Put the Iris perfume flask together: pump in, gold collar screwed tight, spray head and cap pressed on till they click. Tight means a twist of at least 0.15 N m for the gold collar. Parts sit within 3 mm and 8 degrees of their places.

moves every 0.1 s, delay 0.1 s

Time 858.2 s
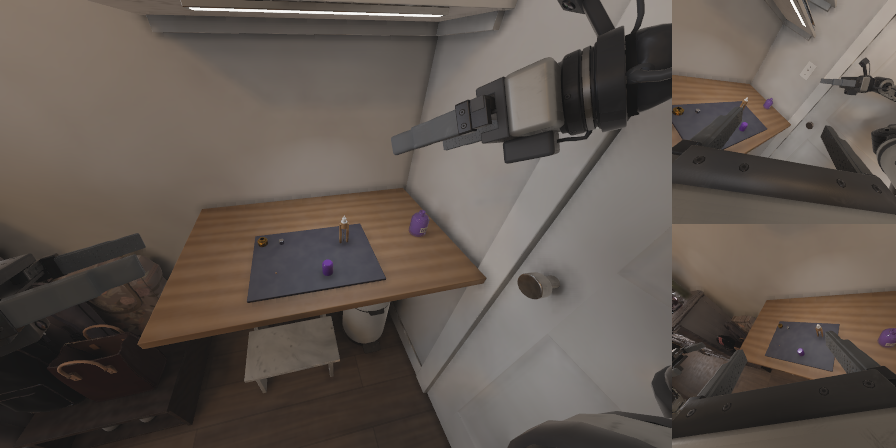C537 R531523322439550562577517562110e611487234 L449542293574507566564465432110e418599219

hold
B502500505
B505500516
B510500532
R499500501 B516501546
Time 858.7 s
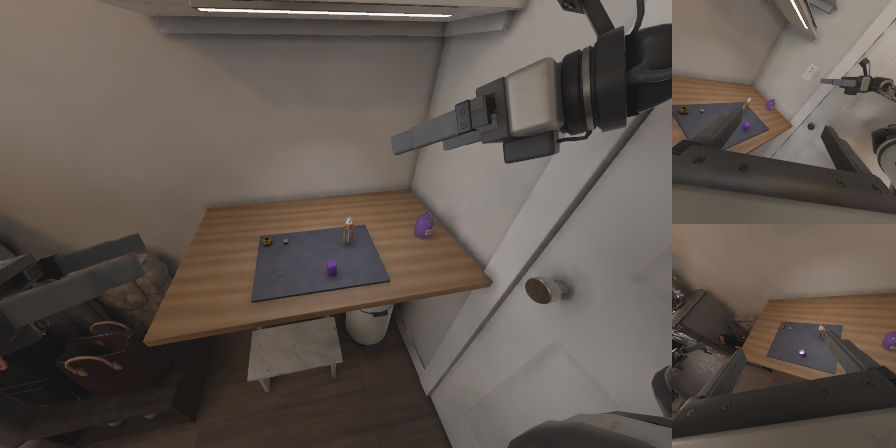C537 R531523322439550562577517562110e612487232 L449542293574507567564465432110e418599219

L499500500 B520501558
R498501501 B522501566
B523501570
B523502569
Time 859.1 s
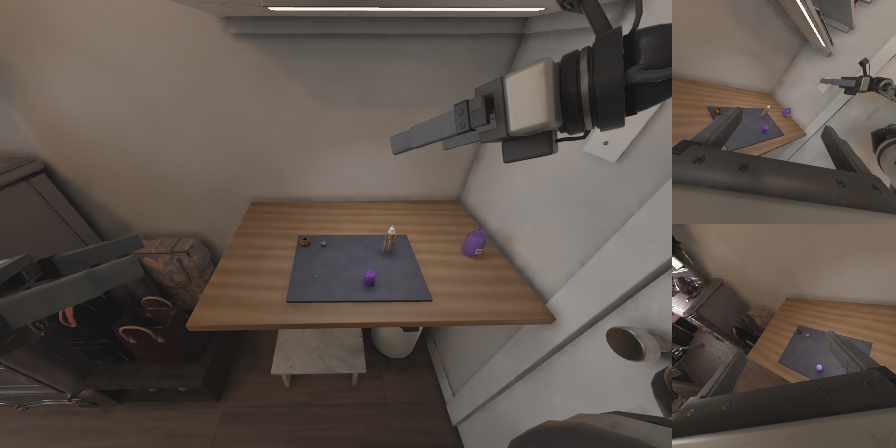C537 R531523322439550562577517562110e612486230 L449542293574507567564465432110e418599220

B521502564
B518501556
B515500545
B510500531
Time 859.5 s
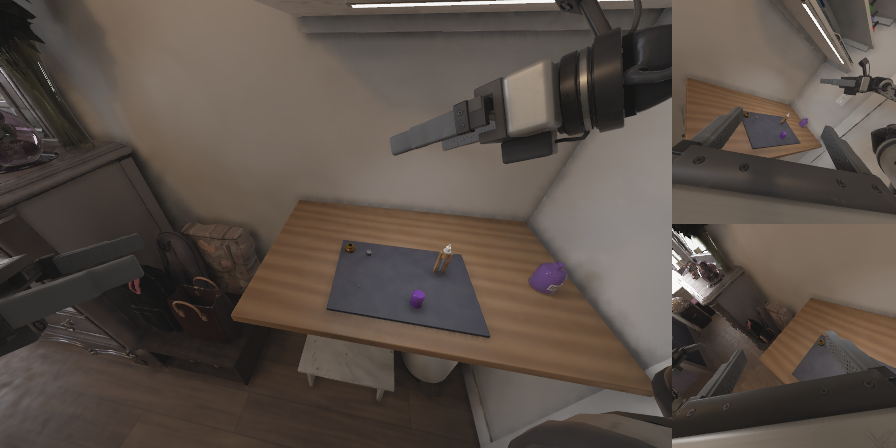C537 R531523322439550562577517562110e612486231 L449542293574507566564464432110e418599219

R501499500 B505500515
R502499499 L501500500
hold
hold
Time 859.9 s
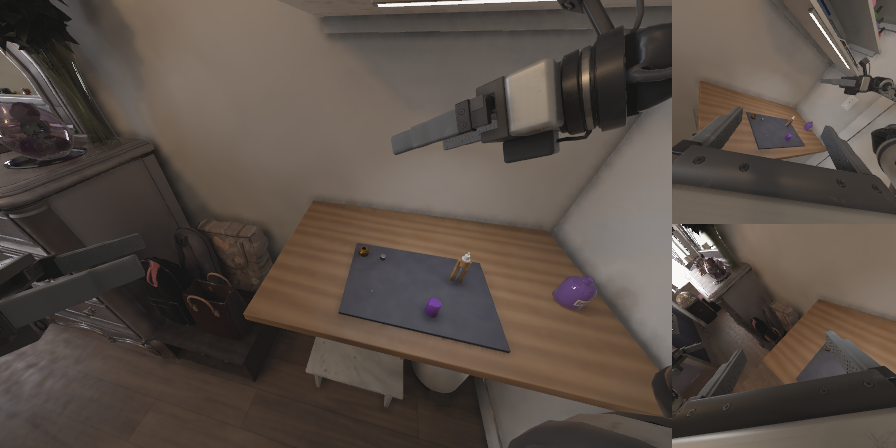C537 R531523322439550562577517562110e611487234 L449542293574507566564465432110e418599219

hold
hold
hold
R498498502501499502500
R494495504503497504500
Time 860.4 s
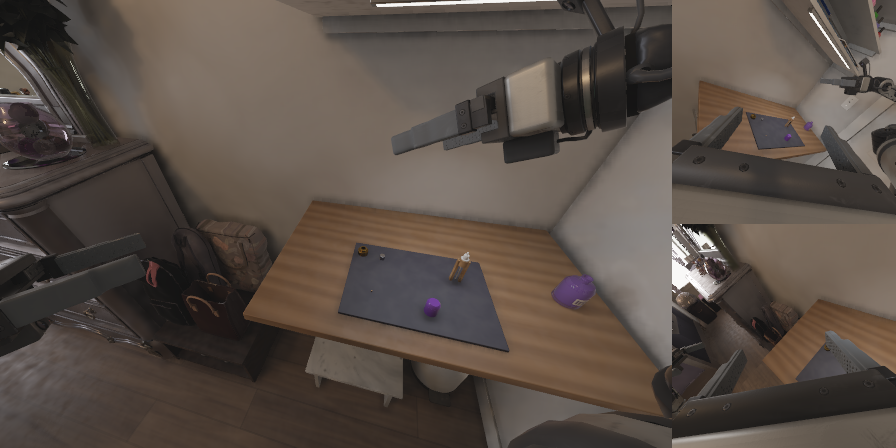C537 R531523322439549562576517562110e611487234 L449542293574507566564465432110e418599219

R491493506506495506500e508507513
R489490509508494509500e509509517
R488488511509494511500e512514521
R489486515511495513500e513518525
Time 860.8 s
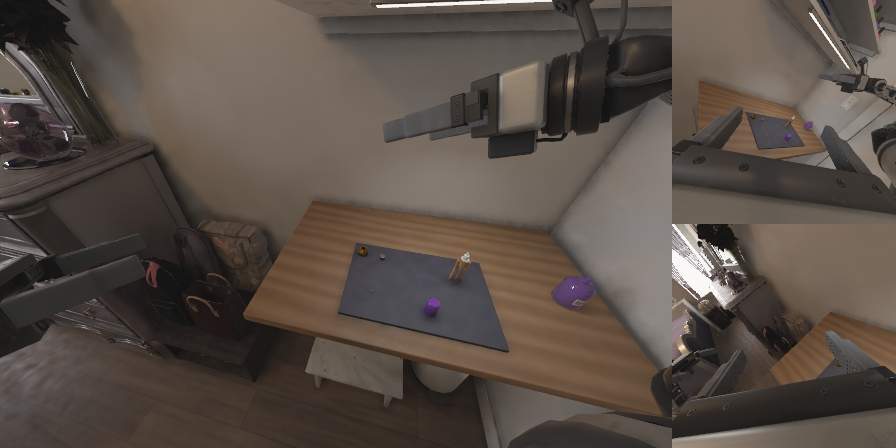C537 R527519325429536561569519569110e615490239 L449542293574507566564465432110e418599219

R491485518513497515500
R495485522514500516500
R500488526514503516500e513531534
R506493531513508515500e513538536
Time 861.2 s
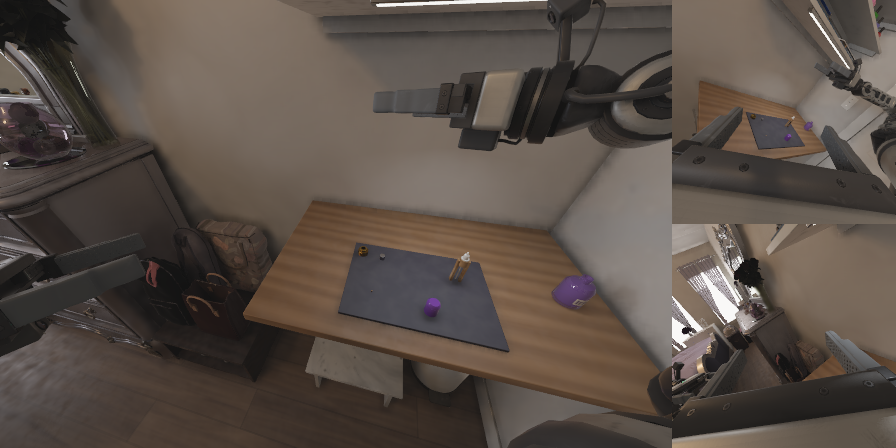C537 R523513334422507563563519575110e620498251 L449542293574507566564465432110e418599219

R512502534510513513500e509540535
R516512536508516511500e505541533
R518522536505519508500e501544532
R519534534500522504500e496546531
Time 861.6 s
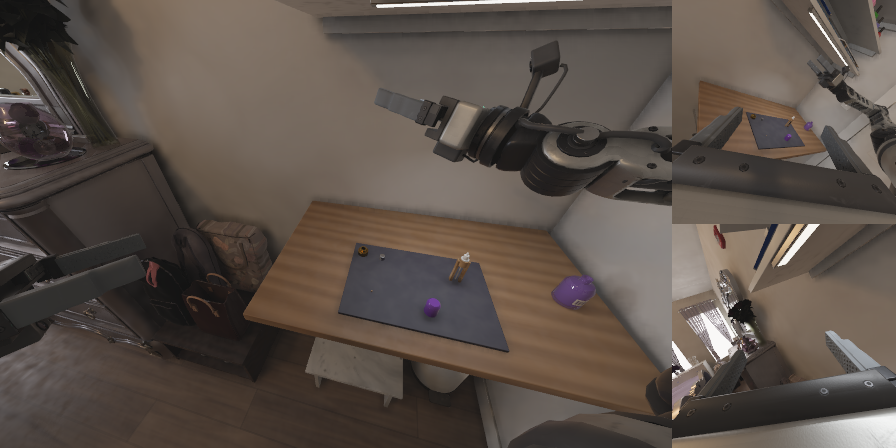C537 R529515349437484576573522565110e624516267 L449542293574507566564465432110e418599219

R519545530496523499500
R517553525493522495500
R514559518489520493500
R509562510487517490500
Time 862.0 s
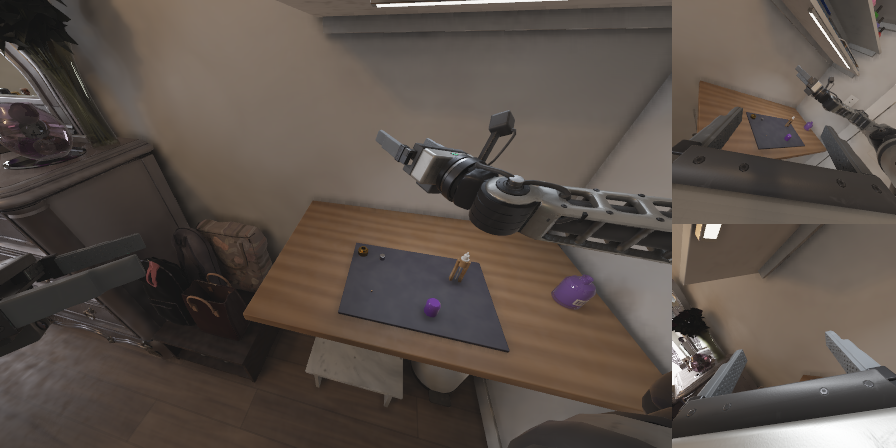C537 R537536361465491593590524536110e622536278 L449542293574507566564465432110e418599219

R505561503486514488500
R503557497485511488500
R500552493485509488500
R498545491486506489500e486527505
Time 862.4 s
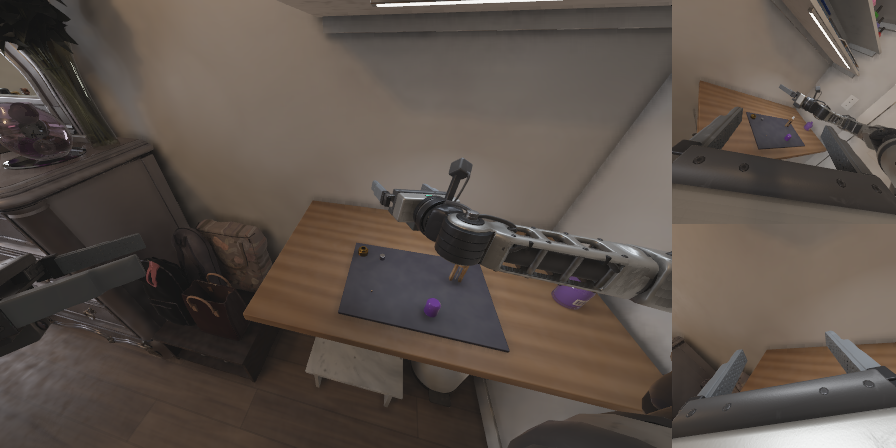C537 R539562362485517597598512513110e616553284 L449542293574507566564465432110e418599219

R498536490489504491500e489522502
R498526491492502493500e492515501
R498517494494501496500e495509501
R499508497497501498500
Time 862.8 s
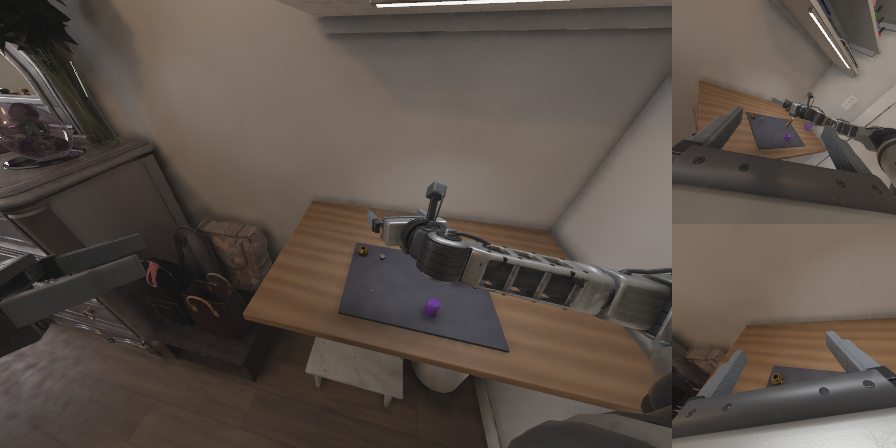C537 R538577358493533594600501507110e611563285 L449542293574507566564465432110e418599219

R500502499499500499500
hold
hold
hold
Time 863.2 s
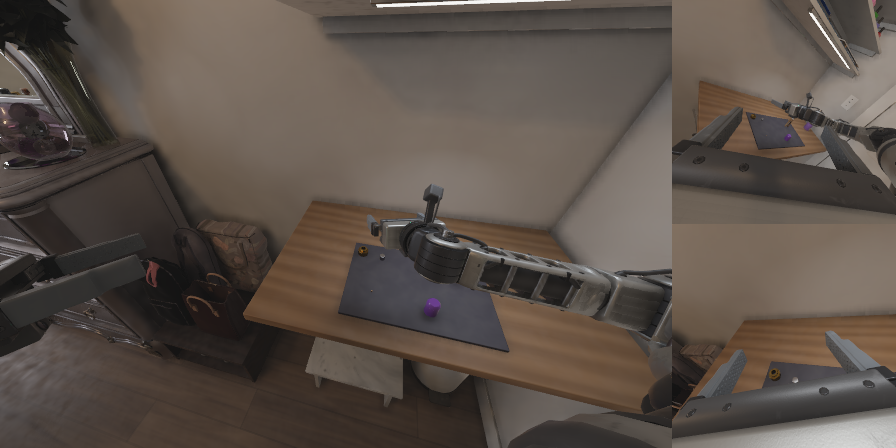C537 R538578357494534594600500506110e610563286 L449542293574507566564465432110e418599219

Re498506498
Re496516492
R499500500e493524488
Re490527486
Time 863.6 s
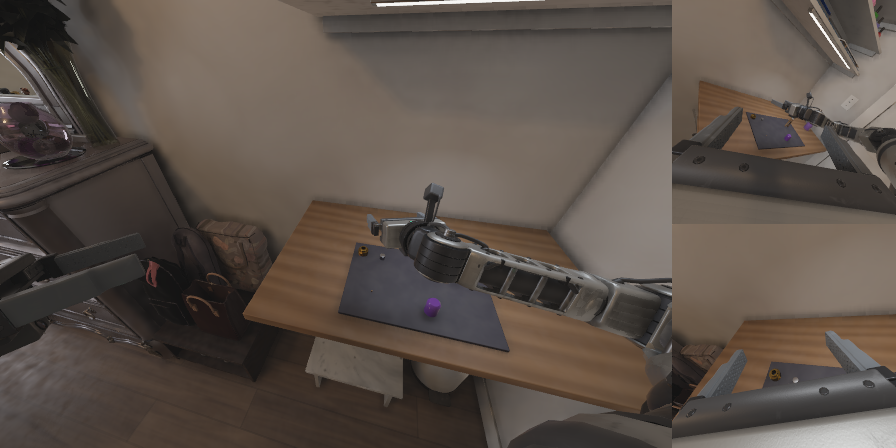C537 R537578357494535594600500507110e609567284 L449542293574507566564465432110e418599219

Re488529484
Re485530483
Re482531482
Re479530481
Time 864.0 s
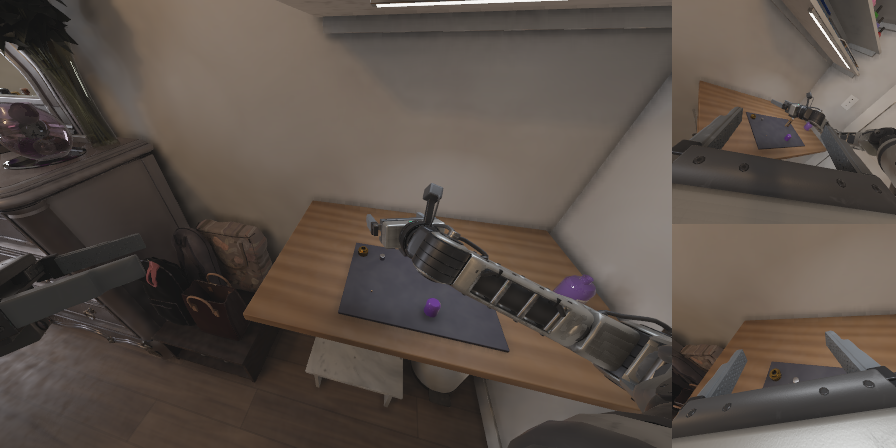C537 R537578357494535594600500507110e604579278 L449542293574507566564465432110e418599219

Re476529481
Re473528481
R501500500e477522485
Re488511492
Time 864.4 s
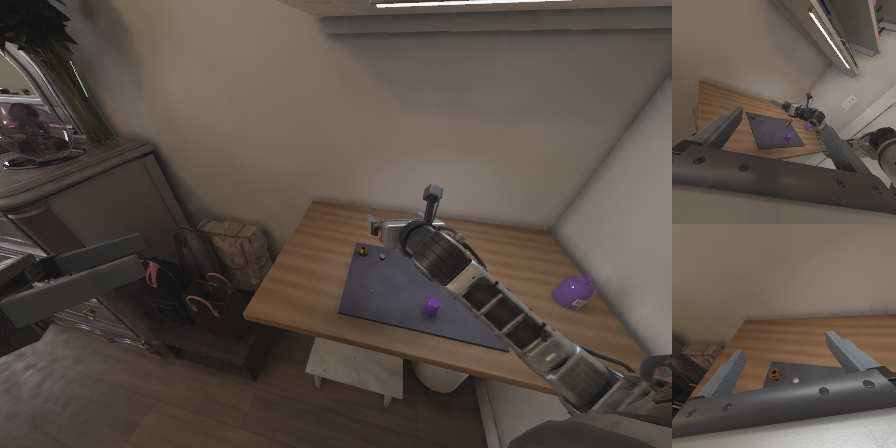C537 R537578357494535594600500506110e594592269 L449542293574507566564465432110e418599219

R500500500
hold
hold
B500500499
B500500493
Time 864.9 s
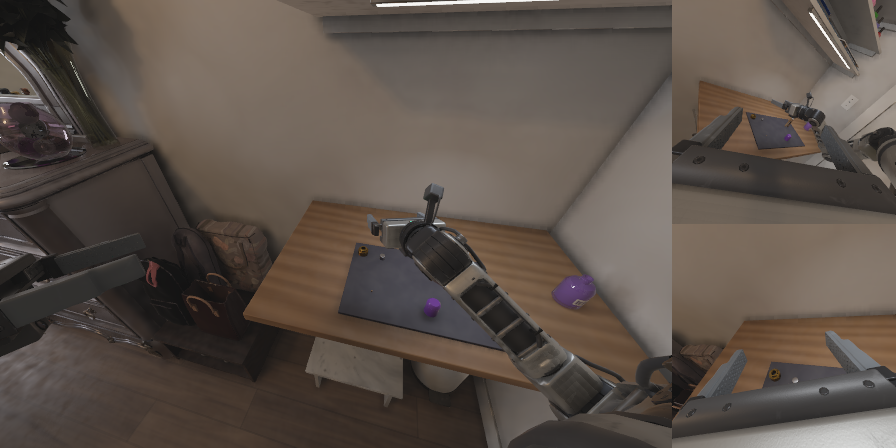C537 R538578357494534594600500506110e590594267 L449542293574507566564465432110e418599219

B501500484
B502500472
R501500500 B503500462
L501500501 B503500452
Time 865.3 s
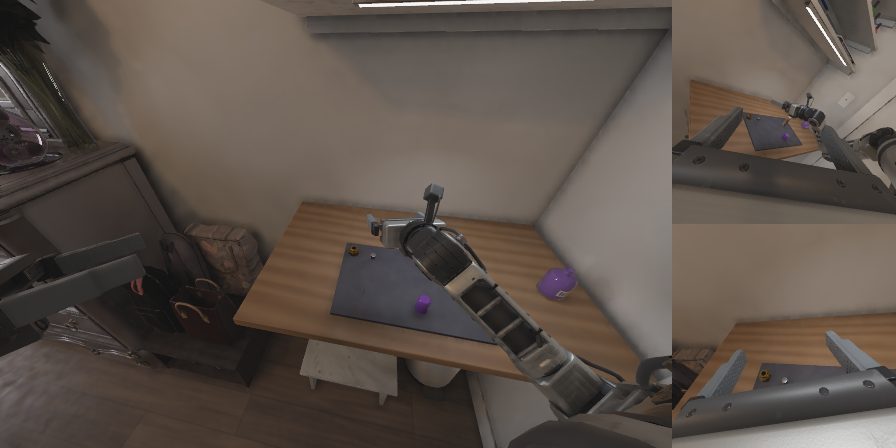C537 R538578357494534594600500506110e590594268 L449542293574507566564465432110e418599217

B504500444
R501500500 B504500436
B505499430
B505499426
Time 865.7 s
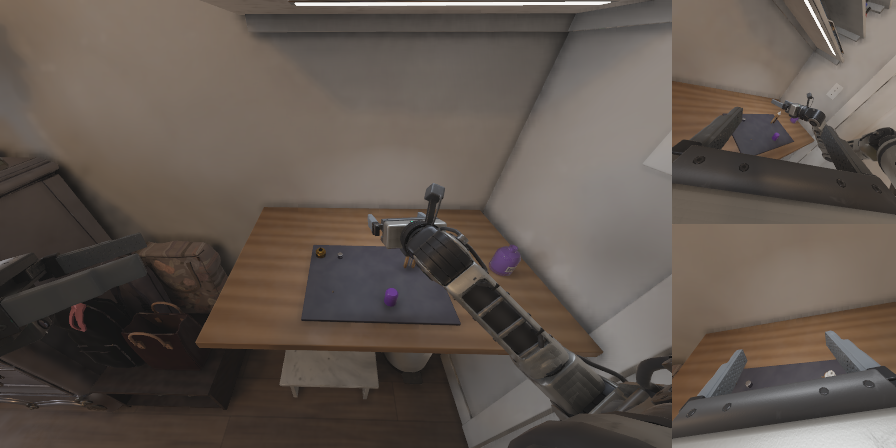C537 R538578357494534594600500506110e590594269 L449542293574507566564464432110e418599216

B505500424
R500500500500501500500 L500500500 B505500422
B505500422
B505499425
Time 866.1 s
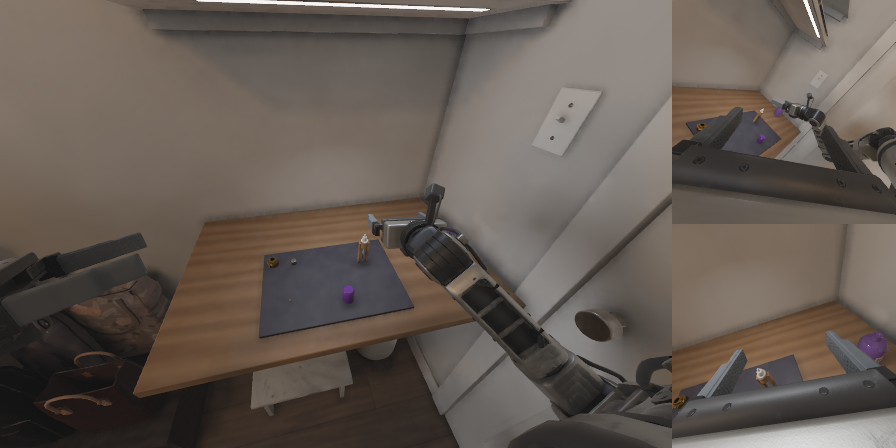C537 R538577357495534594600500506110e589594270 L449542293575507566564465432110e418599216

B505499429
B504500434
B504500440
B503500448
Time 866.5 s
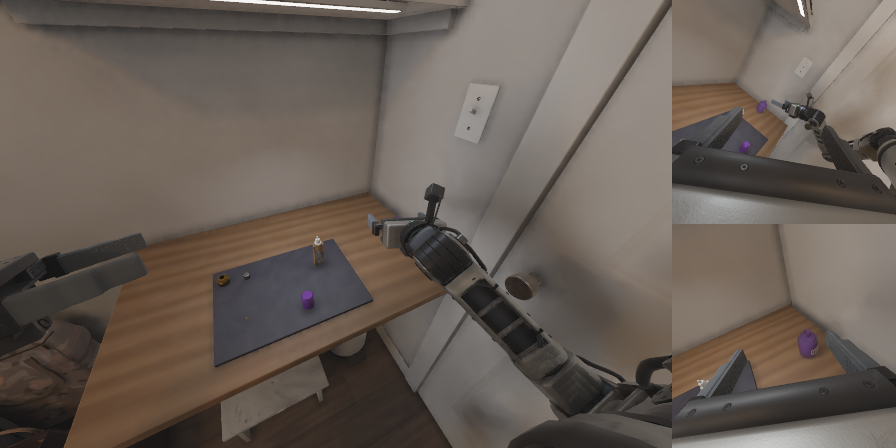C537 R538578357495534594600500506110e589594269 L449542293574507566564465432110e418599217

B503500457
R499500500 B502500467
L499500499 B502500478
R499500500 B501500489
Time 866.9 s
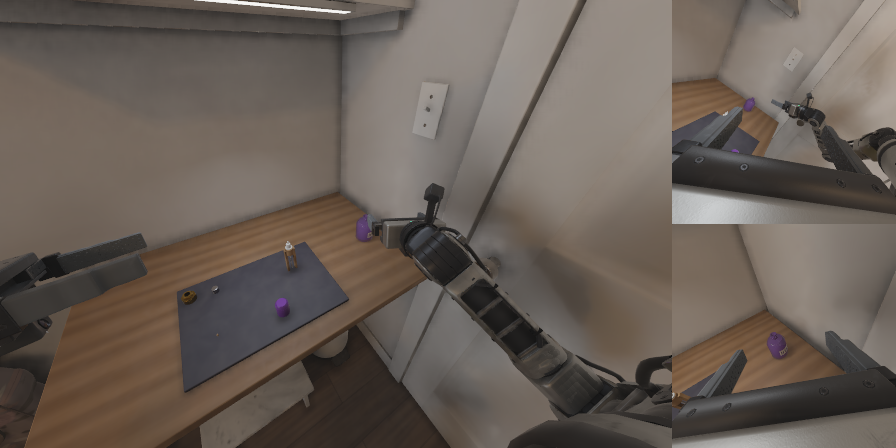C537 R538578357495534594600500506110e590594268 L449542293574507566564465432110e418599218

R499500500500499500500 L499500499
hold
R500500500500500500500
hold
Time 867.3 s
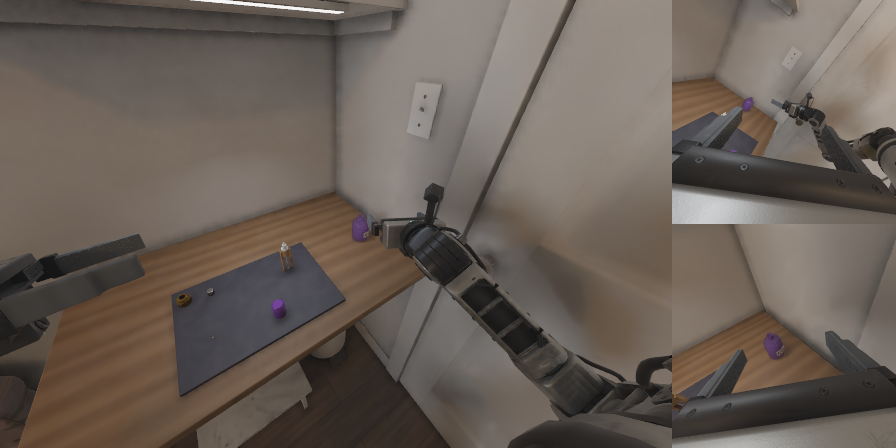C537 R538578357494534594600500507110e591594267 L449542293574507566564465432110e418599219

hold
L500501501500500500494
R499503502500499500500 L502504506500499502500
R497506505500498500494 L505508513499498505481
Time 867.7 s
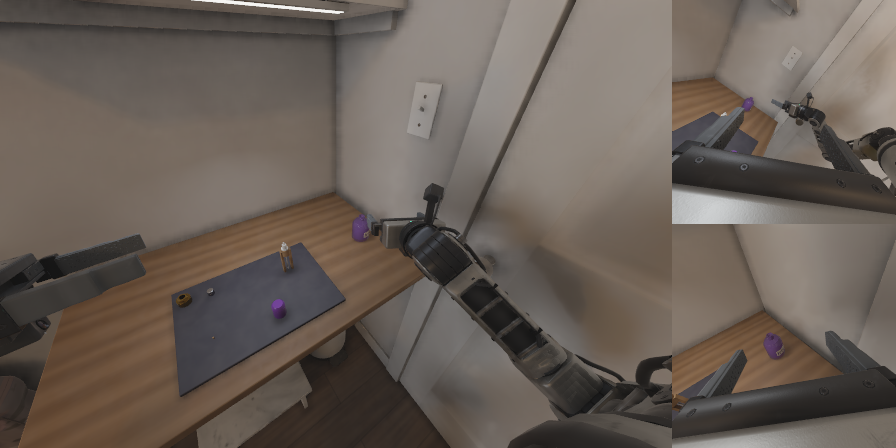C537 R537578357494534594600500507110e590594267 L449543293574507567564465432104e418599219

R496510507500498500500 L508515525497496509500
R495511509501497500493 L510522535496495512482
R493515511501497500500 L512526539496494513500
R492518513500496500495 L513528540495494514482e502495523
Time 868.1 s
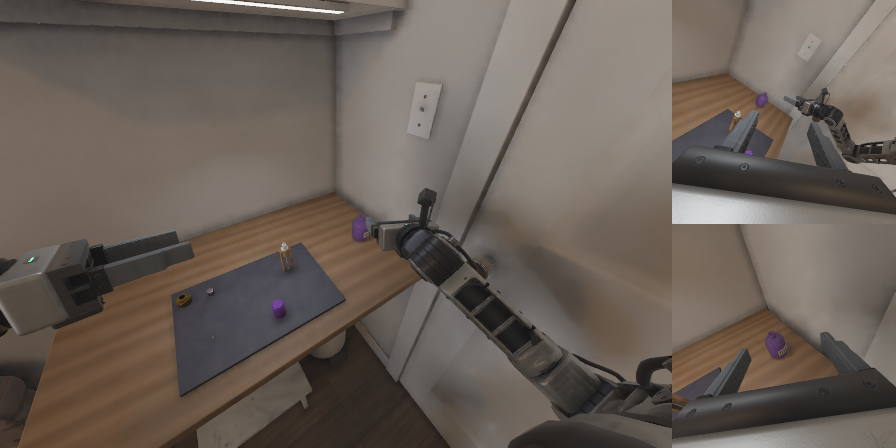C537 R535582361490534594599500510097e591594267 L453550305568520570573472437069e416598223

R492520514500495500500 L512529541495494514500e505495526
R492522514501495500495 L512530541494494514488
R492522514501495500500 L512531540493495514500
R492522513501495500500 L512531539493495513497
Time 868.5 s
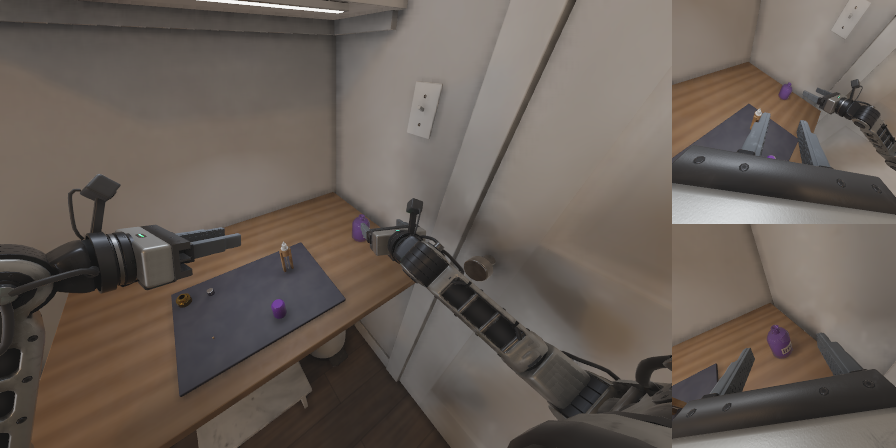C537 R532591367484533593599500517087e590594268 L459563323556539573582483446039e418595234

R492522512501495501500 L511532538493495513500
R493521511501495501500e495502501 L511533537492496513500
R494518509500496500500e496502501 L511533534492497512500
R495515507500497500500e497501502 L510532531492497511500
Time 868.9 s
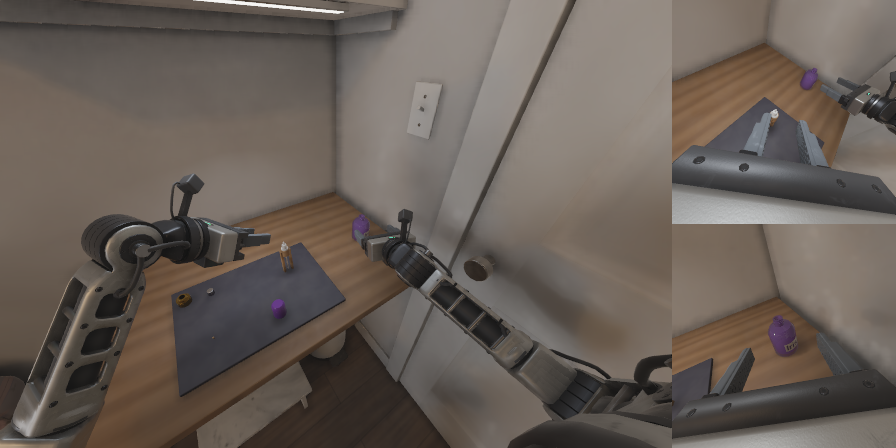C537 R529601372477532592597500524087e589595268 L464577339542557570587494452036e421591246

R497511505500497500500e498500502 L507524523494497508500
R498508504500498500500e499500501 L504516514496498505500
R499504502 L502508506
hold
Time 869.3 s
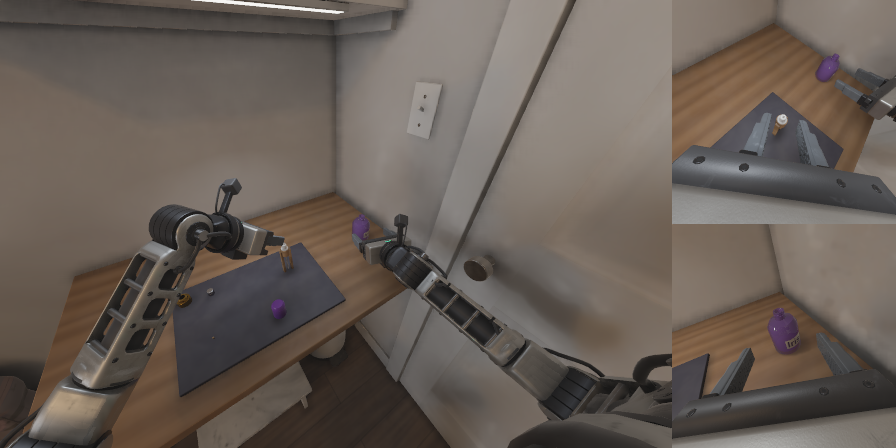C537 R527605374474532591596500528087e588595269 L467586348534567567589500455036e426588254

hold
R498502505 L501503502
R496505511 L502507504
R495509518 L504511507
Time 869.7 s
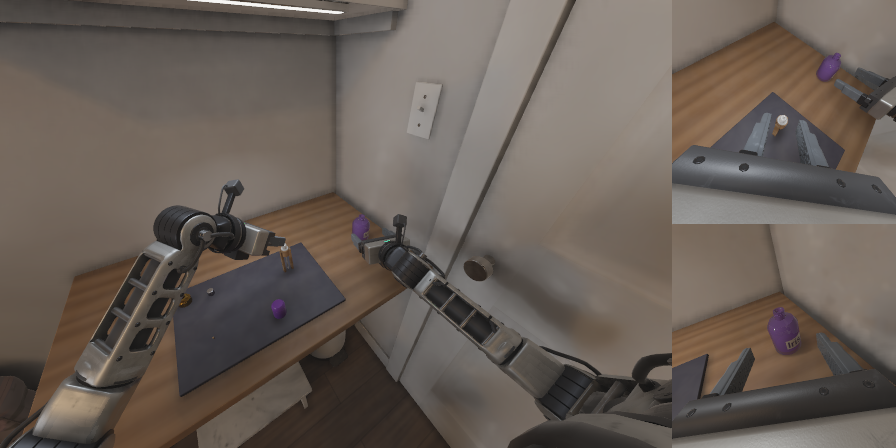C537 R527606376474532591596500528087e587595270 L467587349534567567589500455036e426588254

R494511522 L505513508
R493511524 L505514509
R493511524 L505513508
R494510521 L504510507
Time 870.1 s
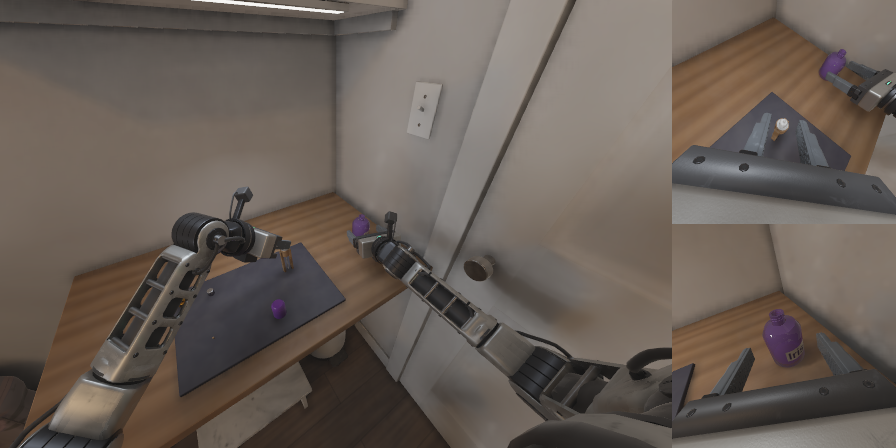C537 R524611386474532591596500528087e581595276 L469593352534567567589500455036e428588255

R495508516 L503508505
R497505510 L502506504
R499503507 L502504503
hold
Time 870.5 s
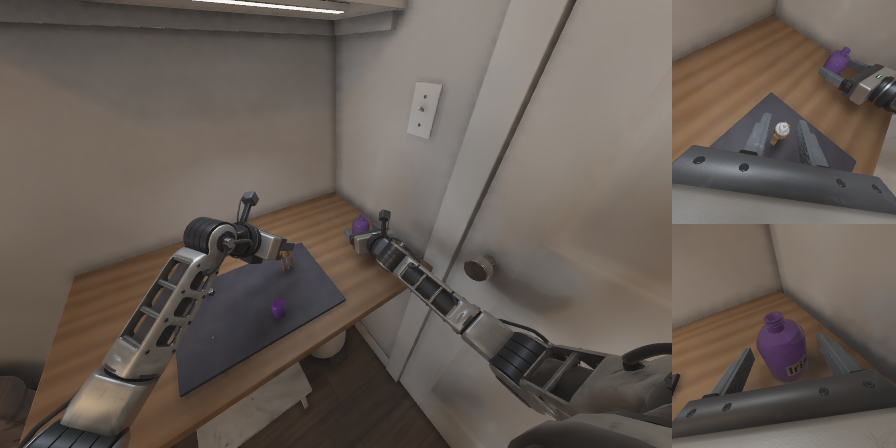C537 R522614392474532591596500528087e576595282 L471596354534567567589500455036e430588255

hold
hold
R500500500500500500460 L500500500500500500464
R500500500500500500460
R500500500500500500460
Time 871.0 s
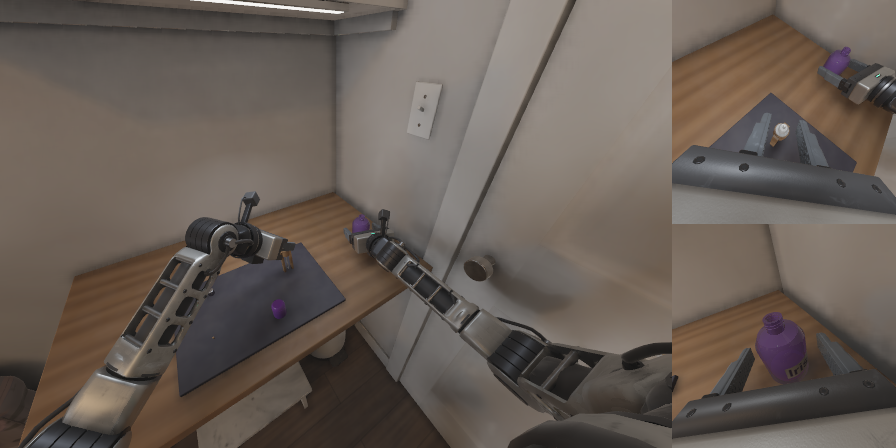C537 R522614393474532591596500528087e576595282 L471596355534567567589500455027e430588255

hold
hold
hold
R500500500500500500460
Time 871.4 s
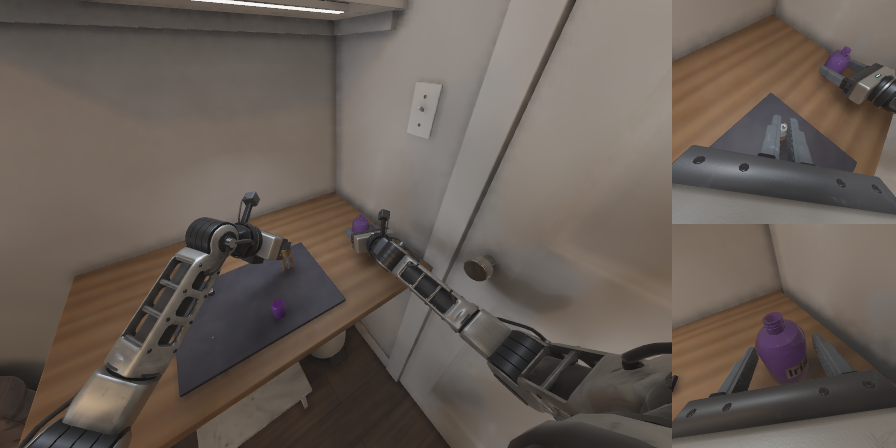C537 R522614393474532591596500528061e576595282 L471596355534567567589500455010e430588255

R500500500500500500490
R500500500500500500490
R500500500500500500490
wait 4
R499496499 L500496500
R498491496500499500500 L500489500e502498504
R493484488500498500500e505500496 L500476500e502494508
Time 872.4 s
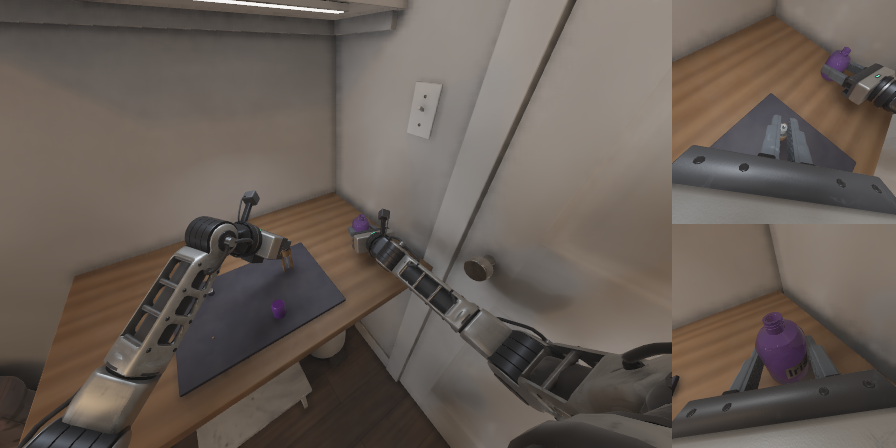C537 R522613392474532591596500528055e576594282 L471595355534567567589500455010e430588255

R487480479501497500500 L500465500e500488513
R480480469501496500500 L500457499e499483517
R476485462500496500500 L501455499500501500500e499481518
R474489458500496500500 L504459497500504500500e498482517
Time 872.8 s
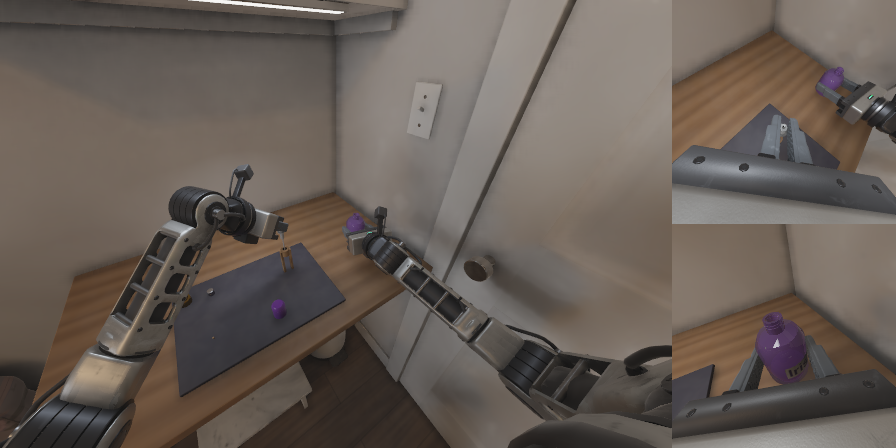C537 R515605381469531590595500532055e579595279 L471580354534567567589500455010e430584260

R473492457500495500500 L508466493500508500500e498484514
R473495457500495500500 L513476489500512500500e499489509
R473497457500495500500 L517484485500516500500
R473500457500495500500 L519491483500517500500
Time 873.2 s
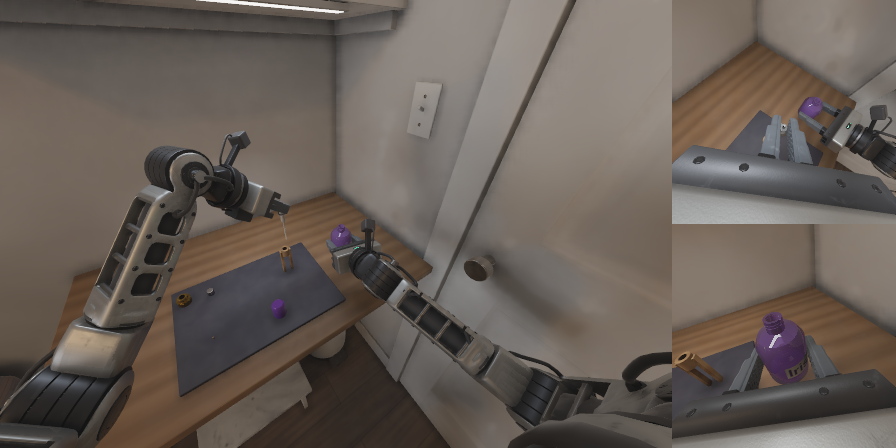C537 R503602362463532587592500539055e578599270 L475566351543567561582500443010e430577266

R473502458501495500500 L520495481500517500500
R475506459500496500500 L521498480500517500500
R477508462500496500500 L521500481500517500500
R482507472500496500500e492505479 L520504482500516499500
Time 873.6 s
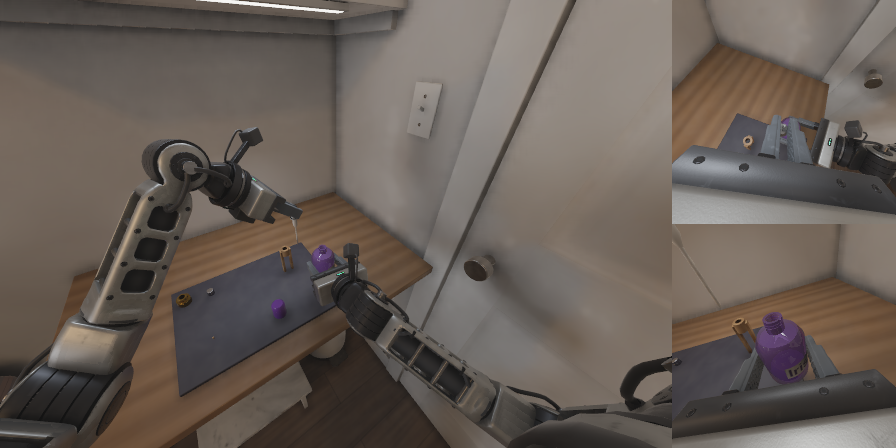C537 R492604344458532585589500545055e575603260 L484564342557567548564501424010e429576267

R489505483e494503485 L517507483500515499500
R495503492e498501494 L512507487499512500500
L508505493499507500500
R500501500 L504502497500503500500
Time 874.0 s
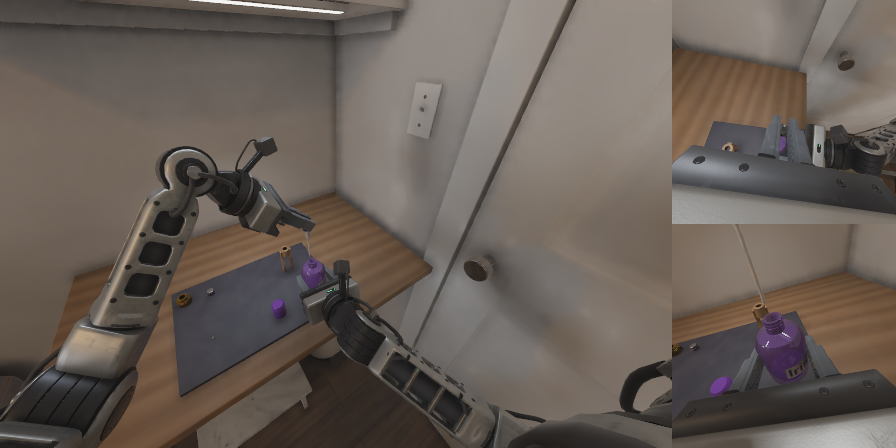C537 R488606337455532584588500547055e572604254 L490567336565567536548500412010e431577267

L501501499
hold
hold
R500503500 L500506500
R500508500500500501500 L500513500
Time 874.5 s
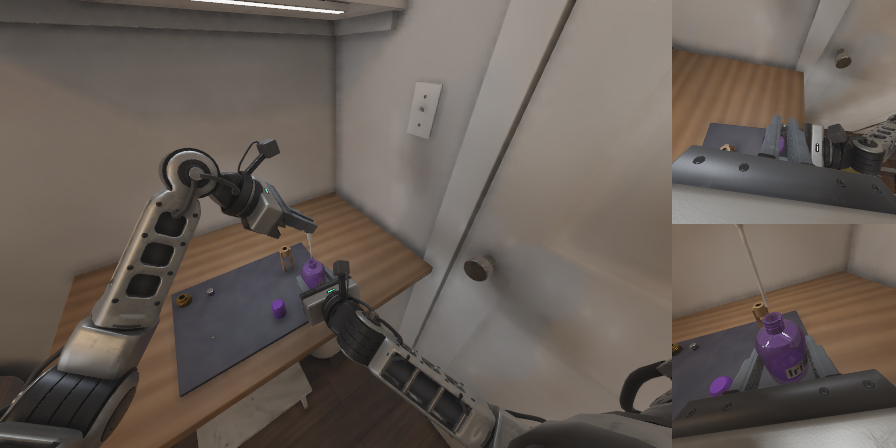C537 R488606337455532584588500547055e572604254 L491567336566567535547500411010e431577267

R500512500 L500522501e503512491
R500513500 L500529501e503515488
R500509500 L500532500e501515486
R500505500 L499533500e500514486
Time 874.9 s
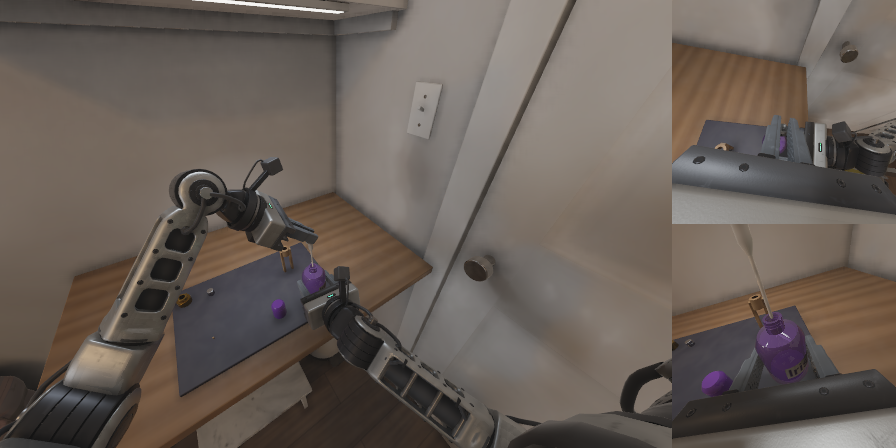C537 R488610337455531584588500547055e572605252 L491576336566567535547500412010e431582263

L500531499
L500527499
L500521500
L500516500
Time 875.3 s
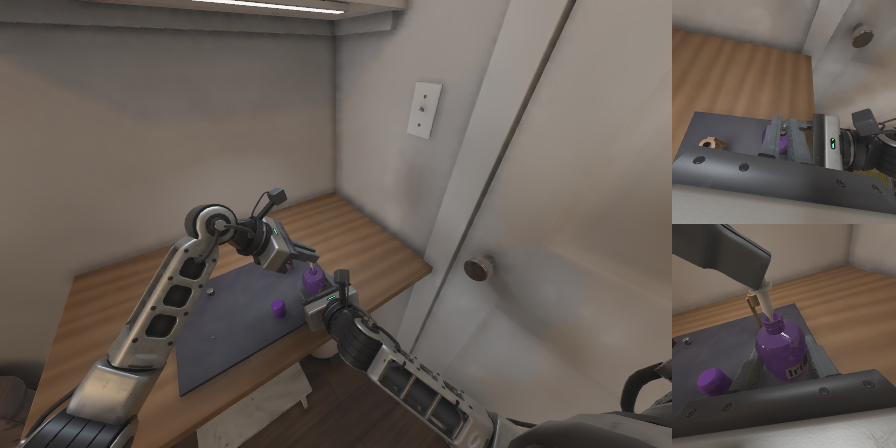C537 R488612338455531584588500547055e572605252 L491589336566567535547500412010e431587257

L500511500
L500507500
L500503500
hold
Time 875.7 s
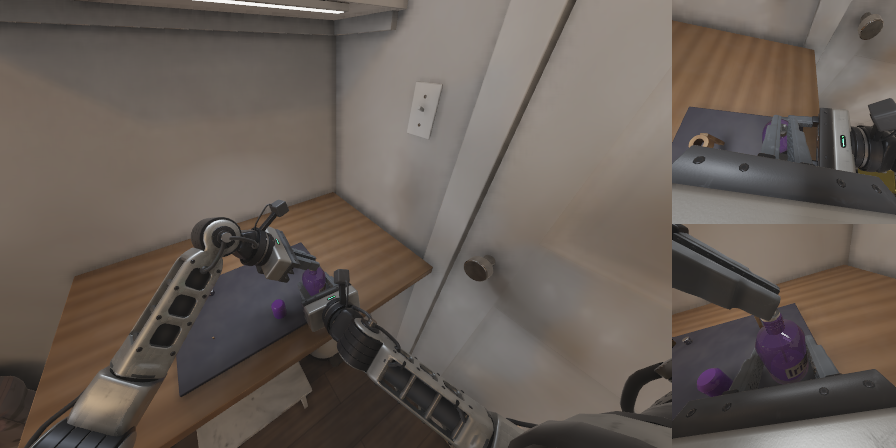C537 R488612338455531584588500547055e572605252 L491595336566567535547500412010e431589255

hold
L500499500500500500516
hold
L500498500
L500497500
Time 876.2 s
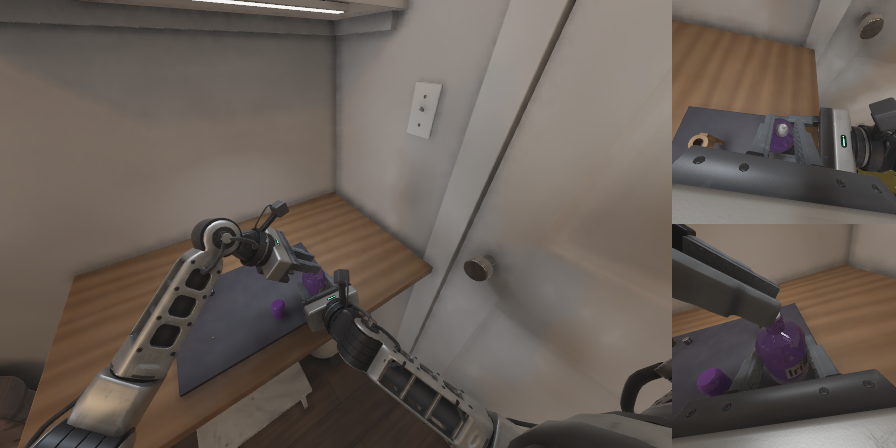C537 R488612338455532584588500547055e572605252 L491595336566567535547500412026e431589255

L499493499
L496489499
L490484501498499501500
L483481503495497502505
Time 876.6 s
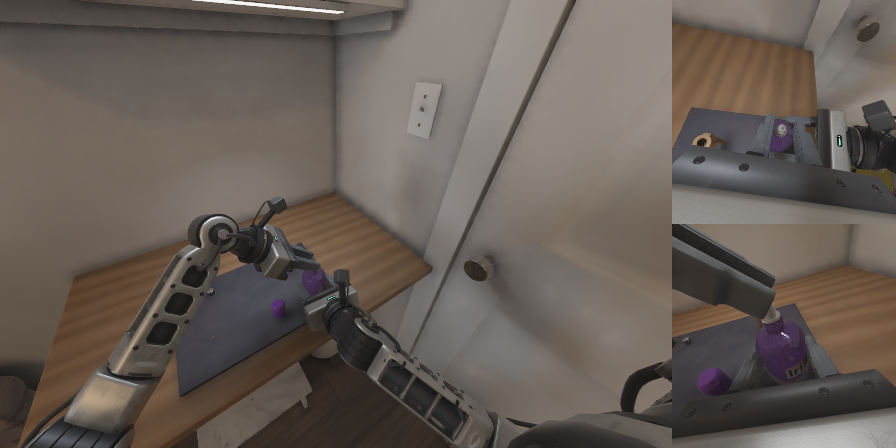C537 R488612338455531584588500547055e572605252 L490592335566567535547500412026e431588256

L474485505491494504500e493486512
L467493508488492505503e492485512
L463499507487491506500e489484510
L461501505487490506504e487485508
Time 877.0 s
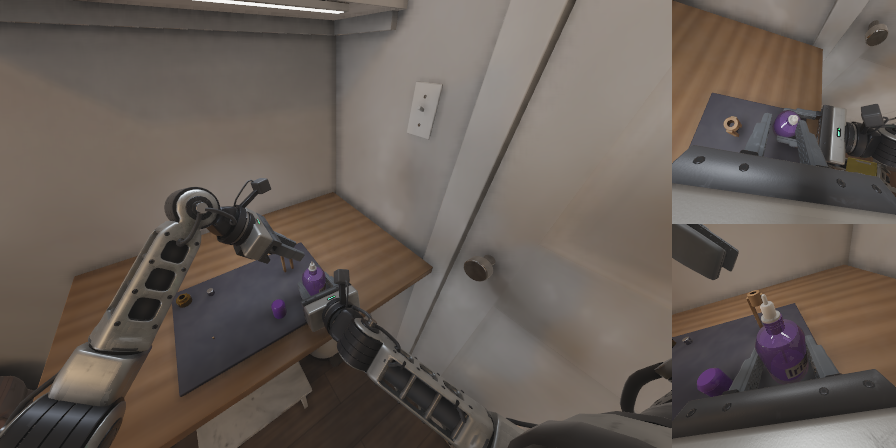C537 R488612338455531584588500547055e572605252 L480586338560574531554492416035e427582261

L460502503488489507500e487486506
L460503501488489507503e487487504
L460505499489489507500e488488503
L461506498489488507504e487489501
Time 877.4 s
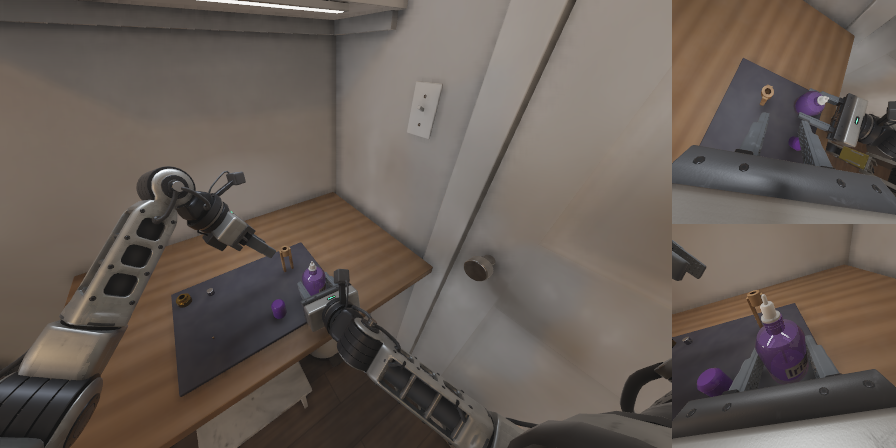C537 R488612338455532584588500547055e572605252 L462587339547585525568483428042e422575264

L461506497489488508500e481485500
L461508496490488508500e479484499
L461508495491488508500e479485496
L461509493491488508500e482487496
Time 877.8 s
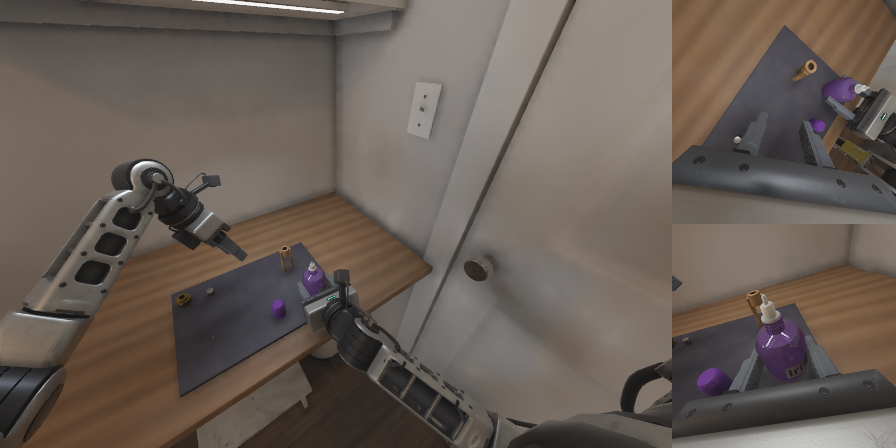C537 R488612338455532584588500547055e572605252 L445590338534593518581481445046e414570264

L462511492491487508500e484489495
L463513491491487509503e484489494
L464514490492487509500e486492493
L466517488493487509500
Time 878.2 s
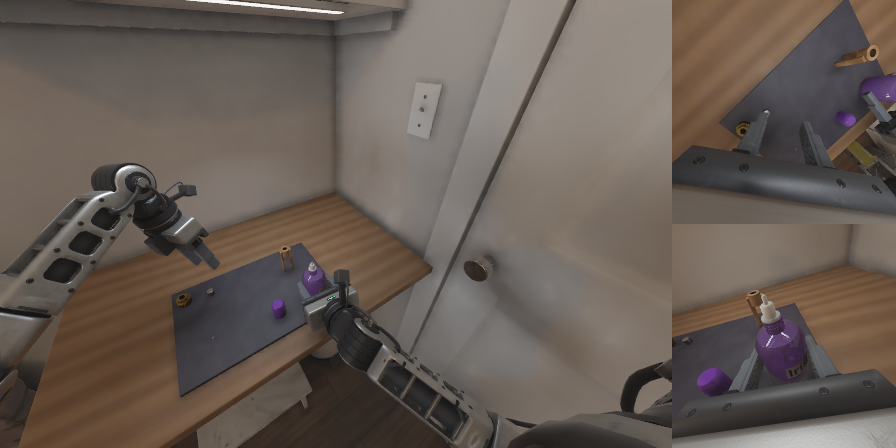C537 R488612338455531584588500547055e572605252 L428595335519598510592486464049e406564262

L469519487494488509500
L473519486494489509500
L481515489496491507500
L489510493497494505500
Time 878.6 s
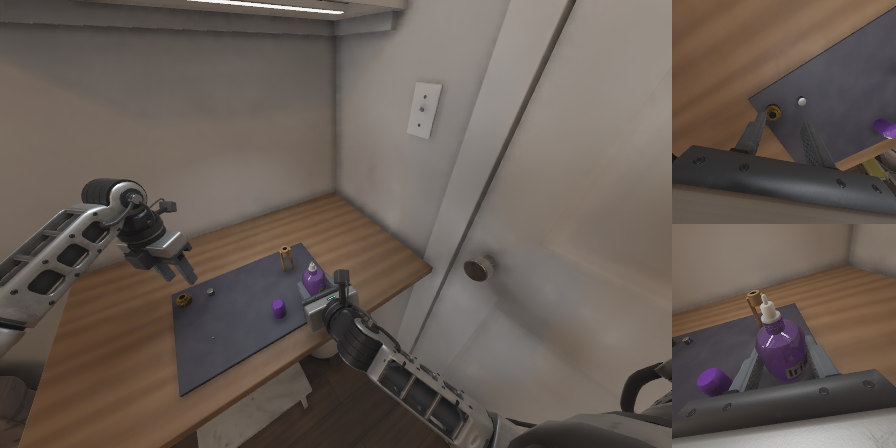C537 R488612338455532584588500547055e572605252 L415602329504600502598496483049e403564258

L495505497
L499501499
hold
hold
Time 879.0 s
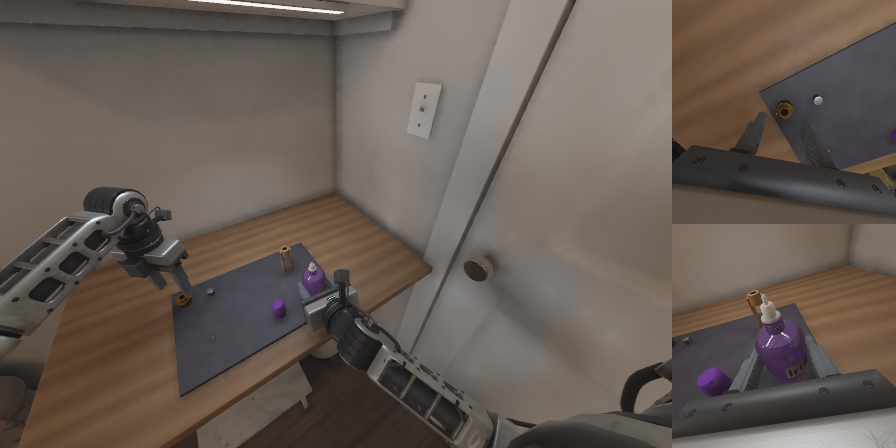C537 R488612338455532584588500547055e572605252 L411605327500600500599500488049e402565257

L500505500
L500512500
L501519500
L501523500
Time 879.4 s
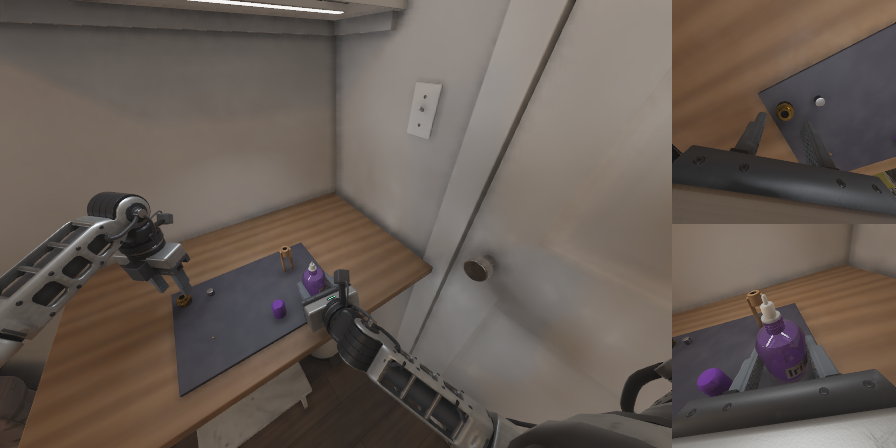C537 R488612338455532584588500547055e572605252 L411609327500600500599500488049e402566257

L500522500
L500517500
L501512500
L500507500
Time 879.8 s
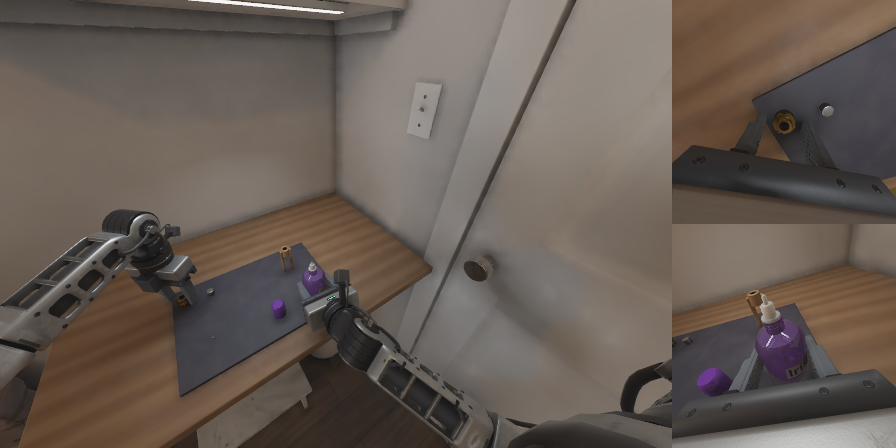C537 R488612338455532584588500547055e572605252 L412617327500600500599500488049e403569256

hold
hold
L500500500500500500460
L500500500500500500460
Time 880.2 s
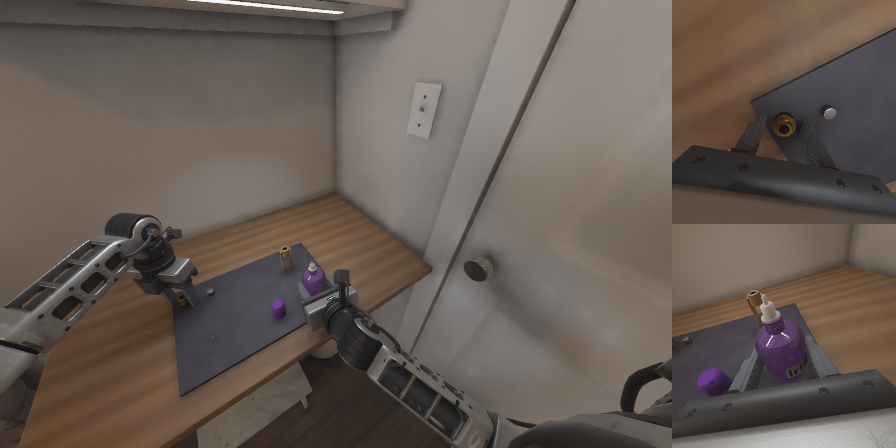C537 R488612338455532584588500547055e572605252 L412618327500600500599500488049e404569256

L500500500500500500460
L500500500500500500490
L500500500500499500490
L500500500500499500490
hold
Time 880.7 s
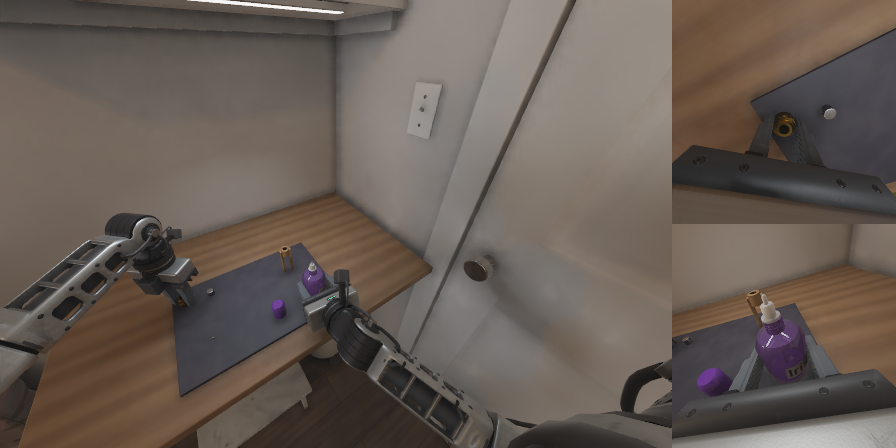C537 R488612338455532584588500547055e572605252 L412618327500600500599500489028e404569256

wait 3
L501496500
L503489500500498500500
L508478501500494500500
L514470502500489500500
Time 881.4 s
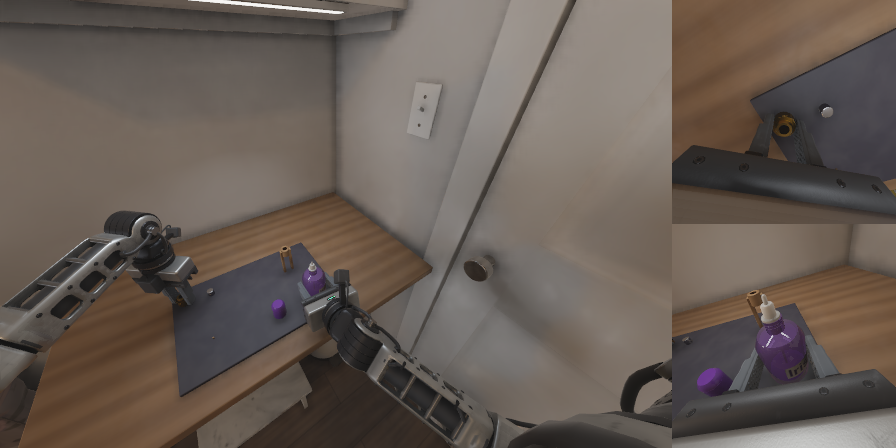C537 R488612338455532584588500547055e572605252 L412616327500600500600500490028e403569256

L522466503500485500500e502489510
L527466503500483500500e499481512
L532468503500483500500e499476514
L535471504500482500500e502475515
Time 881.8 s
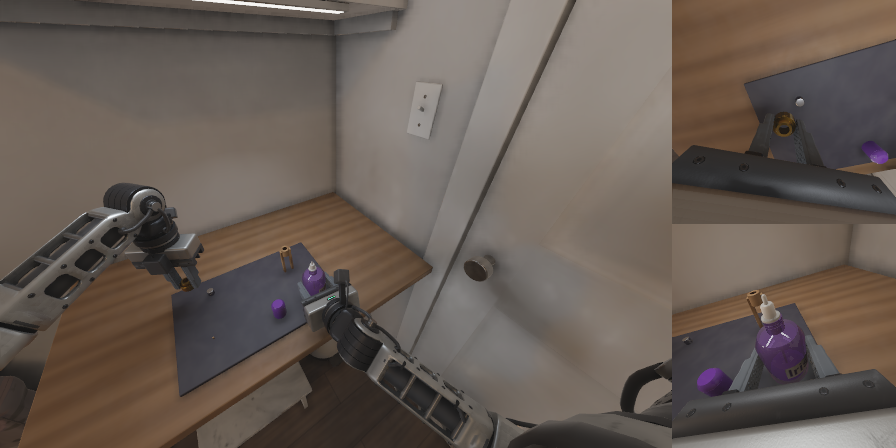C537 R488612338455532584588500547055e572605252 L421602328500600500599500511028e403563260

L538475504500482499500e506476517
L540478504500482499500e508474517
L542481504499482500500e512473518
L543484505499482500500e516475518
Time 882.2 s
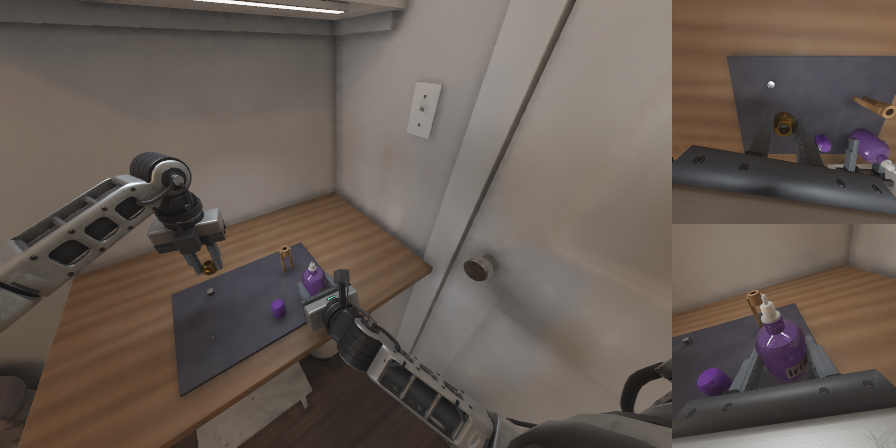C537 R488612338455532584588500547055e572605252 L437591330500600501593500537028e406552267

L543487505500482500500e520482517
L544490505500482499500e524487517
L545493505500482499500e526488516
L545496505500482500500e529490515
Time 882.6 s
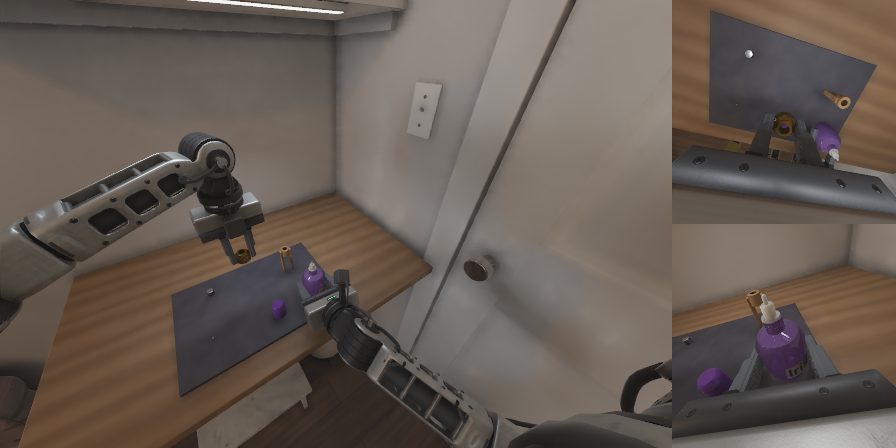C537 R488612338455531584588500547055e572605252 L457585332500600500580500560028e414544275

L545500505500482500500e533497514
L545504505500482500500
L542508504500482500500
L538511504501484500500
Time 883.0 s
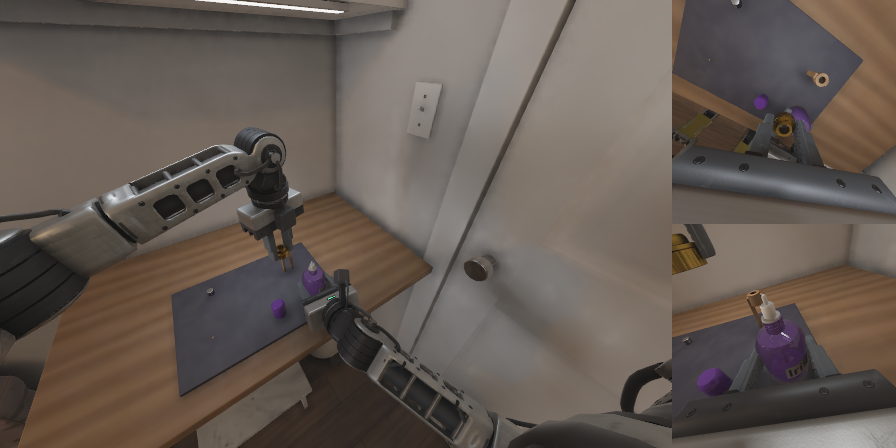C537 R488612338455532584588500547055e572605252 L476584334500600500560500580028e429541281

L528512503501488500500
L517509502500493500500
L507504501500496500500
L502501500
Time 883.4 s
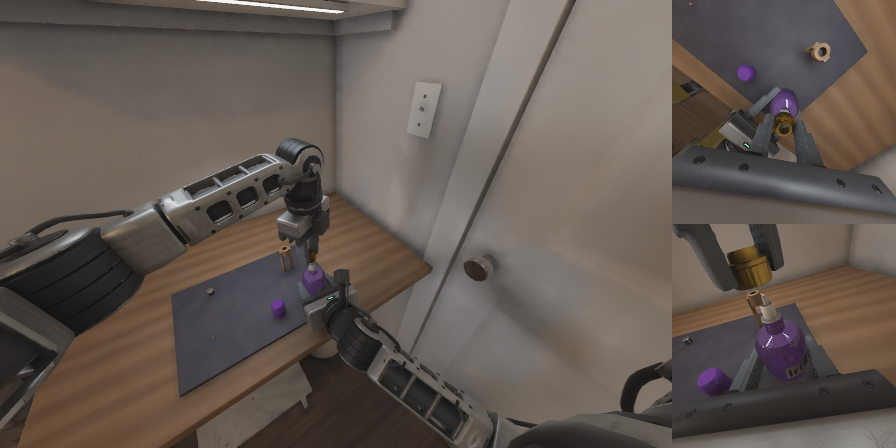C537 R488612338455532584588500547055e572605252 L489589335500600500544500590028e440543283

hold
hold
L500504500
L500509500
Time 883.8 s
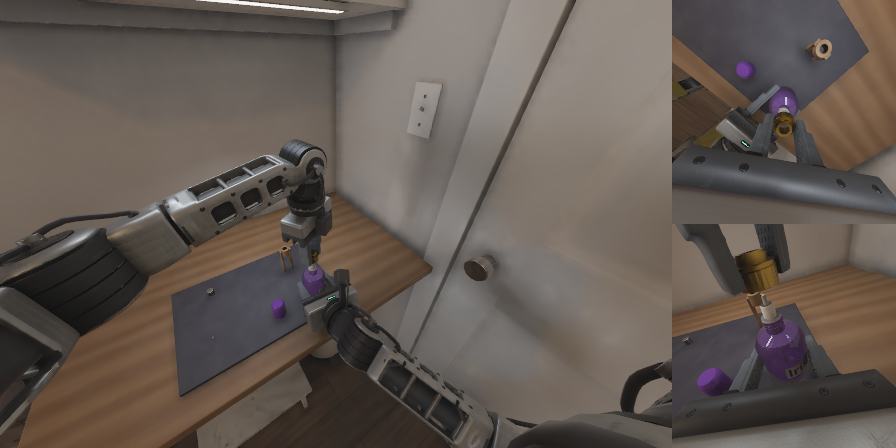C537 R488612338455532584588500547055e572605252 L490589335500600500543500590028e440543283

L500513500
L500514500
L500513500
L501510500
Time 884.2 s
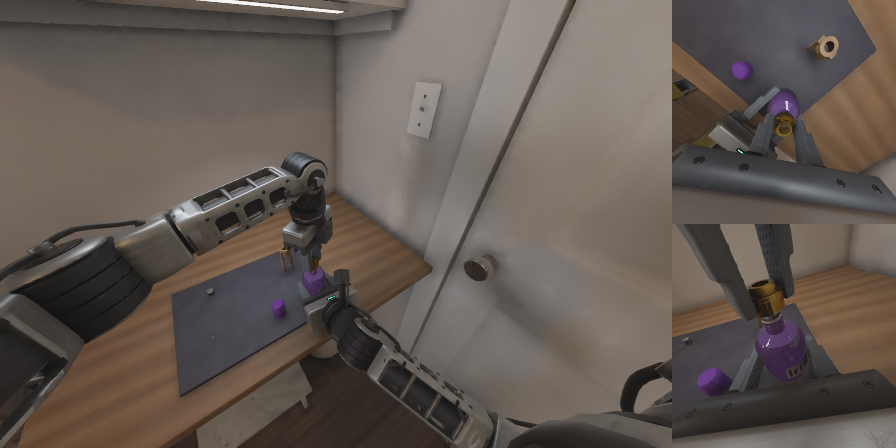C537 R488612338455532584588500547055e572605252 L490595335500600500543500590028e440545283

L501507500
L500505500500504500500
L500502500500522500500
L500501500500541500500
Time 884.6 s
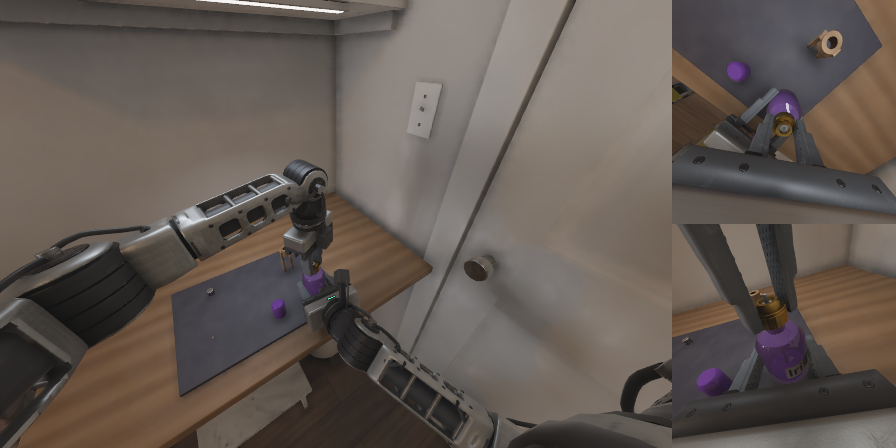C537 R488612338455531584588500547055e572605252 L490598335500600500549500587028e440547282

L500501500500550499500
L500501500500551499500
L500501500500552500500
L500501500500552500500
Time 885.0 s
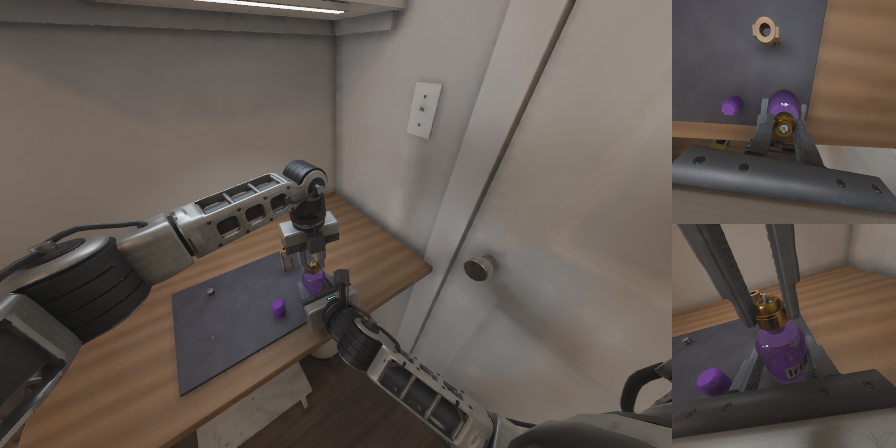C537 R488612338455531584588500547055e572605252 L490598335500600500595500531028e440545283

L500501500500552500500
L500501500501551499500
L500501500501551499500
L500501500500552500500
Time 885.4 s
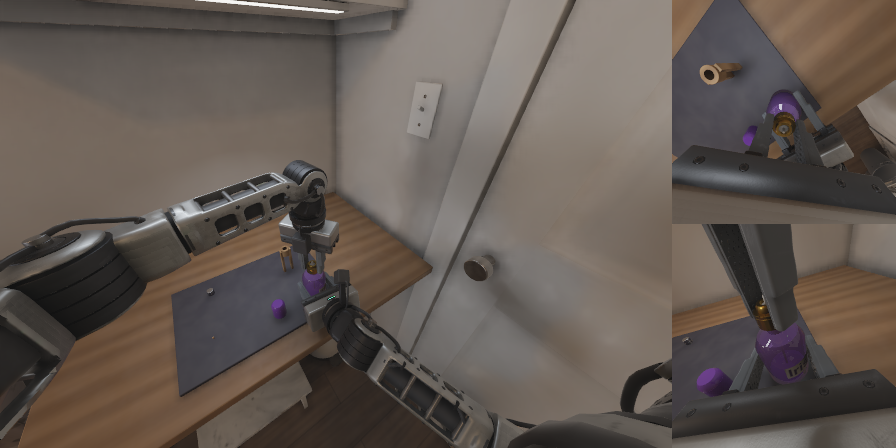C537 R488612338455531584588500547055e572605252 L490598335500600500590500456028e439544283

L500501500500552500500
L500501500500552500500
L500501500500552500500
L500501500500552500500
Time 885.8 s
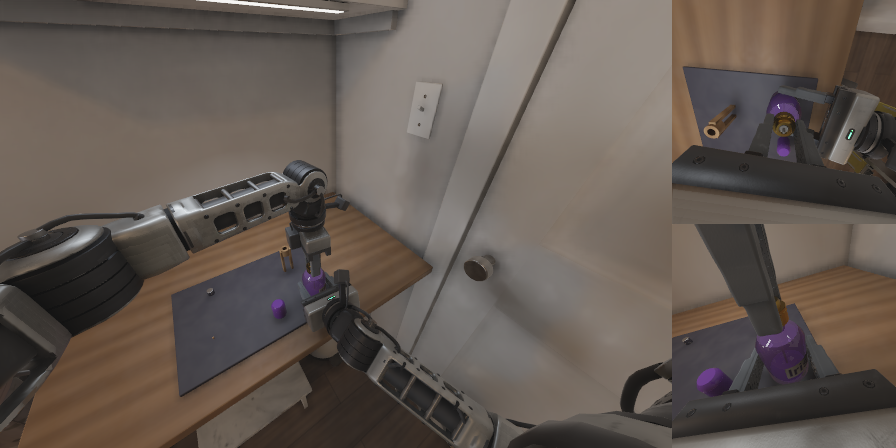C537 R488612338455531584588500547055e572605252 L490598335500600500532500405028e439542283

L500501500500552500500
L500501500500552499500
L500501500500551499500
L500501500501551500500
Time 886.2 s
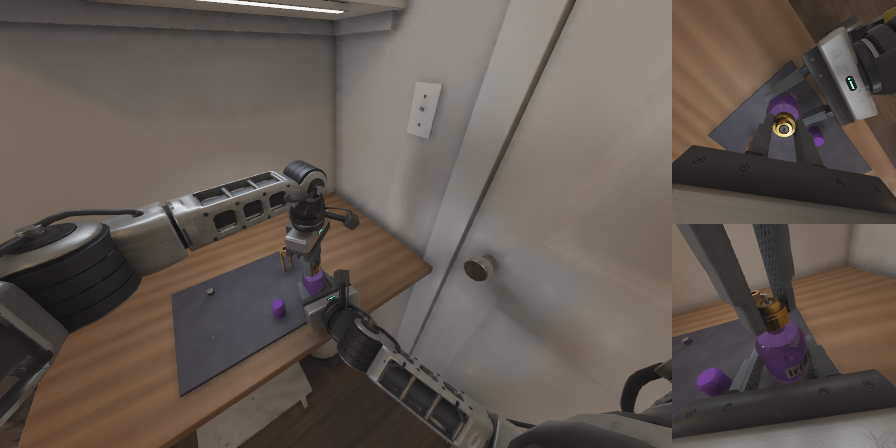C537 R488612338455531584588500547055e572605252 L490598335500600500457500410028e439541283

L501501500501552500500
L501501500500552500500
L500501500500552499500
L500501500500552499500
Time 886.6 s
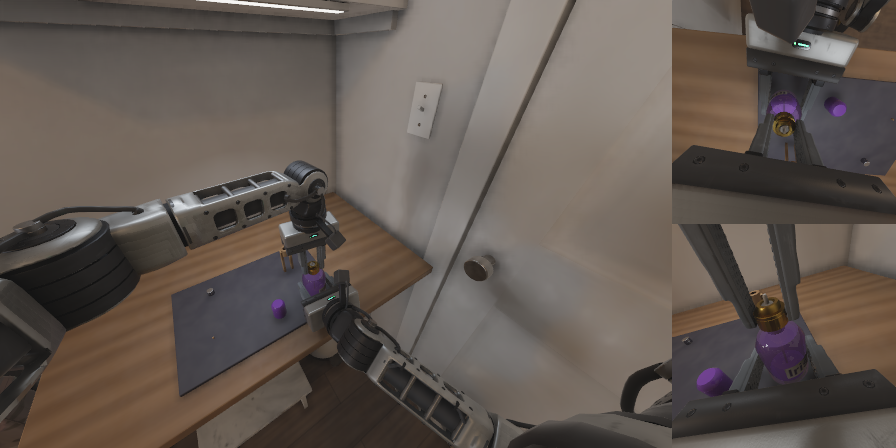C537 R488612338455531584588500547055e572605252 L490598335500600500406500466028e439540283

L500501500500552499500
L501501500500548500500
L500501500500530500500
hold
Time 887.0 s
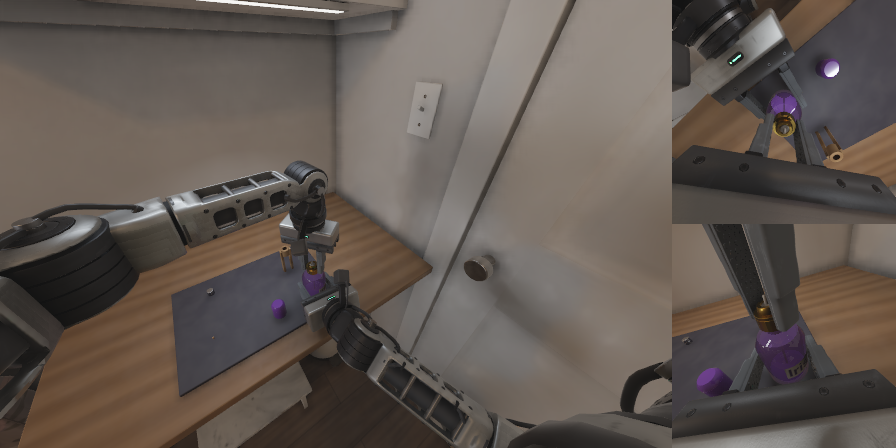C537 R488612338455531584588500547055e572605252 L490598335499600500407500536028e439539283

hold
L500500500500500499500
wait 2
L500500500500499500511
L500500500500495500500
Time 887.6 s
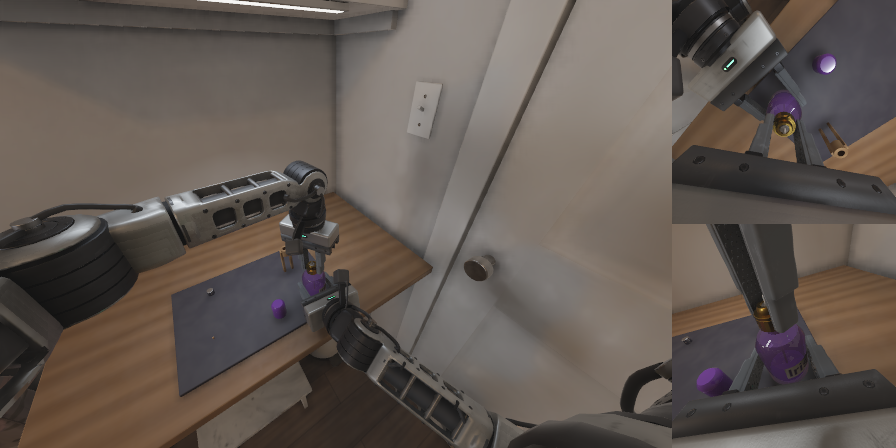C537 R488612337455531584588500547055e572605252 L490598335500600500408500540028e439539283

L500500500500477500500e498505498
L500500500500457500500
L500501500500447500500
L500500500500445500500
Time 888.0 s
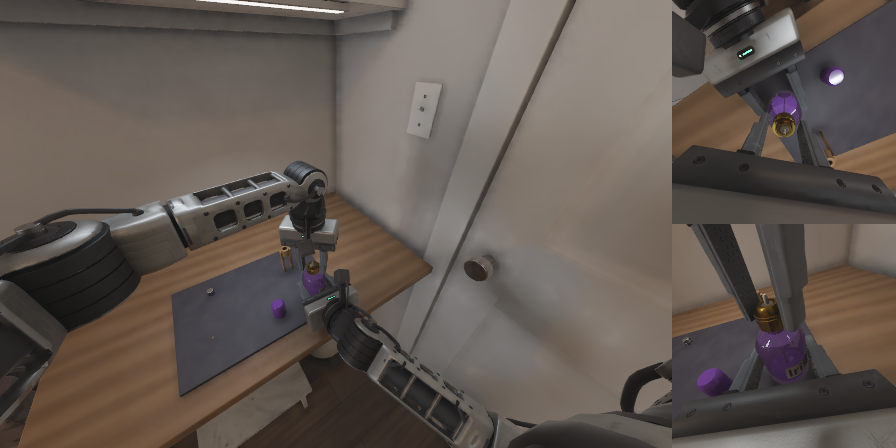C537 R488612338455531584588500547055e572605252 L490598335500600500400500507039e439541283

L500500500500445500500
L500500500500444500500
L500500500500444500500
L500500500500445500500
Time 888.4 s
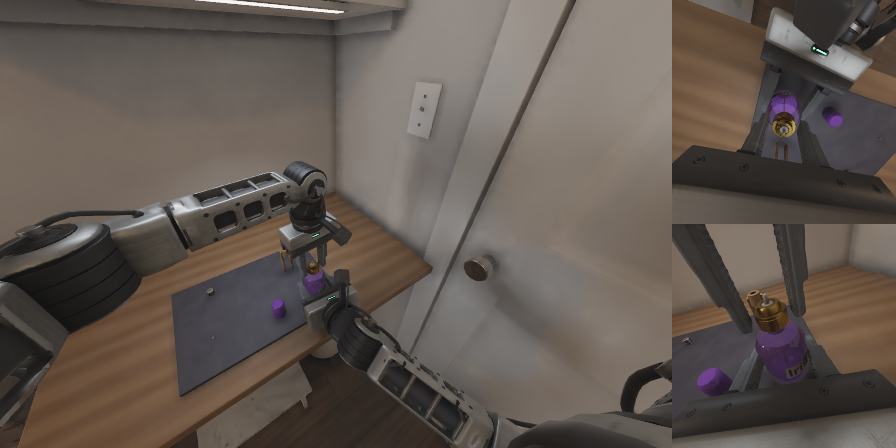C537 R488612338455531584588500547055e572605252 L490598335500600500428500431039e439541283

L500500500500445500500
L500500500500445500500
L500500500500444500500
L500500500500444500500
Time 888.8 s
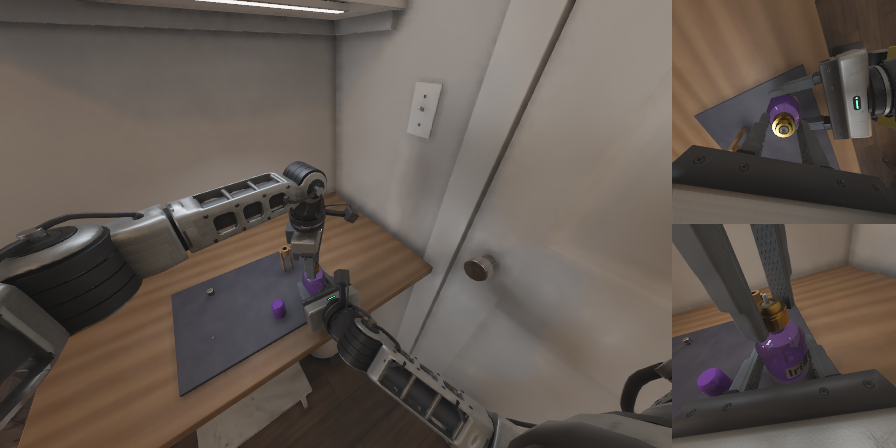C537 R488612338455531584588500547055e572605252 L490598335500600500502500400039e439542283

L500500500500445500500e502507500
L500500500499445500500
L500500500499444500500
L500500500500444501500
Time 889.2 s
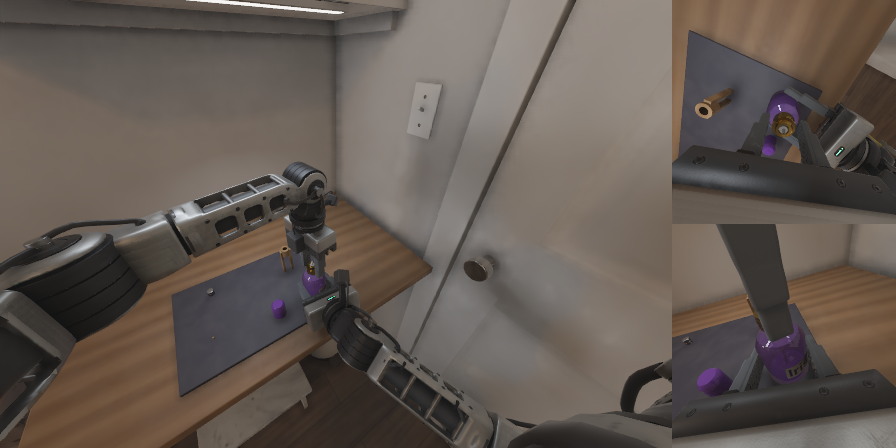C537 R488612338455531584588500547055e572605252 L490599335501600500576500435039e439544283

L500500500500445501500
L500500500500445500500
L500501500500445500500
L500501500500445500500
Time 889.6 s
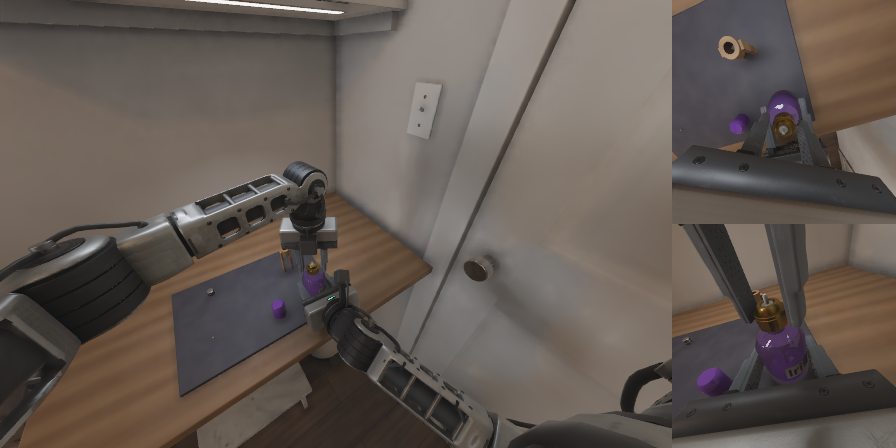C537 R488612338455531584588500547055e572605252 L490598335500600500599500513039e440545283

L500500500500445500500
L500499500500444500500
L500500500499444500500
L500500500499445500500
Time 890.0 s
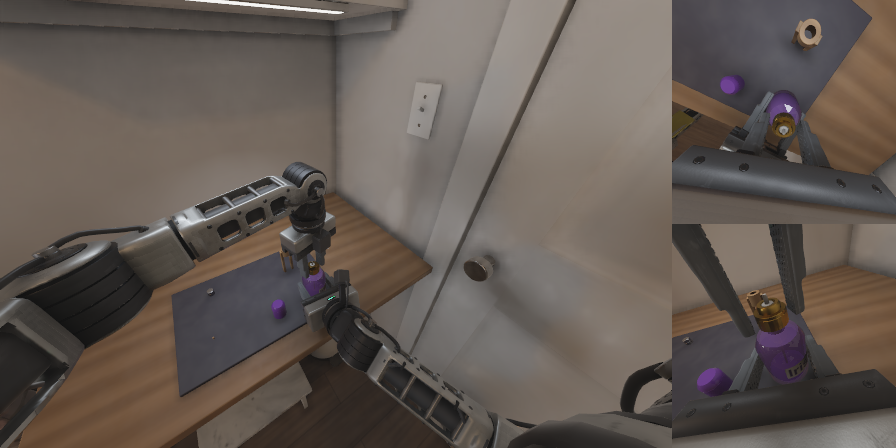C537 R488612338455531584588500547055e572605252 L490599335500600501557499582039e440547282

L500500500500445501500
L500500500500448501500
L501500500500468500500
L500500500500492500461
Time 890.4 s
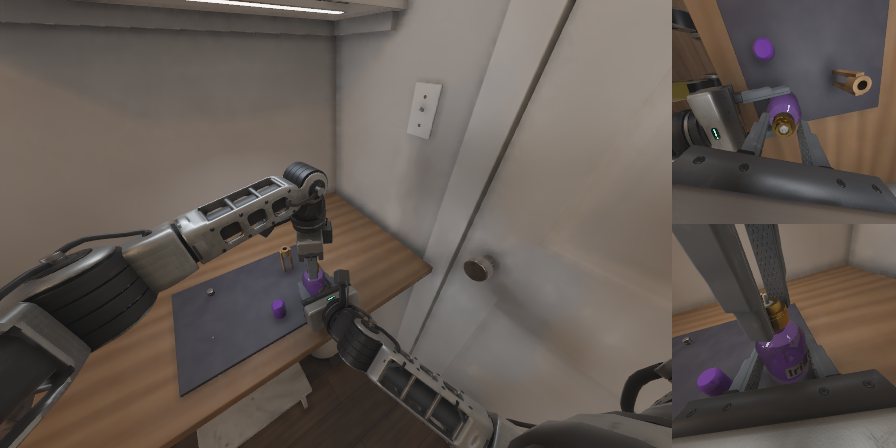C537 R488612338455531584588500547055e572605252 L490599335500600500480500598039e441548282

L500500499500521500500
L500501500500544500500
L500501500500554500500
L500501500500556500500e499499500
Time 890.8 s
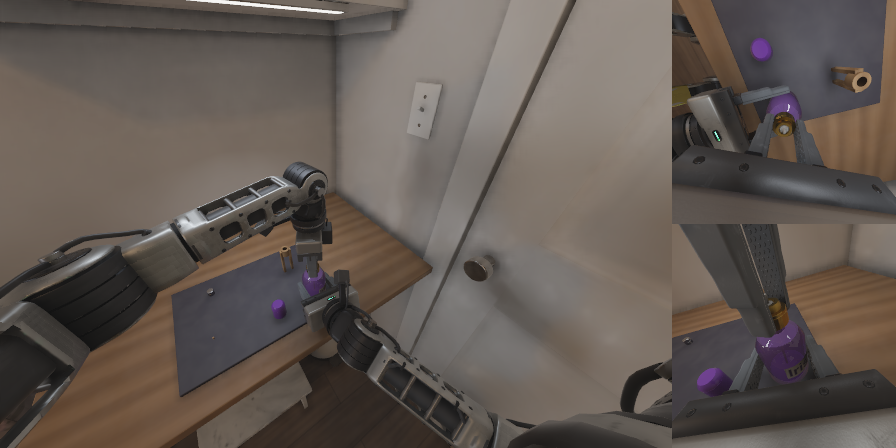C537 R488612338455531584588500547055e572605252 L490599335500600500503500600029e440548282

L500501500500556500500
L500501500500555500500
L500501500500555500500
L500501500501556500500
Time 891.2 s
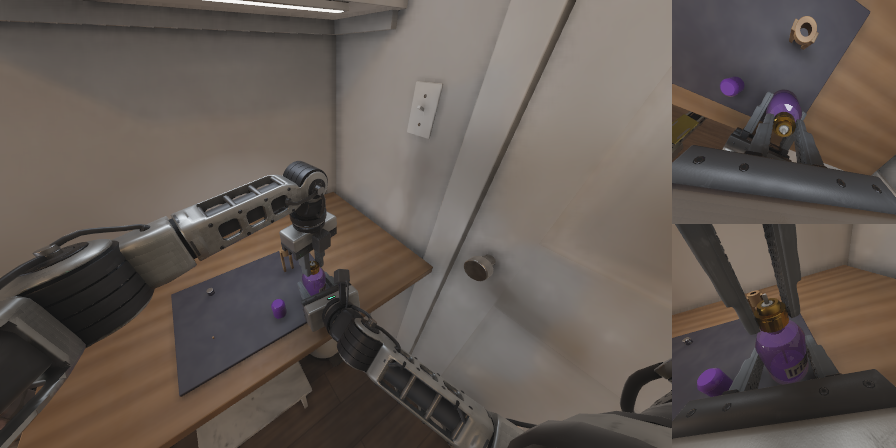C537 R488611338455531584588500547055e572605252 L490598335500600500576500565029e440546283

L500501500500556499500
L500500501500556499500
L500500501500555500500
L500501500501555500500
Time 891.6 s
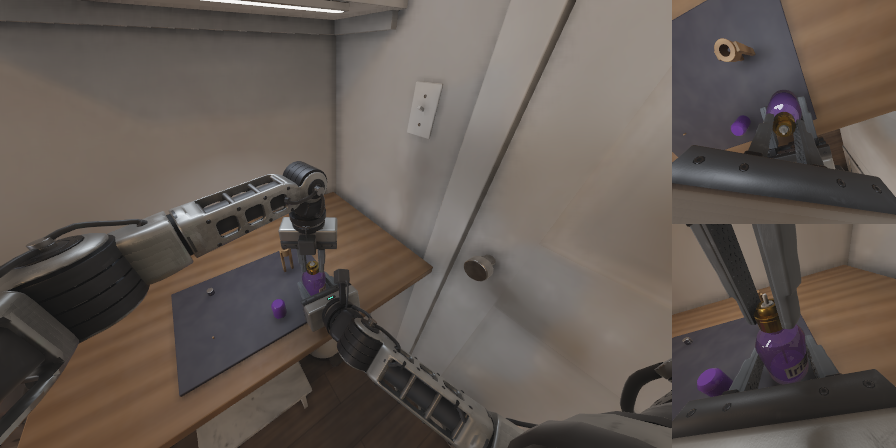C537 R488612338455531584588500547055e572605252 L490598335500600500599500486029e440544283

L500501500501556499500
L500501500500556500500
L500500501500555500500
L500500500500555500500
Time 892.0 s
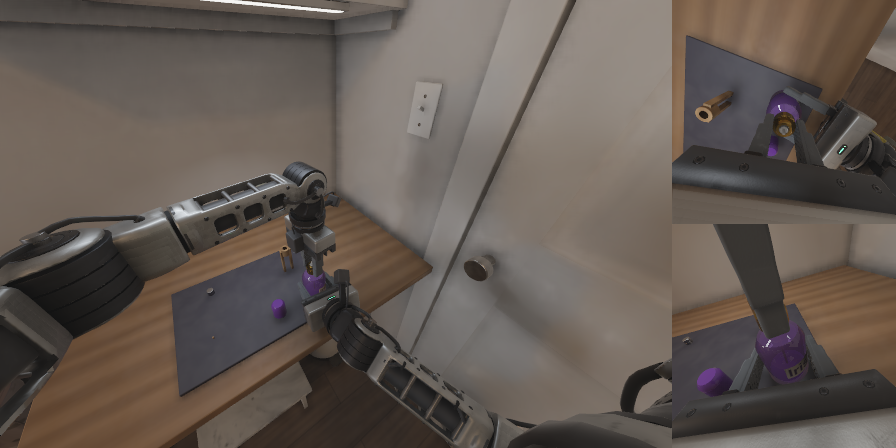C537 R488612338455531584588500547055e572605252 L490599335500600500556500417029e439543283

L500500500501556500500
L500500500501556500500
L501500500500555500500
L501500500500555499500
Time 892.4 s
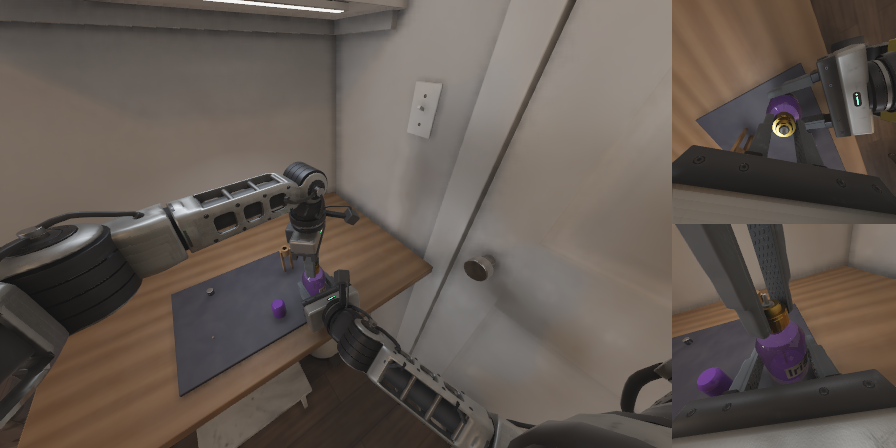C537 R488611337455531584588500547055e572605251 L490599335500600500477500403029e439541283

L501500500500556499500
L500500500501556499500
L500500500501556499500
L500500500500555500500
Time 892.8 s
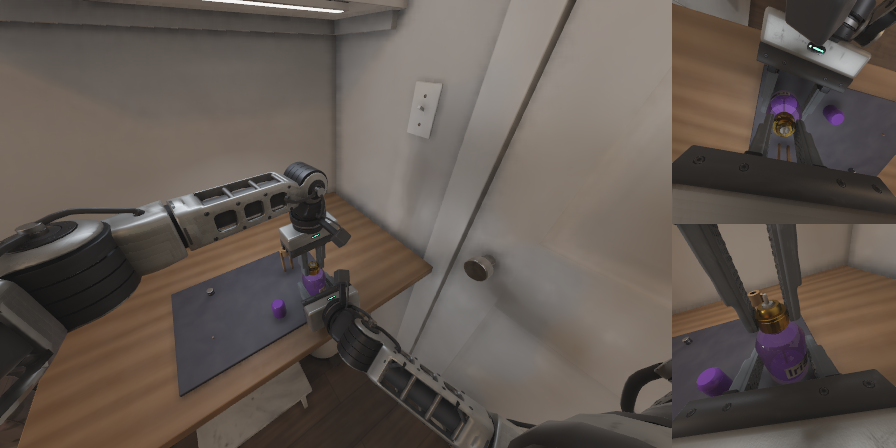C537 R488612337455531584588500547055e572605252 L490599335500600500412500452029e439540283

L500500500500555500500
L500500500500552500500
L500500500500533499500
hold
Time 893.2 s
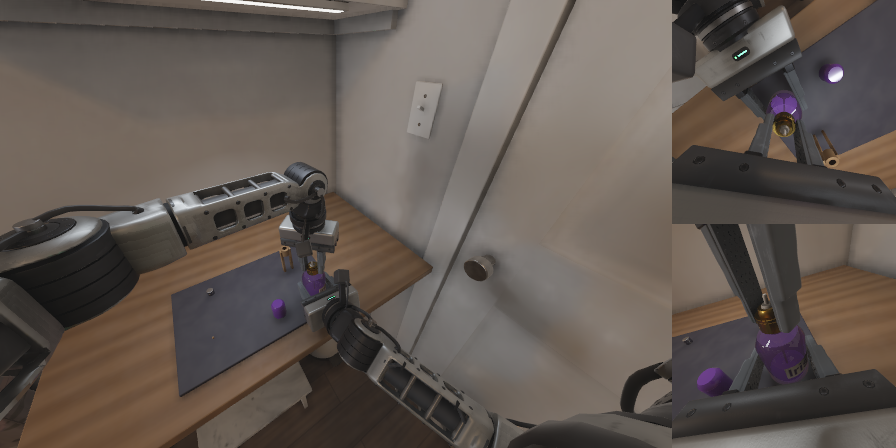C537 R488612337455531584588500547055e572605252 L490599335500600500405500531029e439540283

hold
L500500500500500500500
L500500500500500500510
hold
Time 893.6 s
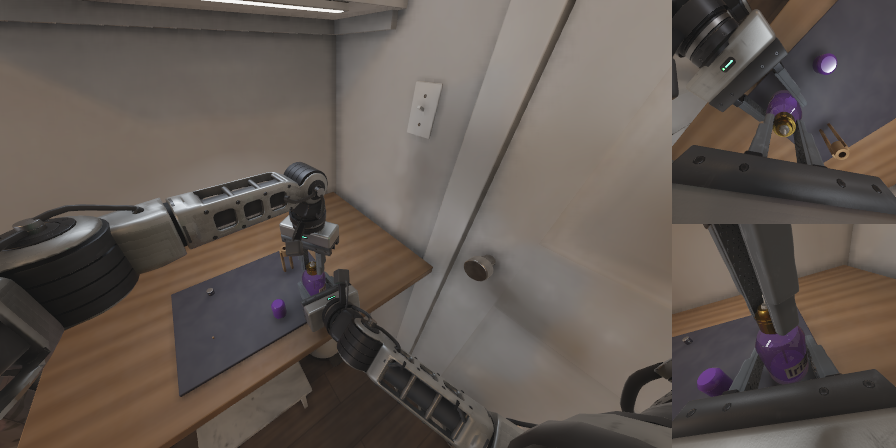C537 R488612337455531584588500547055e572605252 L490599335500600500409500540029e439540283

L500500500500495500500
L500500500500476500500
L500500500500457500500e499505499
L500500500500447500500
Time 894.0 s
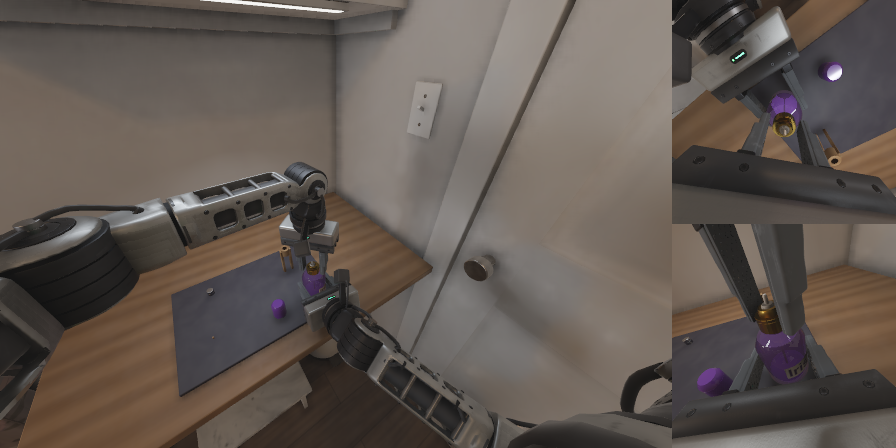C537 R488612337455531584588500547055e572605252 L490599335500600500401500517039e439540283

L500501500500445500500
L500501500500445500500
L500500500500445500500
L500500500500444500500
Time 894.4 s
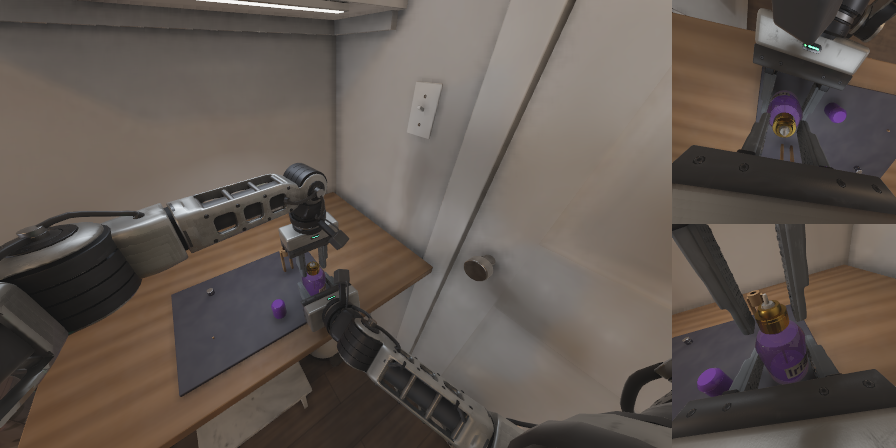C537 R488612337455531584588500547055e572605252 L490599335500600500420500439039e439541283

L500500500500444500500
L500500500499445500500
L500500500499445500500
L500500500500445501500
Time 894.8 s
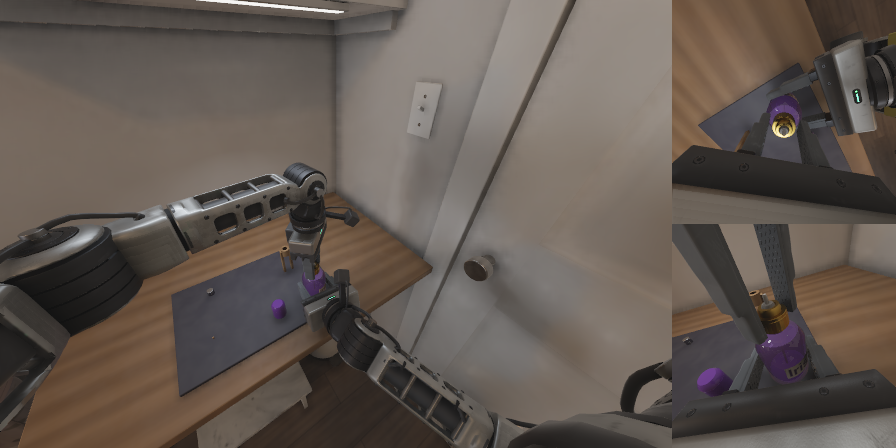C537 R488612337455531584588500547055e572605252 L490599335500600500492500400039e439542283

L500500500500444501500
L500500500500444500500e500506499
L500500500500445500500
L500500500500445500500
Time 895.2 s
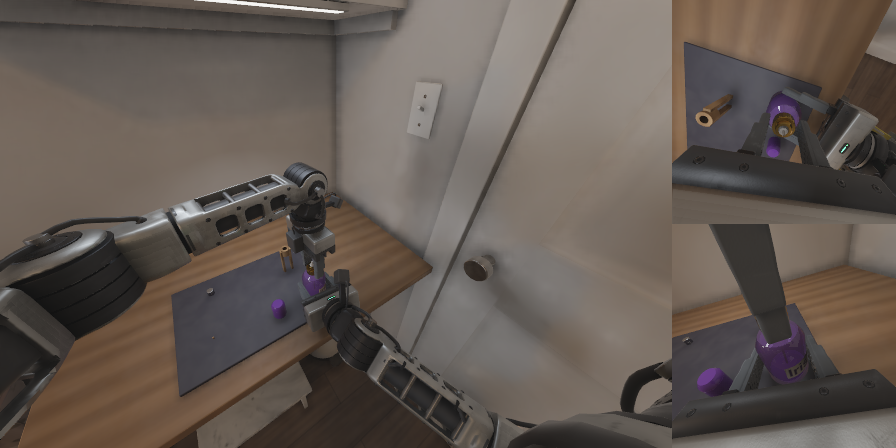C537 R488612337455531584588500547055e572605252 L490599335500600500569500427039e440543283

L500500500500445500500
L499500500500444500500
L500500500500444500500
L500500500499445500500
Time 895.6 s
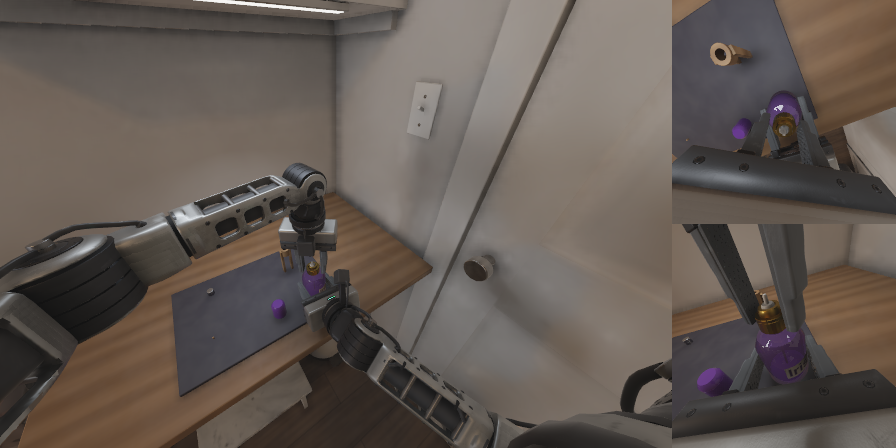C537 R488612337455531584588500547055e572605252 L490599335501600500600499502039e439545283

L500500500499445501500
L500500500500445501500
L501500500500445500500
L500500500500444500500e502508499
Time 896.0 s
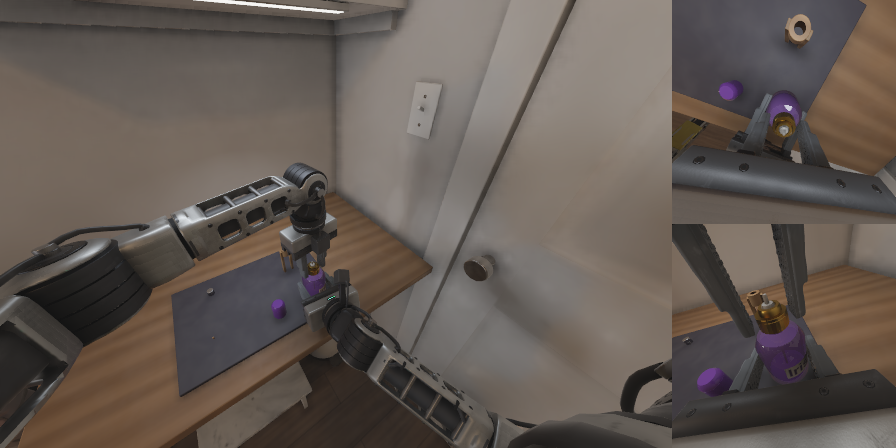C537 R488612337455531584588500547055e572605252 L490599335500600500566500575039e440546282

L500501500500444500500
L500501500500445500500
L500500500500449500500
L500500500499468500500
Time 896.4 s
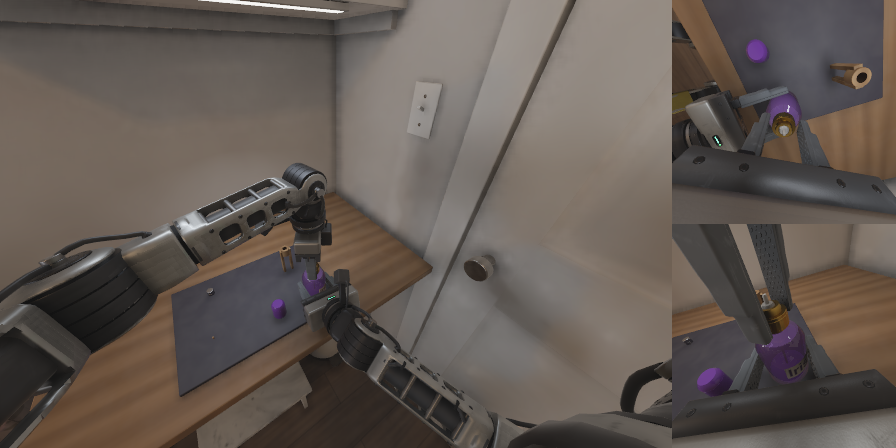C537 R488612337455531584588500547055e572605252 L490599335500600501489499599039e440549282

L500500500499492500461
L500500500500521500500
L500500500501544500500
L500500500501553500500
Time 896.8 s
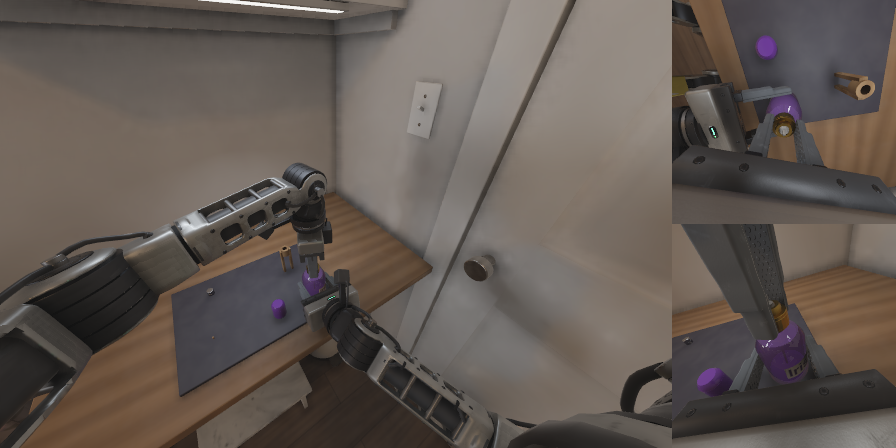C537 R488612337455531584588500547055e572605252 L490599335500600500493500600029e441549282

L500500500500555500500
L500500500500555500500
L500500500501555500500
L500500500501555500500
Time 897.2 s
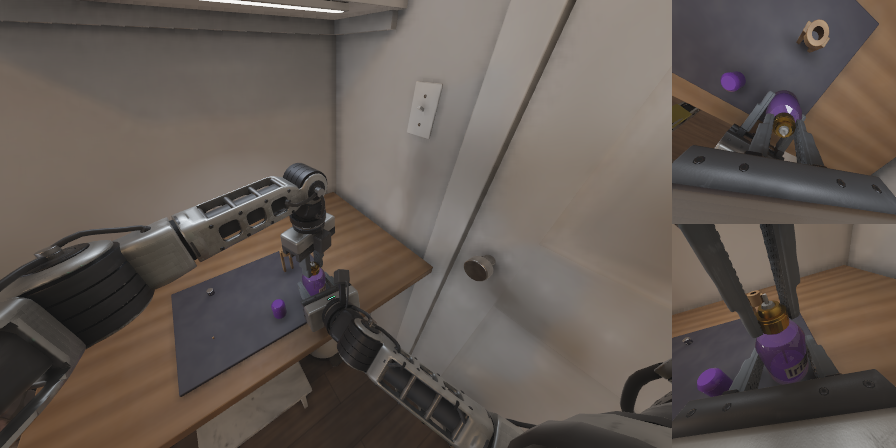C537 R488612337455531584588500547055e572605252 L490599335500600500569500573029e440547282

L500500500500555500500
L500500500500555500500
L500500500500555500500
L500500500500555499500
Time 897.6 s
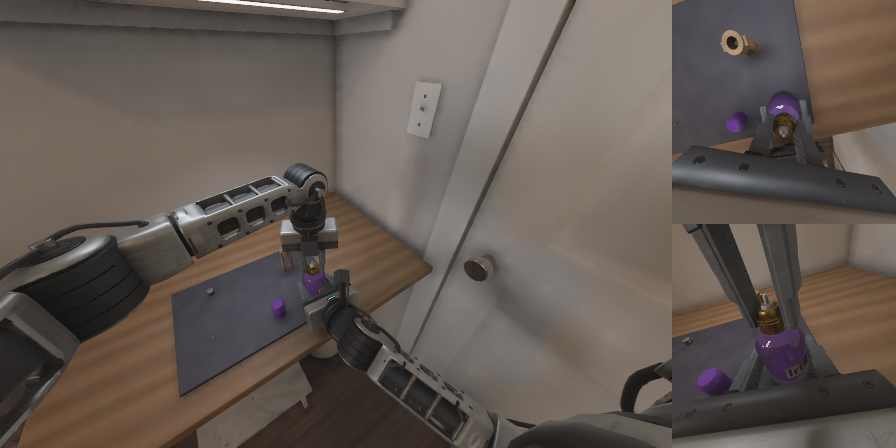C537 R488612337455531584588500547055e572605252 L490599335500600500600500499029e440545283

L500500500500554499500
L500500500500552500500
L500500500501548500500
L500500500501542500500
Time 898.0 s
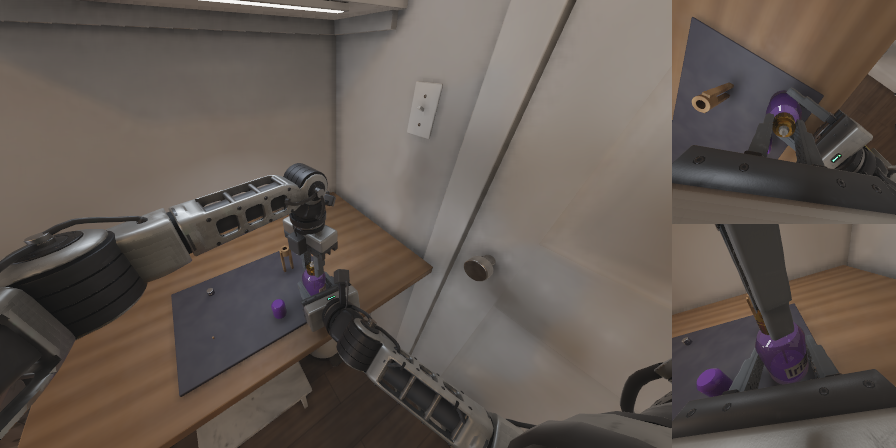C537 R488612338456531584588500547055e572605252 L490599335500600500570500428029e440543283

L500500500500534500500
L501500500500521500500
hold
hold
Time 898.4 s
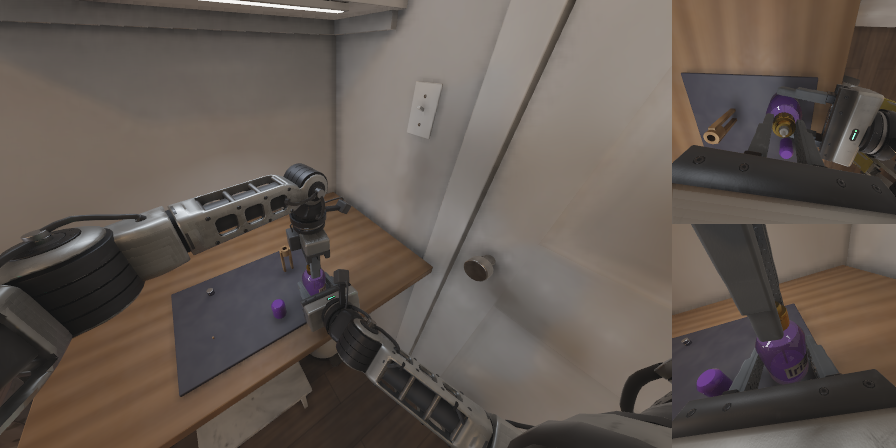C537 R488612338456531584589500547055e571605251 L490599335500600500536500407029e439542283

L500499500500501500516
L500497500
L500492500
L499487500
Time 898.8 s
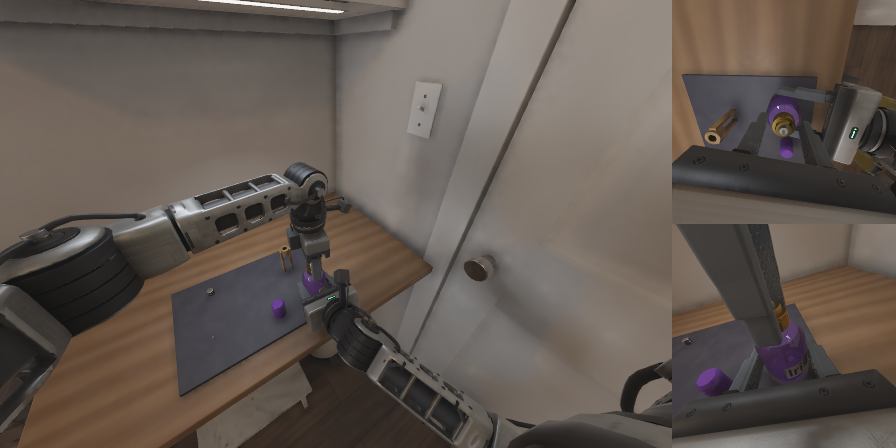C537 R488612338455531584588500547055e572605252 L490598335500600500535500406045e439542283

L497480500500499499500
L493475499501497498500
L486479498502492496500e476496495
L478487496503489494495e467504492
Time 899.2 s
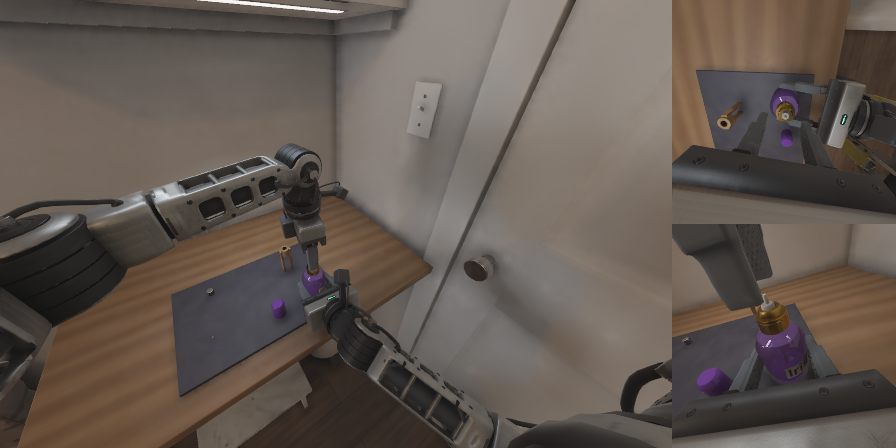C537 R488612338455531584588500547055e572605252 L488589335502600502538501408045e437538283

L473495495504487493500
L471498496506485492495
L470501496506485492500
L470502496506485492497
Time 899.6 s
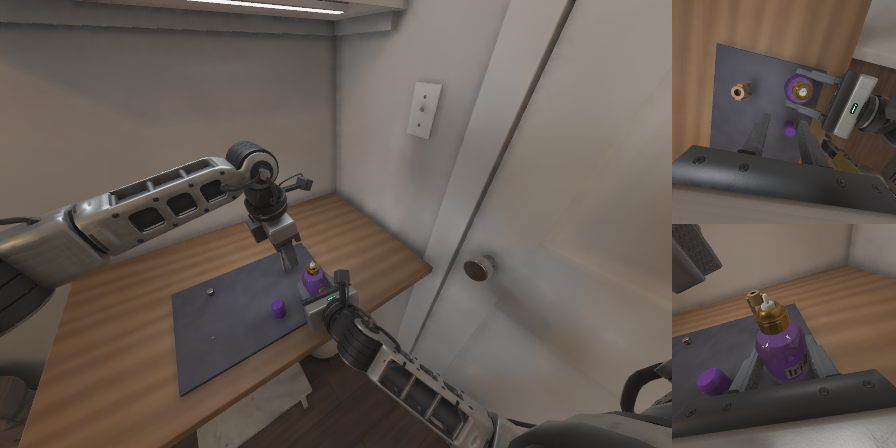C537 R488612338455531584588500547055e572605252 L476587333512599511557502418038e420541278

L470503496507485493500
L470504496507485493500
L469505497507485493500
L469505497507485494496
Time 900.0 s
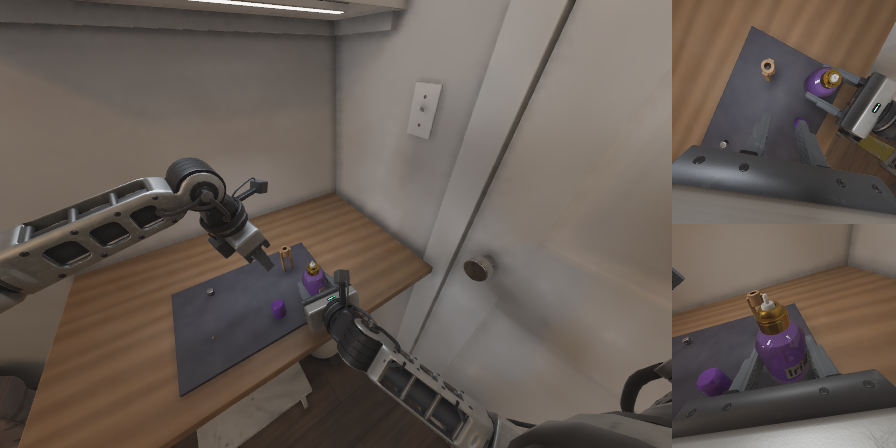C537 R488612338455531584588500547055e572605252 L463589331519595525574502433035e404545267

L469506497508485494500
L470507497508485495500
L469509497508485495500
L470510497509485495500
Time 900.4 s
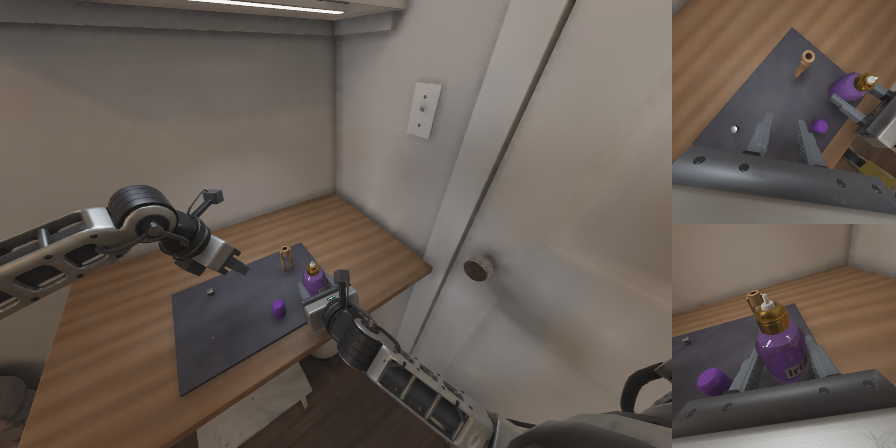C537 R488612338455531584588500547055e572605252 L449591330520589540588502452031e392550255

L470512497509485496500
L470513497509485497500
L471515497509485497500
L473517497510486497500
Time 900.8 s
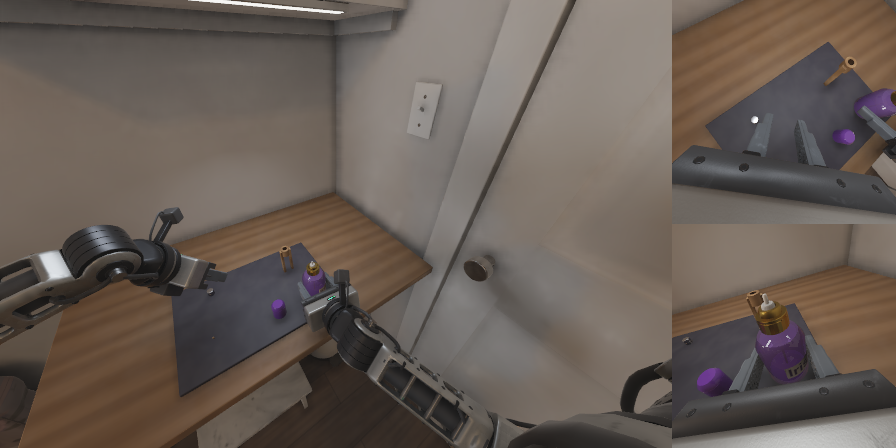C537 R488612338455531584588500547055e572605252 L436597329514582556597502474031e385554241

L475519498510486498500
L478519499509486498500
L485515499506490498500
L490510499504494499500
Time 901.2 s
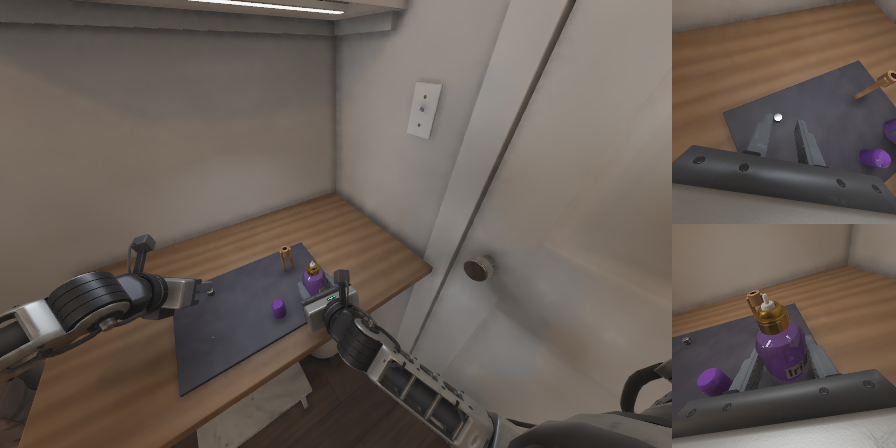C537 R488612338455531584588500547055e572605252 L426605328504573569600500494031e383559231

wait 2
L500500500
hold
L500501500
L501505503500499501500
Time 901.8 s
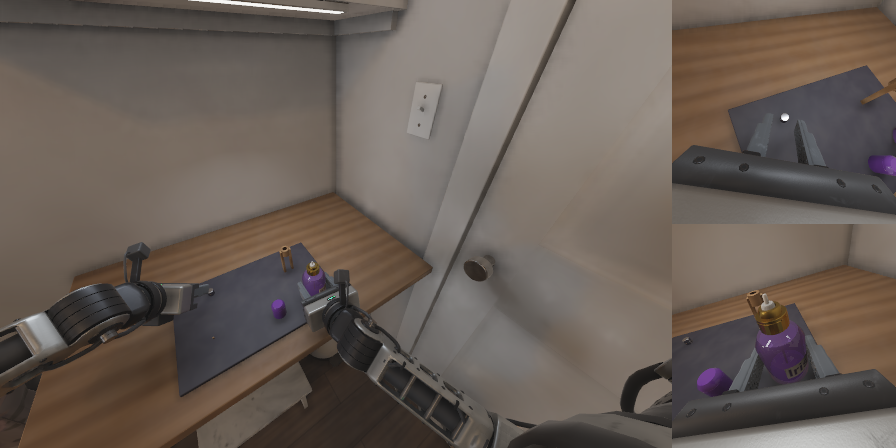C537 R488612338455531584588500547055e572605252 L424606328502571571600499498031e383561228

L501510506
L502515510
L502518513
L502517512
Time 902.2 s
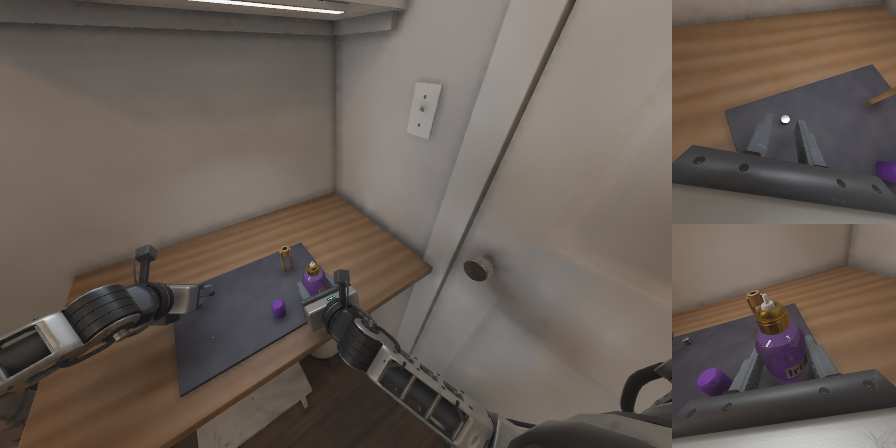C537 R488612338455531584588500547055e572605252 L424610330501571571600500499031e385564231

L502513509e505504508
L501508506
L500504504
L500503502
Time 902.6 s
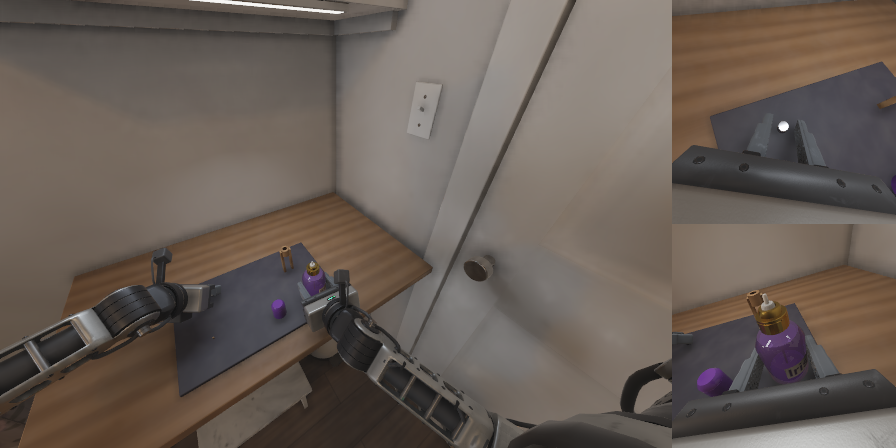C537 R488612337455531584588500547055e572605252 L425616334501571571600500498031e388566234

hold
hold
L500500500500500500469
hold
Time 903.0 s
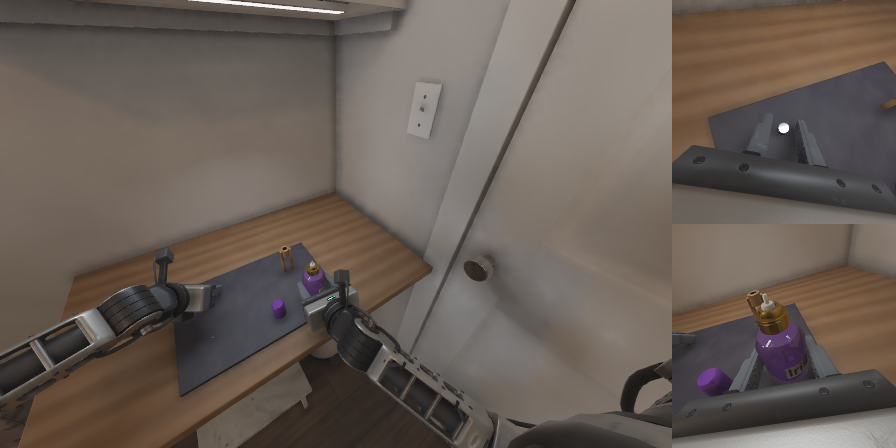C537 R488612338455531584588500547055e572605252 L425617335501571571600500498031e388566235

hold
hold
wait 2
L501496500500501500500
L503490500500502500500
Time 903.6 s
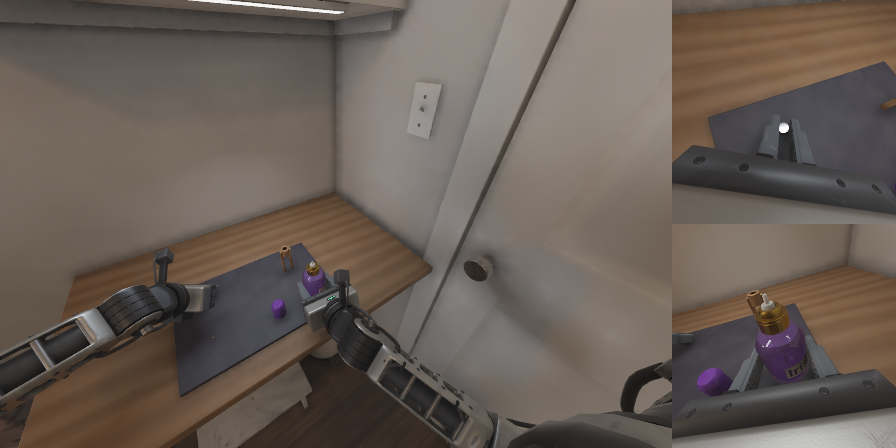C537 R488612338455531584588500547055e572605252 L425617335501571571600500498013e388566235

L507481500500506500500
L513473500500510500500
L520470500500514499500
L525471500500517499500
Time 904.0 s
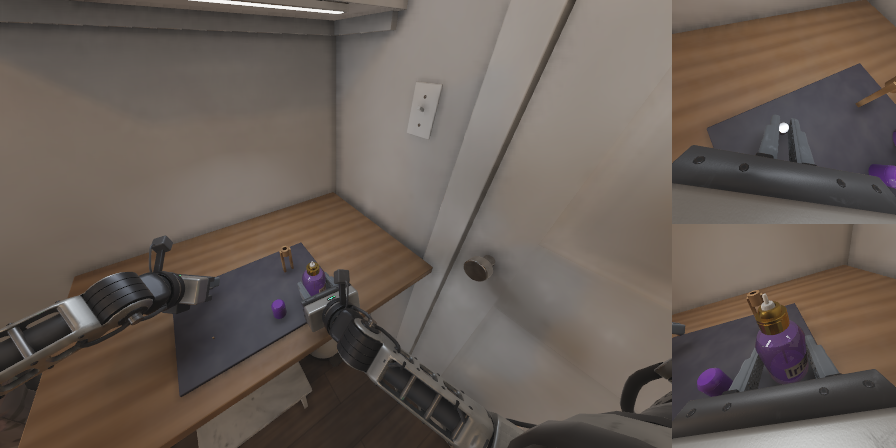C537 R488612338455531584588500547055e572605252 L430607335509571570599500487013e386563235

L529472500500518500500
L532474500500518500500e500484514
L535478500500518500500e502487515
L536480500500517500500e505490517
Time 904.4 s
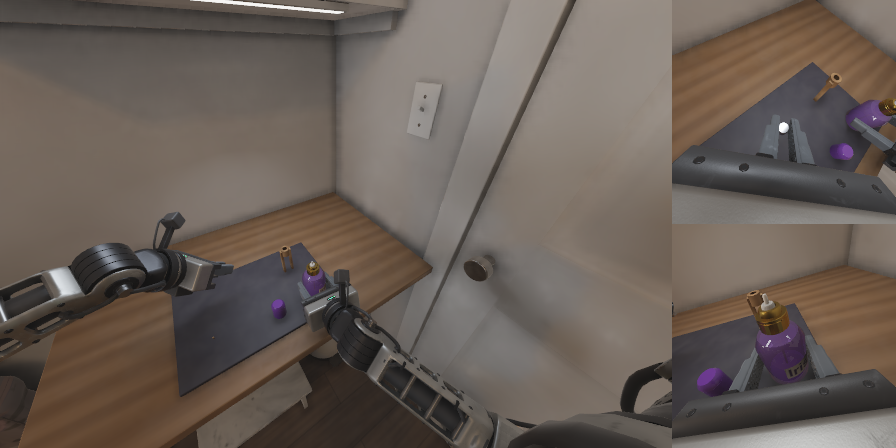C537 R488612338455531584588500547055e572605252 L443596335527571565592500461013e385556239

L536483500500517500500
L537485499500518500500
L539488499500518499500
L540490499500517499500
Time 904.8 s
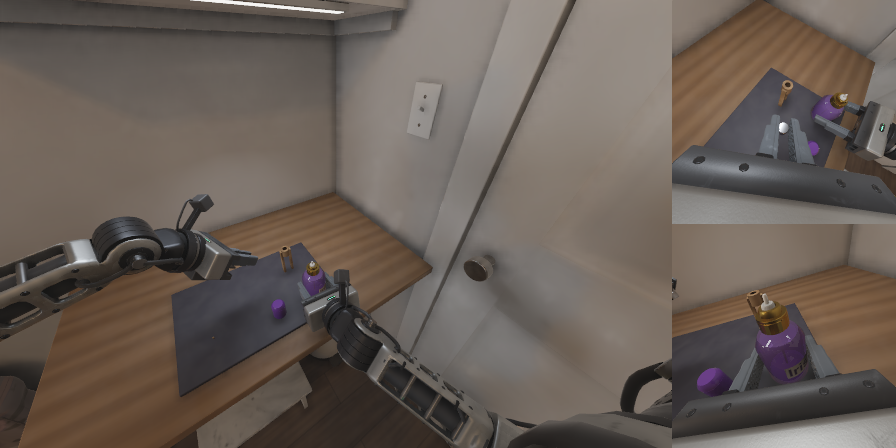C537 R488612338455531584588500547055e572605252 L459588334544571556579500438013e388552247

L540492499500517500500
L540495499500517500500
L538499498500517500500
L535501498500516500500
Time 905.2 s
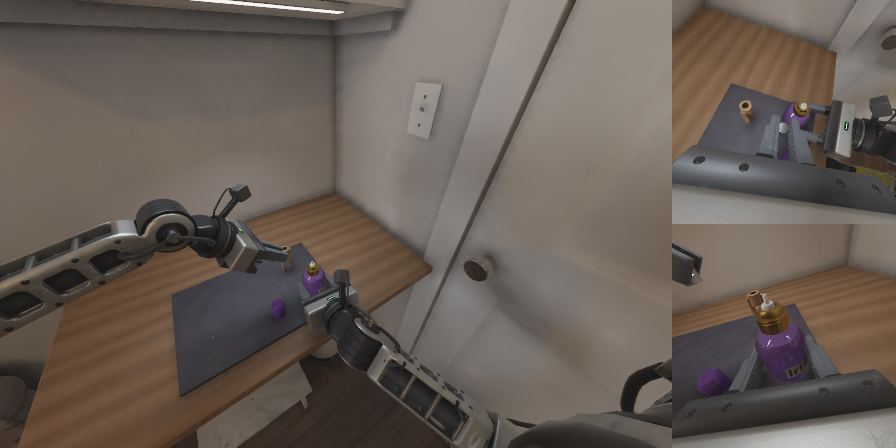C537 R488612337455531584588500547055e572605252 L477586334557571542560500420013e395552257

L526502499500512500500
L517503499500507500500
hold
L502501500
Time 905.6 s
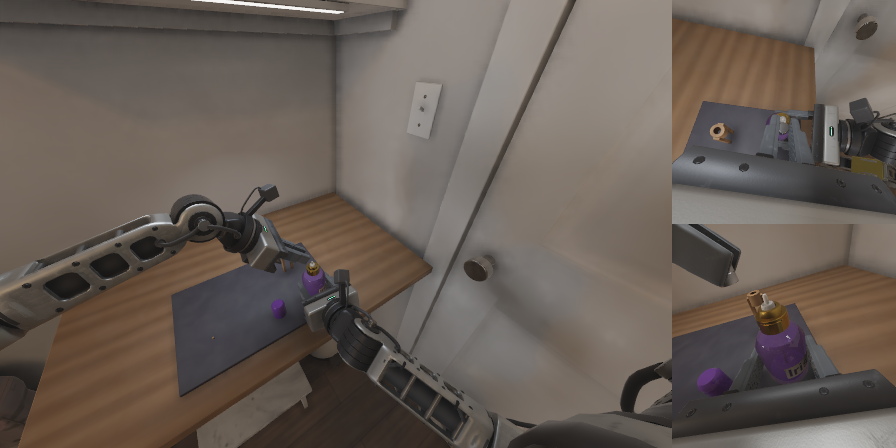C537 R488612337455531584588500547055e572605252 L487587333562571533547500412013e402553263

hold
hold
L504501503
L509503506
L511505506
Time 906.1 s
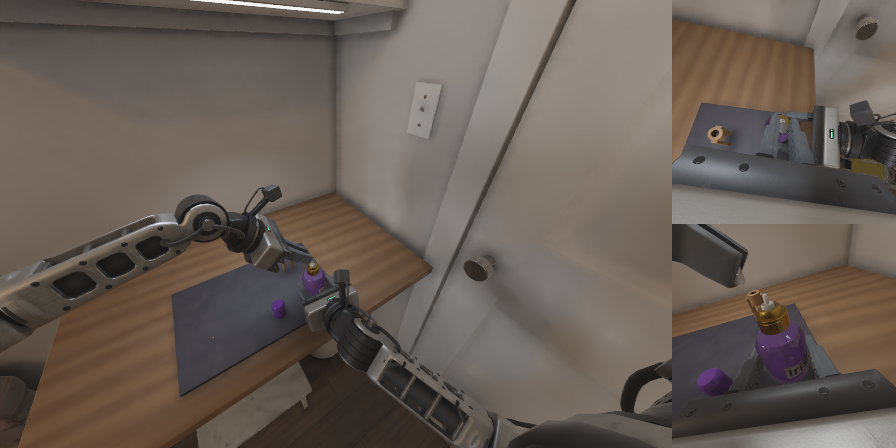C537 R488612338455531584588500547055e572605252 L488587334562571533547500412013e403554264

L510507505
L506509503
L502510501
L500511500
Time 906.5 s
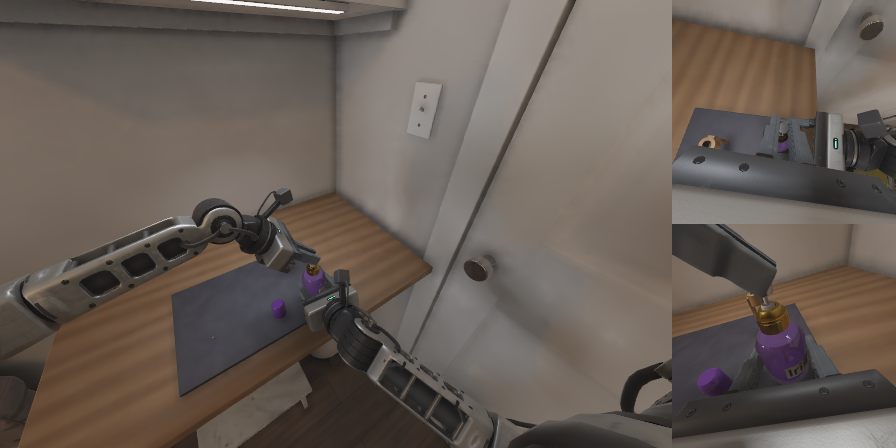C537 R488612338455531584588501547055e572605252 L491590336562571533547500412013e406555266

L500514500
L499516500
L499517501
L500515501
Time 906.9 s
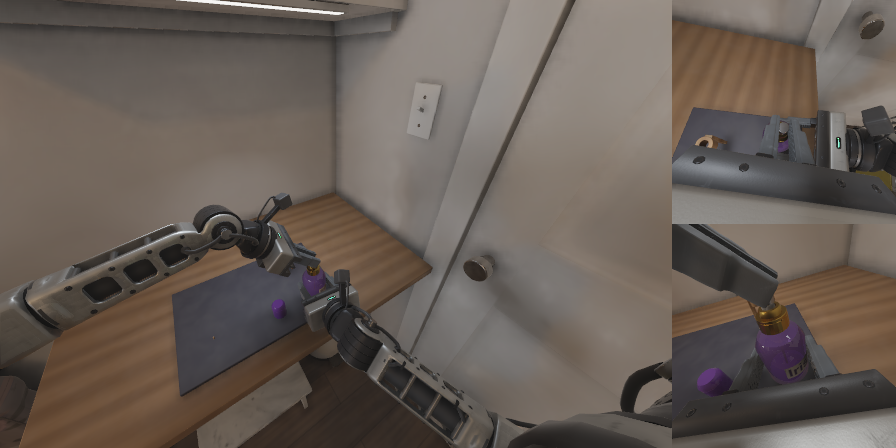C537 R488612338455531584588500547055e572605252 L491592336564569534547500412013e406557266

hold
hold
L500511501
L500507501
L500502501
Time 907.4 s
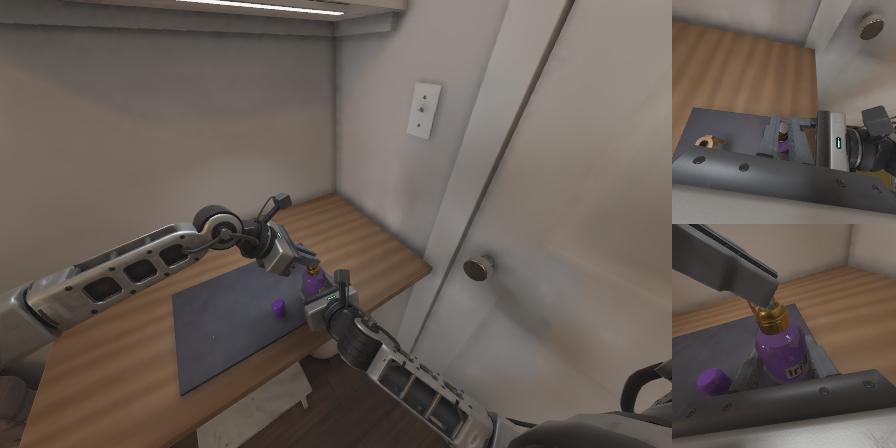C537 R488612338455531584588500547055e572605252 L491592336563570534547500412013e406557266

L500498500
L500497500
hold
hold
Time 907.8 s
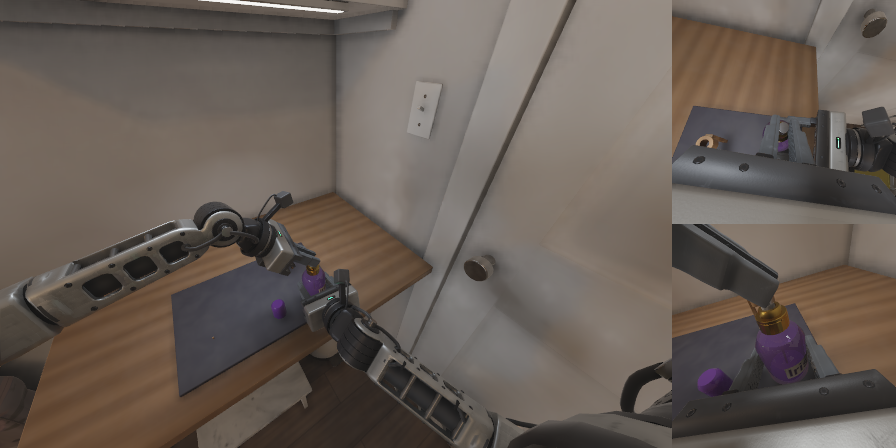C537 R488611337455531584588501547055e572605252 L491591336562571533547500412013e407556266

hold
L500499501501501499516
L500500501
L499501500500500500500
hold
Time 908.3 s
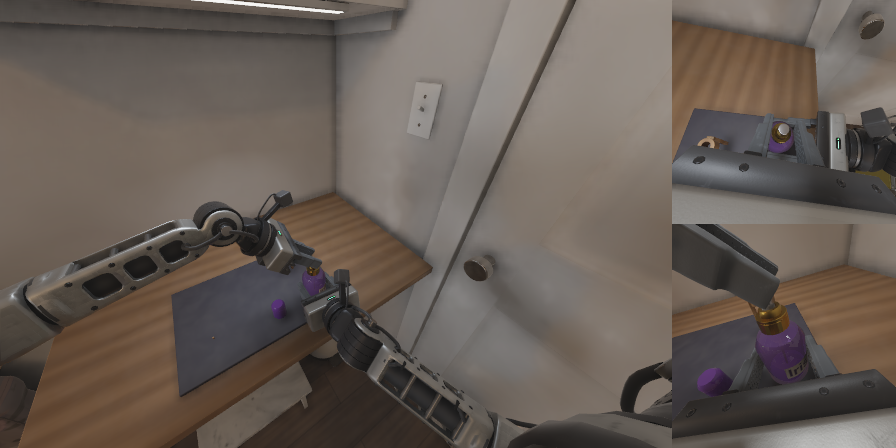C537 R488612337455531584588500547055e572605252 L491591336563570533546500411029e407556266

L498497499
L496491497500499500503
L491484493499496500500
L485483488499493501506e483486491
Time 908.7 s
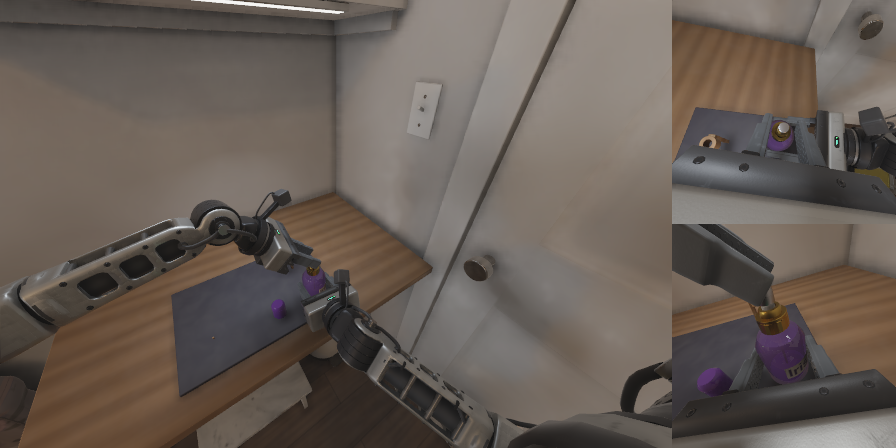C537 R488612337455531584588500547055e572605252 L491589336563570534547500412032e406555266

L480490483500489501500
L476500478499485501506
L474510477499483501500
L475517478499483501503
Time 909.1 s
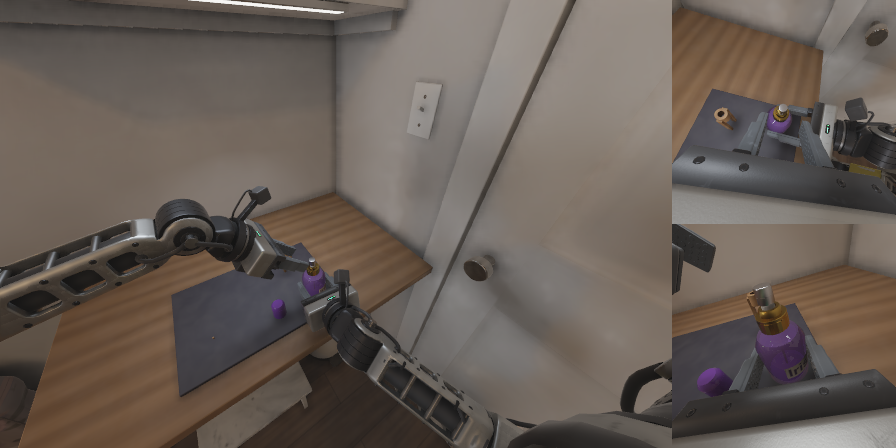C537 R488612338455531584588500547055e572605252 L482585328555572543561500421044e396551259

L478523480498483501500
L480526482498483501500
L483529486498483501500
L486530489499484501500
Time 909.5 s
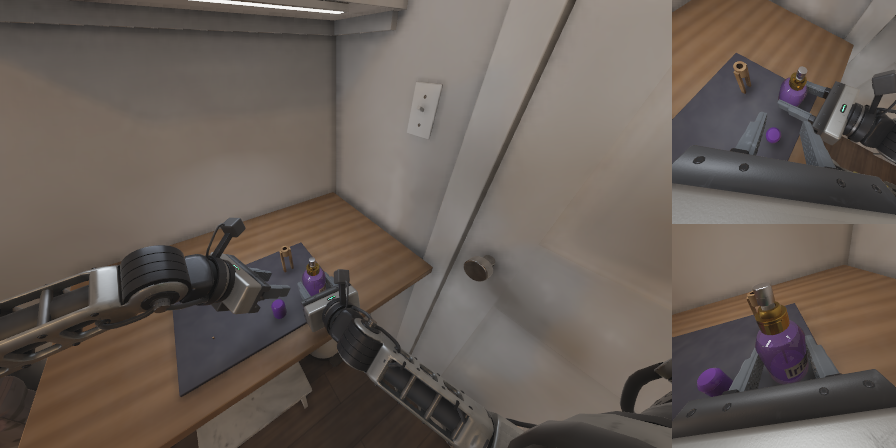C537 R488612337455531584588500547055e572605252 L472594319542573554579500439047e390556248

L491524493499488501500
L495515496499493500500
L498507499500497500500
hold
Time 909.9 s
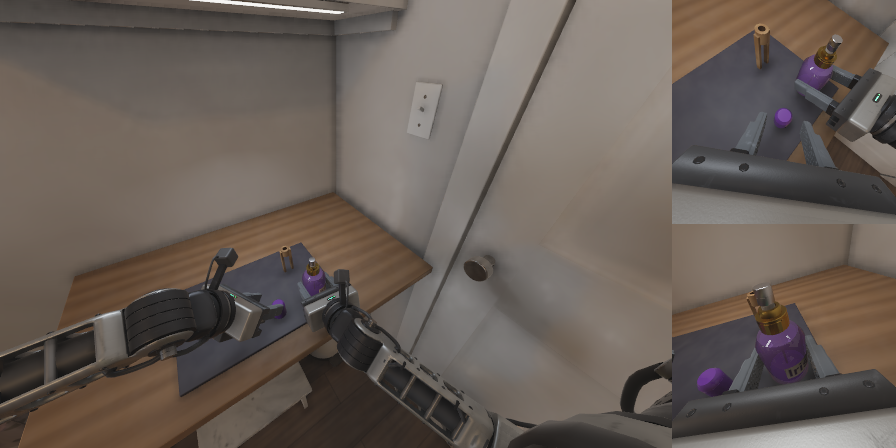C537 R488612337455531584588500547055e572605252 L468604316531574559589500454047e390563244

hold
hold
L501504503
L503510505
L505516508
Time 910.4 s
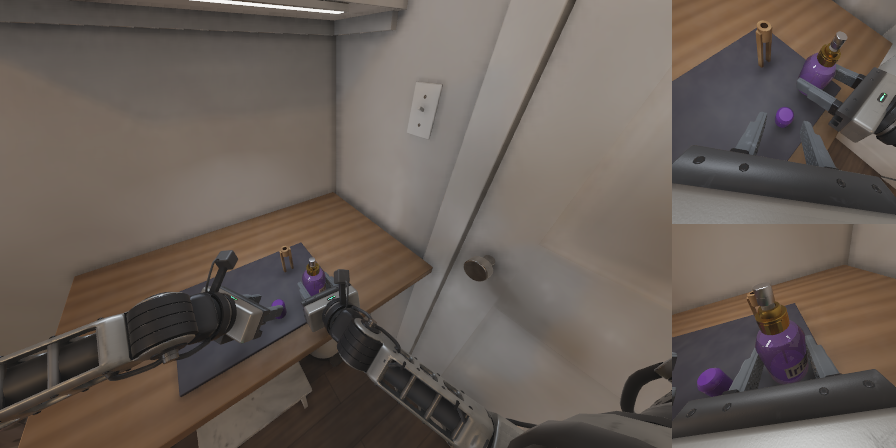C537 R488612338455531584588500547055e572605252 L468605316530574560589500455047e391564244

L506519510e509507508
L506517509
L505513507
L504510505
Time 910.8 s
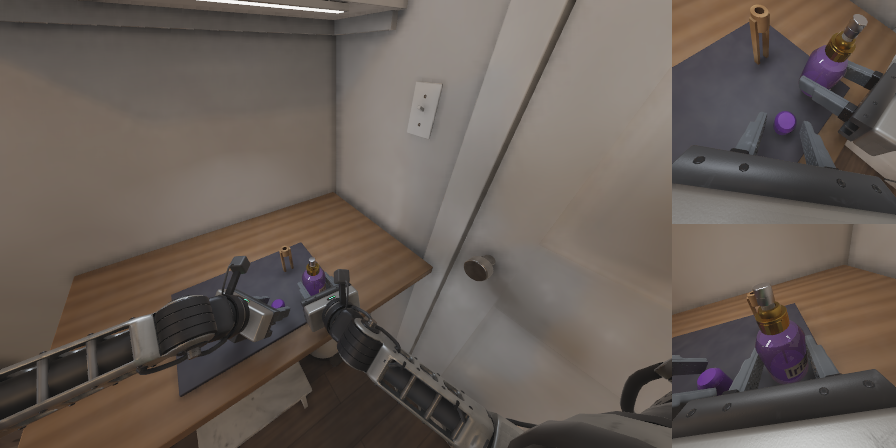C537 R488612337455531584588500547055e572605252 L470612320530574560589500455047e394567246

L502506503
hold
hold
L500500500499500500460
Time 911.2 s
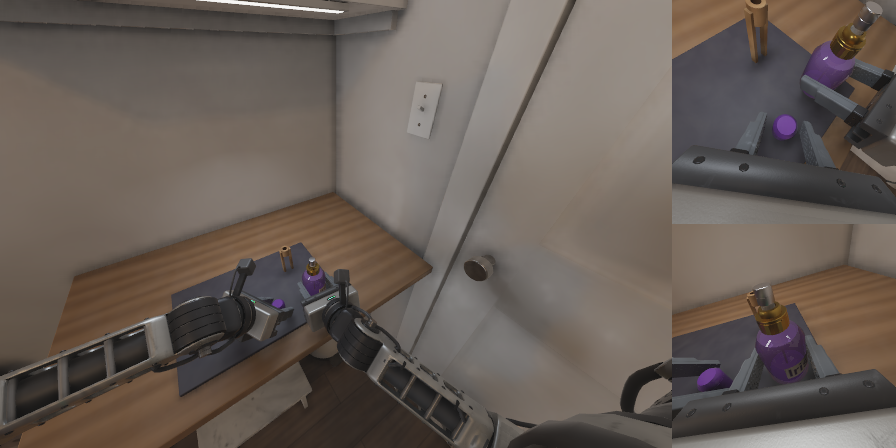C537 R488612337455531584588500547055e572605252 L471615322530574560589500455047e396568247

L500500500499499500460
L500500500500500500460
L500500500501500500490
L500500500500500500490
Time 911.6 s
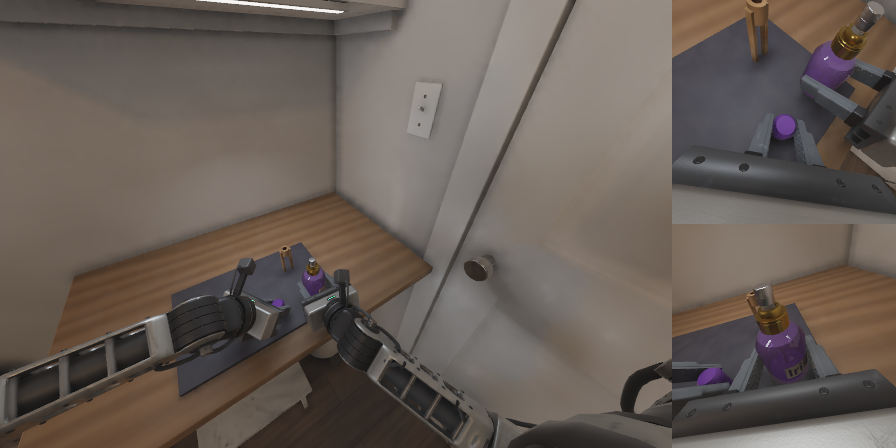C537 R488612337455531584588500547055e572605252 L471615322530575559589500455029e396568247

L500500500500500500490
hold
hold
hold
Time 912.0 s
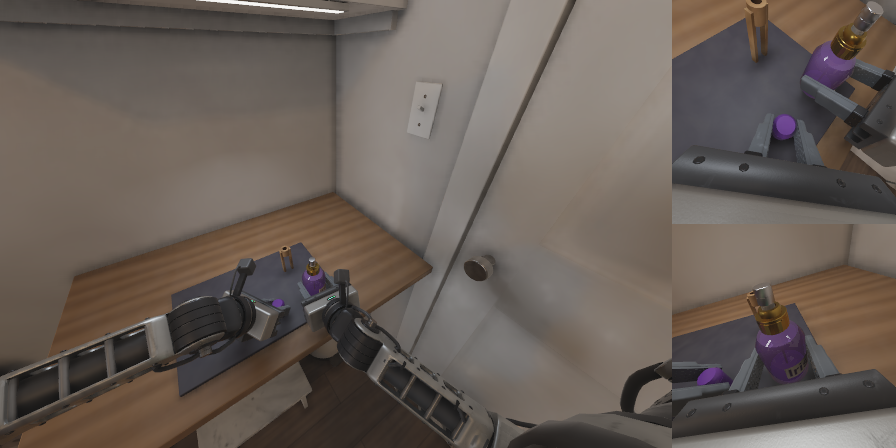C537 R488612337455531584588500547055e572605252 L471615322530574560589500455029e396569247

hold
L500496500
L501491500500502500500
L502482501500506500500
L504474503500509500500
L506468504500513500500
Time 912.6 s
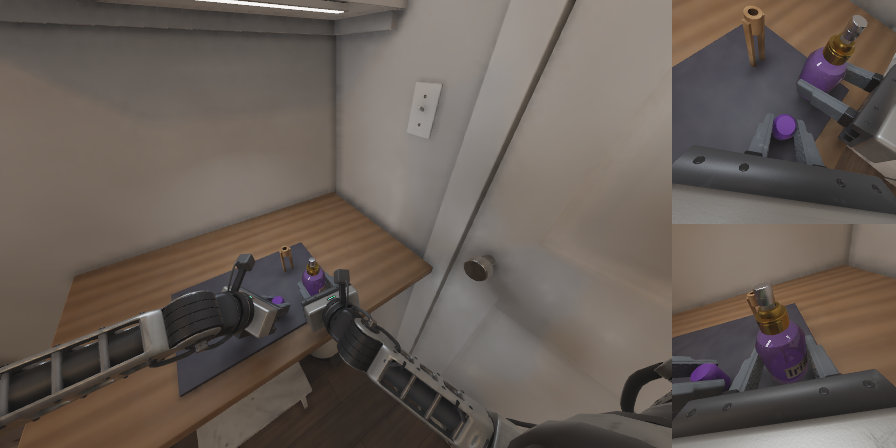C537 R488612338455531584588500547055e572605252 L472611322533574558587500451029e395566248

L508467504500515500500
L509467506500516500500e497472513
L510468508500517500500
L512470510499517500500
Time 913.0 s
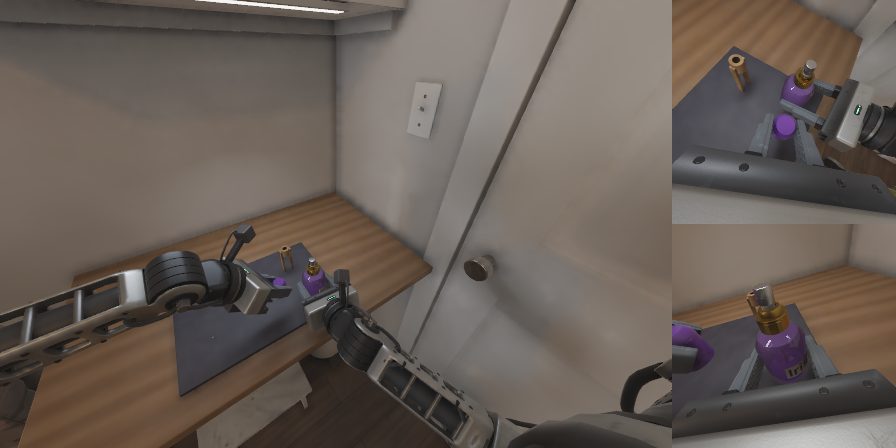C537 R488612338455531584588500547055e572605252 L475597324544574550575500434029e393555253

L515473512499516500500
L517480515500515500500
L518488515500514499500
L514495512500511499500
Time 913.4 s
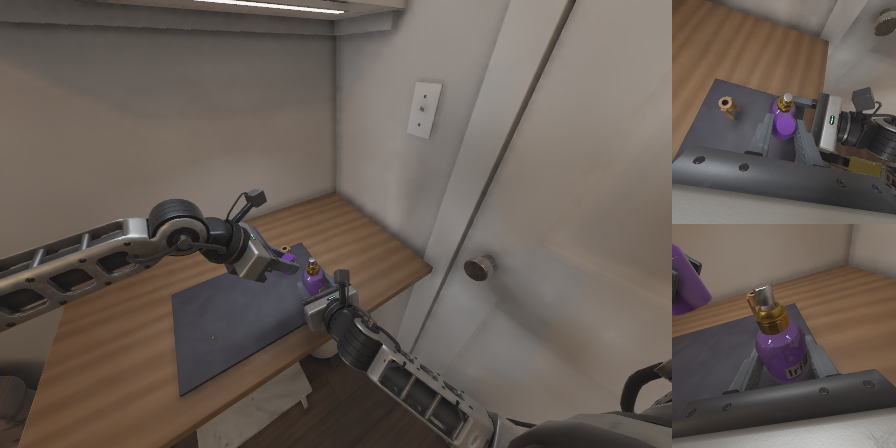C537 R488612337455531584588500547055e572605252 L481586329554575538557500418029e397548260

L509500508501507500500
L504501503501503500500
L501501501500501500500
hold
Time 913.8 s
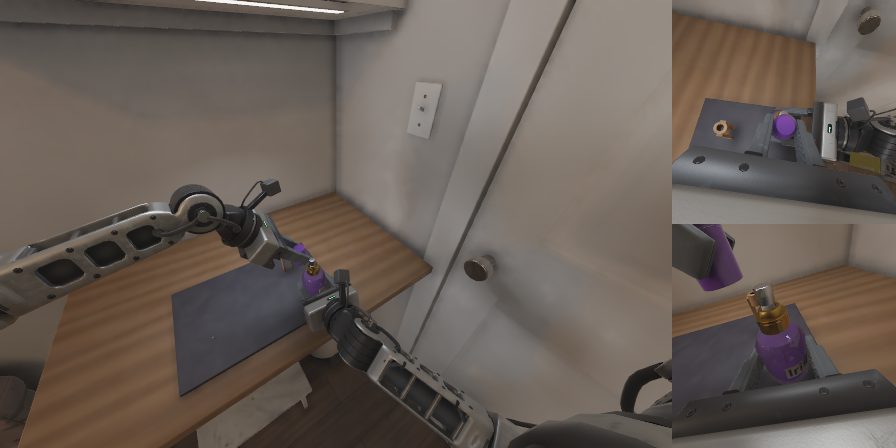C537 R488612337455531584588500547055e572605252 L486585333559574531547500412029e402548265

L500500500
L501500500
L504501502
L508503505
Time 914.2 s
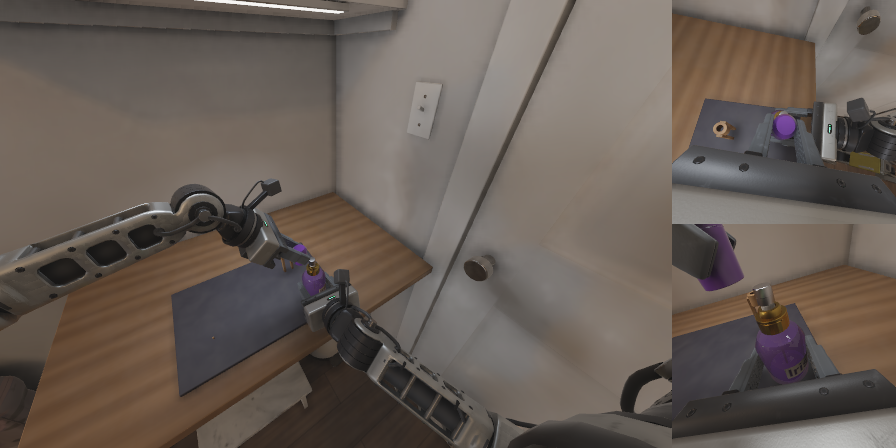C537 R488612338455531584588500547055e572605252 L486585333559575531547500412029e402548265

L512506507
L513509507
L509512504
L503515502
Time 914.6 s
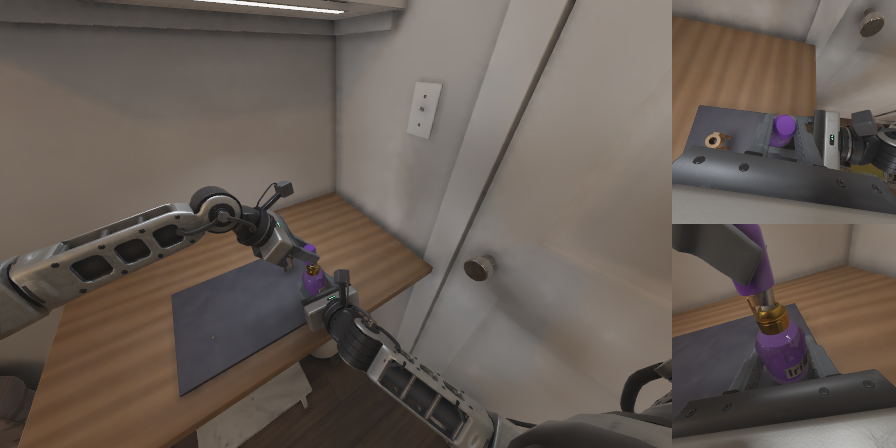C537 R488612337455531584588500547055e572605252 L491588336559575531547500412029e406549268

L501513501
L500511500
L499510500
L499512500
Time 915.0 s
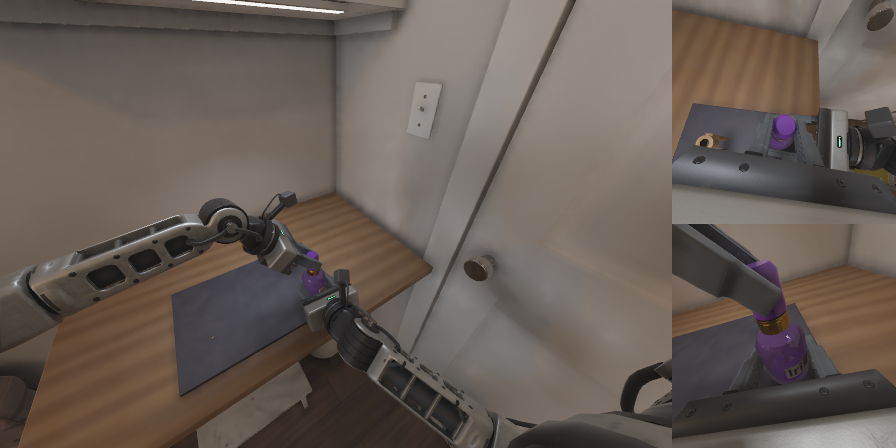C537 R488612338455531584588500547055e572605252 L491592336559574531547500412029e407552268

L499514500
L499516501
hold
L498516501
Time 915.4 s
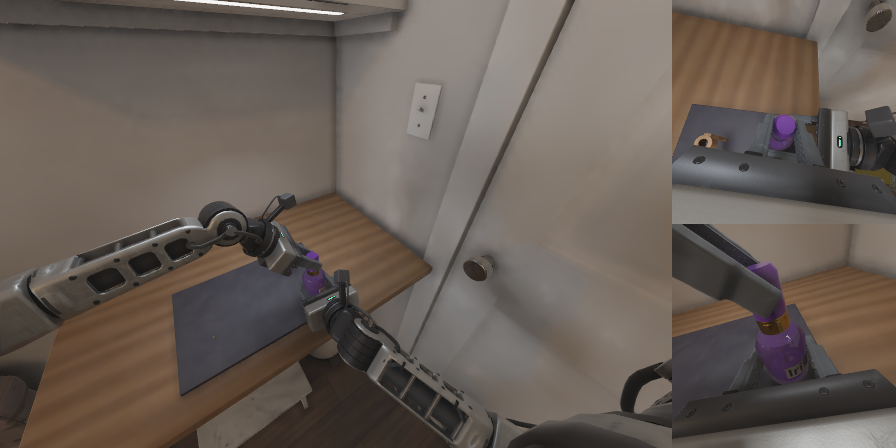C537 R488612338455531584588500547055e572605252 L491593336560573532546500411029e407553268

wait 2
L499511501
L499507501
L499502501
L498498501
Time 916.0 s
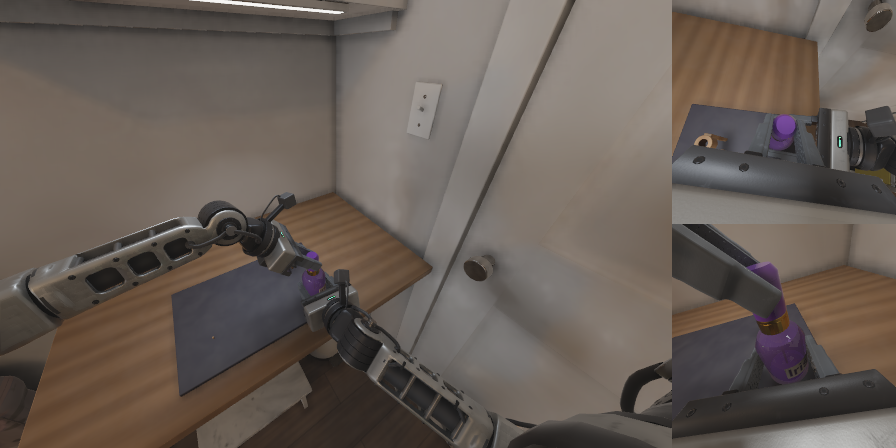C537 R488612338455531584588500547055e572605252 L491593336560573532546500411029e407553268

hold
hold
hold
L499499500500500501516
R501502500501500499531
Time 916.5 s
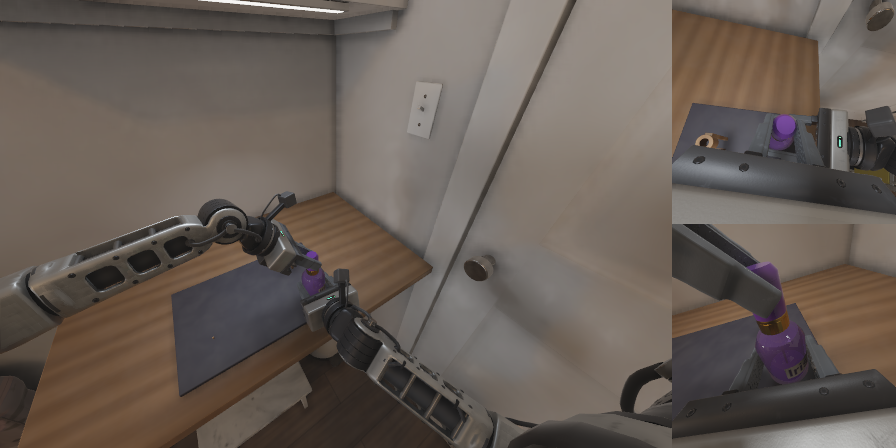C537 R488611337455532583588501547055e572605252 L491593336560574531547500412029e407553268

L499500500
R501501500
R502498497 L498497499
R504496492 L494491497
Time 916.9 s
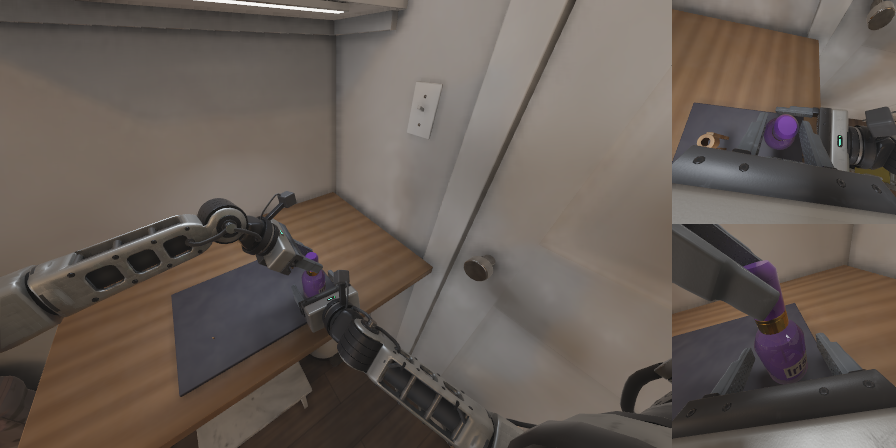C537 R488612337455531584588500547086e572605252 L491593336559575531547500412045e407552268

R508493484 L488481493
R511490479 L484474490500500500505
R513488476 L482471490
R514487475 L482472491
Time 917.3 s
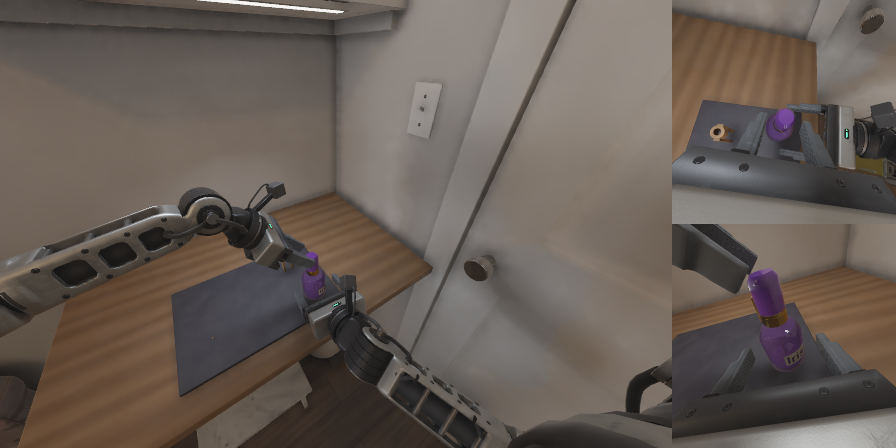C537 R491609331455531584588500548086e576604247 L486585333559575531547500412050e402549265

R514488475e514493478 L487479493
R512488477e512493479 L492487496
R509491484e509494485 L496494498
R506495490e506496491
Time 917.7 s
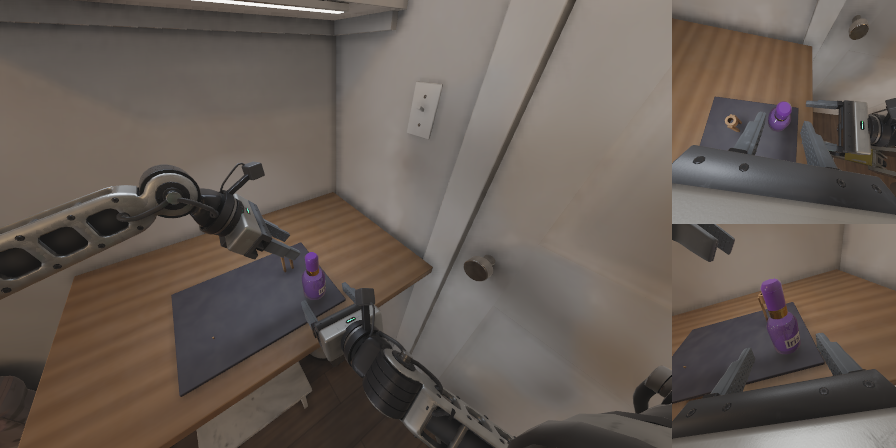C537 R497603320455531584588500548086e583601239 L480576330559575531547500412050e398544262

R503498495e503498495
Re500500499
hold
hold
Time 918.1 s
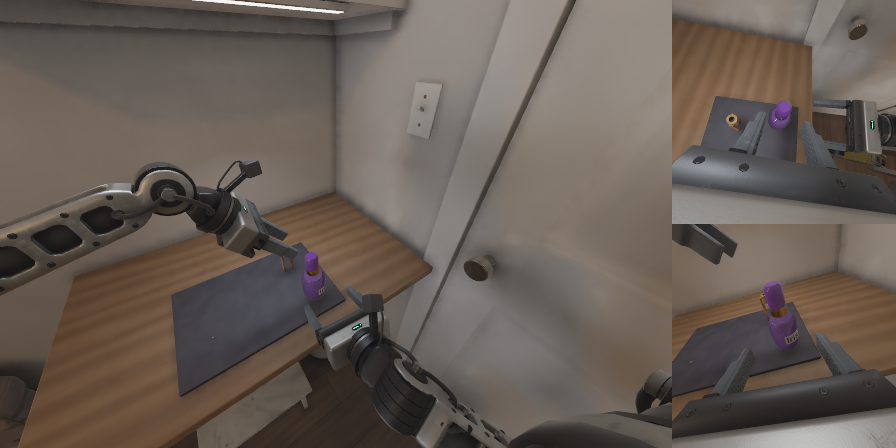C537 R499602318455531584588500547086e585599236 L480575330559575531547500412050e397544262

hold
hold
hold
hold
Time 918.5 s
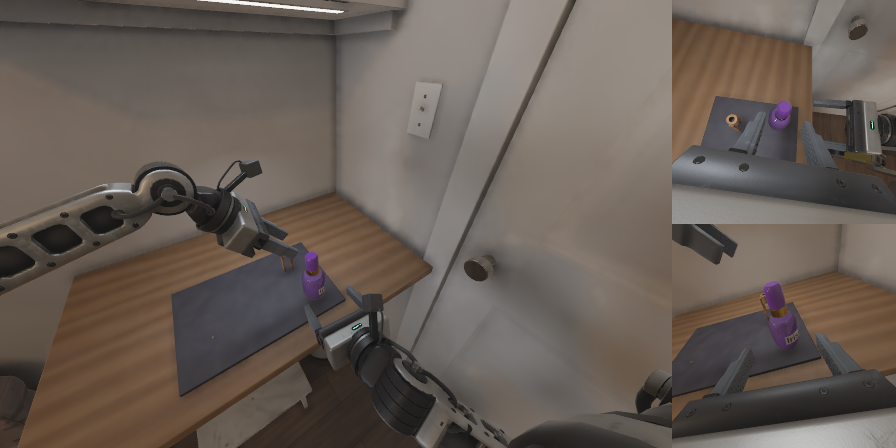C537 R499602318455531584588500547086e584600236 L480575330559575531547500412050e397544262

hold
hold
hold
hold
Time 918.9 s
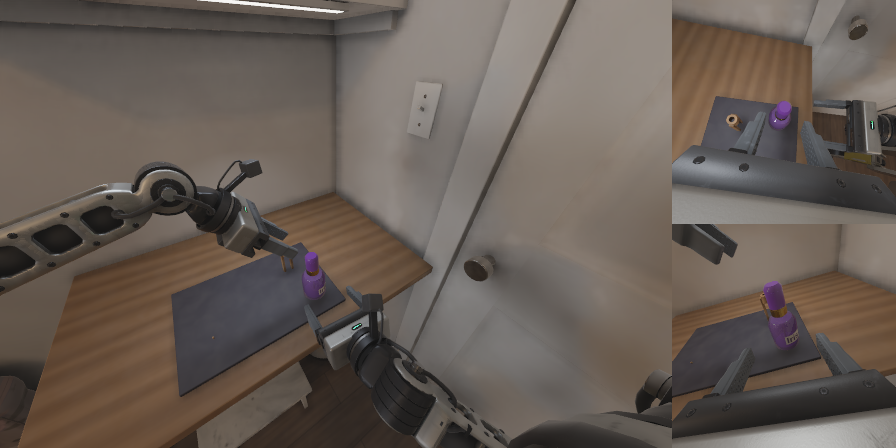C537 R499602318455531584588500547086e584600236 L480575330559575531547500412050e397544262

done
